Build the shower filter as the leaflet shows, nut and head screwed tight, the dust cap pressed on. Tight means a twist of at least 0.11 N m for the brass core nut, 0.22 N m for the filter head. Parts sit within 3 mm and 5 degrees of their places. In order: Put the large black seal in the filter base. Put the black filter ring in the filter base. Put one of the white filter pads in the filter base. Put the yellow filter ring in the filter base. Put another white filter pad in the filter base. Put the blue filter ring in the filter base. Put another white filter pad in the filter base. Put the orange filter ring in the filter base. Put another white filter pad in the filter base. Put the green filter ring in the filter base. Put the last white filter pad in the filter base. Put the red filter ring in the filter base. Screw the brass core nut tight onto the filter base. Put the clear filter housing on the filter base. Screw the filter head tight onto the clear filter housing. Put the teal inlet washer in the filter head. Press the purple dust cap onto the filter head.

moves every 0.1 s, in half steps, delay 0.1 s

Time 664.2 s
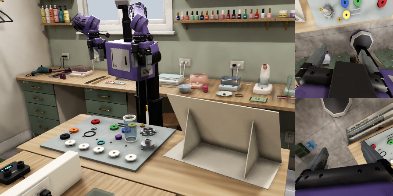C519 R418580675500600500569500427094e380526750 L488580600500600500431500573094e483511682

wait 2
R497500494498500500500
R492502487494502503500
R486504476488502504500
R481506467483504505500
R475506455477504506500
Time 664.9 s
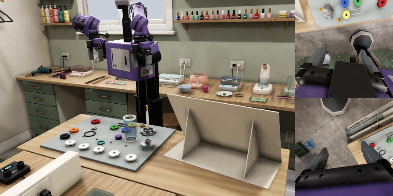C519 R416581672499600496568498427094e380526750 L488580600500600500431500573094e483511682

R472506446473506508500
R468504436467506509500e496502501
R465500428463506510500e496502501
R463496419457504509500e492504503
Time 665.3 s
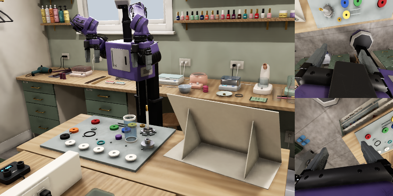C519 R411582662493598479566488426094e379527749 L488580600500600500431500573094e483511682

R462490413453502507500e488508502
R464484408448500506500e488508502
R468476406446498504500e486508502
R474470407444496502500e486510502
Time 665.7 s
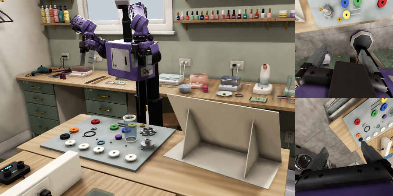C519 R404580646489587452566471431094e377528749 L488580600500600500431500573094e483511682

R482462408441492499500e484512502
R493456412441486495500e484512502
R504452420440480493500e482512503
R516450433442474491500e482512503
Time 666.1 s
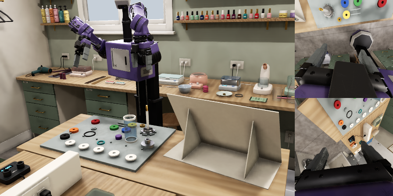C519 R402573630493566425568448448094e375530749 L488580600500600500431500573094e483512682

R530452447444468488500e482514503
R543454461449460485500e482514503
R554466480455454483500e482516503
R554484498464450479500e480518501
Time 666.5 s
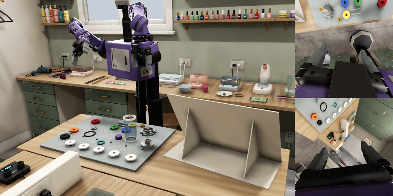C519 R407565620514538409571432483094e372533749 L488580600500600500431500573094e483511682

R547498515476448475500e478520503
R525492531485448470500e475518510
R496478541493452467500e476512518
R474470555501454467500e478508526
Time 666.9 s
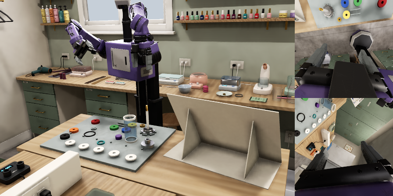C519 R414563623546520414559421514094e368536751 L488580599500600500431500573094e483512682

R460476567510454472500e480506529
R454492582521454479500e480506529
R447512591532456487500e482506529
R441530602542458494500
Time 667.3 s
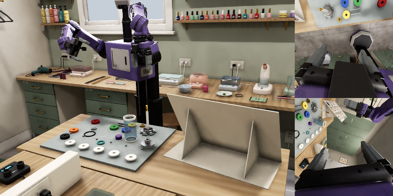C519 R407560635571515431540411521094e364537756 L488580600500600500431500573094e483512682

R430546610549460501500
R419556618556466508500
R409564623561470513500e484508527
R404570628565476518500e484508527
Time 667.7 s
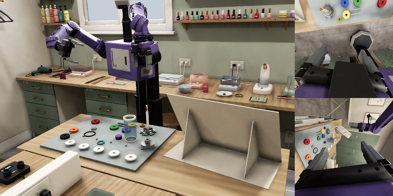C519 R395568655583533456538408503094e362537762 L488580600500600500431500573094e483512682

R396572631568482524500e484510525
R389570632569488528500e489508524
R385564633567492530500e489508522
R384560631566496533500e491508520
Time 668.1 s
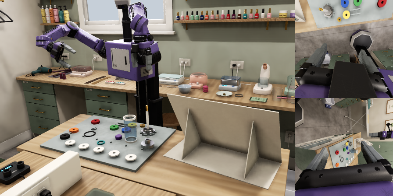C519 R376580678580557482551419471094e359539767 L488580600500600500431500573094e483512682

R386552627564498535500e491506518
R387544624560500535500e493506517
R392536617556502536500e492506515
R397530611552504535500e494506515
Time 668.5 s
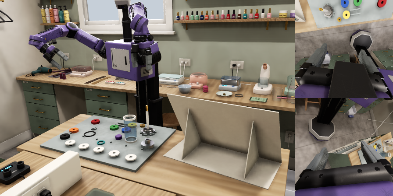C519 R356589700567574508565447445094e357540771 L488580600500600500431500573094e483511682

R406522601548506533500e494506513
R415516592541506530500e496504513
R425510580534506527500e498504510
R436506570530504524500e497504509
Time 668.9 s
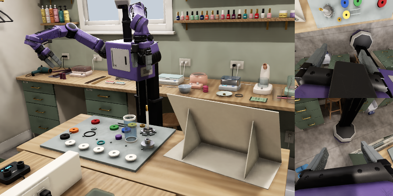C519 R339593718552581527570477432094e356541773 L488580600500600500431500573094e483511682

R446502559525504520500e497504507
R458500545521502517500e497502507
R470500531514502514500
R483500519
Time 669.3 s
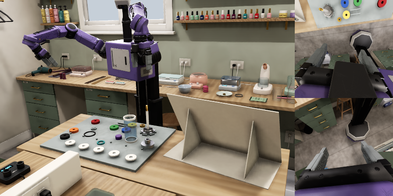C519 R330594728543582538570496428094e356542774 L488580600500600500431500573094e483511682

R493500509505500503500
R499500504
hold
R500500500
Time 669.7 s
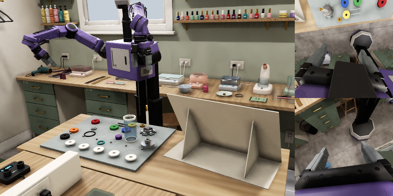C519 R329594729541582540570500428094e356542774 L488580600500600500431500573094e483511682

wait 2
B500500504
B500500511
B500500520
L502500500 B500500529
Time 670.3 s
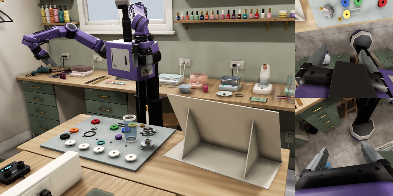C519 R329594727541582541571500429094e355542771 L490580600500600500430500571094e485511683

R501498496 L504500500 B500500537
B500500544
B500500551
L502500500 B500500558
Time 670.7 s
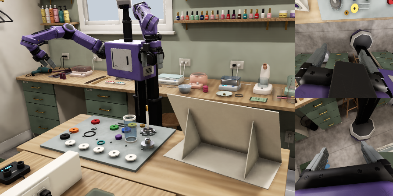C519 R332594711536582545578500437094e353542757 L506580603500600500423500564094e492511685

R502500500 B500500565
B500500570
R502500498 B500500575
L504500501 B500500580
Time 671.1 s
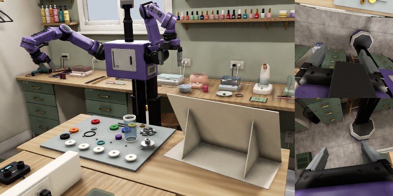C519 R341594686527582551588500453094e353542734 L532580612500600500412500548094e504511690

B500500584
B500500586
B500500588
B500500589
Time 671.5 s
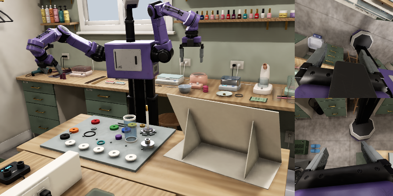C519 R358594657515582556597500475094e360542706 L562580629500600500404500527094e516511699

B500500590
B500500590
B500500589
B500500587
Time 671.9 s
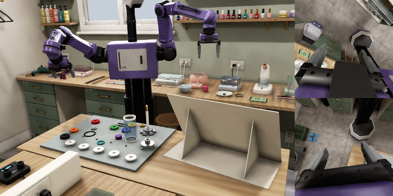C519 R384594632500582558600500500094e373542680 L588580656500600500400500502094e527511712

B500500584
L499500501 B500500581
B500500576
B500500571
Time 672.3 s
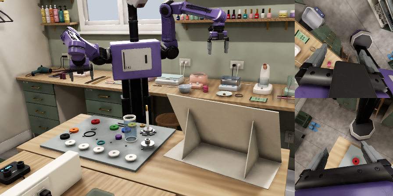C519 R413594614487582556597500523094e391542659 L606580685500600500402500478094e533511725

B500500566
B500500560
R498500501 L499500498 B500500553
B500500545
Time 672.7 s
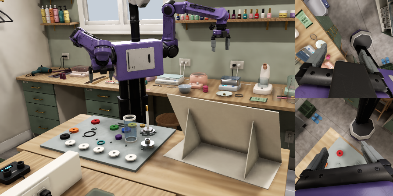C519 R435594607478582553592500538094e404542649 L614580708500600500407500463094e535511734

B500500537
B500500529
R497500499 L497498499 B500500521
R496500500 B500500513
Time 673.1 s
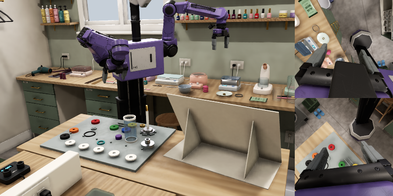C519 R452594604472582550587500549094e416542641 L618580725500600500412500452094e536511742

L498498496 B502500505
B510500501
B524500499
R502502495 B540500499
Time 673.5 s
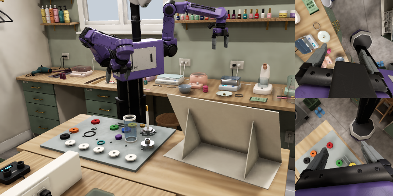C519 R454594602471582549586500550094e419542637 L618579726500600499413500451094e538511739

B553500499
B560500500
B563500500
B561500500
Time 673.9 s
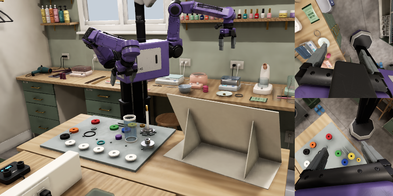C519 R465594582471582550586500550094e430542617 L630580705500600500413500451094e550511719

B554500500
B542500500
B527500500
B512500499
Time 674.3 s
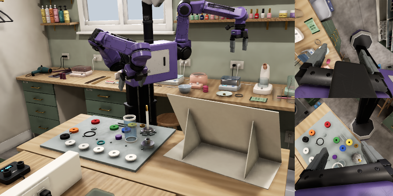C519 R475595564471582550586500550094e438542602 L640580687500600500413500451094e558511703

B505500491
B506500476
R495498504 L496498502 B511500459
R499504492500502500500 B516499445
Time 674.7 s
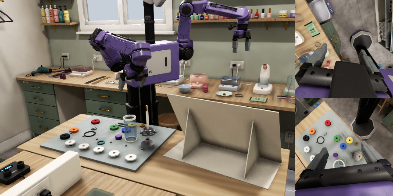C519 R471593565473582550588500547094e434541603 L640580681500600499411500454094e559511697

B520499434
R496504493 L500500491 B522499426
L497498499 B523498423
B522498423
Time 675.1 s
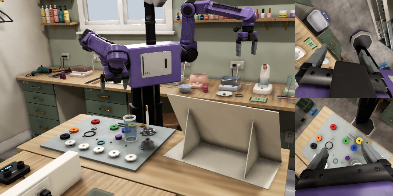C519 R448594562483582555596500529094e417542609 L636580645500600500404500472094e560511676

B521498429
B519499439
R503498500 B516499450
R504498501 B511499464
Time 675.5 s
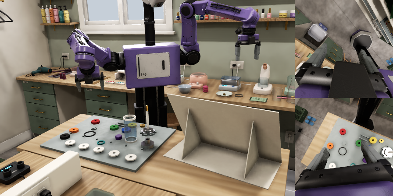C519 R424594567494582557600500510094e404542617 L624580611500600500400500490094e556511658

L503500506 B505500480
R505498504
L505500510
L503500505
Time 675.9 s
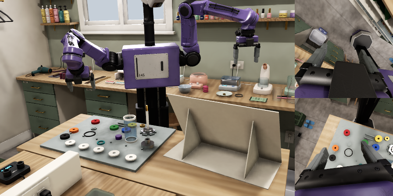C519 R418594569497582557600500505094e402542619 L620580604500600500400500496094e555511655

hold
hold
hold
hold
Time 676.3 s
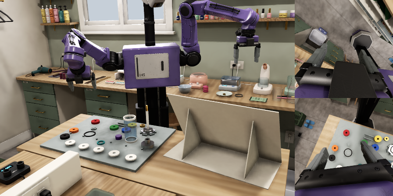C519 R418594568497582557600500505094e402542619 L621580604500600500400500495094e555511655

hold
hold
hold
hold
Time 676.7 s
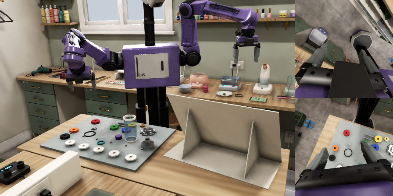C519 R419594569497582557600500505094e402542619 L621580604500600500400500496094e555511655

hold
E491501
E468503
E435506
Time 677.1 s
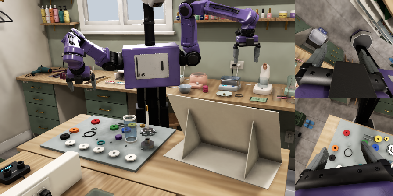C519 R418594569497582557600500505094e402542619 L621580604500600500400500496094e555511655

E400509
E372512
E355514
E352514
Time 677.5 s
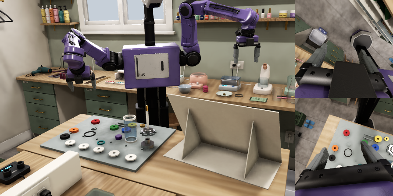C519 R418594569497582557600500505094e402542619 L621580604500600500400500496094e555511655

E363513
E388511
E424507
hold
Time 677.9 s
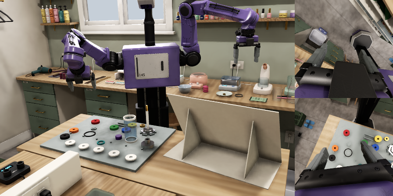C519 R418594569497582557600500505094e402542619 L621580604500600500400500496094e555511655

hold
hold
hold
hold
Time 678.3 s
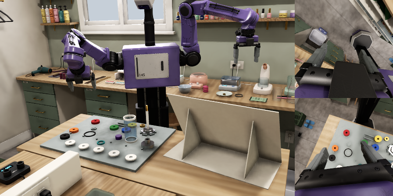C519 R418594569497582557600500505094e402542619 L621580604500600500400500496094e555511655

hold
R500502500
R500510500
R500524500
R500550500e489520493
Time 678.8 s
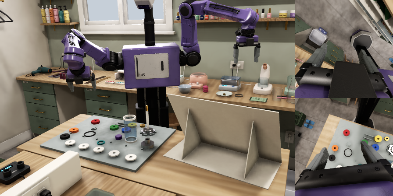C519 R419596569497582557600500505094e402543619 L621580604500600500400500496094e555511655

R500578500
R502602499
R502616499500500500477
R502622499e474566482
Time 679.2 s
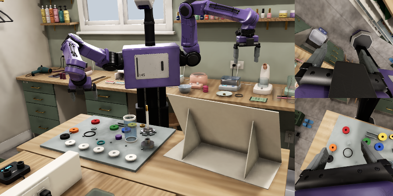C519 R419612569497582558600500505083e398550616 L621580604500600500400500496094e555511655

R502622499
R502614499497502499500
R502604499
R502588499
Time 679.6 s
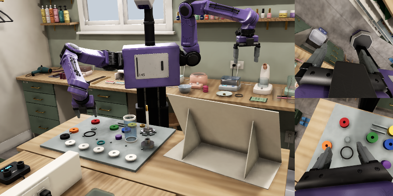C519 R419633568497582558600500504071e396561612 L621580604500600500400500496094e555511655

R500570500e498540488
R500548500
R500530500
R500516500
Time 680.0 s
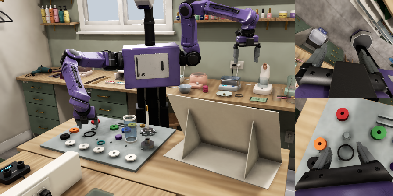C519 R419643568498582557600500504071e396566611 L621580604500600500400500496094e555511655

hold
hold
hold
R500502500500494500500
R500508500500488500500
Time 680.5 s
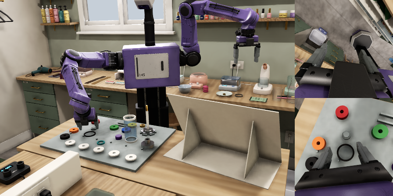C519 R419644568498582557600500504071e396567610 L621580604500600500400500496094e555511655

R498516501500478500500
R498520501500472500500
R497522499500472500500
R499522498500478500500
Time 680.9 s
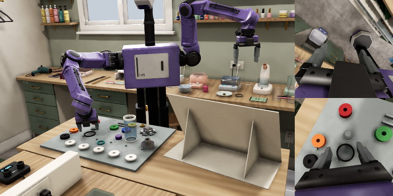C519 R419647568490582556598500518071e398568609 L621580604500600500400500496094e555511655

R500518500
R500514500
hold
hold
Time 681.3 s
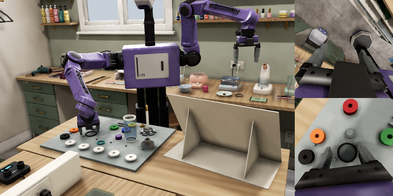C519 R419650568486582556597500525071e398569608 L621580604500600500400500496094e555511655

hold
R500500500500500500480
hold
hold
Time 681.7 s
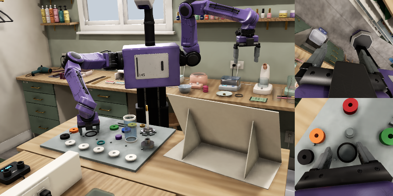C519 R419650568486582556597500525060e398569608 L621580604500600500400500496094e555511655

hold
hold
R500500500500500500493
R500500500500500500504
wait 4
R500488500
R503474501e494490506
R520450501500498500500e499480504
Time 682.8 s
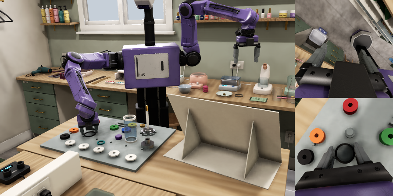C519 R419649568486582556597500525056e398568609 L621580604500600500400500496094e555511655

R544434499
R573426497500496500500
R594424496500496500500
R606428498
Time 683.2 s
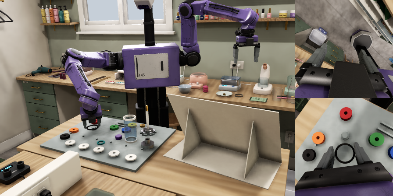C519 R425640568485582555597500526056e400564608 L620580604500600500400500496094e555511655

R609428497500496500500e563458481
R609430497500496500500e567466480
R609430495502496499500e572470482
R609432497502496499500
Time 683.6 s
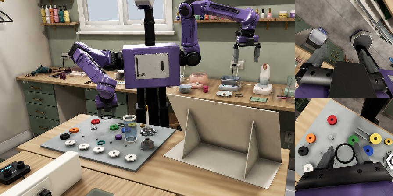C519 R447625567483582554596500529056e414555604 L621580604500600500400500496094e555511655

R609432497
R611432496500496500500
R611434496500496500500e594478496
R614442497e599490496
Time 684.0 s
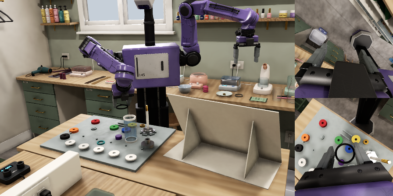C519 R466613566482582555595500531056e431549603 L621580604500600500400500496094e555511655

R614458497499496498500e600504496
R603504497500496500500e593526492
R586550497500496500500e574548486
R552596498
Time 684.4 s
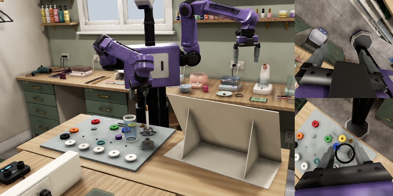C519 R486608566480582554594500534056e448552602 L621580604500600500400500496094e555511655

R522618496499498498500
R501624497
R496618499
R496600501e496554484
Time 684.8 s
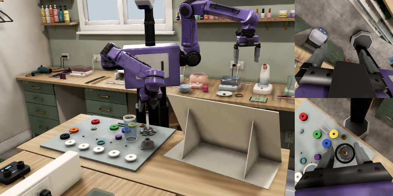C519 R491627565480582554594500535056e451563598 L621580604500600500400500496094e555511655

R500580500
R499554498
R499536498
hold
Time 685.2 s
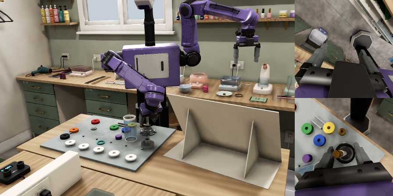C519 R491641565480582554594500535056e451570597 L621580604500600500400500496094e555511655

R498508501
hold
hold
hold
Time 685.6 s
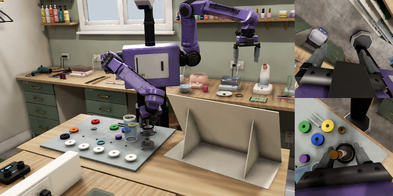C519 R491643565480582554594500535056e451570597 L621580604500600500400500496094e555511655

R500504500
R498508501
R498512501
R498512501
R500514500
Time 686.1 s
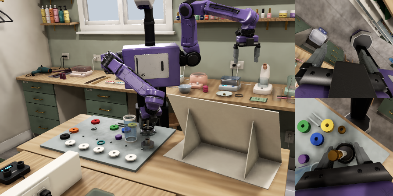C519 R491644565480582554594500535056e451571597 L621580604500600500400500496094e555511655

R500516500
R500514500
R500510500500500500515
hold
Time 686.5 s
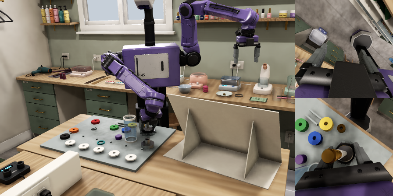C519 R491647565480582554594500535065e451573597 L621580604500600500400500496094e555511655

hold
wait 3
R500488500
R500472500
R500442500
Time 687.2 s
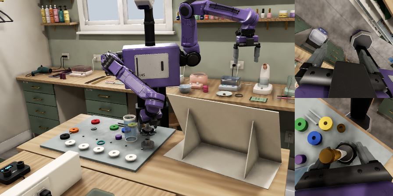C519 R491646565480582554594500535071e451572597 L621580604500600500400500496094e555511655

R500416500
R500390500e489442510
R498376501e490438514
R494370500e493436517
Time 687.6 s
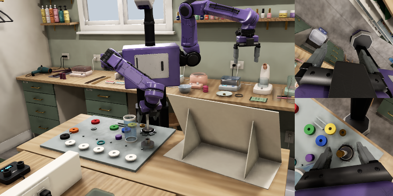C519 R491634565480582553594500535071e450565598 L621580604500600500400500496094e555511655

R485372501e495436521
R460388500e476440521
R432410499e454446519
R399454498e424462513
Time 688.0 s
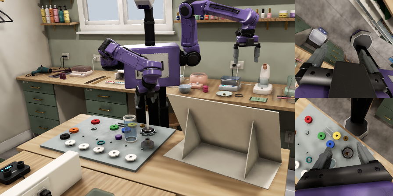C519 R487609565480582553594500535071e445551602 L621580604500600500400500496094e555511655

R382498496
R375536494
R377554495
R382560496e408526504
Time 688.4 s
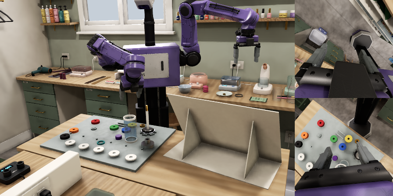C519 R467609564481582553594500535071e429549603 L620580604500600500400500496094e555511655

R384560497e411532507
R384560497e417538507
R383560495e424538513
R383560495e430540512
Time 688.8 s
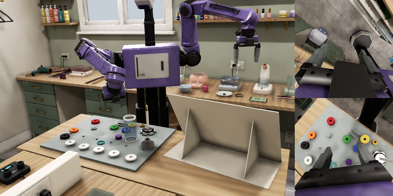C519 R446620564480582554594500535071e413555605 L621580604500600500400500496094e555511655

R383560495e435540515
R383558495e440540517
R384558497498500501487e445540518
R382556496e449542518
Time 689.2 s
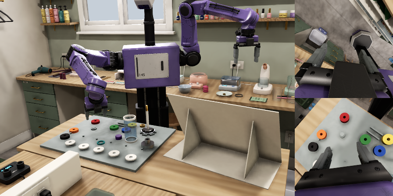C519 R427629563481582554594499535071e404561607 L621580604500600500400500496094e555511655

R382552496e456540518
R386548497e463540515
R392540496e471536513
R408530497e476530511
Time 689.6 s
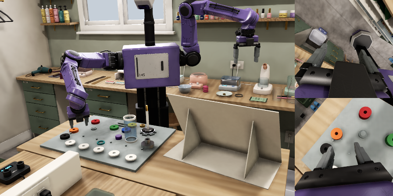C519 R404640562481582554594499534058e395570611 L620580604500600500400500496094e555511655

R425522497e485522505
R448514498e492516501
R465508498e496508501
Re496506501
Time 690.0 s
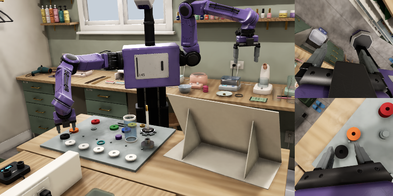C519 R391644562481582554594500535058e393573612 L620580604500600500400500496094e555511655

hold
hold
R500500500
hold
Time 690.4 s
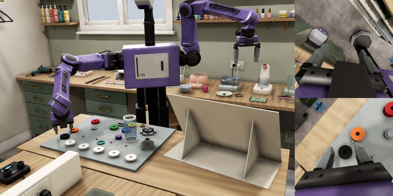C519 R389644562480582553594500535058e392573612 L621580604500600500400500496094e555511655

hold
R500508500
R502516499
R502526499
R502528499
R500524500
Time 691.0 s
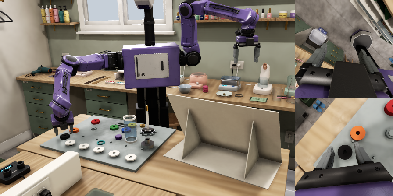C519 R390647562480582553594500535058e393575611 L621580604500600500400500496094e555511655

R500516500
R500508500
hold
R500500500
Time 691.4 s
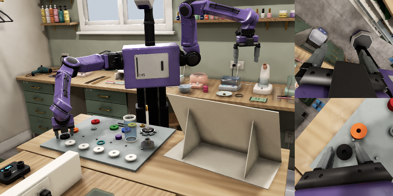C519 R390650562480582553594500535058e393576611 L621580604500600500400500496094e555511655

R500500500500500500477
hold
hold
hold
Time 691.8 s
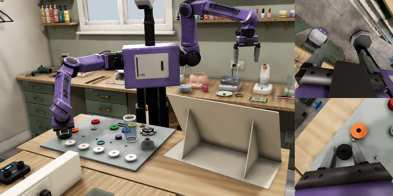C519 R390650562480582553594500535045e393576611 L621580604500600500400500496094e555511655

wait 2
R500488500
R504474501
R524454502
R550442503
R582436502e515458495
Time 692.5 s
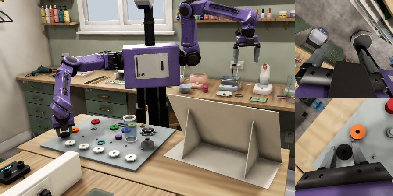C519 R391646562480582553594500535045e393574611 L620580604500600500400500496094e555511655

R605440502e526460489
R618446504e534460483
R623450505e542460481
R623450505502500499500e549462478
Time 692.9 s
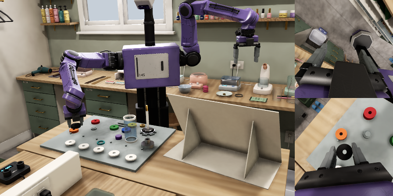C519 R410634562480582553594501535045e398564610 L621580604500600500400500496094e555511655

R625452504e556464478
R625452504e562464478
R625452504e567466478
R623452505e570466481
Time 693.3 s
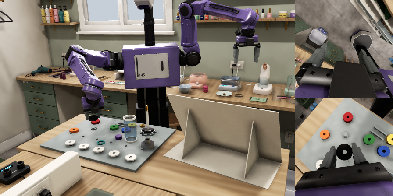C519 R432626563480582553594500535045e409558606 L621580604500600500400500496094e555511655

R623452505e574470482
R623452505e581472483
R623456505e586478486
R625460504e591484488
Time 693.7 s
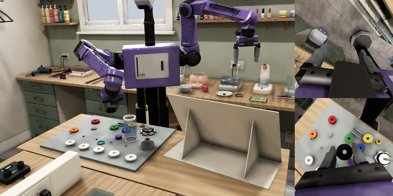C519 R454617563480582554594500535045e423553603 L621580604500600500400500496094e555511655

R625466504e594492489
R622474503e597500491
R614484503e593508494
R599494503e582516496
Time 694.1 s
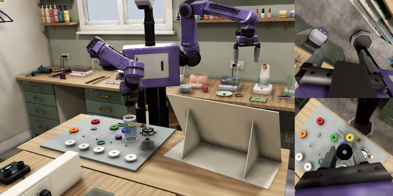C519 R476611564480582554594500535045e440552601 L621580604500600500400500496094e555511655

R580502503
R554504502
R534504500
R515502501
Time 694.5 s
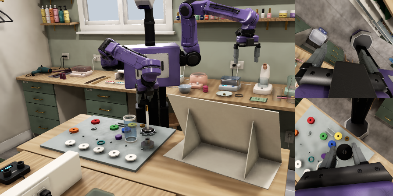C519 R489611565480582554594500535045e449554601 L621580604500600500400500496094e555511655

hold
hold
hold
R500504500
R500510500
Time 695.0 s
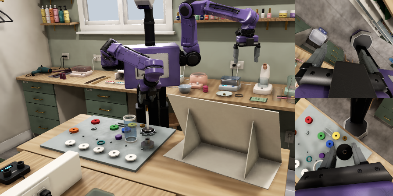C519 R491611565480582554594500535045e451555601 L621580604500600500400500496094e555511655

R500516500
R500520500
R499534498
R500548500
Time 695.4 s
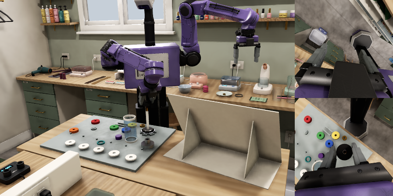C519 R491614565480582554594500535045e451556601 L621580604500600500400500496094e555511655

R498564501
R500570500e493536488
R500574500e495542487
R500574500
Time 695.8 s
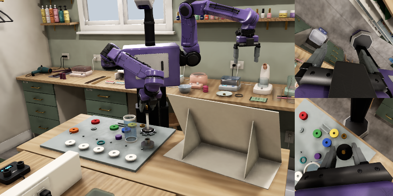C519 R491626565480582554594500535045e450563598 L621580604500600500400500496094e555511655

R500572500
R500566500
R500558500
R500546500
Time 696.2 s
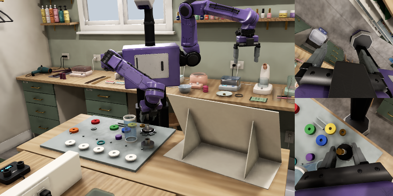C519 R491637565480582554594500535045e451568597 L621580604500600500400500496094e555511655

R500532500
R500520500500500500514
R500510500500500500513
hold
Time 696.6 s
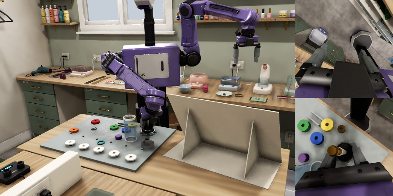C519 R491644565480582554594500535047e452572597 L621580604500600500400500496094e555511655

hold
hold
hold
R498486501
R498470501
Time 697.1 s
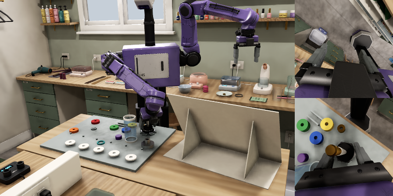C519 R491644565480582554594500535058e452572597 L621580604500600500400500496094e555511655

R497438499500492500500
R499410498500486500500e499454509
R497384499500478500500e503442514
R496372499500476500500e506438517
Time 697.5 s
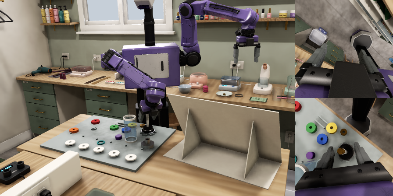C519 R491630564476582552591500542058e451564598 L621580604500600500400500496094e555511655

R490366497500472500500e513434523
R480366492501472502500e521432529
R460376483501472502500e522432532
R437392472501474502500e519436534
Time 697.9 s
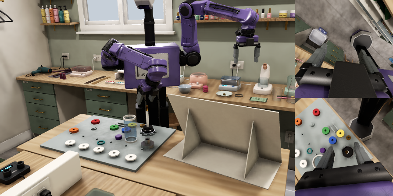C519 R488606563468582547583500556058e454552603 L621580604500600500400500496094e555511655

R409418461500474500500e503448526
R389444451500472500500e486464516
R376474445501472502500e472480506
R371492442501472502500e463492497
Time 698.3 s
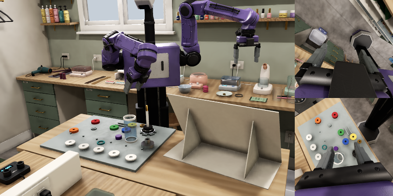C519 R470595555461582541572500569058e452544606 L621580604500600500400500496094e555511655

R371504442501474502500e457500492
R373508442500472500500e449508489
R373508442500472500500e441516485
R373512442498472501500
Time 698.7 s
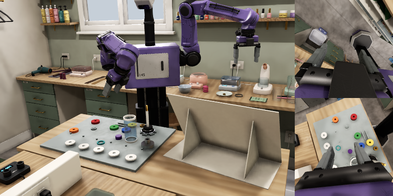C519 R447595545454582534559499580058e444545605 L621580604500600500400500496094e555511655

R375524443498472501500
R380542445499472503500
R397570450499472503500
R415594458498472501500
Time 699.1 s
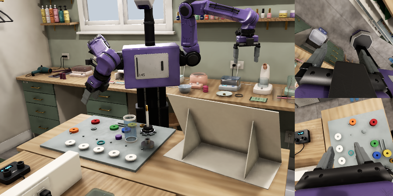C519 R426601535449582526546500589058e433551602 L620580604500600500400500496094e555511655

R442616470498472501500e447542489
R465628479498472501500
R485630488498472501500
R495624493498474501500
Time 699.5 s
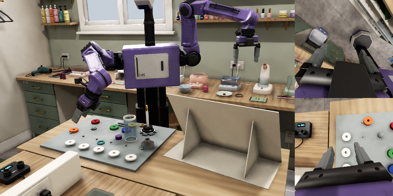C519 R417623531445582518530500595058e426558600 L620580604500600500400500496094e555511655

R501608496499478498500
R501590497499482498500e487534492
R501562497497486499500e485526495
R500540500e489516498
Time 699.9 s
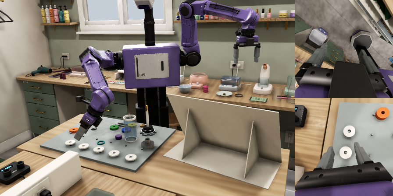C519 R417639530444582511519499598058e423564599 L621580604500600500400500496094e555511655

R502520499498496501500e498506501
R500508500500498500500
hold
hold
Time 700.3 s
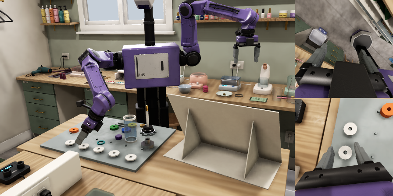C519 R417642530443582509517500599058e423565598 L621580604500600500400500496094e555511655

hold
R500510500
R498518501
R500528500
R500528500
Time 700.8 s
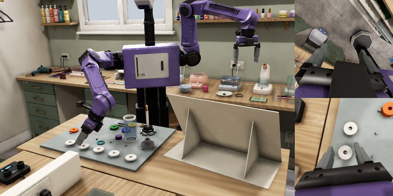C519 R417644530443582510517500599058e423567598 L621580604500600500400500496094e555511655

R500524500
R500518500
hold
hold
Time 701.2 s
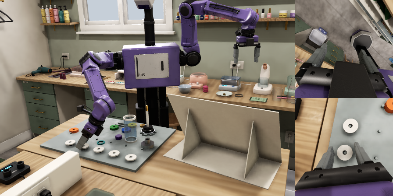C519 R417648530443582510517500599058e424569597 L621580604500600500400500496094e555511655

hold
R500500500500500500478
hold
hold
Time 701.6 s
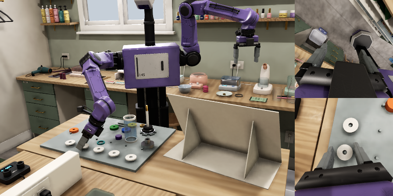C519 R417648530443582509517500599042e424569597 L621580604500600500400500496094e555511655

hold
hold
R498500501500500500492
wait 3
R500486500
R503468501
R513438506500496500500
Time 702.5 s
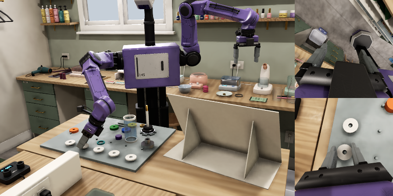C519 R417646530443582509516500599042e424567598 L621580604500600500400500496094e555511655

R528418513500494500500e489446517
R556406525500490500500
R579410535500488500500
R597420544500486500500
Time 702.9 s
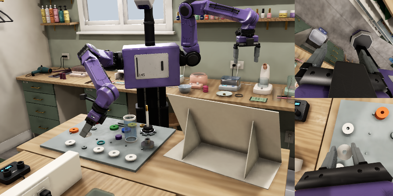C519 R423633533443582506512501599042e422559600 L620580604500600500400500496094e555511655

R607430549502488499500
R614438550502488499500e541448519
R616444552502488499500e547454517
R619452553502486499500e550460516
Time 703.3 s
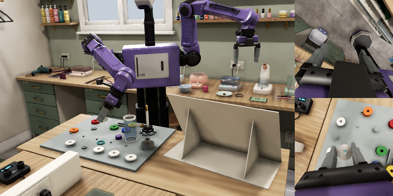C519 R445619542443582501502501600042e429545605 L621580604500600500400500496094e555511655

R620458555502486499500e559464515
R622468556502486499500e565472515
R624474555500488500500e569478515
R622484554500488500500e573486514
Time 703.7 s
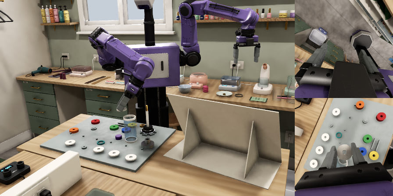C519 R466613552443582496494500600042e440540608 L621580604500600500400500496094e555511655

R614490550500488500500e571492513
R597498544502490499500e561498510
R579500535502492499500e550502508
R554502525500494500500
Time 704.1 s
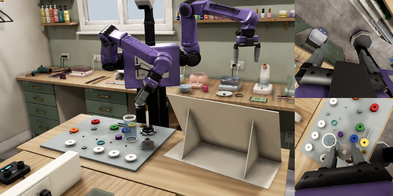C519 R485611560443582493487500599042e452539610 L621580604500600500400500496094e555511655

R535502515
R515500507
hold
hold
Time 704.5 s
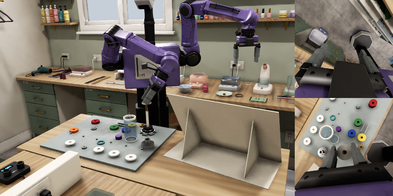C519 R489612562443582491486500599042e455539611 L621580604500600500400500496094e555511655

hold
R499506498
R499510498
R499518498
R500524500
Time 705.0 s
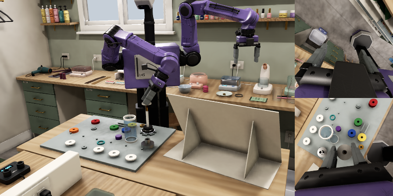C519 R489613562443582492486500599042e455539611 L621580604500600500400500496094e555511655

R500540500
R500556500
R500570500
R500578500e503538478
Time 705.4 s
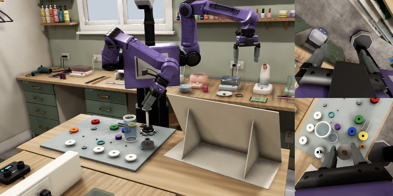C519 R489622562443582492486500599042e456543608 L621580604500600500400500496094e555511655

R500580500
R500578500
R500568500499498498500
R500554500
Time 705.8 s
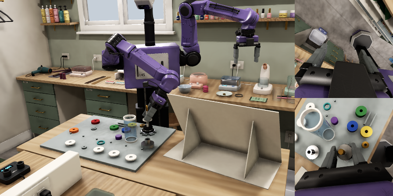C519 R489636562443582492486500599042e458550605 L621580604500600500400500496094e555511655

R501538502
R501524502500500500517
R500512500
hold
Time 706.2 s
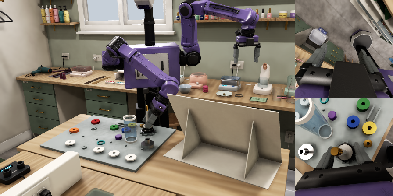C519 R489642562443582491485500599059e459553604 L621580604500600500400500496094e555511655

hold
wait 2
R498488501
R498472501e491486503
R500444500500498500500e484472510
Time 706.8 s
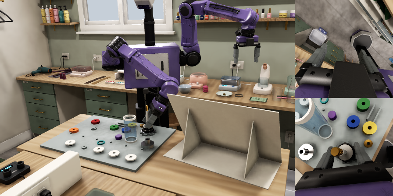C519 R489641562443582491485500599059e459553604 L621580604500600500400500496094e555511655

R500418500500496500500e483458517
R500394500500494500500e482444526
R497380503500494500500e479438531
R491376510500494500500e472434535
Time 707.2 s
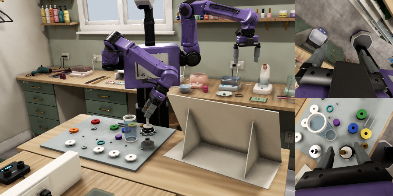C519 R489623562444582489482501598059e455543608 L621580604500600500400500496094e555511655

R480384520500494500500e464434541
R458422543501492502500e446438539
R438472565503492501500
R427528575503492501500
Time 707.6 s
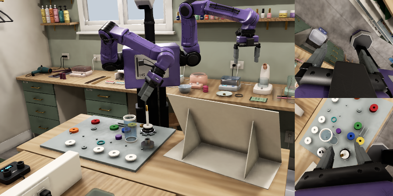C519 R485608567445582486478501597059e449534613 L621580604500600500400500496094e555511655

R430566570503494501500
R442594557501494502500e455512488
R457608545501494502500e472530474
R471612532500494500500
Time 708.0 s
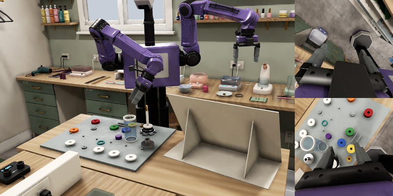C519 R472622579445582484473501596059e436532614 L620580604500600500400500496094e555511655

R480608522502494499500
R488594513502494499500
R493576509e511540471
R498552505500496500500
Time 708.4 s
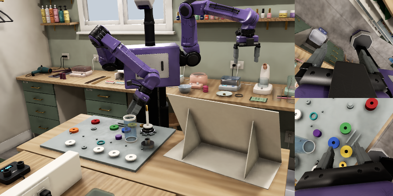C519 R469639582445582483470500595059e438540608 L621580604500600500400500496094e555511655

R499534503
R500518500
hold
hold
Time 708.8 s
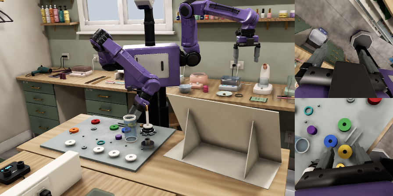C519 R469644582445582482469500595059e439543606 L621580604500600500400500496094e555511655

hold
R498508501
R497516499
R497526499
R500528500
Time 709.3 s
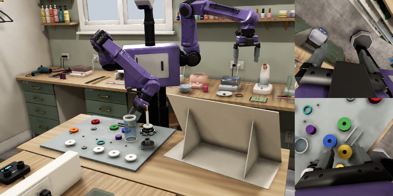C519 R469646582445582482469500595059e439544605 L621580604500600500400500496094e555511655

R500524500
R500516500
hold
hold
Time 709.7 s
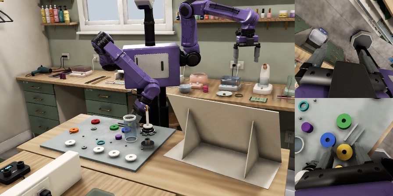C519 R469650582446582482469500595059e440546604 L621580604500600500400500496094e555511655

hold
R500500500499500498476
hold
hold
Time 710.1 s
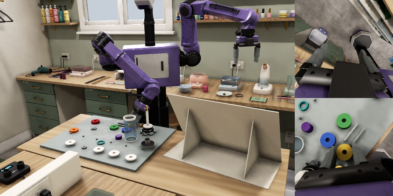C519 R469650582446582482469500595045e440546604 L621580604500600500400500496094e555511655

hold
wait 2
R500488500
R500474500e489488506
R500448500e482472515
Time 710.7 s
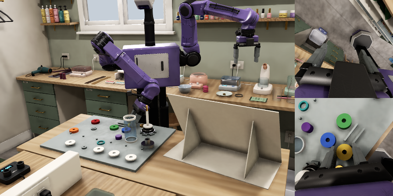C519 R469648582446582482469501595045e439545605 L621580604500600500400500496094e555511655

R502426499e479460525
R506402494e479448537
R512388487501500502500e483448540
R523384477e495454538
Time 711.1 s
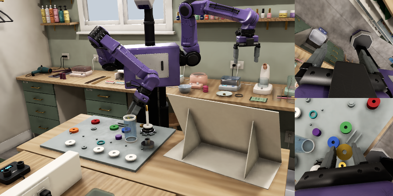C519 R470632581447583481468501595045e435537610 L621580604500600500400500496094e555511655

R533388467e509462531
R547402453e528476520
R559416440e545492507
R565436434e558508496
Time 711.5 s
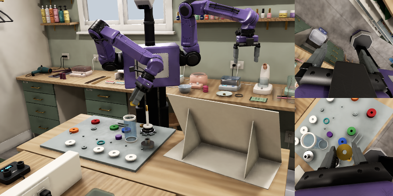C519 R477614574446582482469500595045e439532615 L620580604500600500400500496094e555511655

R565456434e562518488
R555480442
R543502455
R524516472
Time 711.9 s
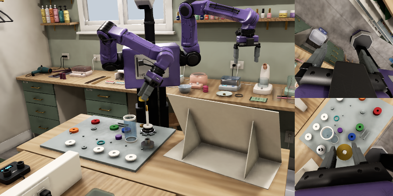C519 R488609563446582483469500595045e449535612 L621580604500600500400500496094e555511655

R512520487
R503514497
R500508500
hold
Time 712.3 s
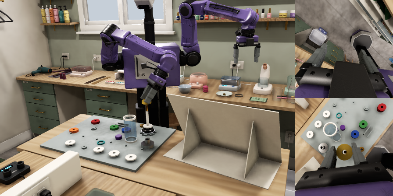C519 R490611561446582482469500595045e451537611 L621580604500600500400500496094e555511655

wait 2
R500504500
R500510500
R500516500
R500522500
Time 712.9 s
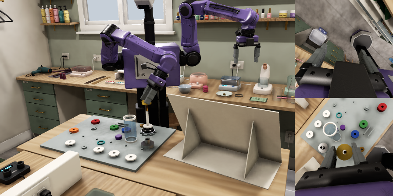C519 R489612561446582482469500595045e451538611 L621580604500600500400500496094e555511655

R500538500
R498554501e502526482
R498570501e504534477
R500574500e504538477
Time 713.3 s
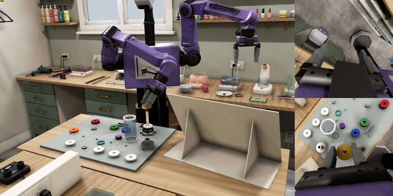C519 R490618561446582482469500595045e452540609 L621580604500600500400500496094e555511655

R500578500
R501574502
R501564502
R501552502
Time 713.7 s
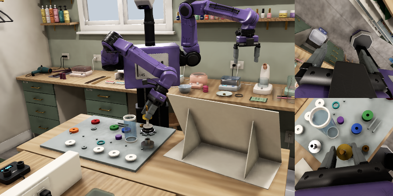C519 R489633561446582482469500595045e454549605 L621580604500600500400500496094e555511655

R500536500
R500524500500500500514
hold
R500504500
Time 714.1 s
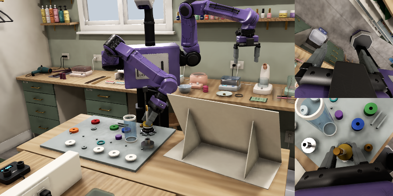C519 R489640562446582482469500595053e455551604 L621580604500600500400500496094e555511655

hold
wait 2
R500486500
R500468500e489486504
R500436500500498500500e483468512
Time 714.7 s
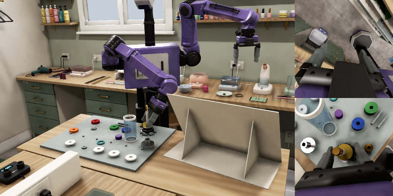C519 R490639561446582482469500595059e455550604 L621580604500600500400500496094e555511655

R497410499500496500500e477454519
R492386490500494500500e473444527
R483378476500494500500e469448526
R467390450500494500500e464466517
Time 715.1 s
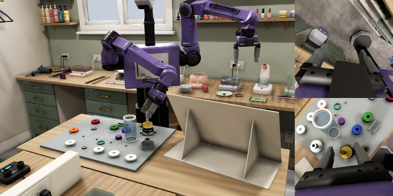C519 R489623560446582480466500594059e450541608 L621580604500600500400500496094e555511655

R450414427500494500500e461488504
R434454407500494500500e461514486
R425484393501494502500e463532475
R421510388501494502500e468546469
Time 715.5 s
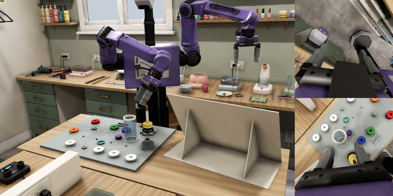C519 R480609547448582478462500593059e443542607 L621580604500600500400500496094e555511655

R421522388498494501500e473554467
R425534391498492501500e480560469
R427542392498492501500e487568471
R432560401498492501500
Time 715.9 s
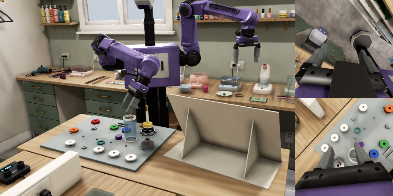C519 R466612528448582477459500591059e440552601 L621580604500600500400500496094e555511655

R438578410498492501500
R451596428498492501500
R466602446498492501500
R482598468
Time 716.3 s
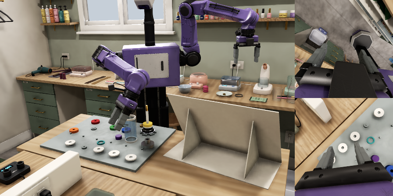C519 R455626512449582475455499589059e442567596 L621580604500600500400500496094e555511655

R491584482496494499500
R497560492
R501540497
R502520499500498500500
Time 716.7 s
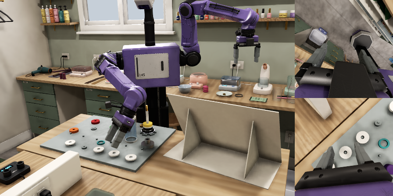C519 R453640509450582473453500588059e443573595 L621580604500600500400500496094e555511655

hold
hold
hold
hold
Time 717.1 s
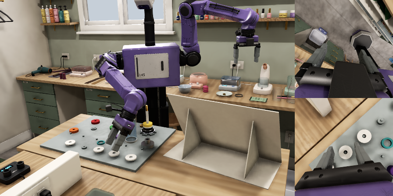C519 R454642509450582473452500588059e443574595 L621580604500600500400500496094e555511655

R498510501e494510500
R496518501
R499530503
R500530500
R500526500
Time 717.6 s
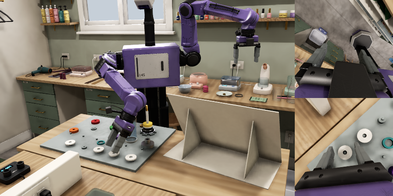C519 R453645509450582473452500588059e443577595 L621580604500600500400500496094e555511655

R500516500
R500508500
hold
hold
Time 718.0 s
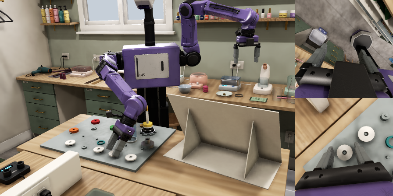C519 R453648509450582473452500588059e444578595 L621580604500600500400500496094e555511655

R500500500500500500477
hold
hold
hold
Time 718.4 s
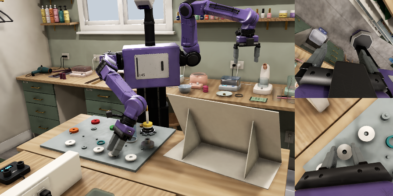C519 R454648509450582473452500588042e444578595 L621580604500600500400500496094e555511655

R498500501500500500492
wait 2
R500500500
hold
R500494500
R500482500
R501460502
R501432504
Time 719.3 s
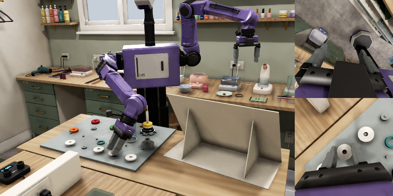C519 R454645509450582473452500588042e443576595 L621580604500600500400500496094e555511655

R506408511
R514390521501500502500e483432511
R524388538e481428513
R537396557503502503500e485428518
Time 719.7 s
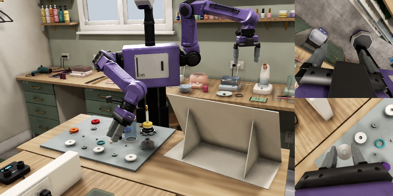C519 R456628512449582472452500588042e440564597 L621580604500600500400500496094e555511655

R550416573503502503500
R561434586
R567454597503500503500
R571466602503502503500
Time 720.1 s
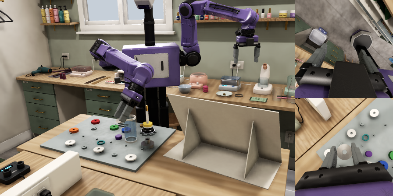C519 R466614527448581473452499588042e438551602 L621580604500600500400500496094e555511655

R572478606e522450526
R574484605503502503500e528456526
R571492602503500503500e532462525
R567496597e539466524
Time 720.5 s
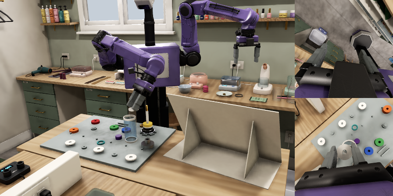C519 R479611545447580473452497588042e442542606 L621580604500600500400500496094e555511655

R559502587e537474521
R549504572503502501500e534482518
R536506553e527490511
R526506535
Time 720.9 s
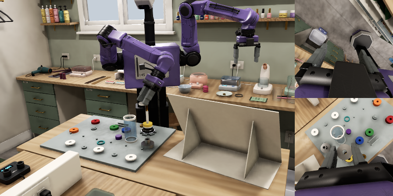C519 R488611559446580474453496588042e448538610 L621580604500600500400500496094e555511655

R516506520
R508504510500500500500
hold
hold
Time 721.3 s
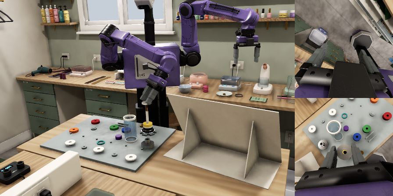C519 R490612561446580475453496588042e450538611 L621580604500600500400500496094e555511655

hold
R499504498
R499508498503500501500
R499514498
R500520500
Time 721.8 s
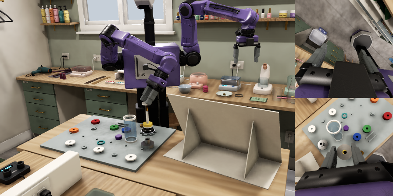C519 R490613561445580475453495588042e450539610 L621580604500600500400500496094e555511655

R500534500
R498548501
R498562501
R498570501e505534479
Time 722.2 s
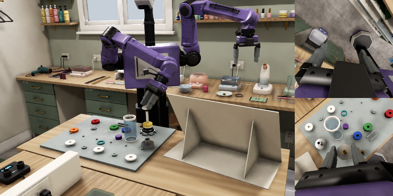C519 R490619561445580476453494588042e451540609 L621580604500600500400500496094e555511655

R501570502e505536479
R500568500e505538479
R500558500
R500546500
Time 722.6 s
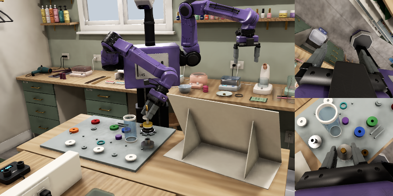C519 R490633561445580476453494588042e453548605 L621580604500600500400500496094e555511655

R500530500
R500520500500498500516
R500510500
hold
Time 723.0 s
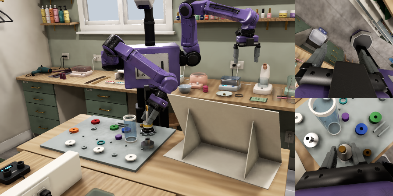C519 R490638561445580475452494588058e454551604 L621580604500600500400500496094e555511655

hold
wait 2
R500488500
R500474500
R500446500499500498500
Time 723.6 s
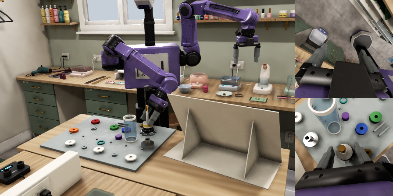C519 R490637561445580475452494588058e454550604 L621580604500600500400500496094e555511655

R500422500499498498500e479460518
R500398500499494498500e473450525
R497386499499492498500e468446529
R488380502499492498500e462442535
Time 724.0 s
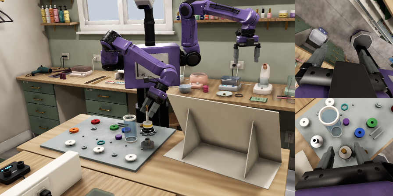C519 R490625561446580474451495587058e451544607 L621580604500600500400500496094e555511655

R473392508499494498500e451446535
R446442515497494499500e432462524
R422502520497494499500
R412558521499492498500
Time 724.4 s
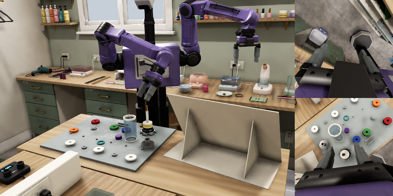C519 R484607563449581470446497584058e438534613 L621580604500600500400500496094e555511655

R418584519499492498500
R430600519499492498500e436534483
R440604517499494498500e448542479
R452604515499494498500e459546474
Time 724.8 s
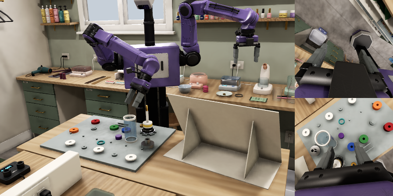C519 R470621566452581467442499581058e426539610 L620580604500600500400500496094e555511655

R464598511499494498500e472544476
R476584509499494498500
R485570505499496498500
R494548502
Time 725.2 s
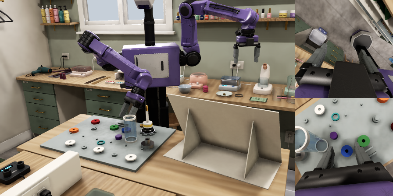C519 R463638568454582465439500579058e423546606 L620580604500600500400500496094e555511655

R498532501499498498500
hold
hold
R500500500
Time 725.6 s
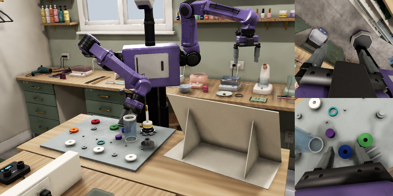C519 R463644568455582464438501579058e423548605 L621580604500600500400500496094e555511655

hold
hold
R500508500
R497518499
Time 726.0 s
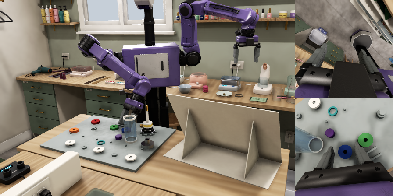C519 R463644568455582464438501579058e423548605 L621580604500600500400500496094e555511655

R497528499
R497528499e502522489
R500524500
R500516500
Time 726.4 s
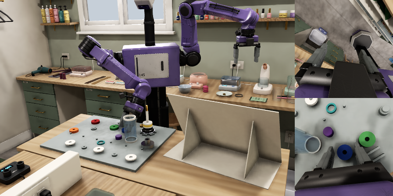C519 R462649568455582464438501579058e424551603 L621580604500600500400500496094e555511655

hold
hold
R501500502
R501500502500500500477
hold
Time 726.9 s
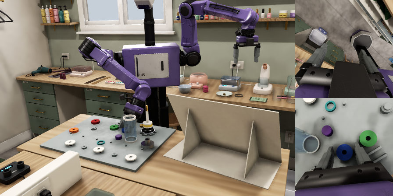C519 R463650568455582464438501579058e424552603 L621580604500600500400500496094e555511655

R500500500
hold
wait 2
R500490500500500500490
R500476500
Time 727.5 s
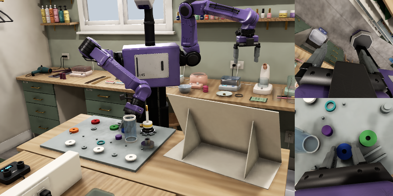C519 R463650568455582464438501579042e424552603 L621580604500600500400500496094e555511655

R502448499
R502424499e484460525
R508400497e483450534
R516388496e490450536
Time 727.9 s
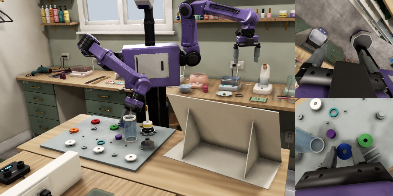C519 R463638568456582464438501578042e421545607 L621580604500600500400500496094e555511655

R531386493501500502500e506448534
R545390490e523454528
R564402483e547462517
R580414480e562472507
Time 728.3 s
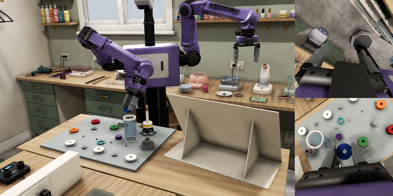C519 R470618566455582464438501578042e424537612 L620580604500600500400500496094e555511655

R589434476
R588454479
R576482481
R558502485
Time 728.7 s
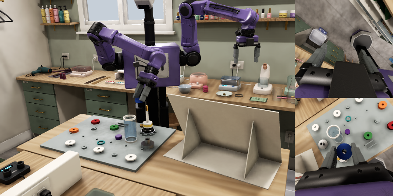C519 R486608562455582465438500579042e438534612 L621580604500600500400500496094e555511655

R535516492
R516518496
R502514499
hold
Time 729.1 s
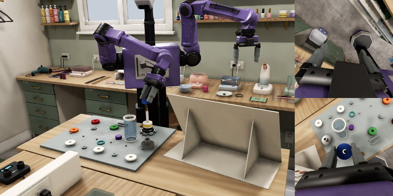C519 R490611561455582464438500579042e443536611 L621580604500600500400500496094e555511655

hold
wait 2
R500504500
R500508500
R500514500
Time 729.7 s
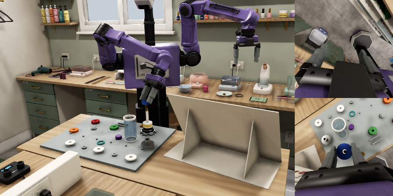C519 R490612561455582464438500578042e443537611 L621580604500600500400500496094e555511655

R500518500e498514490
R500532500
R500546500
R500560500
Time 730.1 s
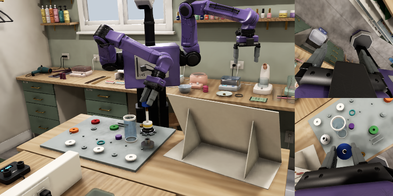C519 R490615561455582464438500578042e443538609 L621580604500600500400500496094e555511655

R500566500
R501568502
R501562502e506532481
R498554501
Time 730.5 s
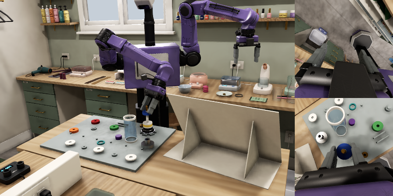C519 R490628561455582464438500579042e446544606 L621580604500600500400500496094e555511655

R498544501
R500530500
R500518500500500500516
hold
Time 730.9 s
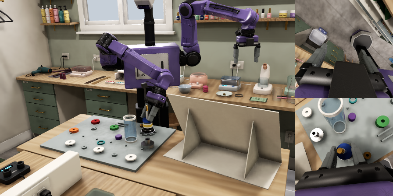C519 R490635561455582464438500578042e446548604 L621580604500600500400500496094e555511655

hold
hold
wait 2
R500488500
R500470500
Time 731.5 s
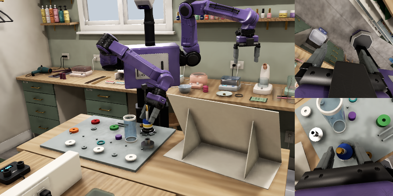C519 R490636561455582464438500579058e446548604 L621580604500600500400500496094e555511655

R497440499
R491414493e473462520
R474396482e457460522
R454396466
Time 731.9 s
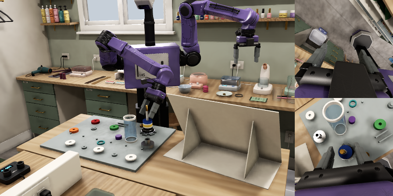C519 R490627560455582464438500578058e444543606 L621580604500600500400500496094e555511655

R430418447
R412446432
R399480422500500500500e427518497
R396500418e426532490
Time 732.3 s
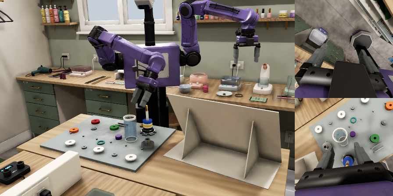C519 R477611551455582464438500578058e430539609 L621580604500600500400500496094e555511655

R394514417e432540488
R394518419e441538489
R397524420e448542491
R400532423e456544490
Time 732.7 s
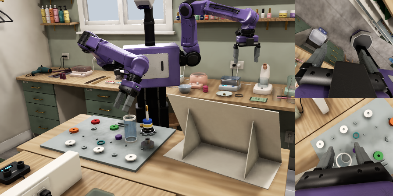C519 R458613536455582465438500578058e419547607 L621580604500600500400500496094e555511655

R406552428e464552488
R414570433
R432590448
R452598462
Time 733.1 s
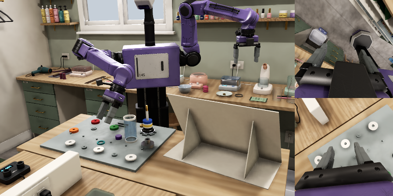C519 R441623523455582465438500579058e414556604 L621580604500600500400500496094e555511655

R473592478e498548484
R488578490e501544485
R499556496
R502538499
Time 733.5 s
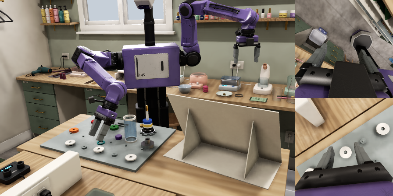C519 R436637519455582465438500579058e414563602 L621580604500600500400500496094e555511655

R502518499
hold
hold
hold
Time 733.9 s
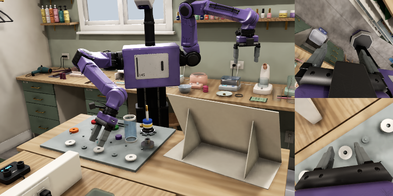C519 R436642519455582464438500578058e414565601 L621580604500600500400500496094e555511655

R500510500
R500518500
R500528500
R500528500
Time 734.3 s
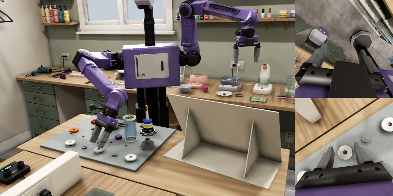C519 R436644519455582464438501578058e415566601 L621580604500600500400500496094e555511655

R500526500
R500518500
hold
R500502500
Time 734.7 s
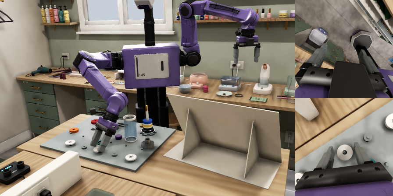C519 R436648519455582464438500578058e416568600 L621580604500600500400500496094e555511655

hold
R501500502500500500478
hold
hold
hold
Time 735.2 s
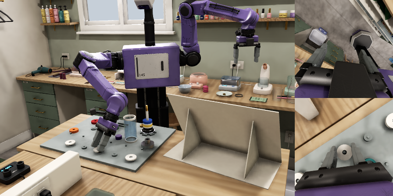C519 R436648519455582464438500578042e416568600 L621580604500600500400500496094e555511655

hold
R500500500500500500492
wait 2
R500486500
R500470500
R501440502e487474511
R506416506e486466514
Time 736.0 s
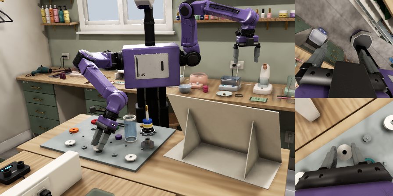C519 R436644519455582464438501578042e415565601 L621580604500600500400500496094e555511655

R517392513
R532384525
R551392541
R570406553
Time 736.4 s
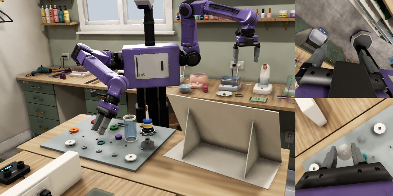C519 R441624523456582464438501578042e414555605 L620580604500600500400500496094e555511655

R586430567e528448513
R595450574e536456511
R601466578e543460508
R603476580e554460508
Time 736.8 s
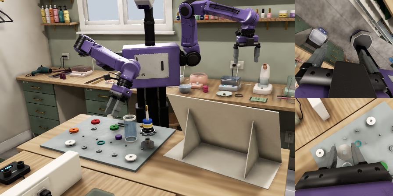C519 R457614535455582464438501578042e419546607 L621580604500600500400500496094e555511655

R606482581e562462507
R606488583e567466508
R603494580502500499500
R594498572
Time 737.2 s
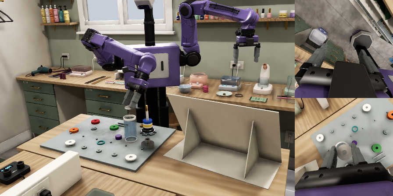C519 R475611550455582464438501578042e430540609 L621580604500600500400500496094e555511655

R580504563
R564506549
R545508535
R527506522
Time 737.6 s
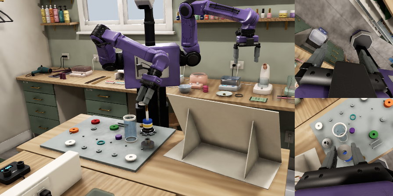C519 R488612559455582464438500578042e440537610 L621580604500600500400500496094e555511655

R513502512
hold
hold
hold
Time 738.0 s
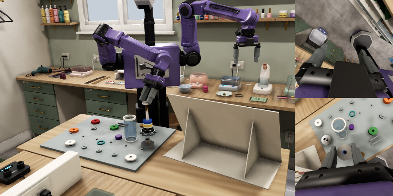C519 R490612561456582464438500578042e442536610 L621580604500600500400500496094e555511655

R499506498
R499510498e499510492
R500516500
R500522500
R500538500
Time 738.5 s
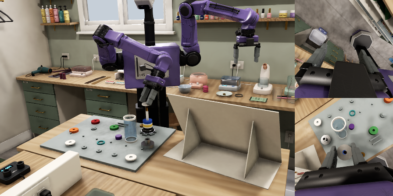C519 R490614561456582464438500578042e442538609 L621580604500600500400500496094e555511655

R500554500
R500566500e510532480
R500572500e509536478
R500564500
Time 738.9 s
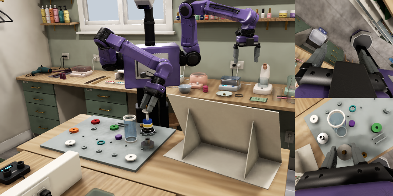C519 R490623560455582464438500578042e443541607 L621580604500600500400500496094e555511655

R500554500
R500536500
R501524502500500500517
hold
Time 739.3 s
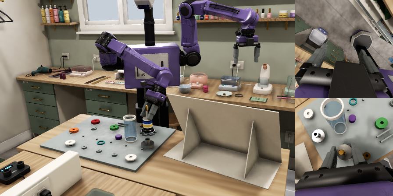C519 R490633561455582464438500578058e445547604 L621580604500600500400500496094e555511655

hold
hold
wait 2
R500488500
R500470500
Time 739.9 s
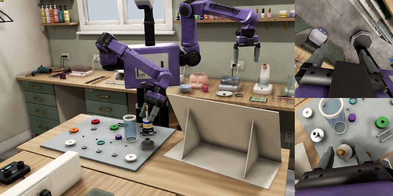C519 R490633561455582464438500578059e445547604 L621580604500600500400500496094e555511655

R500440500500502500500e486472516
R496414501e482462521
R488390502500504500500e473450531
R472384504500506500500e462446537
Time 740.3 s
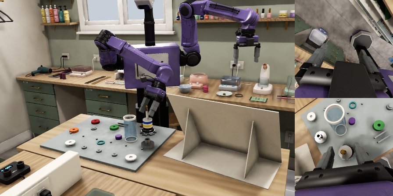C519 R490622561455582465438500579059e442540608 L621580604500600500400500496094e555511655

R439404509500506500500e440450539
R407438514500506500500e417464536
R385488518501506502500e401482527
R377526519501506502500e401502519
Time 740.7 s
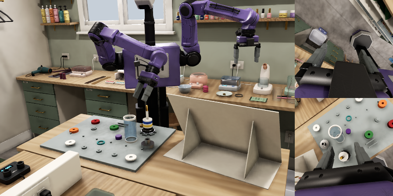C519 R479607562455582466441501581059e429533614 L621580604500600500400500496094e555511655

R376552517501506502500e403516514
R381562518501506502500e405524515
R383564519500506500500e407532519
R383564519500506500500e408536523
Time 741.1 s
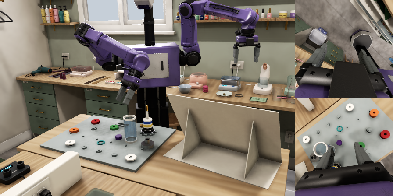C519 R457615565453582467443501583059e411537617 L621580604500600500400500496094e555511655

R383564519500506500500e408542527
R383564519501506502500e411546530
R383564519503506501500e411552536
R383562519501506502500e414558544
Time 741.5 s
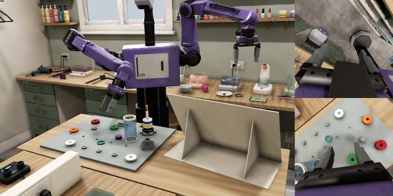C519 R436627569452582469446501584059e394545623 L621580604500600500400500496094e555511655

R382560519500506500500e412564557
R382556519500506500500e416568567
R383550519500506500500e421572575
R389544517501506502500e429574579
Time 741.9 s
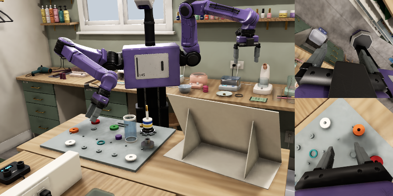C519 R415637572451583471449501586059e379557634 L621580604500600500400500496094e555511655

R405534515e444572574
R421524511499504503500
R446514509
R464508507
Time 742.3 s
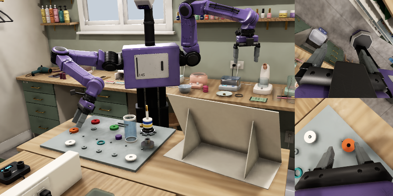C519 R398643574451582472452501588059e370569647 L620580604500600500400500496094e555511655

R482502502
hold
hold
hold
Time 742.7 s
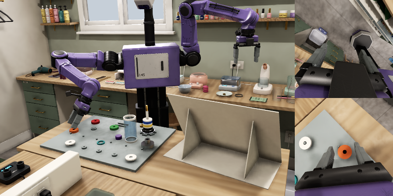C519 R395644575450582472452500588059e369572649 L621580604500600500400500496094e555511655

hold
hold
R500508500
R501518497
R499526498
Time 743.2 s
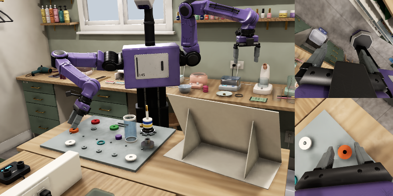C519 R395645575450582472452501588059e369572649 L621580604500600500400500496094e555511655

R499528498
R500522500
R501516502
R501508502
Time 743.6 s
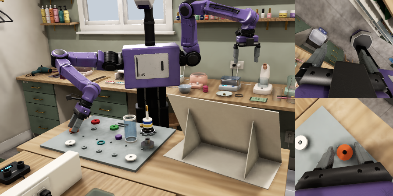C519 R395649575450582472452500588059e370570646 L621580604500600500400500496094e555511655

hold
hold
R500500500500500500477
hold
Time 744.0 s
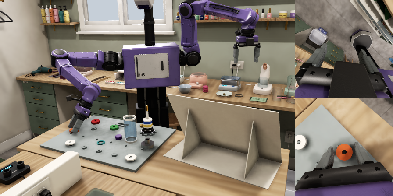C519 R395650575450582472452500588044e370570646 L621580604500600500400500496094e555511655

hold
hold
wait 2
R502486499500500500490
R506470498
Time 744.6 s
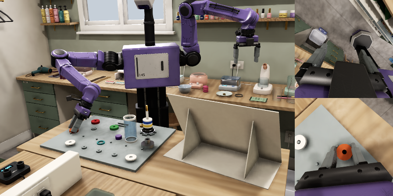C519 R395650575450582472452500588042e370570646 L621580604500600500400500496094e555511655

R528450496
R557438492e523450464
R589434487
R611438483
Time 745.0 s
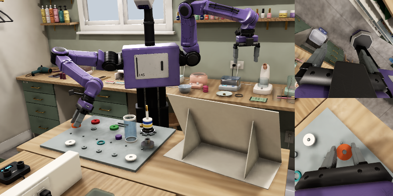C519 R403640574450582472452501588042e373563641 L620580604500600500400500496094e555511655

R623442481
R625444480e594418419
R625446482e598432429
R625448482e601442438
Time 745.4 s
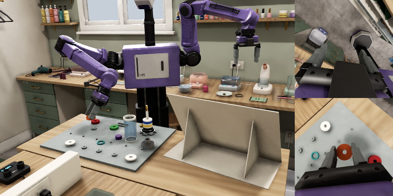C519 R425629570449581472452500588042e390547626 L621580604500600500400500496094e555511655

R627448482e606446447
R627448482e607454455
R629448481e608460463
R627448482e608468469
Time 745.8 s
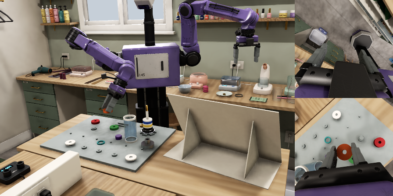C519 R448620567449582472452500588042e409538617 L621580604500600500400500496094e555511655

R629452481e609476473
R629458481e611484477
R627468482e611494479
R621478482e608504482
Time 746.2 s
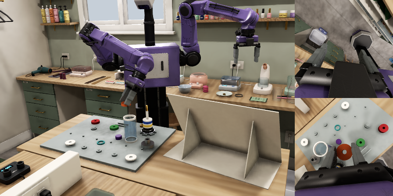C519 R471612564449582473452500588042e429534613 L621580604500600500400500496094e555511655

R606490483e593512486
R586498486e576516487
R561504491499500498500
R536502493
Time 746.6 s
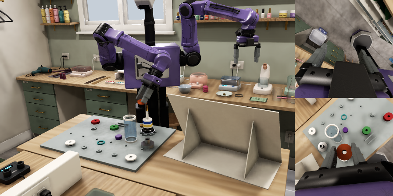C519 R488611562449582473452500588042e444537611 L621580604500600500400500496094e555511655

R516502496
R506500498
hold
hold
R500504500
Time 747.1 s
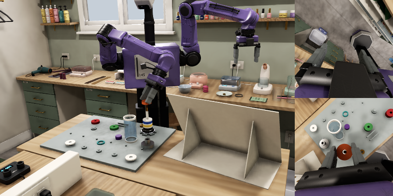C519 R490612561450582473452500588042e446537610 L621580604500600500400500496094e555511655

R499510498
R500516500
R500522500
R500536500
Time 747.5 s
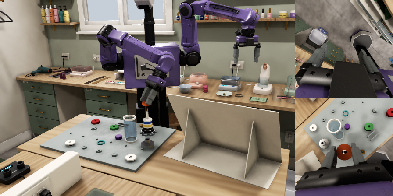C519 R490614561450582472452500588042e447538610 L621580604500600500400500496094e555511655

R498550501
R498562501e506530481
R500566500e505534479
R500562500
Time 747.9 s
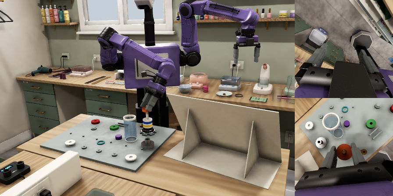C519 R490624561450582473453500588042e448543607 L621580604500600500400500496094e555511655

R500550500
R500534500
R500522500500500500516
hold
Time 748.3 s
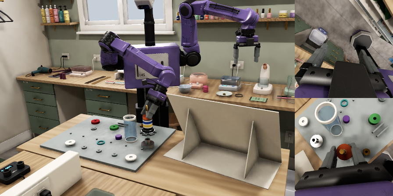C519 R490631561450582473453500588054e449546605 L621580604500600500400500496094e555511655

hold
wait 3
R500488500
R500470500
R500438500500492500500
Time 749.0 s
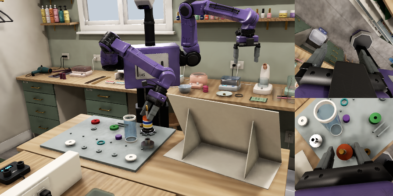C519 R490631561450582473452500588058e449545605 L621580604500600500400500496094e555511655

R499412498500486500500e469460520
R498390488500478500500e459458523
R494384472500476500500e456466520
R485402440500474500500e458486507
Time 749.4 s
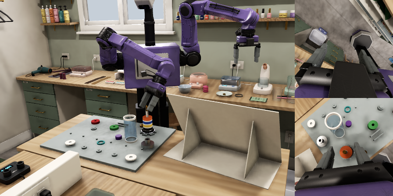C519 R490615560453582468444500583058e443538609 L621580604500600500400500496094e555511655

R476434409500474500500e460512489
R467484386500474500500e466542470
R465522379500474500500e472560463
R464548377500474500500e477572459
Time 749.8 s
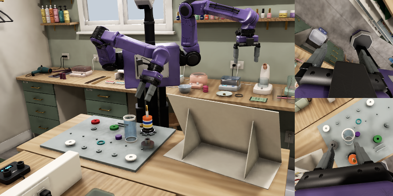C519 R486605544459582461432500573058e437543606 L621580604500600500400500496094e555511655

R465556379498472501500
R468560382498472501500
R469562384497472499500
R470568388497472499500
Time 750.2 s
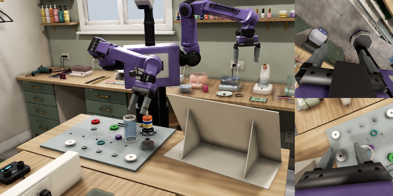C519 R479614523465582455421499561058e435556600 L621580604500600500400500496094e555511655

R471576391497472499500e510580475
R476584404498472501500e514584480
R480590422497474499500
R489586446497478499500
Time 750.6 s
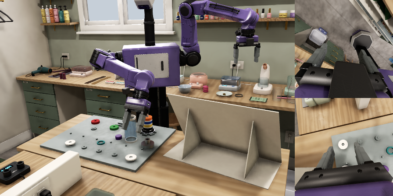C519 R474628504473583451412499547058e438570596 L621580604500600500400500496094e555511655

R494574466496482499500
R498554484496488501500
R502538493497492499500
R502520499
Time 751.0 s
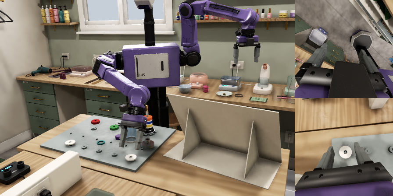C519 R473640498478582447408500538058e439577595 L621580604500600500400500496094e555511655

hold
hold
R500500500
hold
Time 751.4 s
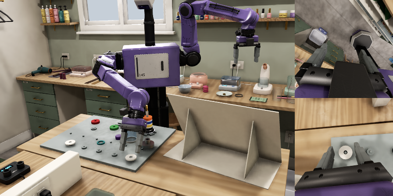C519 R473642498479582447407501537058e439577595 L621580604500600500400500496094e555511655

R500502500
R500510500
R498518501
R498526501
R500530500
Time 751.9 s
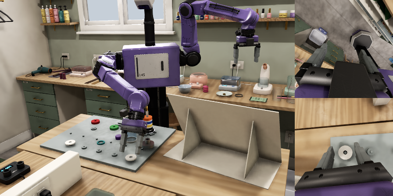C519 R473644498479582447407501537058e439579595 L621580604500600500400500496094e555511655

R501526502
R501518502
hold
hold
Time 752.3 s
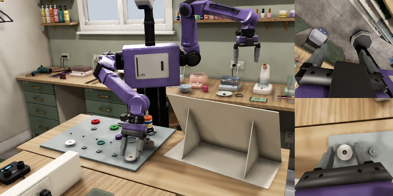C519 R473648498479582447407501537058e440580595 L621580604500600500400500496094e555511655

hold
R500500500501498502478
hold
hold
hold
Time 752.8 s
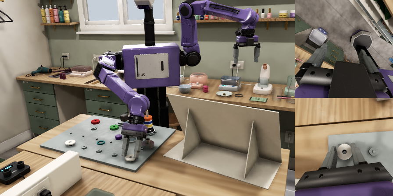C519 R473648498479582447407500536042e440580595 L621580604500600500400500496094e555511655

hold
R499500498499502498492
hold
hold
R499486498
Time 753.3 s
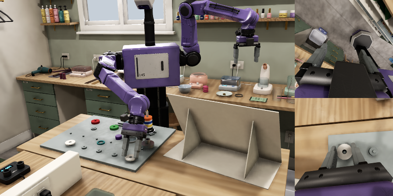C519 R473648498479582447407501537042e440580595 L621580604500600500400500496094e555511655

R500470500e486488503
R502438510
R507414525
R514396550
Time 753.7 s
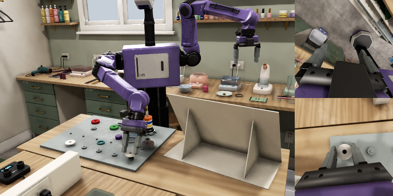C519 R473639499479582446407501537042e437575595 L621580604500600500400500496094e555511655

R522398573e450422516
R528406594
R529418604
R533430614
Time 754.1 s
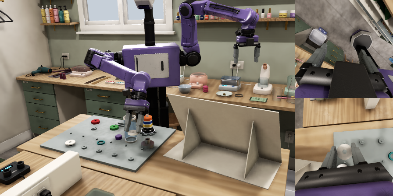C519 R478622514480582446407501537042e428561599 L621580604500600500400500496094e555511655

R533442620503500501500e472434529
R535454626e479442529
R535466628e487446528
R537478625e499448528
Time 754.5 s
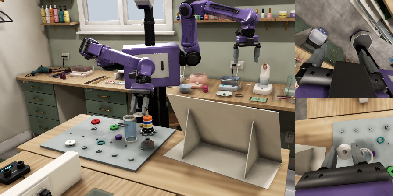C519 R484613536480582446407501536042e423549604 L621580604500600500400500496094e555511655

R535488619e507454525
R530496606e509464520
R525500587
R517502560
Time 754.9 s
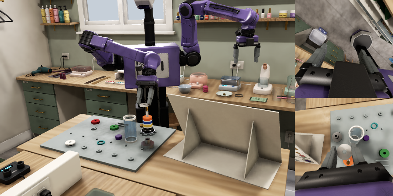C519 R490611555480582446407501536042e424542608 L621580604500600500400500496094e555511655

R510504539
R505502519
hold
hold
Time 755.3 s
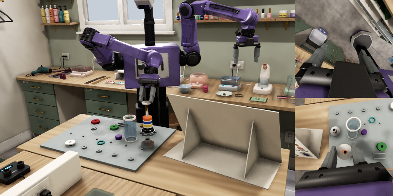C519 R491612560479582447407500537042e425540609 L621580604500600500400500496094e555511655

hold
R500506500
R500510500
R500516500
R500518500
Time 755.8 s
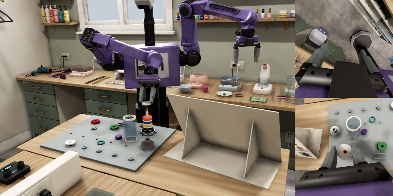C519 R491613560479582447407500537042e425540609 L621580604500600500400500496094e555511655

R500530500
R500542500e505520485
R498554501e508526482
R498558501e508526482
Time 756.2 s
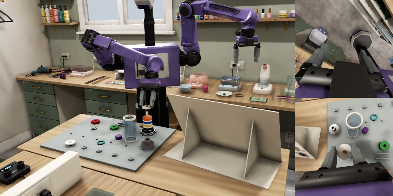C519 R491618560479582447407500537042e426542608 L621580604500600500400500496094e555511655

R500552500e510522486
R500540500e509518488
R500528500e505514492
R500518500500500500517e502510495
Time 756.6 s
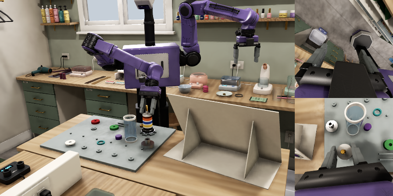C519 R491628560479582447407500537042e428547605 L621580604500600500400500496094e555511655

hold
hold
hold
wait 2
R503494509
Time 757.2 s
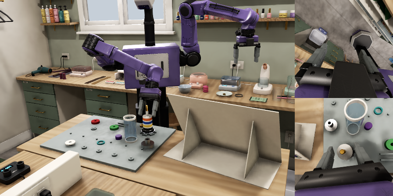C519 R491629560479582447407500537059e428548604 L621580604500600500400500496094e555511655

R507484521
R515466541500504500500
R520446555500508500500
R519420557500512500500e519444534
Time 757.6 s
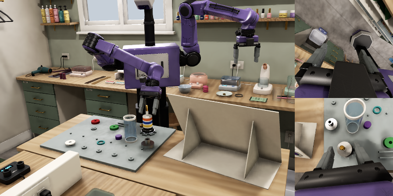C519 R493625564479582447407501538059e430543607 L620580604500600500400500496094e555511655

R506406547500514500500e504444539
R463428533501516502500e471458536
R418470519501516502500e437476531
R385512512501516502500e415498524
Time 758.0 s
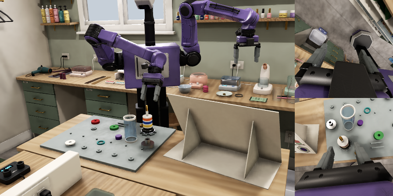C519 R491611572474582449411500546059e426535613 L621580604500600500400500496094e555511655

R376538511500516500500e412510521
R379552512500516500500e415520518
R384558514501516502500e419526517
R390566514501516502500e424534515
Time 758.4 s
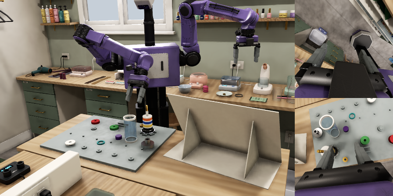C519 R470618574470582451416501554059e411537617 L620580604500600500400500496094e555511655

R397574514501516502500e432540512
R410582511500516500500e448544502
R427584509500514500500e466542493
R449580506500512500500e486538484
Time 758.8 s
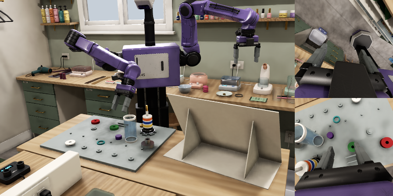C519 R452631576465582454421501561059e400545618 L620580604500600500400500496094e555511655

R470568505501510502500e499532479
R486548503
R494532502500504500500
R498516501500502500500
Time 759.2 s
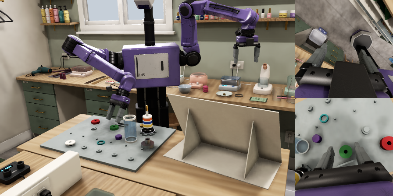C519 R447642577462582457425500566059e400550615 L621580604500600500400500496094e555511655

hold
hold
hold
R500508500
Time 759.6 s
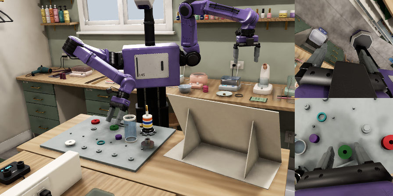C519 R447644577462582457425500566059e401550614 L621580604500600500400500496094e555511655

R499518498
R499528498
R499528498
R501524502
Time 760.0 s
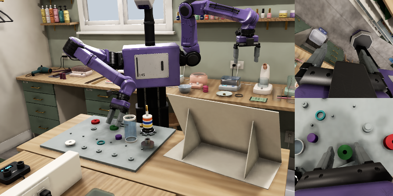C519 R447648577462582457425500566059e402552612 L621580604500600500400500496094e555511655

R501516502
hold
hold
hold
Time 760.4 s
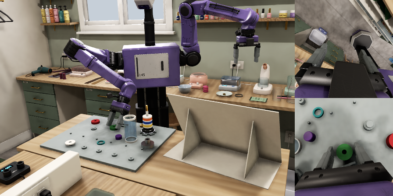C519 R447650577462582457425500566059e403553611 L621580604500600500400500496094e555511655

R500500500500500500477
hold
hold
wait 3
R500488500
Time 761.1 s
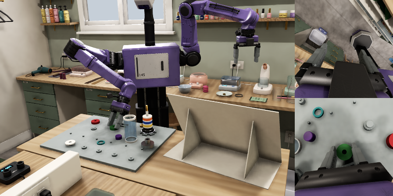C519 R447650577462582457425500566044e403553611 L621580604500600500400500496094e555511655

R502470499
R509440497e491472522
R523418492e496462525
R545404484e519454517
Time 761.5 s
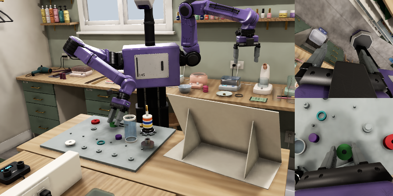C519 R448641576462582457425500566044e401549614 L620580604500600500400500496094e555511655

R567400474e544448505
R588406466e568450495
R597414463e577458489
R603422461e584466487
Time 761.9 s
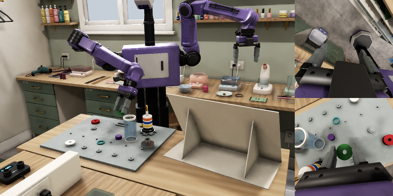C519 R462624571462582457425500566044e412540614 L621580604500600500400500496094e555511655

R603426461e585474488
R601432461499500498500e585480488
R597442463e583490489
R586462467e576498487
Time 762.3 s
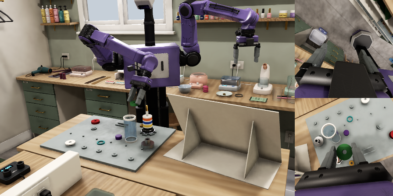C519 R478613565462582457425500567044e423536613 L621580604500600500400500496094e555511655

R571484472e563506486
R544502482
R522512490
R505514496
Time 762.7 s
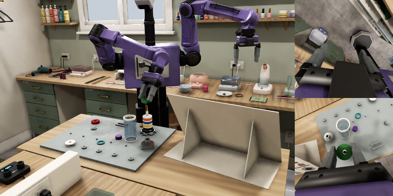C519 R490610560462582457425500567044e436537610 L621580604500600500400500496094e555511655

hold
hold
hold
hold
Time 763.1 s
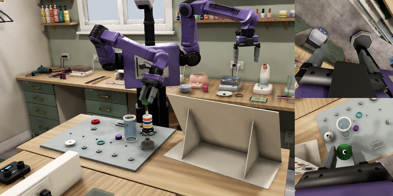C519 R490611560462582457425500566044e437537610 L621580604500600500400500496094e555511655

R498504501
R498510501
R498514501
R500518500
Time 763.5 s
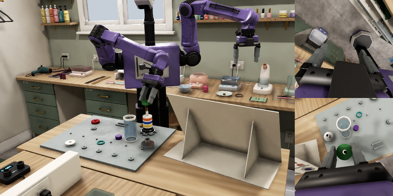C519 R490613560462582457425500566044e437538609 L621580604500600500400500496094e555511655

R500528500
R501540502
R501548502e505524485
R500550500
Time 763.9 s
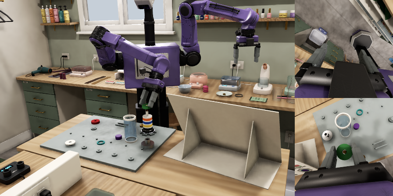C519 R490619560462582457425500566044e438540608 L621580604500600500400500496094e555511655

R498548501
R498538501
R501526502
R500516500500500500515
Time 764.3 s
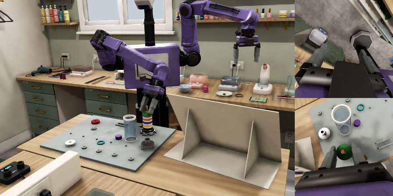C519 R490626560462582457425500566044e439544606 L621580604500600500400500496094e555511655

R500508500
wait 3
R500500500
hold
hold
R500488500
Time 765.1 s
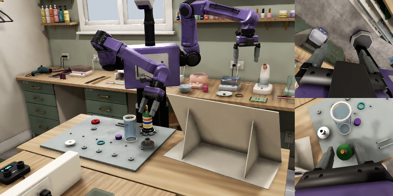C519 R490627560462582457425500566059e439544605 L621580604500600500400500496094e555511655

R500472500
R500440500e486476516
R498414501e480466522
R489390500e470456530
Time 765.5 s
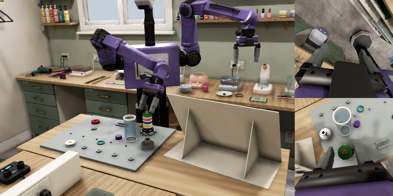C519 R490619560462582457425500566059e438540608 L621580604500600500400500496094e555511655

R475384494e462456535
R442408487e439468533
R411444477e418488525
R388494472e405510513
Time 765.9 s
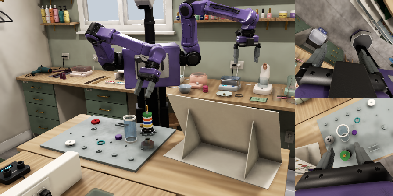C519 R482602559462582457425501566059e428534613 L621580604500600500400500496094e555511655

R383532470e405528507
R385560471e410540503
R391568474e412548504
R393568475e415552507
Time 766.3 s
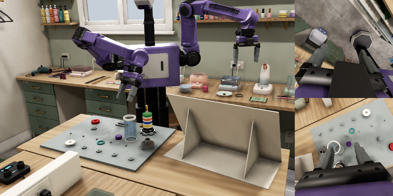C519 R461610553462582457425500566059e411541614 L620580604500600500400500496094e555511655

R391568476
R389568474
R389570474
R391568474e430558525
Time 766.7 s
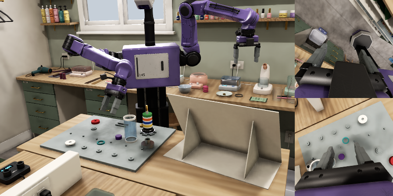C519 R444620549462582457425500566059e400548616 L621580604500600500400500496094e555511655

R391566474e436560528
R388564472e441558530
R386560473e446552534
R389554474
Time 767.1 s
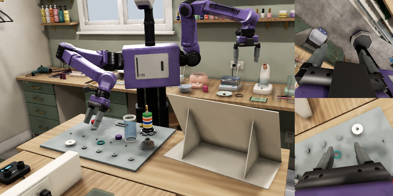C519 R421634543462582457425500566059e386560622 L621580604500600500400500496094e555511655

R396546476
R411532477
R426524482
R448514487
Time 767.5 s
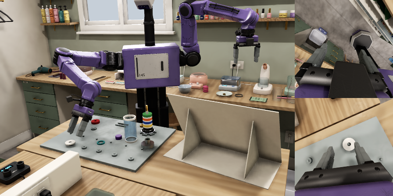C519 R404641539462582457425500566059e380566627 L620580604500600500400500496094e555511655

R466508493
R483502495
hold
hold
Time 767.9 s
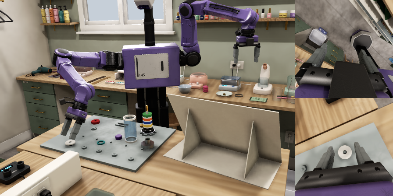C519 R400642538462582457425500566059e379567628 L621580604500600500400500496094e555511655

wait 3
R502508499
R502518499
R502528499e502512493
R500530500
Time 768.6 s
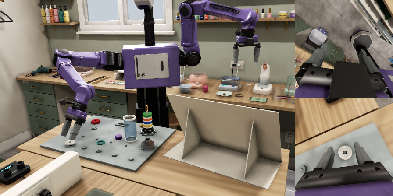C519 R400644538462582457425500567059e380567627 L621580604500600500400500496094e555511655

R500526500
R499518503
R501508502
hold
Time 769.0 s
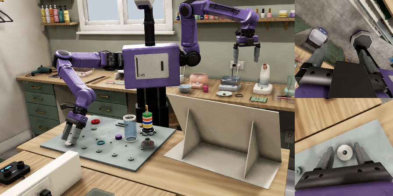C519 R400648538462582457425500566059e380569627 L621580604500600500400500496094e555511655

hold
R500500500500500500477
hold
hold
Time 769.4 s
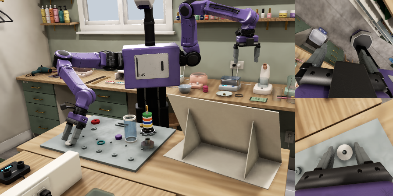C519 R400648538462582457425500566042e380569627 L621580604500600500400500496094e555511655

hold
hold
R500500500500500500491
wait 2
R498486501
R503472501
R524450506
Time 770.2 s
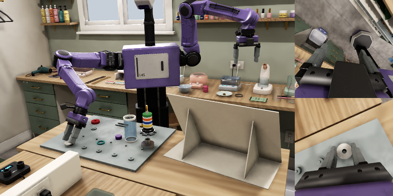C519 R400646538462582457425500566042e380568627 L621580604500600500400500496094e555511655

R553438513
R584430521e519466487
R602432525501500502500e528462477
R615438529e543456465
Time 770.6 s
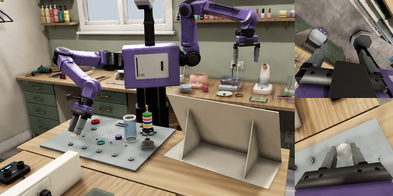C519 R412635541462582457425500566042e382563626 L620580604500600500400500496094e555511655

R619440529501500502500e552450462
R621442529501500502500e560446461
R622442531e567444463
R622442531e574442465
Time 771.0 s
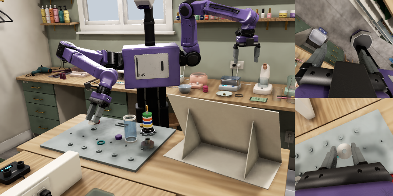C519 R431625546461581457425500566042e389556621 L621580604500600500400500496094e555511655

R622446530501500502500e581444466
R623452530e588448468
R624460532e596452472
R626466531e602458476
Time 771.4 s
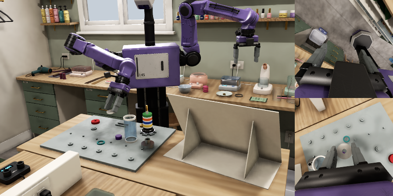C519 R453616551460581457425499566042e403546615 L621580604500600500400500496094e555511655

R629474532500500500500e607464478
R624484532e608474480
R617490530e605482485
R601498525500500500500e590492491
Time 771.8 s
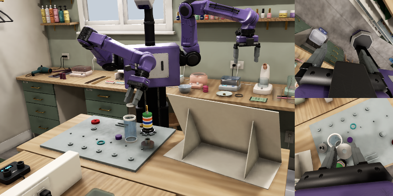C519 R475612557460581457425498567042e422539611 L621580604500600500400500496094e555511655

R581500519e574498492
R556502514
R535502509
R517502505
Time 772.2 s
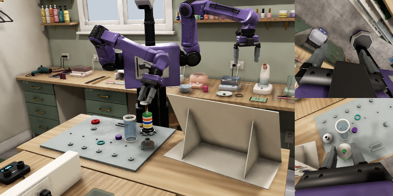C519 R490612561459581457425498567042e438538609 L621580604500600500400500496094e555511655

hold
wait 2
R498504501
R498510501503500501500
R498516501
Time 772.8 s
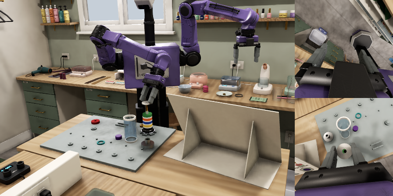C519 R491612561460581457425498567042e438538609 L621580604500600500400500496094e555511655

R500520500
R500532500
R500544500
R500550500
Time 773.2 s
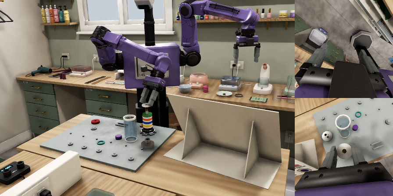C519 R491617561459581458425497567042e440540608 L621580604500600500400500496094e555511655

R500544500e503524484
R500532500
R501522502500500500516
hold
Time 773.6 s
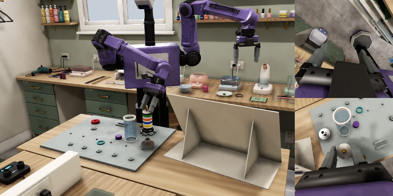C519 R491623561459581458425497567042e440543606 L621580604500600500400500496094e555511655

hold
R500500500
hold
hold
R505492509
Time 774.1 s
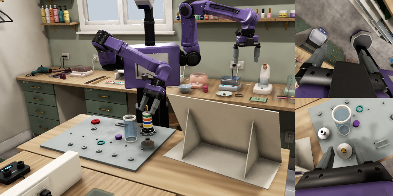C519 R491625561459581458425497567058e441544605 L621580604500600500400500496094e555511655

R515482518
R530460536499508498500
R539440548499518498500
R528414549499530498500e539448543
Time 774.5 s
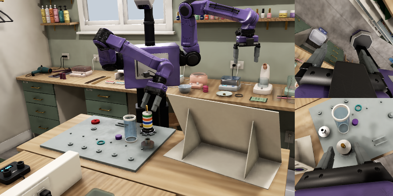C519 R494621565459581459427498568058e443542607 L620580604500600500400500496094e555511655

R507406544500534500500e523446547
R459440538500536500500e486454539
R412488540500536500500e454466527
R383534540500536500500e435480515
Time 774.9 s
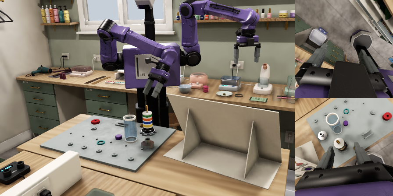C519 R491608574451581468444499583058e444531616 L621580604500600500400500496094e555511655

R376554540500538500500e433490509
R380564539500538500500e438498505
R385566541500538500500e439502503
R387566541500536500500e439506501
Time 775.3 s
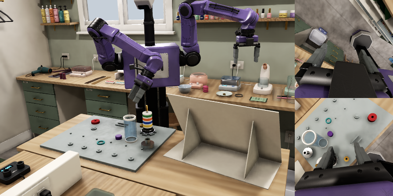C519 R469618581445581480465500593058e432530617 L621580604500600500400500496094e555511655

R385566541500536500500e437510502
R385568541500536500500e437514502
R386566543500538500500e436518504
R386562543500536500500
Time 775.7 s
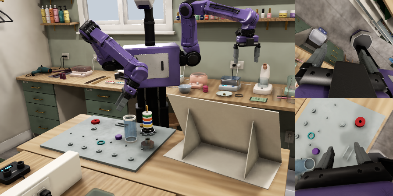C519 R449630588442581492486500599058e421532617 L620580604500600500400500496094e555511655

R388558545500536500500
R392552548499534498500e428518520
R398544547499532498500e428520524
R411534543500528500500e433518526
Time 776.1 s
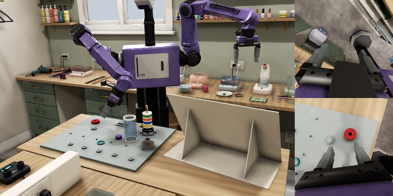C519 R429640596443582504508500600058e408535620 L621580604500600500400500496094e555511655

R428526537500522500500
R452516526500516500500
R470508517500510500500
R486502507
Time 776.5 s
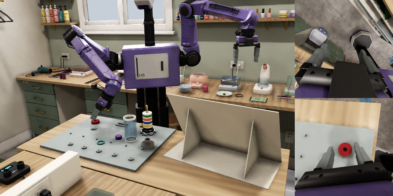C519 R419644601444582510519500598058e401537624 L620580604500600500400500496094e555511655

hold
hold
hold
R500508500
R499518498
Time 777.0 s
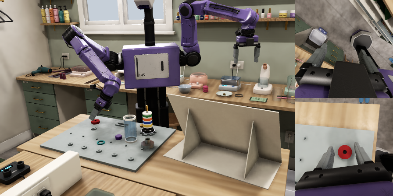C519 R418644602444582511520500598058e400537625 L621580604500600500400500496094e555511655

R499526498
R499528498
R500524500
R501518502
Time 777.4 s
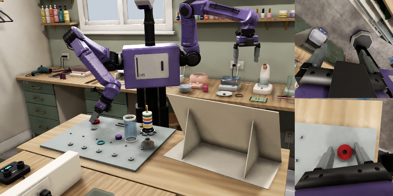C519 R418649601444582511520500598058e401540621 L621580604500600500400500496094e555511655

hold
hold
hold
R500500500500500500477
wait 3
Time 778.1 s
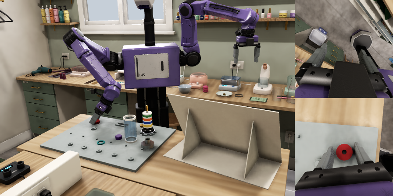C519 R418650602444582511520500598058e401541621 L621580604500600500400500496094e555511655

hold
hold
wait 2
R500486500
R504470499e495486517
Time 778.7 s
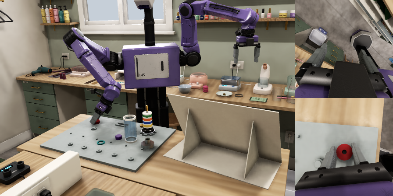C519 R418650602444582511520500598045e401540621 L621580604500600500400500496094e555511655

R523450487500496500500e506476517
R546436475500492500500e526470508
R574428458501490502500e551466494
R592430448501488502500
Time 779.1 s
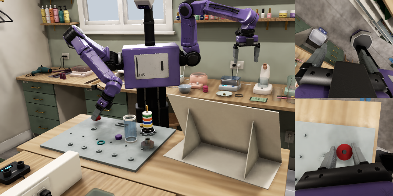C519 R421643600444582510518501598045e402537623 L620580604500600500400500496094e555511655

R604434441500488500500
R606436440500486500500
R606438440500486500500e578484480
R607438442500486500500e576490481
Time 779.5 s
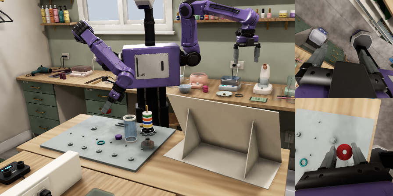C519 R441629589442582505509500600045e419530620 L621580604500600500400500496094e555511655

R606440440499486498500
R608440440499486498500
R610446439500486500500
R612452438500486500500e587514481
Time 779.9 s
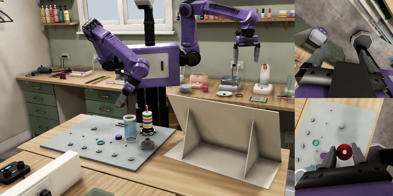C519 R460618578443582500501500600045e434530617 L621580604500600500400500496094e555511655

R610462439500486500500e585524478
R604474441499488498500e581532477
R590486448497490499500e576534481
R574496456497490499500
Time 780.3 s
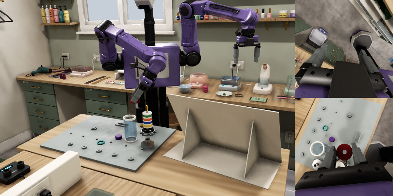C519 R480611567443582496493499600045e449535613 L621580604500600500400500496094e555511655

R550502469
R531504480
R514504491498498501500
hold
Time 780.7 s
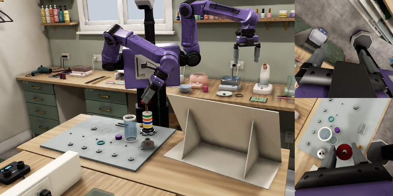C519 R489611562443582494489500599045e456539612 L621580604500600500400500496094e555511655

hold
hold
hold
R498504501
R498508501
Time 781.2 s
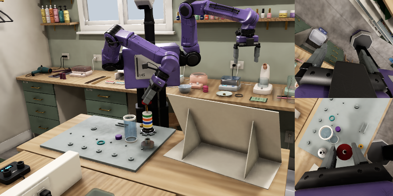C519 R490612562443582493489501599045e456539612 L621580604500600500400500496094e555511655

R498514501
R498518501
R500530500
R500540500
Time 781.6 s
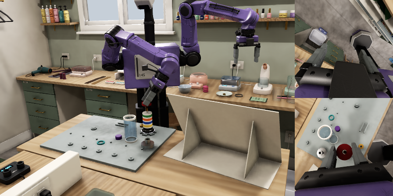C519 R489615562443582493489501599045e456540611 L621580604500600500400500496094e555511655

R500544500
R500540500
R500530500
R500520500500500500514
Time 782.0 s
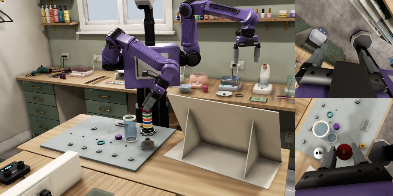C519 R489622562443582493489500599045e457543609 L621580604500600500400500496094e555511655

hold
R500504500
hold
hold
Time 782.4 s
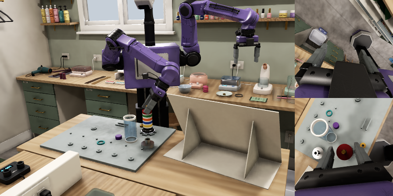C519 R489623562443582493489500599059e458544609 L621580604500600500400500496094e555511655

hold
R498488501e491496499
R499472503501500497500e486488503
R499444504503498490500e472472510
R499420509503496484500e456458520
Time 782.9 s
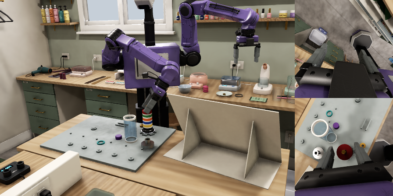C519 R489621562443582493489500599059e456542609 L621580604500600500400500496094e555511655

R492404526504494477500e430442530
R483406548505492473500
R471442574506492470500
R466492589508492469500
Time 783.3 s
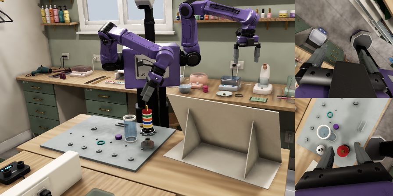C519 R488605567456590493484500599059e441531615 L621580604500600500400500496094e555511655

R471552579508492469500e391504505
R482596555508492469482e408538480
R496624529508492469500e427562463
R503630514508492469500e440572458
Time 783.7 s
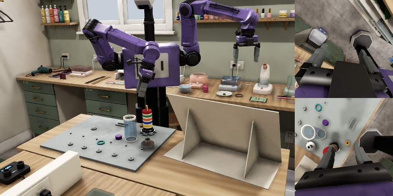C519 R483614580474596495479500598041e424535614 L620580604500600500400500496094e555511655

R506624506506492470500
R506614504507492472500
R503596503504494475500
R503578503503494480500
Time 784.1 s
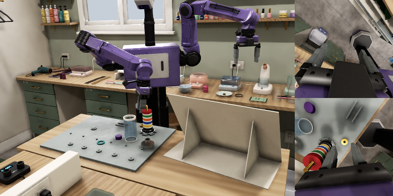C519 R484636581492600498474499597041e416547607 L621580604500600500400500496094e555511655

R503554501502496487500e478542487
R503536501501498491500
R502516499
hold
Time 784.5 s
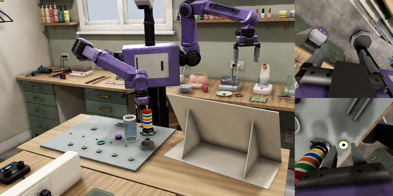C519 R485645582500600500472500596041e413553606 L621580604500600500400500496094e555511655

hold
R500500500
hold
R500502500
R500508500
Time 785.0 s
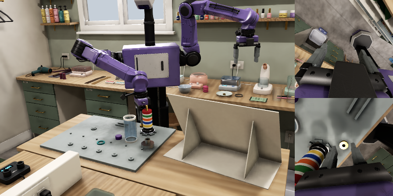C519 R485646582500600499472501596041e413553606 L621580604500600500400500496094e555511655

R500516500
R499526498
R500528500
R498524501
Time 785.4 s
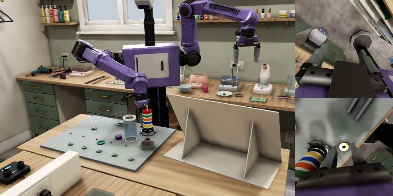C519 R485650581500600499472501596041e414555604 L621580604500600500400500496094e555511655

R498516501
hold
R500504500
hold
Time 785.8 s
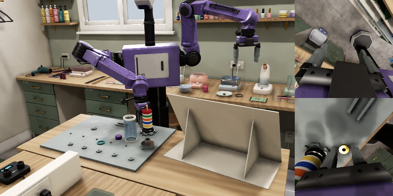C519 R484652581500600499472501596041e415556604 L621580604500600500400500496094e555511655

R500500500500500500480
hold
hold
hold
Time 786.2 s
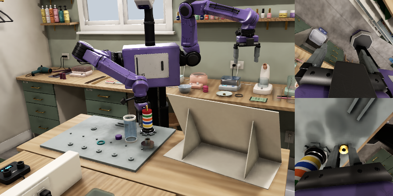C519 R484652581500600499472501596027e415556604 L621580604500600500400500496094e555511655

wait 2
R500488500500500500490
R500476500500496500500
R500454500500476500500
R501440502502450499500e479494512
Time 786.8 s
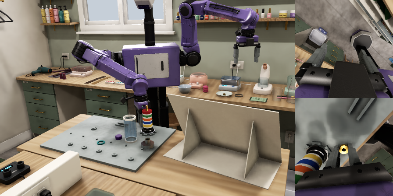C519 R484648581500600499468501595027e414554605 L621580604500600500400500496094e555511655

R501426502502420499500e473496514
R500420500500402500500e472502512
R501416497500392500500e476502511
R502416495501390502500e481504507
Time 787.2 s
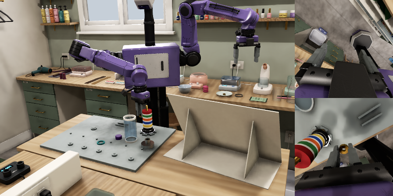C519 R485634581501600500423501564027e408554608 L621580604500600500400500496094e555511655

R505416490501390502500e489504504
R507418485500390500500e496506499
R510422475500390500500
R511426466500388500500
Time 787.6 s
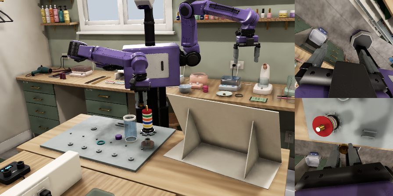C519 R486619579500600500400500501027e407555608 L621580604500600500400500496094e555511655

R517436453500388500500
R522450443500390500500e534524475
R526470435500396500500e542536468
R524488436500404500500e539540471
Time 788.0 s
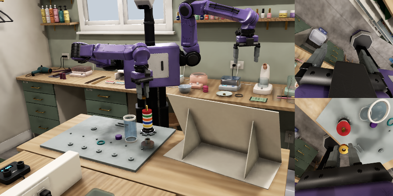C519 R489609570500600501422501437027e413558604 L621580604500600500400500496094e555511655

R518508451500420500500e532540476
R512522468497436499500
R505526485497456499500
R502520495497472499500
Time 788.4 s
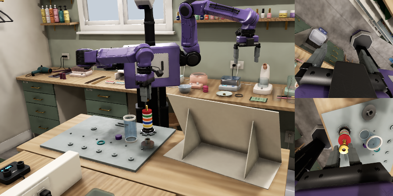C519 R492612562500600501456501410027e417565600 L621580604500600500400500496094e555511655

R500512500500486500500
hold
R500500500
hold
hold
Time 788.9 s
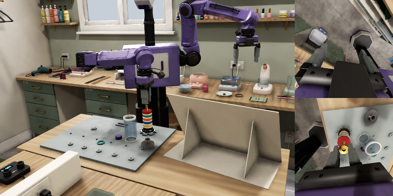C519 R492613562500600501461501408027e417566600 L621580604500600500400500496094e555511655

R500502500
R500506500
R500512500
R500512500
R500512500
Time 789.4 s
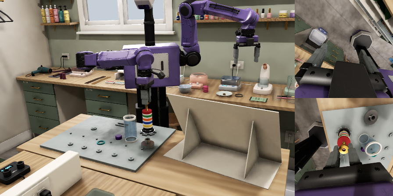C519 R492615562500600501461501408027e417567600 L621580604500600500400500496094e555511655

R500510500
R500512500
R500512500
R500512500
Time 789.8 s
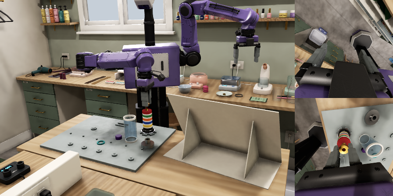C519 R492617562500600501461501408027e417568599 L621580604500600500400500496094e555511655

R500512500
R500512500
R500512500
R500512500
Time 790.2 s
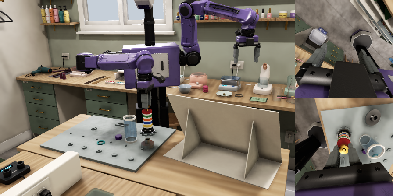C519 R492619562500600501461501408027e417569599 L621580604500600500400500496094e555511655

R500512500
R500510500
hold
R500502500
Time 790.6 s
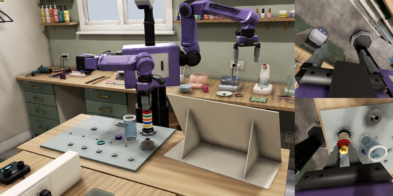C519 R492621562500600501461501408027e417570599 L621580604500600500400500496094e555511655

hold
hold
R500500500500522500500e500498500
R500500500500548500500
R500500500500584500500
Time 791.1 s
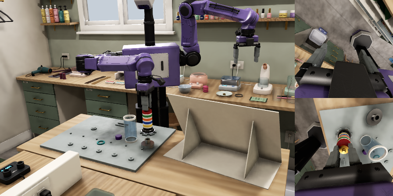C519 R492621562500600501459501409027e417570599 L621580604500600500400500496094e555511655

R500500500500608500500e501464508
R500500500500622500500
R500500500500628500500e507462508
R500500500501628502500
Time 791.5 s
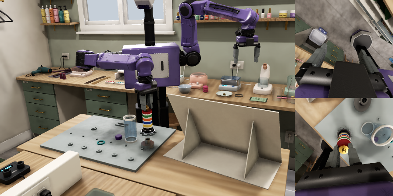C519 R492621562500600500410501457027e417562601 L621580604500600500400500496094e555511655

R500500500501628502500
R502500499501628502500e513456512
R502500499498628501500
R502500499498628501500e516458514
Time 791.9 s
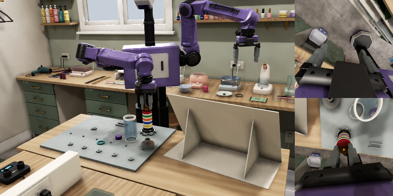C519 R492621562500600501406500535027e420554603 L621580604500600500400500496094e555511655

R500500500500628500500
R500500500500630500500e519458517
R500500500500630500500
R500500500501630502500
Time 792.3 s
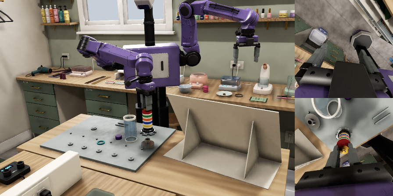C519 R492621562500600500460500592027e423546606 L620580604500600500400500496094e555511655

R502500499500628500500e530456519
R502500499500628500500
R500500500500628500500
R500500500500628500500e537460525
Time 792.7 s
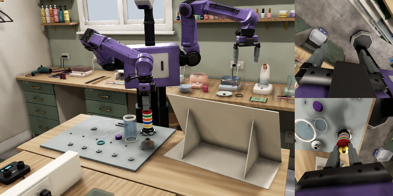C519 R492621562500600500538500593027e429538610 L620580604500600500400500496094e555511655

R500500500500628500500
R502500499500630500500
R502500499500630500500e546466528
R500500500500630500500
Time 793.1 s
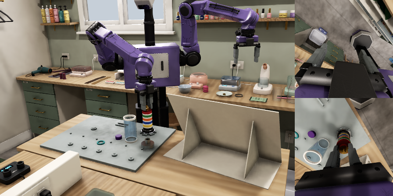C519 R492621562500600500593500537027e437531615 L620580604500600500400500496094e555511655

R500500500500628500500
R500500500500628500500e551476528
R500500500501628502500
R500500500500628500500
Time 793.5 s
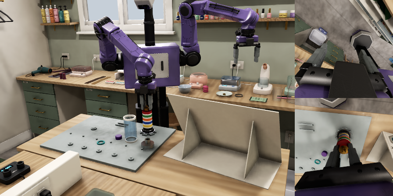C519 R492621562500600500591500459026e446527620 L621580604500600500400500496094e555511655

R500500500498628501500
R500500500499628503500e555490529
R500500500499628503500
R500500500500628500500e536498517
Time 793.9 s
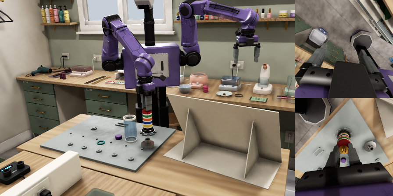C519 R492621562500600500543500410026e453525624 L621580604500600500400500496094e555511655

R500500500500624500500
R500498500500606500500e528500513
R500500500500582500515
R500500500500550500514
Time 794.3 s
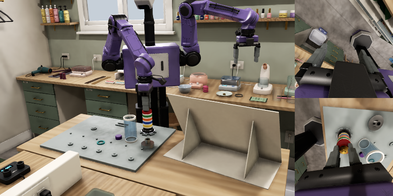C519 R492622562500600501463501407026e461525628 L621580604500600500400500496094e555511655

hold
R500498500
hold
hold
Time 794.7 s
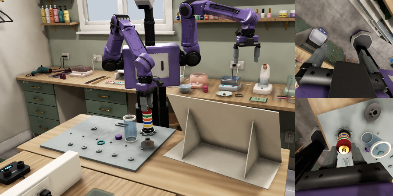C519 R492621562500600501449501414040e462525629 L621580604500600500400500496094e555511655

hold
R500500500500476500500
R500500500500452500500
R500500500500416500500
R498500501500392500500
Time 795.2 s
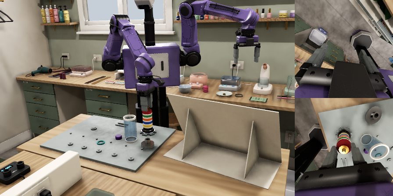C519 R492621562500600501465500406040e460525627 L621580604500600500400500496094e555511655

R498500501500376500500e443504472
R498500501500372500500
R500500500500372500500
R500500500500372500500
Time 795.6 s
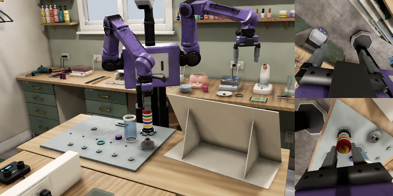C519 R492621562500600500529500404040e452525624 L621580604500600500400500496094e555511655

R500502500502372499500e444520467
R500500500502372499500
R500500500502372499500
R500500500500372500500e449530470
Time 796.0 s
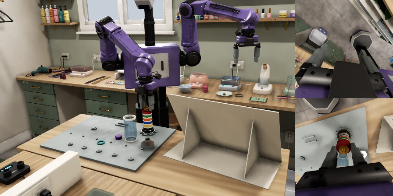C519 R492621562500600501593501464040e440529617 L621580604500600500400500496094e555511655

R500500500500372500500
R500500500500372500500
R500500500500372500500e456538473
R500500500500372500500
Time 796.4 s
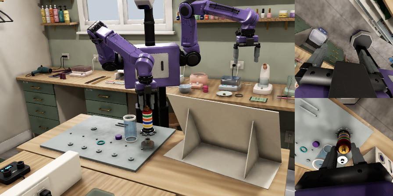C519 R492621562499600500591500542040e432535612 L621580604500600500400500496094e555511655

R500500500500372500500
R500500500502372499500e463544475
R500502500502372499500
R500502500500372500500
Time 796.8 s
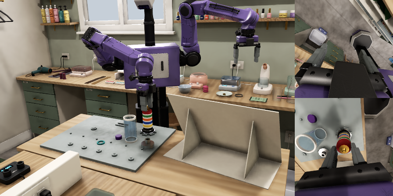C519 R492621562500600500534500594040e425543607 L621580604500600500400500496094e555511655

R498502501500372500500e472544482
R501500502500372500500
R500500500500372500500e477548483
R500500500499372498500
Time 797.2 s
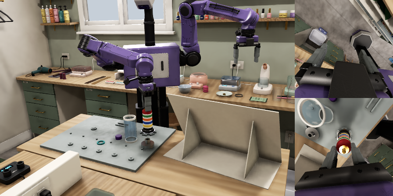C519 R492621562500600500456499590040e421551604 L621580604500600500400500496094e555511655

R500500500499372498500e482546485
R500500500500372500500
R500500500500372500500e489546487
R500500500500372500500
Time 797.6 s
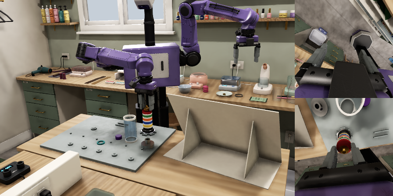C519 R492621562500600500405500531040e418559602 L621580604500600500400500496094e555511655

R500500500500372500500e490550489
R500500500500372500500
R499502503500372500500
R501500502500372500500e497544492
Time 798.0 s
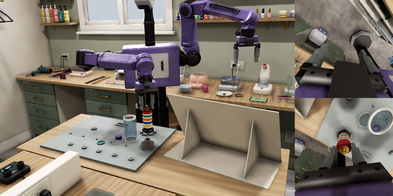C519 R492621562500600500412500453040e417567600 L621580604500600500400500496094e555511655

R501500502500372500500
R500500500500376500500
R500500500500394500500e501536496
R500500500502418499500
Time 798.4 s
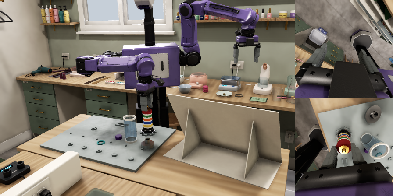C519 R492621562500600500470500405040e417574599 L621580604500600500400500496094e555511655

R500500500502452499500
hold
R500500500500496500500
R500500500500500500480
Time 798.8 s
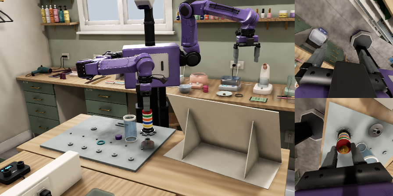C519 R492621562500600501499501400040e417576598 L621580604500600500400500496094e555511655

hold
hold
hold
hold
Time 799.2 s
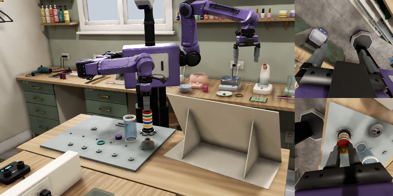C519 R492621562500600501499501400027e417576598 L621580604500600500400500496094e555511655

hold
R500500500500522500490
R500500500500548500500
R500500500500584500500e499474503
R500500500500608500500
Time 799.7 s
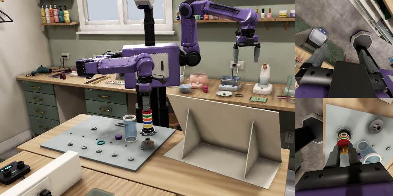C519 R492621562500600501474501403027e417574599 L621580604500600500400500496094e555511655

R500500500500624500500e498460507
R500500500500628500500
R500500500501630502500e505460507
R500500500501630502500
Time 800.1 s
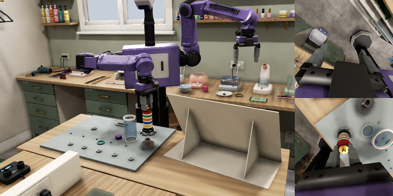C519 R492621562500600500414501450027e417566600 L621580604500600500400500496094e555512655

R500500500501630502500
R500500500498628501500e508456510
R500500500499628503500
R500500500501628502500e512460510
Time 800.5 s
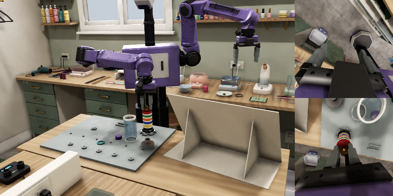C519 R492621562500600500402500518027e418560601 L621580604500600500400500496094e555511655

R500500500500630500500
R500500500500630500500e516458514
R500500500501630502500
R500500500501630502500e521458516
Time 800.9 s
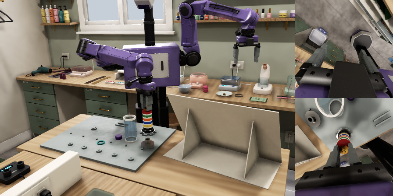C519 R492622562500600500453500588027e421551604 L621580604500600500400500496094e555511655

R500500500500630500500
R500500500500628500500
R500500500500628500500e529456521
R500500500501628502500
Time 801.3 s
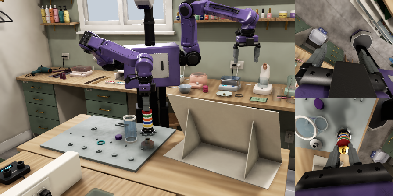C519 R492622562500600500531500595027e426542608 L621580604500600500400500496094e555511655

R500500500501630502500e535460521
R500500500501630502500
R500500500498630501500
R500500500498628501500e544464527
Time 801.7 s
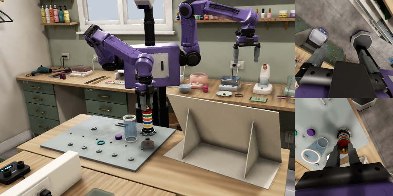C519 R492622562500600501590499543027e432535612 L621580604500600500400500496094e555511655

R500500500499628503500
R500500500501628502500
R500500500501630502500e553472528
R500500500500630500500
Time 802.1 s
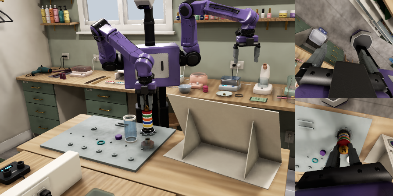C519 R492622562500600501597500475026e439530616 L621580604500600500400500496094e555511655

R500500500501630502500
R500500500501628502500
R500500500499628503500e558486530
R500500500499628503500
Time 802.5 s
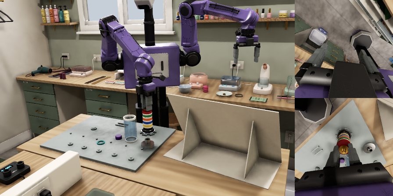C519 R492622562500600501540501408026e451526622 L621580604500600500400500496094e555511655

R500500500498628501500
R500500500500624500500
R500500500500606500500
R500500500498582501515
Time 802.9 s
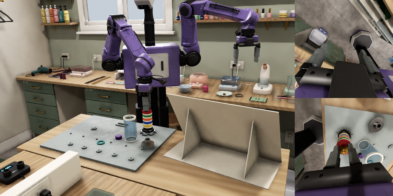C519 R492622562500600501465501406026e460525627 L621580604500600500400500496094e555511655

R500500500499548503514
hold
hold
R497500499500500500500
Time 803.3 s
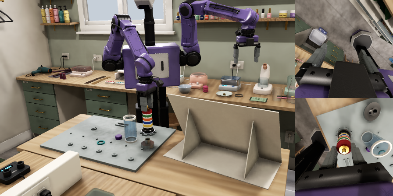C519 R492622562500600500446500416040e464525629 L621580604500600500400500496094e555511655

hold
hold
hold
R500500500500478500500
R500500500500452500500e474498486
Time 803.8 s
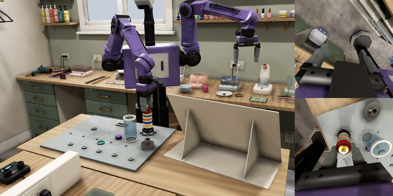C519 R492622562500600500446500416040e463525629 L621580604500600500400500496094e555511655

R500500500500416500500
R500500500502392499500
R500500500502376499500
R500500500500372500500
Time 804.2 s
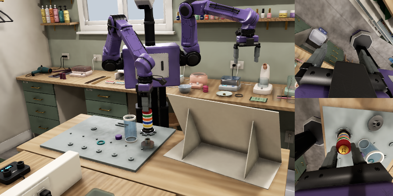C519 R492622562499600501496501400040e455525625 L621580604500600500400500496094e555511655

R500500500499372498500e440510470
R501500502499372498500
R500500500502372499500
R498500501500372500500e446524468
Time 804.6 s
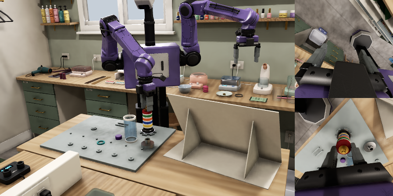C519 R492622562500600500561500421040e448526621 L621580604500600500400500496094e555511655

R500500500500372500500
R500500500500372500500
R500500500500372500500e451532469
R500500500500372500500
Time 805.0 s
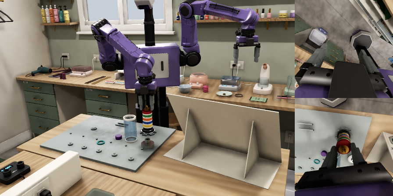C519 R492622562500600500600500499040e436532614 L621580604500600500400500496094e555511655

R500500500500372500500
R500500500500372500500e459540474
R500500500500372500500
R500500500500372500500
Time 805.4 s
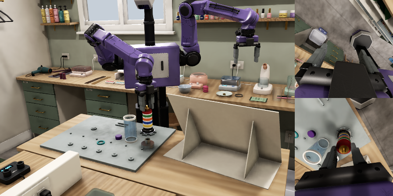C519 R492622562500600500570500571040e428539609 L621580604500600500400500496094e555511655

R500500500500372500500e468544477
R500500500500372500500
R500500500500372500500e471550479
R500502500500372500500
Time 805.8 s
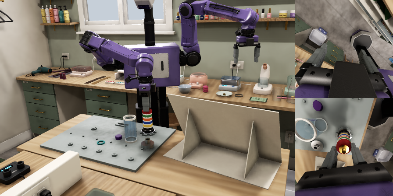C519 R492622562500600500498500600040e423547606 L621580604500600500400500496094e555511655

R500502500500372500500
R500500500500372500500e481546483
R501500502500372500500
R499500503500372500500
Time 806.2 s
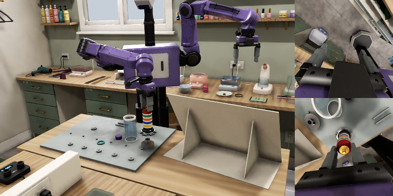C519 R492622562500600500434500575040e420553603 L621580604500600500400500496094e555511655

R498500501500372500500e487546488
R500500500500372500500
R500500500500372500500
R500500500500372500500e493542492
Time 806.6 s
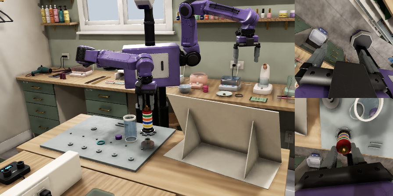C519 R492622562500600500400500495040e417563601 L621580604500600500400500496094e555511655

R500500500500372500500
R500502500500372500500e498550490
R500500500502372499500
R500502500502374499500
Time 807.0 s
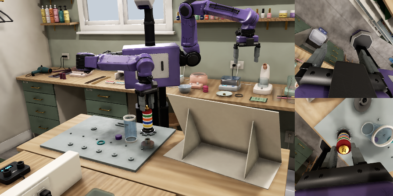C519 R492622562500600500434500425040e417571599 L621580604500600500400500496094e555511655

R500500500500394500500e502538495
R501500502500418500500
R501500502500452500500
hold
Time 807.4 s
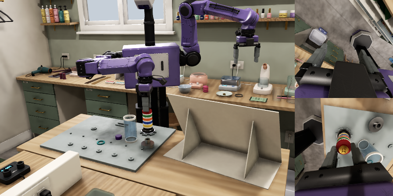C519 R492622562500600500491500400040e417576598 L621580604500600500400500496094e555511655

hold
R500500500500500500480
hold
hold
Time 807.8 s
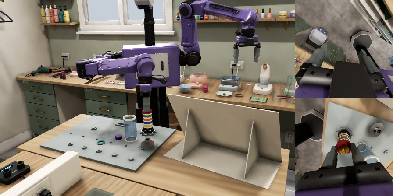C519 R492622562500600501496501400027e417577598 L621580604500600500400500496094e555511655

hold
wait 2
R500500500500524500490
R500500500500550500500
R500500500500584500500
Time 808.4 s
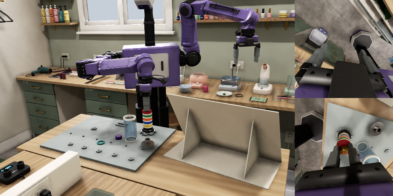C519 R492622562500600501489501401027e417576598 L621580604500600500400500496094e555511655

R500500500500606500500e498466505
R500500500500622500500
R500500500498628501500e500462506
R500500500499630503500
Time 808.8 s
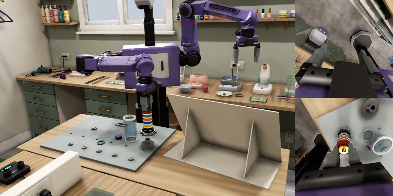C519 R492622562500600501423501436027e417568600 L621580604500600500400500496094e555511655

R500500500501628502500
R500500500501628502500e508456510
R500500500500628500500
R500500500499628503500e510458511
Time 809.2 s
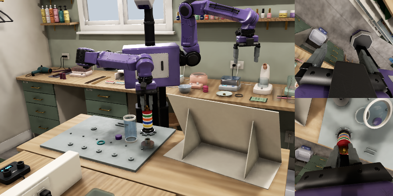C519 R492622562500600500401500510027e418561601 L621580604500600500400500496094e555511655

R500500500499628503500
R500500500501628502500e515458512
R500500500500630500500
R500500500500630500500e518458515
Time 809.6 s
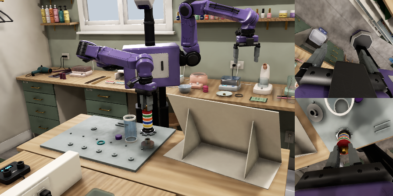C519 R492622562500600500438500578027e420553603 L621580604500600500400500496094e555511655

R500500500501628502500
R500500500501628502500e525458516
R500500500501628502500
R500500500500628500500e528458520
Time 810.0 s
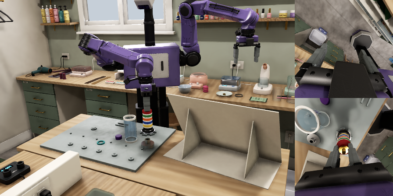C519 R492622562500600500513500599027e425545606 L621580604500600500400500496094e555511655

R500500500500628500500
R500500500498628501500e532460523
R500500500499628503500
R500500500501628502500
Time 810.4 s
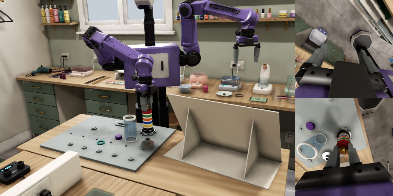C519 R492622562500600500574500567027e429539610 L621580604500600500400500496094e555511655

R500500500500628500500e544464527
R500500500498628501500
R500500500499628503500e546470528
R500500500501628502500
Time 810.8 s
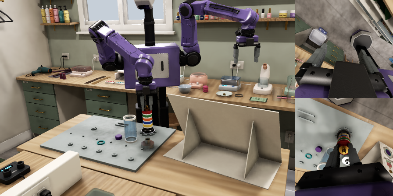C519 R492622562500600500599500484027e439531616 L621580604500600500400500496094e555511655

R500500500501626502500
R499498498500606500500
R499498498499582503500
R499498498498546501500
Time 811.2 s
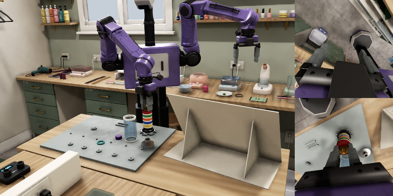C519 R492622562500600501566501425027e447527620 L621580604500600500400500496094e555511655

hold
R500498500500504500500
hold
hold
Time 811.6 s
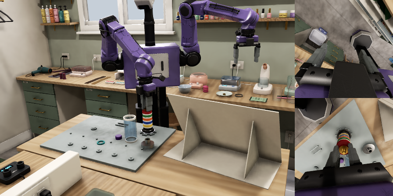C519 R492622562500600501559501419027e449527621 L621580604500600500400500496094e555511655

R500498500500508500500e497500499
R500498500500516500500e500498500
R500498500500522500500
R500498500500522500500
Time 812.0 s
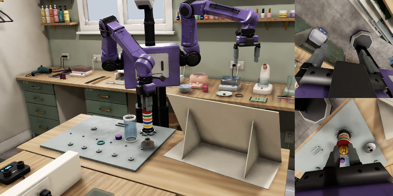C519 R492622562500600501553501415027e449526621 L621580604500600500400500496094e555511655

R500498500500522500500
R500498500500522500500
R498498501500524500500
R498498501500524500500
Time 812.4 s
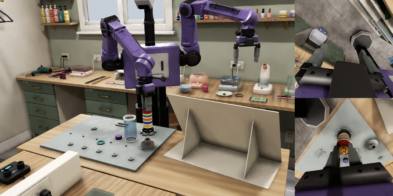C519 R492622562500600501541501409027e450526622 L621580604500600500400500496094e555511655

R500498500498522501500
R500498500498522501500
R500498500500522500500
R500498500500522500500
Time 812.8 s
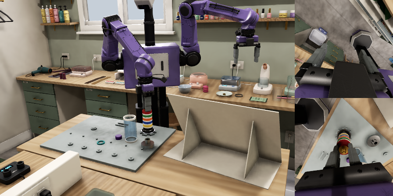C519 R492622562500600501528501404027e452526623 L621580604500600500400500496094e555511655

R500498500500518500500
R500498500500514500500
R500500500500498500500
hold
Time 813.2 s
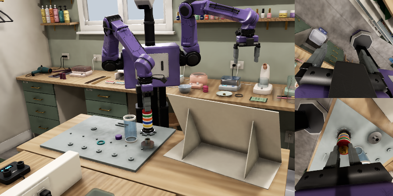C519 R492622562500600501521501402027e453525624 L621580604500600500400500496094e555511655

hold
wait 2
R500500500500506500500
R500500500500512500500
R500500500500514500500
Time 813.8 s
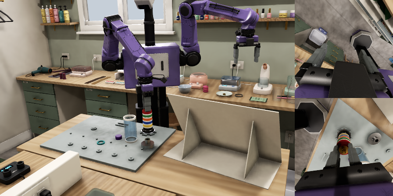C519 R492622562500600501522501402027e454525624 L621580604500600500400500496094e555511655

hold
hold
hold
R500500500500502500515
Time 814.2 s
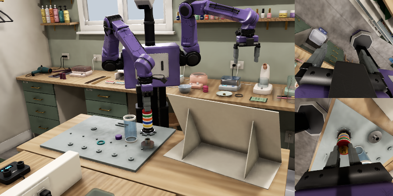C519 R492622562500600501518501402027e454525624 L621580604500600500400500496094e555511655

R500500500500500500514
hold
R498500501500500500500
hold
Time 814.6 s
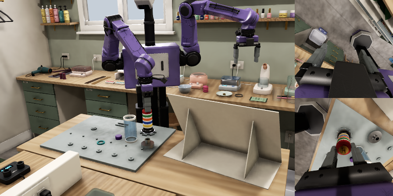C519 R492622562500600500518501402041e454525624 L621580604500600500400500496094e555511655

hold
hold
R491492499500500500529
R477482496
R452466485
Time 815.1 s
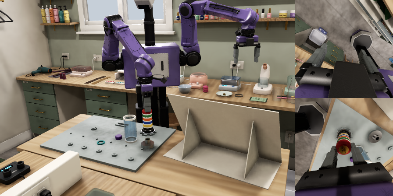C519 R491622562500600500517500402055e453525624 L621580604500600500400500496094e555511655

R433458473
R430468447
R439486424
R450508420
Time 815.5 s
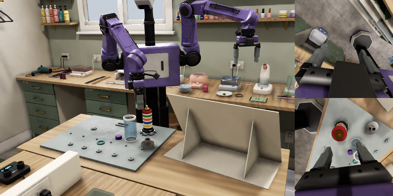C519 R480615556500600500517500401070e447525622 L620580604500600500400500496094e555511655

R458516432
R468518454
R478512474498498501500e487516481
Re488508491
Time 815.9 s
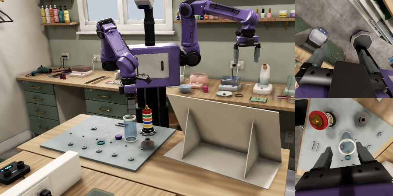C519 R474618545500600501517501402070e445530617 L621580604500600500400500496094e555511655

hold
hold
hold
R500500500
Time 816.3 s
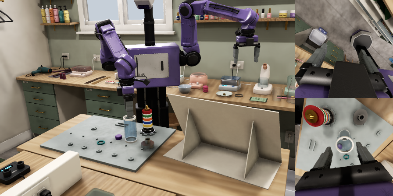C519 R472618544500600500518500402070e444531616 L620580604500600500400500496094e555511655

hold
R500506500
R499516498
R501534496
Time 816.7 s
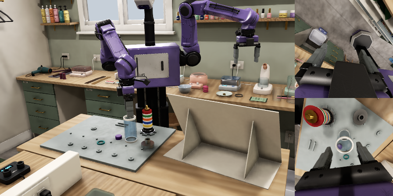C519 R472619544500600500518500402070e444531615 L621580604500600500400500496094e555511655

R501550496
R499558498
R500554500
R499542503
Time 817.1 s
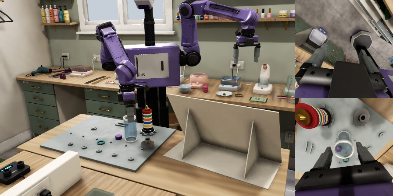C519 R472628543500600501518501402070e445535612 L621580604500600500400500496094e555511655

R501528502
R500516500
R500506500
hold
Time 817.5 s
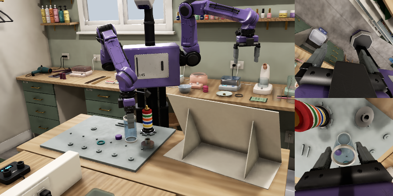C519 R472632543500600500518500402070e445536611 L621580604500600500400500496094e555511655

hold
R500498500500500500480
hold
hold
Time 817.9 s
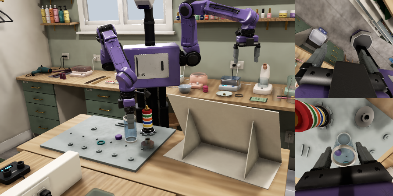C519 R472633543500600500518500402057e445536611 L621580604500600500400500496094e555511655

hold
R500500500
R500500500500500500490
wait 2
R500488500
R500472500
R500444500
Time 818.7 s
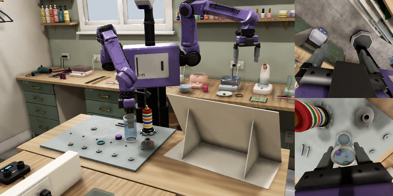C519 R472632543500600500518500402057e445535612 L621580604500600500400500496094e555511655

R501418502500498500500
R501394504500496500500
R505380507500494500500e484464533
R514376514500494500500
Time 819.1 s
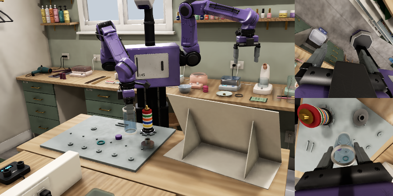C519 R472617543500600500520500402057e444530617 L621580604500600500400500496094e555511655

R523378523500494500500
R542392540500494500500
R558410555502492499500
R571438568
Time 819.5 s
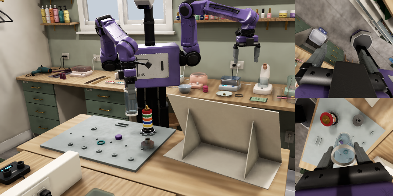C519 R476598547500600499523499403057e444524623 L620580604500600500400500496094e555511655

R573466572502494499500
R563496562
R547518547500496500500
R527526527
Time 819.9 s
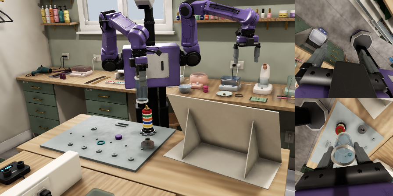C519 R489591560500600500526500404057e449519632 L621580604500600500400500496094e555511655

R511524513500498500500e499502498
R503514503e495502493
Re496502495
hold
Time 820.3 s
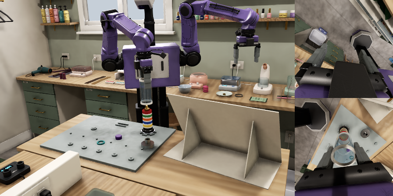C519 R492594562500600500528500404057e449519632 L621580604500600500400500496094e555511655

hold
hold
R500504500
R500508500
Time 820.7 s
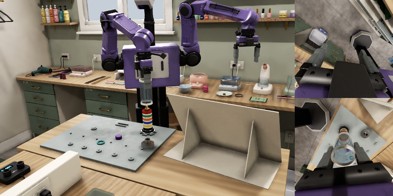C519 R492594562500600500528500404057e449519632 L621580604500600500400500496094e555511655

R498512501
R500514500
R500520500500498500500
R500526500
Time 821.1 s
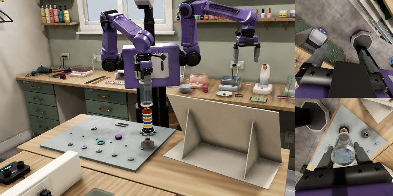C519 R492597562500600500528500404057e449519631 L621580604500600500400500496094e555511655

R500532500
R500534500
R501536502
R498534501
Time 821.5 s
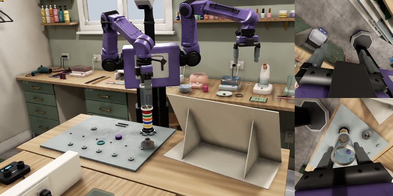C519 R492602562500600500528500404057e450520630 L621580604500600500400500496094e555511655

R498536501
R500534500
R500536500
R500534500
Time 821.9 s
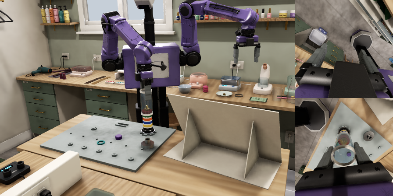C519 R492608562500600500528500404057e451521628 L621580604500600500400500496094e555511655

R498536501
R501534502
R501536502
R501536502
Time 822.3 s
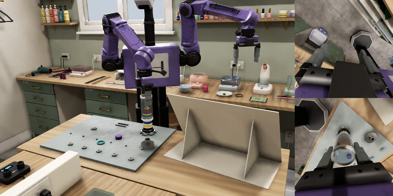C519 R492616562500600500528500404057e453523626 L621580604500600500400500496094e555511655

R500536500
R500534500
R498534501
R498534501e501512485
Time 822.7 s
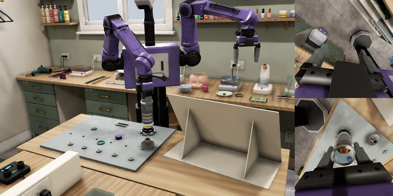C519 R492621562500600500529500404057e454525624 L621580604500600500400500496094e555511655

R500528500
R500524500
R500516500
R500510500
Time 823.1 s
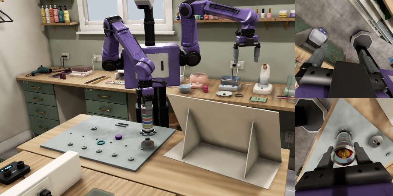C519 R492628562500600500528500404057e454527622 L621580604500600500400500496094e555511655

hold
hold
hold
R500500500500500500514
R500500500500500500513
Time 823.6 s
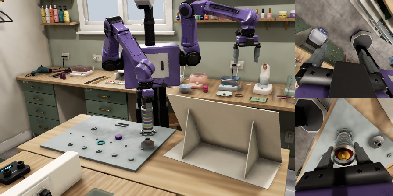C519 R492628562500600500528500404057e454527622 L621580604500600500400500496094e555511655

hold
hold
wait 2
R489492498
R476482494500500500505
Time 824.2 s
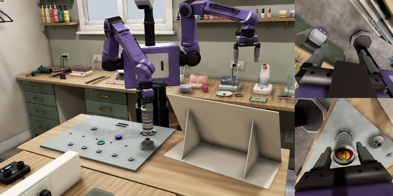C519 R492628562500600500528500404070e454527622 L621580604500600500400500496094e555511655

R453458487500492500500
R440438481500484500500
R446414473500476500497
R467412463500472500500
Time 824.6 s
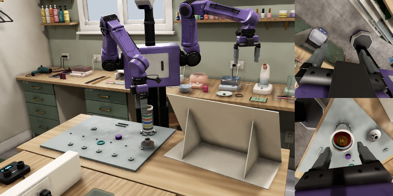C519 R483618559500600500536500407072e447524624 L621580604500600500400500496094e555511655

R499454439501468502500
R524514415501468502500e513564429
R538566399503468501500
R539586397500470500500
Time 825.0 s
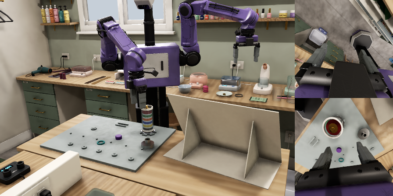C519 R485616546500600500553500415072e447532615 L621580604500600500400500495094e555511655

R536592404500470500500
R532590418497472499500
R527584439497476499500
R520574456497480499500
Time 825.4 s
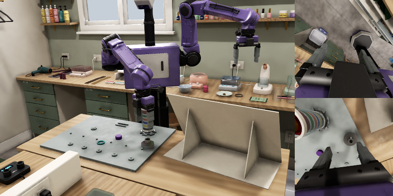C519 R490632531500600501567501426072e454553602 L621580604500600500400500496094e555511655

R512556474497486499500
R506538487497492499500
R503520497498496501500
hold
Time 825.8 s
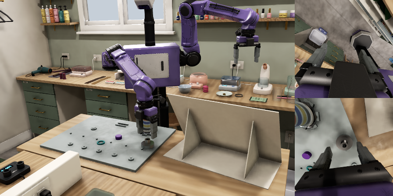C519 R491639527500600501572500431072e456562600 L621580604500600500400500496094e555511655

hold
hold
hold
R499510498499492498500
R497520499499486498500
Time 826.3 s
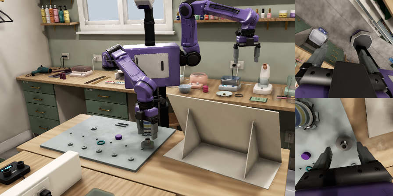C519 R492640527500600500572501431072e456562600 L621580604500600500400500496094e555511655

R497536499500486500500
R499542498
R500544500
R500538500
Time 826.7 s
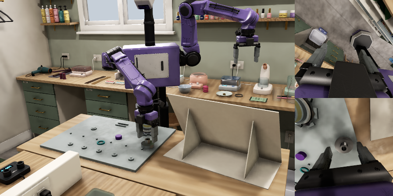C519 R491646527500600500577500436072e457566599 L621580604500600500400500496094e555511655

R500526500
R500516500
R500508500
hold
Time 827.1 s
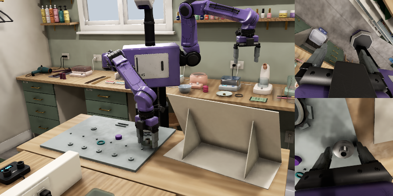C519 R491650527500600500577500436072e457568598 L621580604500600500400500496094e555511655

hold
R500500500500500500479
hold
hold
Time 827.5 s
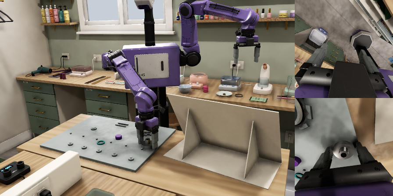C519 R491651527500600500577500436058e457569598 L621580604500600500400500496094e555511655

hold
hold
R498498501500500500490
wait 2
R500500500
hold
R500498500
R500486500
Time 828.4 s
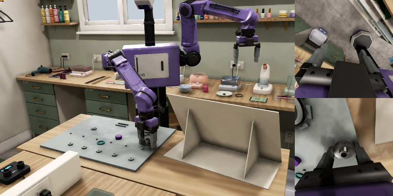C519 R491651527500600500577500436058e457568598 L621580604500600500400500496094e555511655

R500472500500496500500
R501452502500470500500
R500438506500438500500
R500428513500408500500
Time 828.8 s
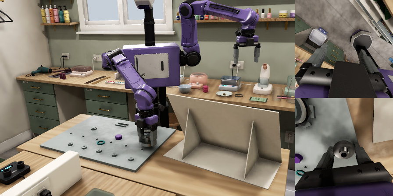C519 R491646527500600500583500444058e456564599 L621580604500600500400500496094e555511655

R500426519500392500500e466450506
R501426525502384499500
R500428530502380499500
R499430532502380499500
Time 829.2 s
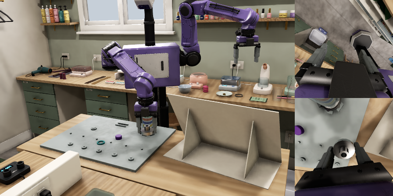C519 R492633530500600500600500507058e449555601 L621580604500600500400500496094e555511655

R500432534500380500500
R500432536500382500500e458464513
R501432538501380502500e455472512
R501432538501380502500e455478510
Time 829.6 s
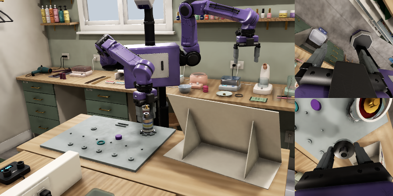C519 R492622536500600500575500567058e444549603 L621580604500600500400500496094e555511655

R502432540501380502500e457480511
R500434540502382499500
R500436540502382499500
R500434540502380499500
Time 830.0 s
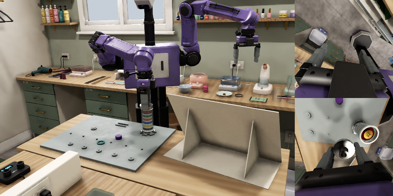C519 R492608544500600500500500600058e434544605 L621580604500600500400500496094e555511655

R500434540501380502500e466496506
R500434542500380500500
R500438542500382500500
R501446549502382499500
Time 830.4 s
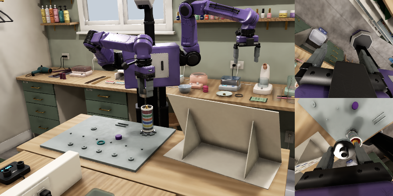C519 R492596551500600499432501573058e428543607 L621580604500600500400500496094e555511655

R500458553503380501500e470510500
R501492551501380502500e465530491
R502530542501380502500e465552481
R501562525502382499500
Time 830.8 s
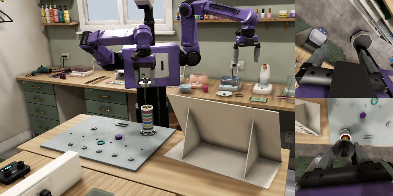C519 R492591560500600499400500508058e422547606 L621580604500600500400500496094e555511655

R500572513502382499500
R499574504502386499500
R501568504500392500500e488574479
R501558502500410500500e491570482
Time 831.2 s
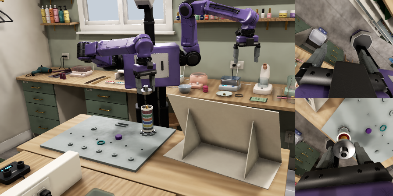C519 R492603562500600500420500439058e418560601 L621580604500600500400500496094e555511655

R501546502500426500500
R498532501500448500500
R498522501500466500500
hold
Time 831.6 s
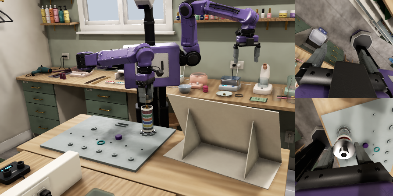C519 R492611562500600500451500413058e418568599 L621580604500600500400500496094e555511655

R501502502500494500500
hold
hold
R500500500
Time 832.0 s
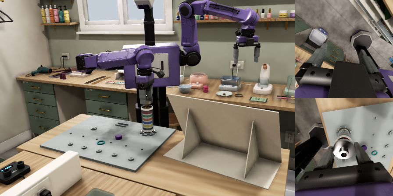C519 R492612562500600500458500409058e417569599 L621580604500600500400500496094e555511655

hold
R500504500
R500508500
R500512500
R500512500
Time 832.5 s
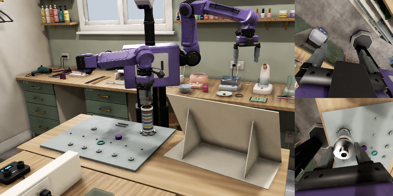C519 R492613562500600500458500409058e417570599 L621580604500600500400500496094e555511655

R500510500
R500508500
R500508500
R500508500
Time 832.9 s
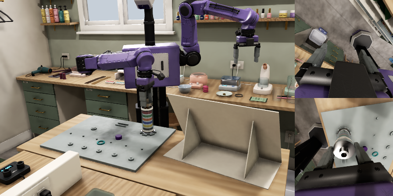C519 R492615562500600500458500409058e417571599 L621580604500600500400500496094e555511655

R500508500
R500508500
hold
hold
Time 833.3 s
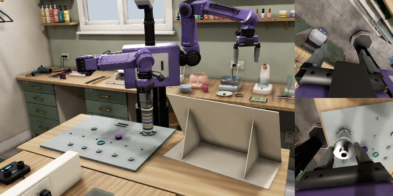C519 R492617562500600500458500409058e417571599 L621580604500600500400500496094e555511655

R500500500
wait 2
R500500500500522500500
R500500500500548500500e499490503
R500500500500584500500
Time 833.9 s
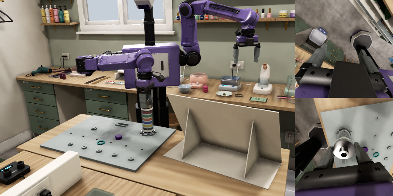C519 R492617562500600500452500412058e417570599 L621580604500600500400500496094e555511655

R500500500500608500500
R500500500500622500500e501458508
R500500500500626500500
R500500500500628500500e505460509
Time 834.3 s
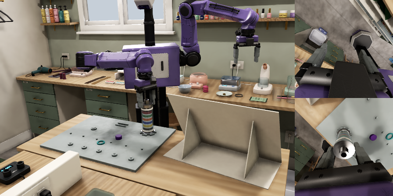C519 R492617562500600500408500460058e417564600 L621580604500600500400500496094e555511655

R500500500500628500500
R500500500500628500500
R500500500500628500500e511456513
R500500500500630500500
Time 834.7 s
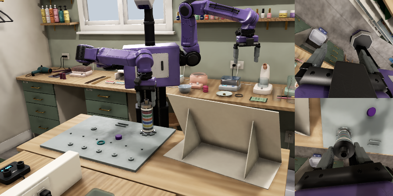C519 R492617562500600500407500538058e418555603 L621580604500600500400500496094e555511655

R500500500500630500500e516460514
R500500500500628500500
R500500500501628502500
R500500500501628502500e523456517
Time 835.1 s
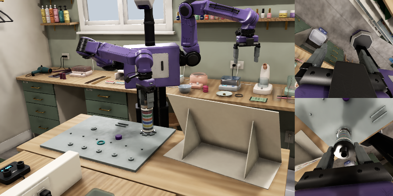C519 R492617562500600500463500593058e421547606 L621580604500600500400500496094e555511655

R500500500501630502500
R500500500500628500500
R500500500500628500500e532458523
R500500500500628500500
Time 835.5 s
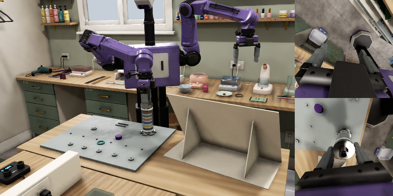C519 R492617562500600500541500591058e426539610 L620580604500600500400500496094e555511655

R500500500501630502500
R500500500500630500500e539462526
R500500500500628500500
R500500500500628500500
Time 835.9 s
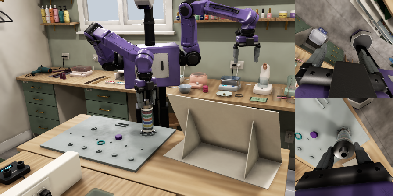C519 R492617562500600500594500533058e433532614 L621580604500600500400500496094e555511655

R500500500500628500500e547468530
R500500500498628501500
R500500500498628501500
R500500500498628501500e553476530
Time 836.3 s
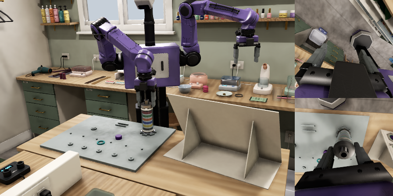C519 R492617562500600500590500456058e442527620 L621580604500600500400500496094e555511655

R500500500500628500500
R500500500500628500500
R500500500500628500500
R500500500501630502500e557494528
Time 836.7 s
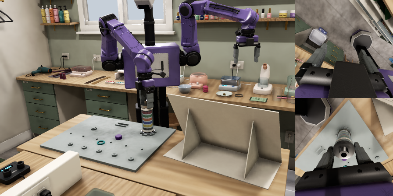C519 R492617562501600500530500405058e452524625 L621580604500600500400500496094e555511655

R500500500501626502500
R500500500501606502500
R500500500500582500514
R500500500500548500500
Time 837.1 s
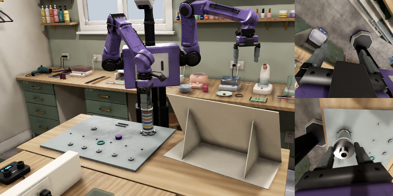C519 R492617562500600500459500409058e461523630 L621580604500600500400500496094e555511655

hold
hold
hold
hold
R500500500500478500500
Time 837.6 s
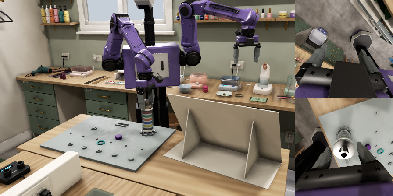C519 R492617562500600500446500416072e462523630 L621580604500600500400500496094e555511655

R500500500500452500500
R500500500500416500500e461500480
R498500501500392500500
R498500501500376500500
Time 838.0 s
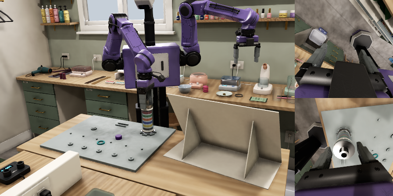C519 R492617562500600500477500403072e456523627 L621580604500600500400500496094e555511655

R498500501500372500500
R500500500500372500500e444512467
R500500500500372500500
R500500500500372500500
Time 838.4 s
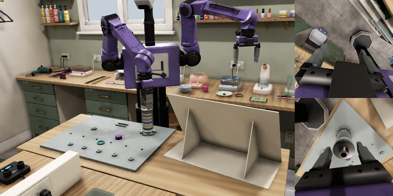C519 R492617562500600500544500410072e449524624 L621580604500600500400500496094e555511655

R500500500500372500500e446524468
R500500500500372500500
R500500500500372500500
R500500500500372500500e452534468
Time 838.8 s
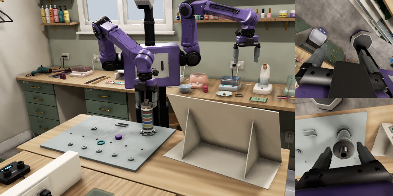C519 R492617562500600500598500479072e437530617 L621580604500600500400500496094e555511655

R501500502500372500500
R500500500500372500500
R500500500500372500500e460542472
R498502501500372500500
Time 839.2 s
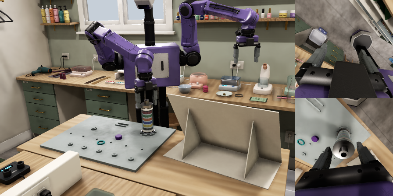C519 R492617562500600500583500556072e429536612 L621580604500600500400500496094e555511655

R500502500500374500500
R500500500500372500500e470544477
R500500500501372502500
R500500500500372500500e473548478
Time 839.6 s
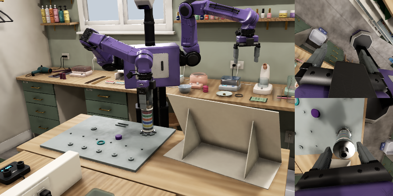C519 R492617562500600500518500598072e423544607 L621580604500600500400500496094e555511655

R500500500500372500500
R500500500500372500500e478548480
R498500501500372500500
R500502500500372500500
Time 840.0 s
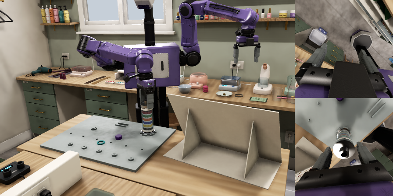C519 R492617562500600500442500581072e420552604 L621580604500600500400500496094e555511655

R500502500500372500500e486546486
R501500502500372500500
R500500500500372500500
R500500500499372498500e490544491
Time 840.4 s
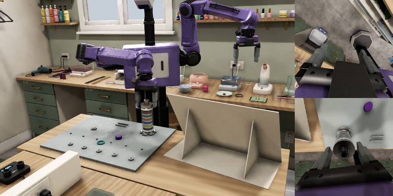C519 R492617562500600500401500515072e418560601 L621580604500600500400500496094e555511655

R500500500500372500500
R501500502500372500500e496552489
R500500500500372500500
R500502500500372500500
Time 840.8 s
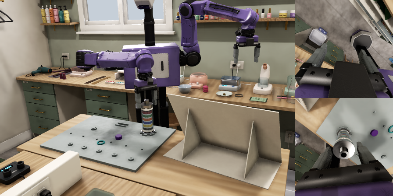C519 R492617562500600500420500439072e417568599 L621580604500600500400500496094e555511655

R500502500500376500500e502544493
R500500500500394500500
R501500502500418500500
R500500500500452500500
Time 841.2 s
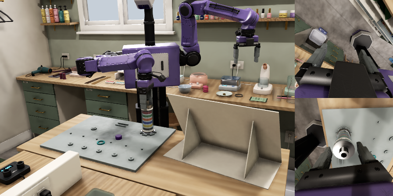C519 R492617562500600500481500402072e417575598 L621580604500600500400500496094e555511655

hold
hold
R500500500500502500478
hold
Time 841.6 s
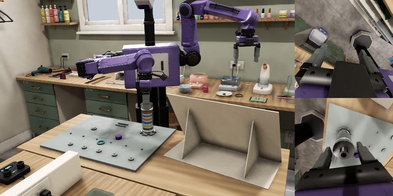C519 R492618562500600500496500400071e417576598 L621580604500600500400500496094e555511655

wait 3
R500500500500500500490
hold
hold
R500500500500522500500
R500500500500548500500
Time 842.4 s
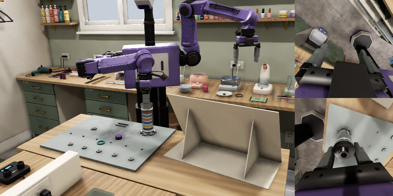C519 R492618562500600500492500400057e417575598 L621580604500600500400500496094e555511655

R500500500500582500500e499478503
R500500500500606500500
R500500500500620500500
R500500500500626500500e499454509
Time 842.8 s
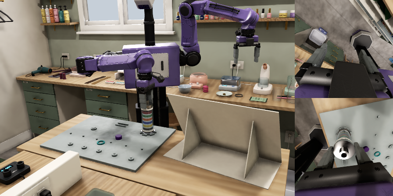C519 R492618562500600500438500422057e417570599 L621580604500600500400500496094e555511655

R500500500500626500500
R500500500500626500500e502458510
R500500500500626500500
R500500500500626500500e506460511
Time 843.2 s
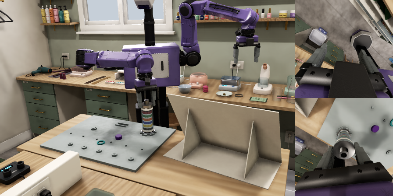C519 R492618562500600500401500488057e417562601 L621580604500600500400500496094e555511655

R501500502500626500500
R501500502500626500500e509460512
R501500502500626500500
R500500500500626500500e514458514
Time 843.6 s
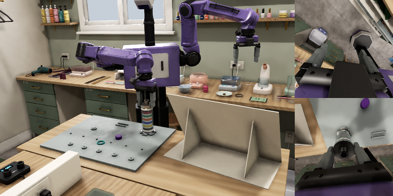C519 R492618562500600500422500562057e419554603 L620580604500600500400500496094e555511655

R500500500500626500500
R500500500500628500500e519458517
R500500500500628500500
R502500499500626500500e524458519
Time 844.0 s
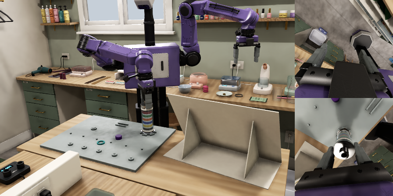C519 R492618562500600500480500598057e421548605 L621580604500600500400500496094e555511655

R502500499500626500500
R502500499500626500500e529458521
R500500500500626500500
R500500500501626502500e533462522
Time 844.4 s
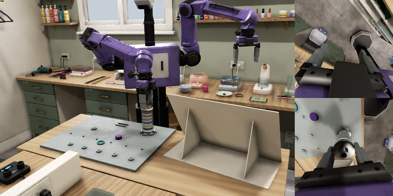C519 R492618562500600500563500578057e427538610 L620580604500600500400500496094e555511655

R500500500501626502500
R500500500501626502500
R500500500500626500500e544464529
R500500500500626500500
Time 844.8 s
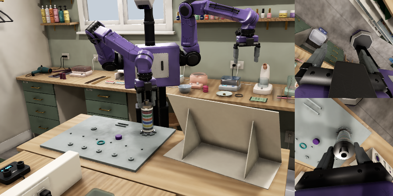C519 R492618562500600500599500511057e435531615 L621580604500600500400500496094e555511655

R500500500500628500500e546472528
R500500500500626500500
R500500500500626500500
R499500498499626503500e553480530
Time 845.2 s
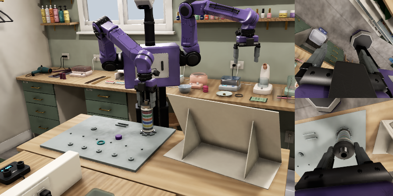C519 R492618562501600501577500437057e443526620 L621580604500600500400500496094e555511655

R499498498499626503500
R500498500499626503500
R500500500501626502500
R500498500501622502500
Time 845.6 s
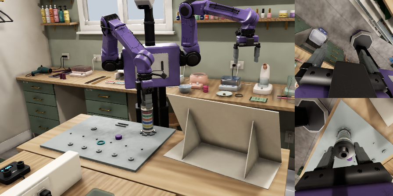C519 R492618562501600500510500400057e453524626 L621580604500600500400500496094e555511655

R500498500501604502500
R498498501501580502515e533498516
R498498501501546502500
R498500501501520502500
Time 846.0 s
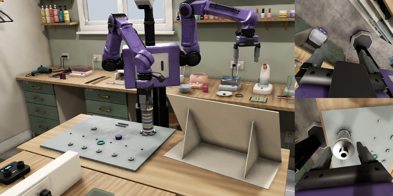C519 R492618562501600500456501410072e460523629 L621580604500600500400500496094e555511655

hold
hold
hold
hold
R501500502500478500500
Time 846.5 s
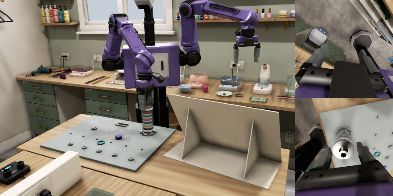C519 R492618562500600500455500411072e460523629 L621580604500600500400500496094e555511655

R501500502500452500500
R500500500500416500500
R500500500500392500500e451504475
R499500498499378498500
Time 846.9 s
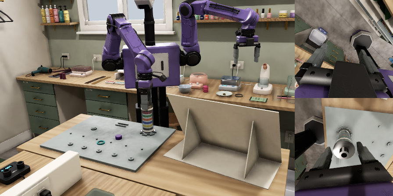C519 R492618562500600500497500400072e455524626 L621580604500600500400500496094e555511655

R500500500499374498500
R498500501500372500500
R499500503500370500500e444518469
R500500500500372500500
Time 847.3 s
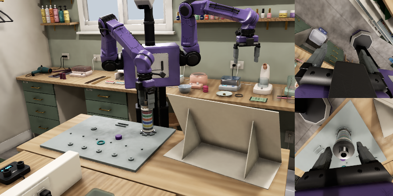C519 R492618562500600500561500421072e448525623 L621580604500600500400500496094e555511655

R500500500500372500500
R500500500500372500500e448530468
R500500500500372500500
R500500500500372500500
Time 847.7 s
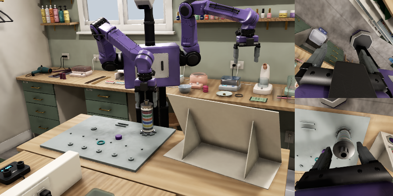C519 R492618562500600500599500489072e438529617 L621580604500600500400500496094e555511655

R500500500500372500500e458538471
R500500500500372500500
R500500500500372500500e460544472
R500500500500372500500
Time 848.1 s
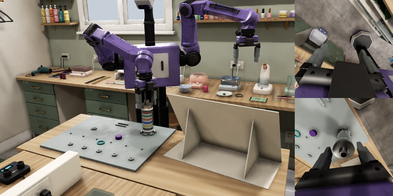C519 R492618562500600500570500571072e428537611 L621580604500600500400500496094e555511655

R500500500500372500500e468546475
R500500500500372500500
R500500500500372500500e473546478
R500500500500372500500
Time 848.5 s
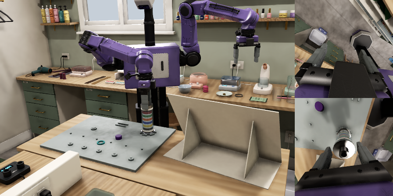C519 R492618562500600500497500600072e423545606 L621580604500600500400500496094e555511655

R500502500500372500500e478546480
R500502500500372500500
R501500502500372500500e484546485
R500500500500372500500
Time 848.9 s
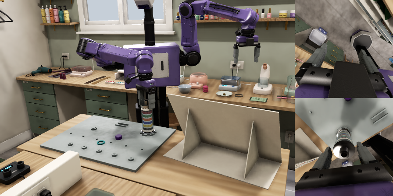C519 R492618562500600500426500568072e419553603 L621580604500600500400500496094e555511655

R500500500500372500500e488550485
R500500500500372500500
R500500500500372500500
R500500500499372498500e492544490
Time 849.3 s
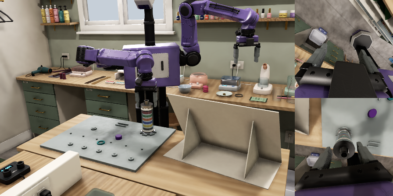C519 R492618562500600500400500494072e418561601 L621580604500600500400500496094e555511655

R501500502499372498500
R501500502500372500500e495550491
R500500500500372500500
R500502500500372500500
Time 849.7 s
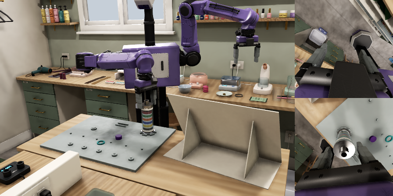C519 R492618562500600500434500424072e417570599 L621580604500600500400500496094e555511655

R500502500500376500500e504546492
R500502500500394500500
R500500500500420500500
R500500500500454500500
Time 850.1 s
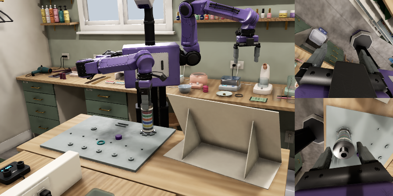C519 R492618562500600500496500400072e417577598 L621580604500600500400500495094e555510655

R501500502500480500500
hold
R500500500500500500478
hold
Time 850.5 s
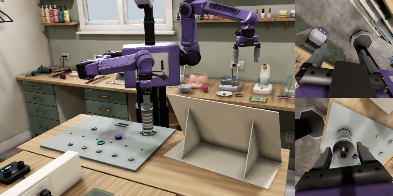C519 R492618562500600500506500400070e417577598 L621580604500600500400500496094e555510655

hold
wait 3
R500500500500522500500
R500500500500550500500
R500500500500586500500e499474503
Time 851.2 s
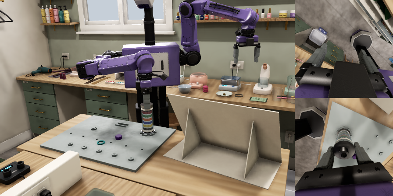C519 R492618562500600500499500400058e417576598 L621580604500600500400500496094e555510655

R500500500500610500500
R500500500500626500500
R500500500500630500500e497452510
R500500500500632500500
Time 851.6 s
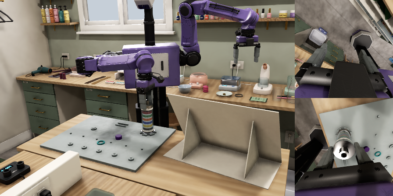C519 R492618562500600500436500423058e417569599 L621580604500600500400500496094e555511655

R500500500500632500500e502456510
R500500500500632500500
R501500502500632500500e508456510
R501500502500630500500
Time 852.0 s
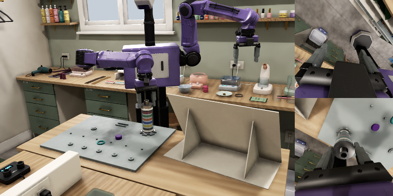C519 R492618562500600500400500494058e417560601 L621580604500600500400500496094e555511655

R501500502500630500500e510458511
R500500500502632499500
R500500500502632499500e516458514
R501500502500632500500
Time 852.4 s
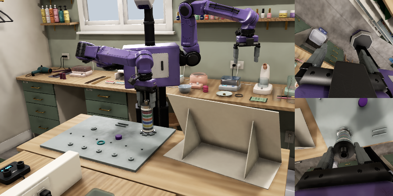C519 R492618562500600500428500569058e419552604 L620580604500600500400500496094e555511655

R501498502501632502500e521456516
R500500500501632502500
R502500499502632499500
R500500500500630500500e529456521
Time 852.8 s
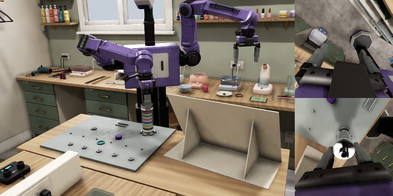C519 R492618562500600500501500600058e423544607 L620580604500600500400500496094e555511655

R500498500500630500500
R500498500500632500500e532460523
R502498499500632500500
R502498499500632500500
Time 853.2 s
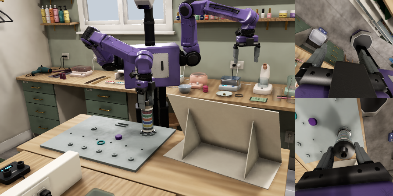C519 R492618562500600500574500567058e429536611 L621580604500600500400500496094e555511655

R500498500500632500500e544462529
R500498500500632500500
R500498500501632502500
R500498500501630502500e551470530
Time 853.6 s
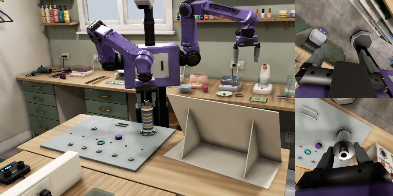C519 R492618562500600501600500492058e437530617 L621580604500600500400500496094e555511655

R500498500499626503500
R500498500499608503500
R500498500499584503500
R500498500500548500500
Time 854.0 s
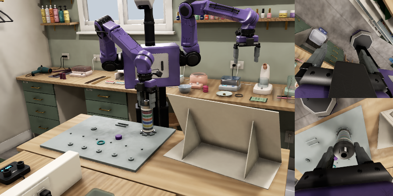C519 R492618562500600500568500426058e446526622 L621580604500600500400500496094e555511655

hold
R500498500500504500500
hold
hold
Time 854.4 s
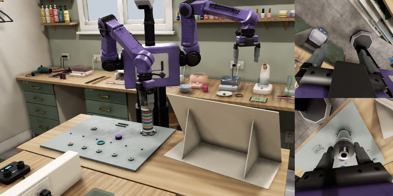C519 R492618562500600500556500417058e447525622 L621580604500600500400500496094e555511655

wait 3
R500496500
hold
hold
R500496500500508500500e497500499
R500496500500516500500e500498500
R500496500500522500500
R500496500500522500500
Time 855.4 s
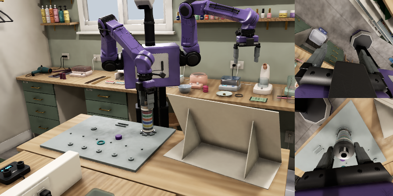C519 R492618562500600500551500414058e447525622 L621580604500600500400500496094e555511655

R500496500500522500500
R500496500500522500500
R500496500500522500500
R498496501498522501500
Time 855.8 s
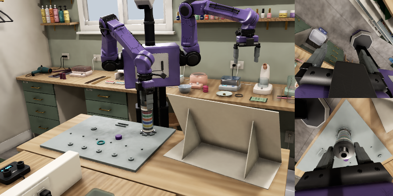C519 R492618562500600501539500408058e449525623 L621580604500600500400500496094e555511655

R498496501498518501500
R498496501498514501500
R500496500500510500500
R500496500500508500500
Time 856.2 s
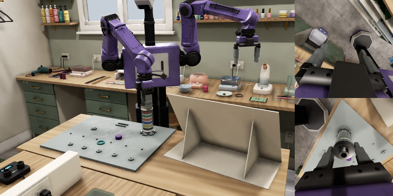C519 R492618562500600500530500405058e450524624 L621580604500600500400500496094e555511655

R498500501500498500500
hold
hold
hold
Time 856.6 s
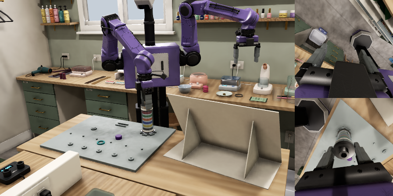C519 R492618562500600500529500404058e450524624 L621580604500600500400500496094e555511655

R500500500
R500500500500502500500
R500500500500508500500
R500500500500512500500
hold
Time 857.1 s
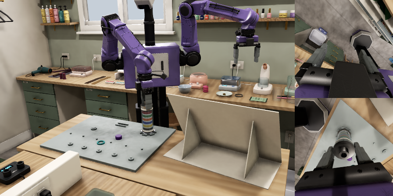C519 R492618562500600500527500404058e451524624 L621580604500600500400500496094e555511655

hold
hold
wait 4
R498500501500508500500
R498500501500514500500
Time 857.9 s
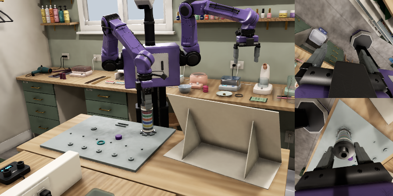C519 R492618562500600500524500403058e451524624 L621580604500600500400500496094e555511655

hold
hold
hold
R498500501500502500514
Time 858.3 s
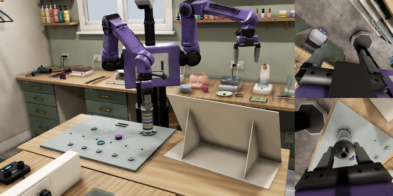C519 R492618562500600500520500402058e452524625 L621580604500600500400500496094e555511655

hold
hold
R500500500
hold
hold
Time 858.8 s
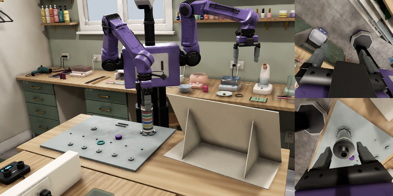C519 R492618562500600500519500402072e452524625 L621580604500600500400500496094e555511655

R491494499
R480488497
R456480490502500493500
R436480483503500486500
R416498473506500476500
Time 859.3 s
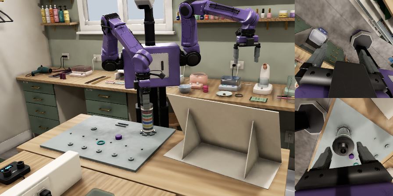C519 R487616561502600500519500402072e446523625 L621580604500600500400500496094e555511655

R407524468507500472500
R408552463506500470500e388542460
R414568463506500468500e393556456
R421576463506500468500e398570454
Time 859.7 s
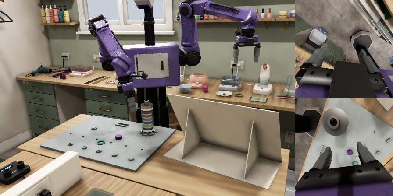C519 R471621555519598504520500402072e427529619 L620580604500600500400500496094e555511655

R423578464506500468477e409578459
R423574462506500470500e414586463
R418568462506500470500
R418558462505500473500
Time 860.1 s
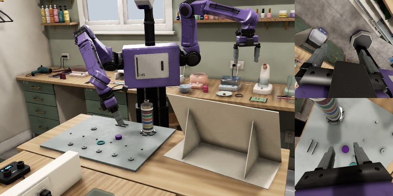C519 R458634549538592508520501402049e411543612 L621580604500600500400500496094e555511655

R421548465503500473500
R434534471503502478500
R445522477502502482500
R462512484502500489500
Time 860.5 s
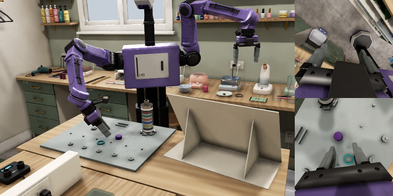C519 R444643543552585511520500402049e403557609 L620580604500600500400500496094e555511655

R473506489502500493500
R487502494
hold
hold
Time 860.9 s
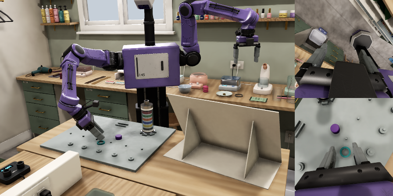C519 R439644541556582512520500402049e402560609 L621580604500600500400500496094e555511655

hold
hold
R502510499
R503518501
R503528501
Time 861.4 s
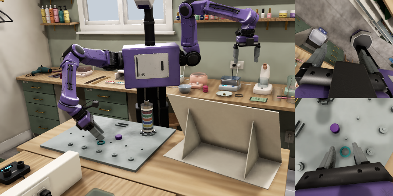C519 R440645541556582512520500402049e402561608 L621580604500600500400500496094e555511655

R500530500
R500526500
R500516500
R500508500
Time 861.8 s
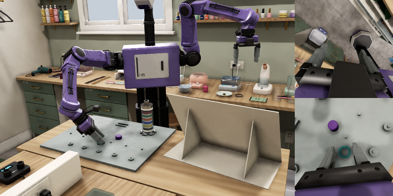C519 R440650541556582512520500402049e403563607 L621580604500600500400500496094e555511655

hold
hold
R500500500500500500480
hold
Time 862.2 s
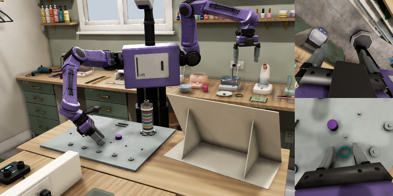C519 R440650541556582511520500402037e403563607 L621580604500600500400500496094e555511655

hold
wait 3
R500486500500500500490
R503470501
R512440504
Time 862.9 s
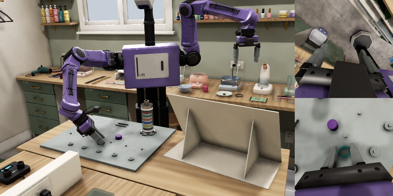C519 R440649541556582511520500402036e403562607 L621580604500600500400500496094e555511655

R526416512
R550402520e496438529
R570402530
R590410538
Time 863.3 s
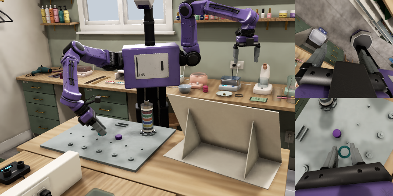C519 R445635543556582511519500402036e402552612 L620580604500600500400500496094e555511655

R600416541
R605424543
R607426542
R607428542
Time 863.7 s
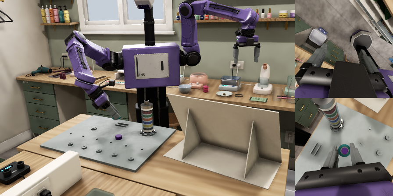C519 R463620550556582511520500402035e407540617 L621580604500600500400500496094e555511655

R607430542
R605436543
R600446541e535466515
R588464536
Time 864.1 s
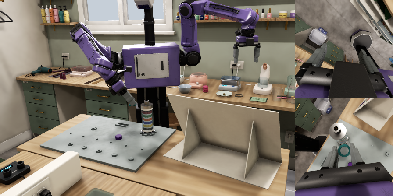C519 R482608558556582511520500402035e414532620 L621580604500600500400500496094e555511655

R570484530
R545504520
R524514508499500498500
hold
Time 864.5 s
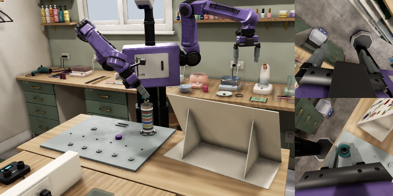C519 R494605563556582512520500402035e418530620 L621580604500600500400500496094e555511655

hold
hold
hold
hold
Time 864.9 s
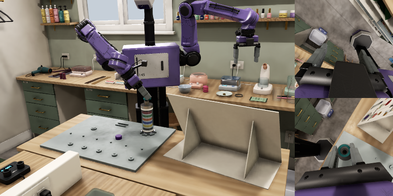C519 R494607563556582511520500402035e418530620 L621580604500600500400500496094e555511655

R498500501
R496502499
R494500500
R494500500
hold
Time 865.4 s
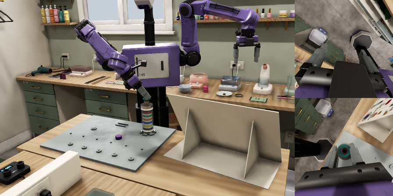C519 R493607563556582511520500402035e418530620 L621580604500600500400500496094e555511655

hold
hold
R500504500
R500508500
R500508500
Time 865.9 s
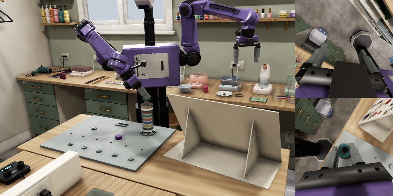C519 R493607563556582511520500402035e418530620 L621580604500600500400500496094e555511655

R500506500
hold
R500502500
hold
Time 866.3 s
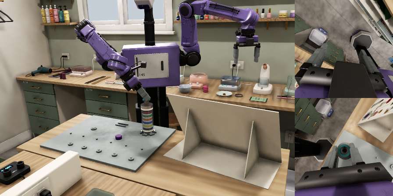C519 R493608563556582511520500402035e418531620 L621580604500600500400500496094e555511655

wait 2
R500500500
R500502500
R500504500
R500506500
R500508500
R500508500
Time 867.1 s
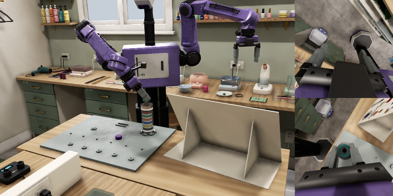C519 R493609563556582511520500402035e418531619 L621580604500600500400500496094e555511655

hold
hold
hold
R500508500
R500516500
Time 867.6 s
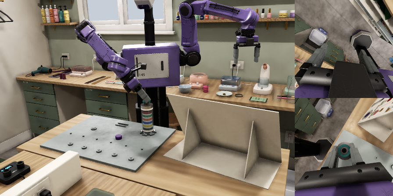C519 R493610562556582511520500402035e418531619 L621580604500600500400500496094e555511655

R500520500
R500516500500500500514
R500510500
hold
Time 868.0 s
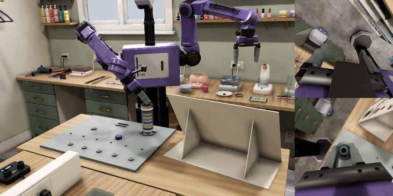C519 R493613562556582511520500402049e418532618 L621580604500600500400500496094e555511655

hold
hold
hold
R489492500
R475486496
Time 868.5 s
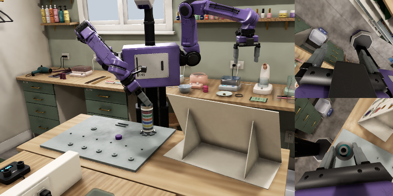C519 R493613562556582511520500402049e418532618 L621580604500600500400500496094e555511655

R449484489
R427494482
R416528475
R422570473500500500494
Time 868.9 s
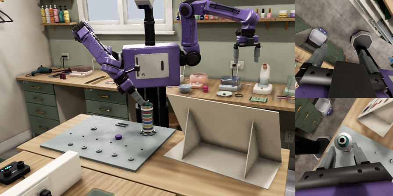C519 R484611560556582511520500402049e414532620 L621580604500600500400500496094e555511655

R435604474e471556466
R444616475
R444608475
R440596475
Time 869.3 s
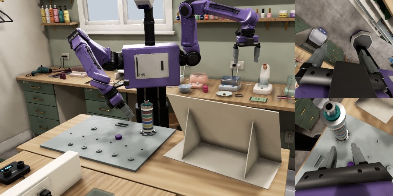C519 R472629556556582512520500402043e408541615 L621580604500600500400500496094e555511655

R438572476
R443552478
R456530484
R471516489
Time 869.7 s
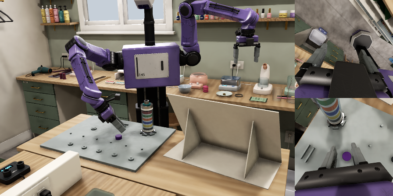C519 R461642551556582511520500402043e405551610 L620580604500600500400500496094e555511655

hold
R495500498
hold
hold
R500500500
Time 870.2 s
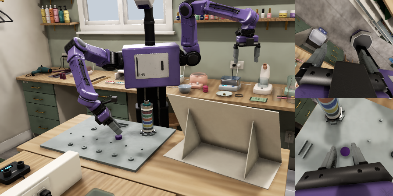C519 R459643550556582511520500402043e404552610 L621580604500600500400500496094e555511655

R500502500
R503510501
R503518501
R503528501
R500532500
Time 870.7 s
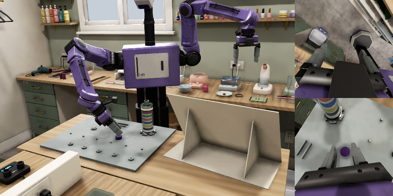C519 R459645550556582511520500402043e405553610 L621580604500600500400500496094e555511655

R500528500
R499518498
R500508500
hold
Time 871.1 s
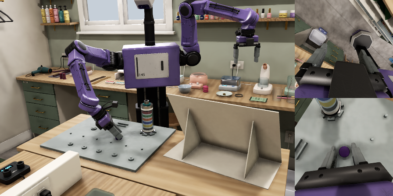C519 R459649550556582511520500402043e405555608 L621580604500600500400500496094e555511655

hold
R498500501500500500479
hold
hold
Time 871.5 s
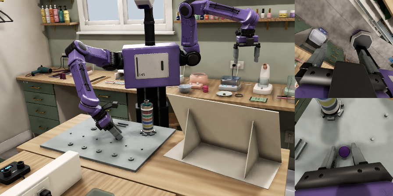C519 R459650550556582511520500402031e405555608 L621580604500600500400500496094e555511655

R500500500
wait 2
R500486500500500500490
R500470500
R503438501
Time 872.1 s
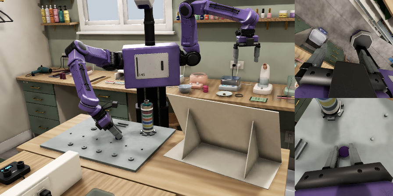C519 R459647550556582511520500402030e405554609 L621580604500600500400500496094e555511655

R508412504e492458526
R517386507
R527376511
R547378517
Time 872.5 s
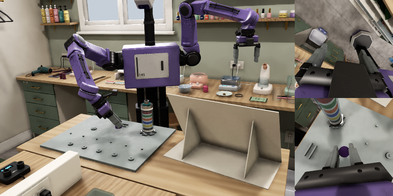C519 R461630551556582511519499402030e404545615 L620580604500600500400500496094e555511655

R563386522
R583400530
R595414534
R603430537e538462516
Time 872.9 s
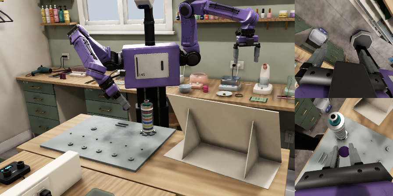C519 R472613555556582511519500402030e408537619 L621580604500600500400500496094e555511655

R602444535
R590468531
R571490525
R544508516
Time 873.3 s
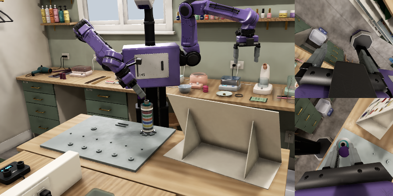C519 R491604562556582511520500402030e417530621 L621580604500600500400500496094e555511655

R522514509
R508514504
hold
hold
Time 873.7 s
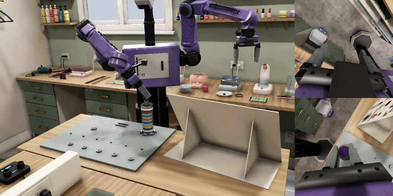C519 R494606563556582511520500402030e418530620 L621580604500600500400500496094e555511655

hold
R500504500
R499506498
R497508499
R497506499
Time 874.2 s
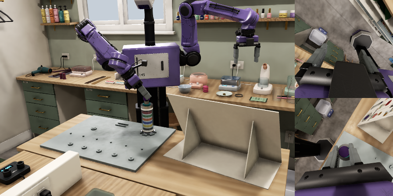C519 R494607563556582511520500402030e418530620 L621580604500600500400500496094e555511655

hold
hold
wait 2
R501502502
hold
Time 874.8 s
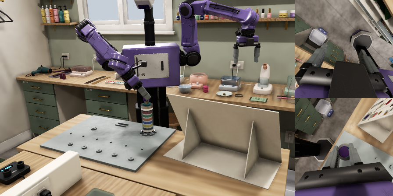C519 R494607563556582511520500402030e418530620 L621580604500600500400500496094e555511655

R501504502
R500504500
R500508500
R500510500
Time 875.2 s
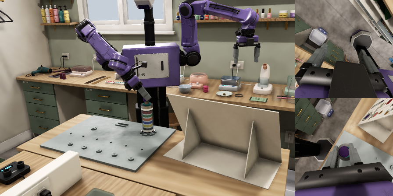C519 R494608563556582511520500402030e418530620 L621580604500600500400500496094e555511655

R500514500
R500500500
hold
hold
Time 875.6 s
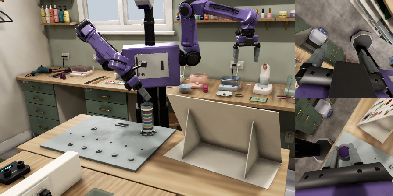C519 R494608563556582511520500402030e418530620 L621580604500600500400500496094e555511655

hold
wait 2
R500498500
R500496500
R500494500
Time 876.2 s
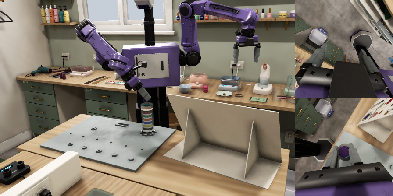C519 R494608563556582511520500402030e418530620 L621580604500600500400500496094e555511655

hold
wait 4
R499502498
hold
R500504500
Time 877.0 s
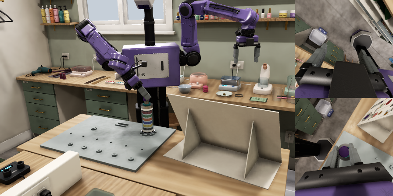C519 R494607563556582511520500402030e418530620 L621580604500600500400500496094e555511655

R500508500
R501512502
R500514500
R500512500
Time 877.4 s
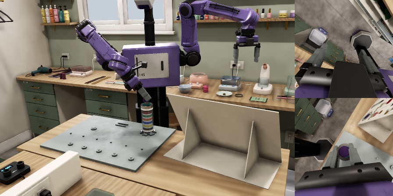C519 R494609563556582511520500402030e418531619 L621580604500600500400500496094e555511655

hold
hold
hold
R500506500
R500510500
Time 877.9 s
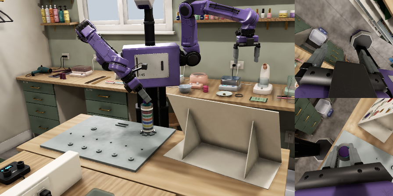C519 R494610563556582511520500402030e419531619 L621580604500600500400500496094e555511655

R498514501
R498514501
hold
R500514500
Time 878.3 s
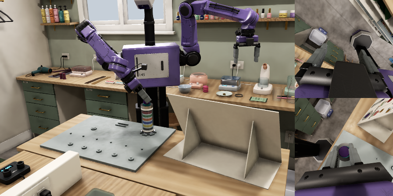C519 R494611563557581511520500402030e418532618 L621580604500600500400500496094e555511655

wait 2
R500506500
R500502500501500502523
R500500500
hold
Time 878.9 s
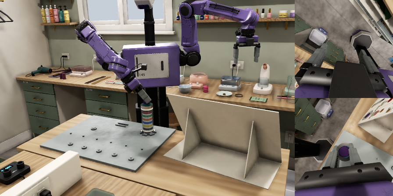C519 R494611563557582511520500402050e418531619 L621580604500600500400500496094e555511655

hold
hold
hold
hold
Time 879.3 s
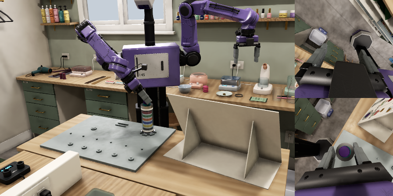C519 R494611563556582511520500402053e419531619 L621580604500600500400500496094e555511655

R496492499
R489482498
R477462496
R466446493
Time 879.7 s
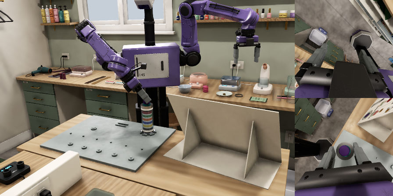C519 R492608562556582511520500402053e417530620 L621580604500600500400500496094e555511655

R459432492
R457430492
R461438493
R468450494
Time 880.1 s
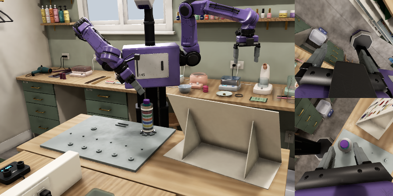C519 R485596561556582511519500402053e414528625 L621580604500600500400500496094e555511655

R480464497
R487476498
hold
R497496499
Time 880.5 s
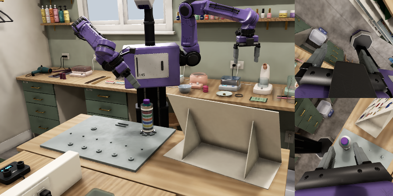C519 R482591560556582511519500402053e413527627 L621580604500600500400500496094e555511655

hold
hold
hold
hold
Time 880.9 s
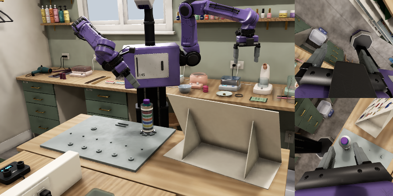C519 R482591560556582511520500402053e413527627 L621580604500600500400500496094e555511655

hold
hold
hold
hold
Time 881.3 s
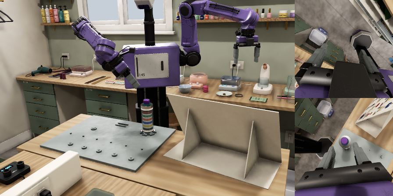C519 R482591560556582511520500402053e413527627 L621580604500600500400500496094e555511655

hold
hold
hold
hold
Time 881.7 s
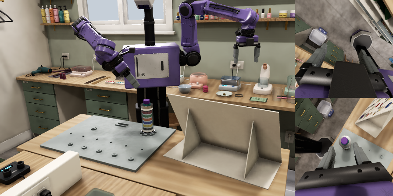C519 R482591560556582511520500402053e413527627 L621580604500600500400500496094e555511655

done
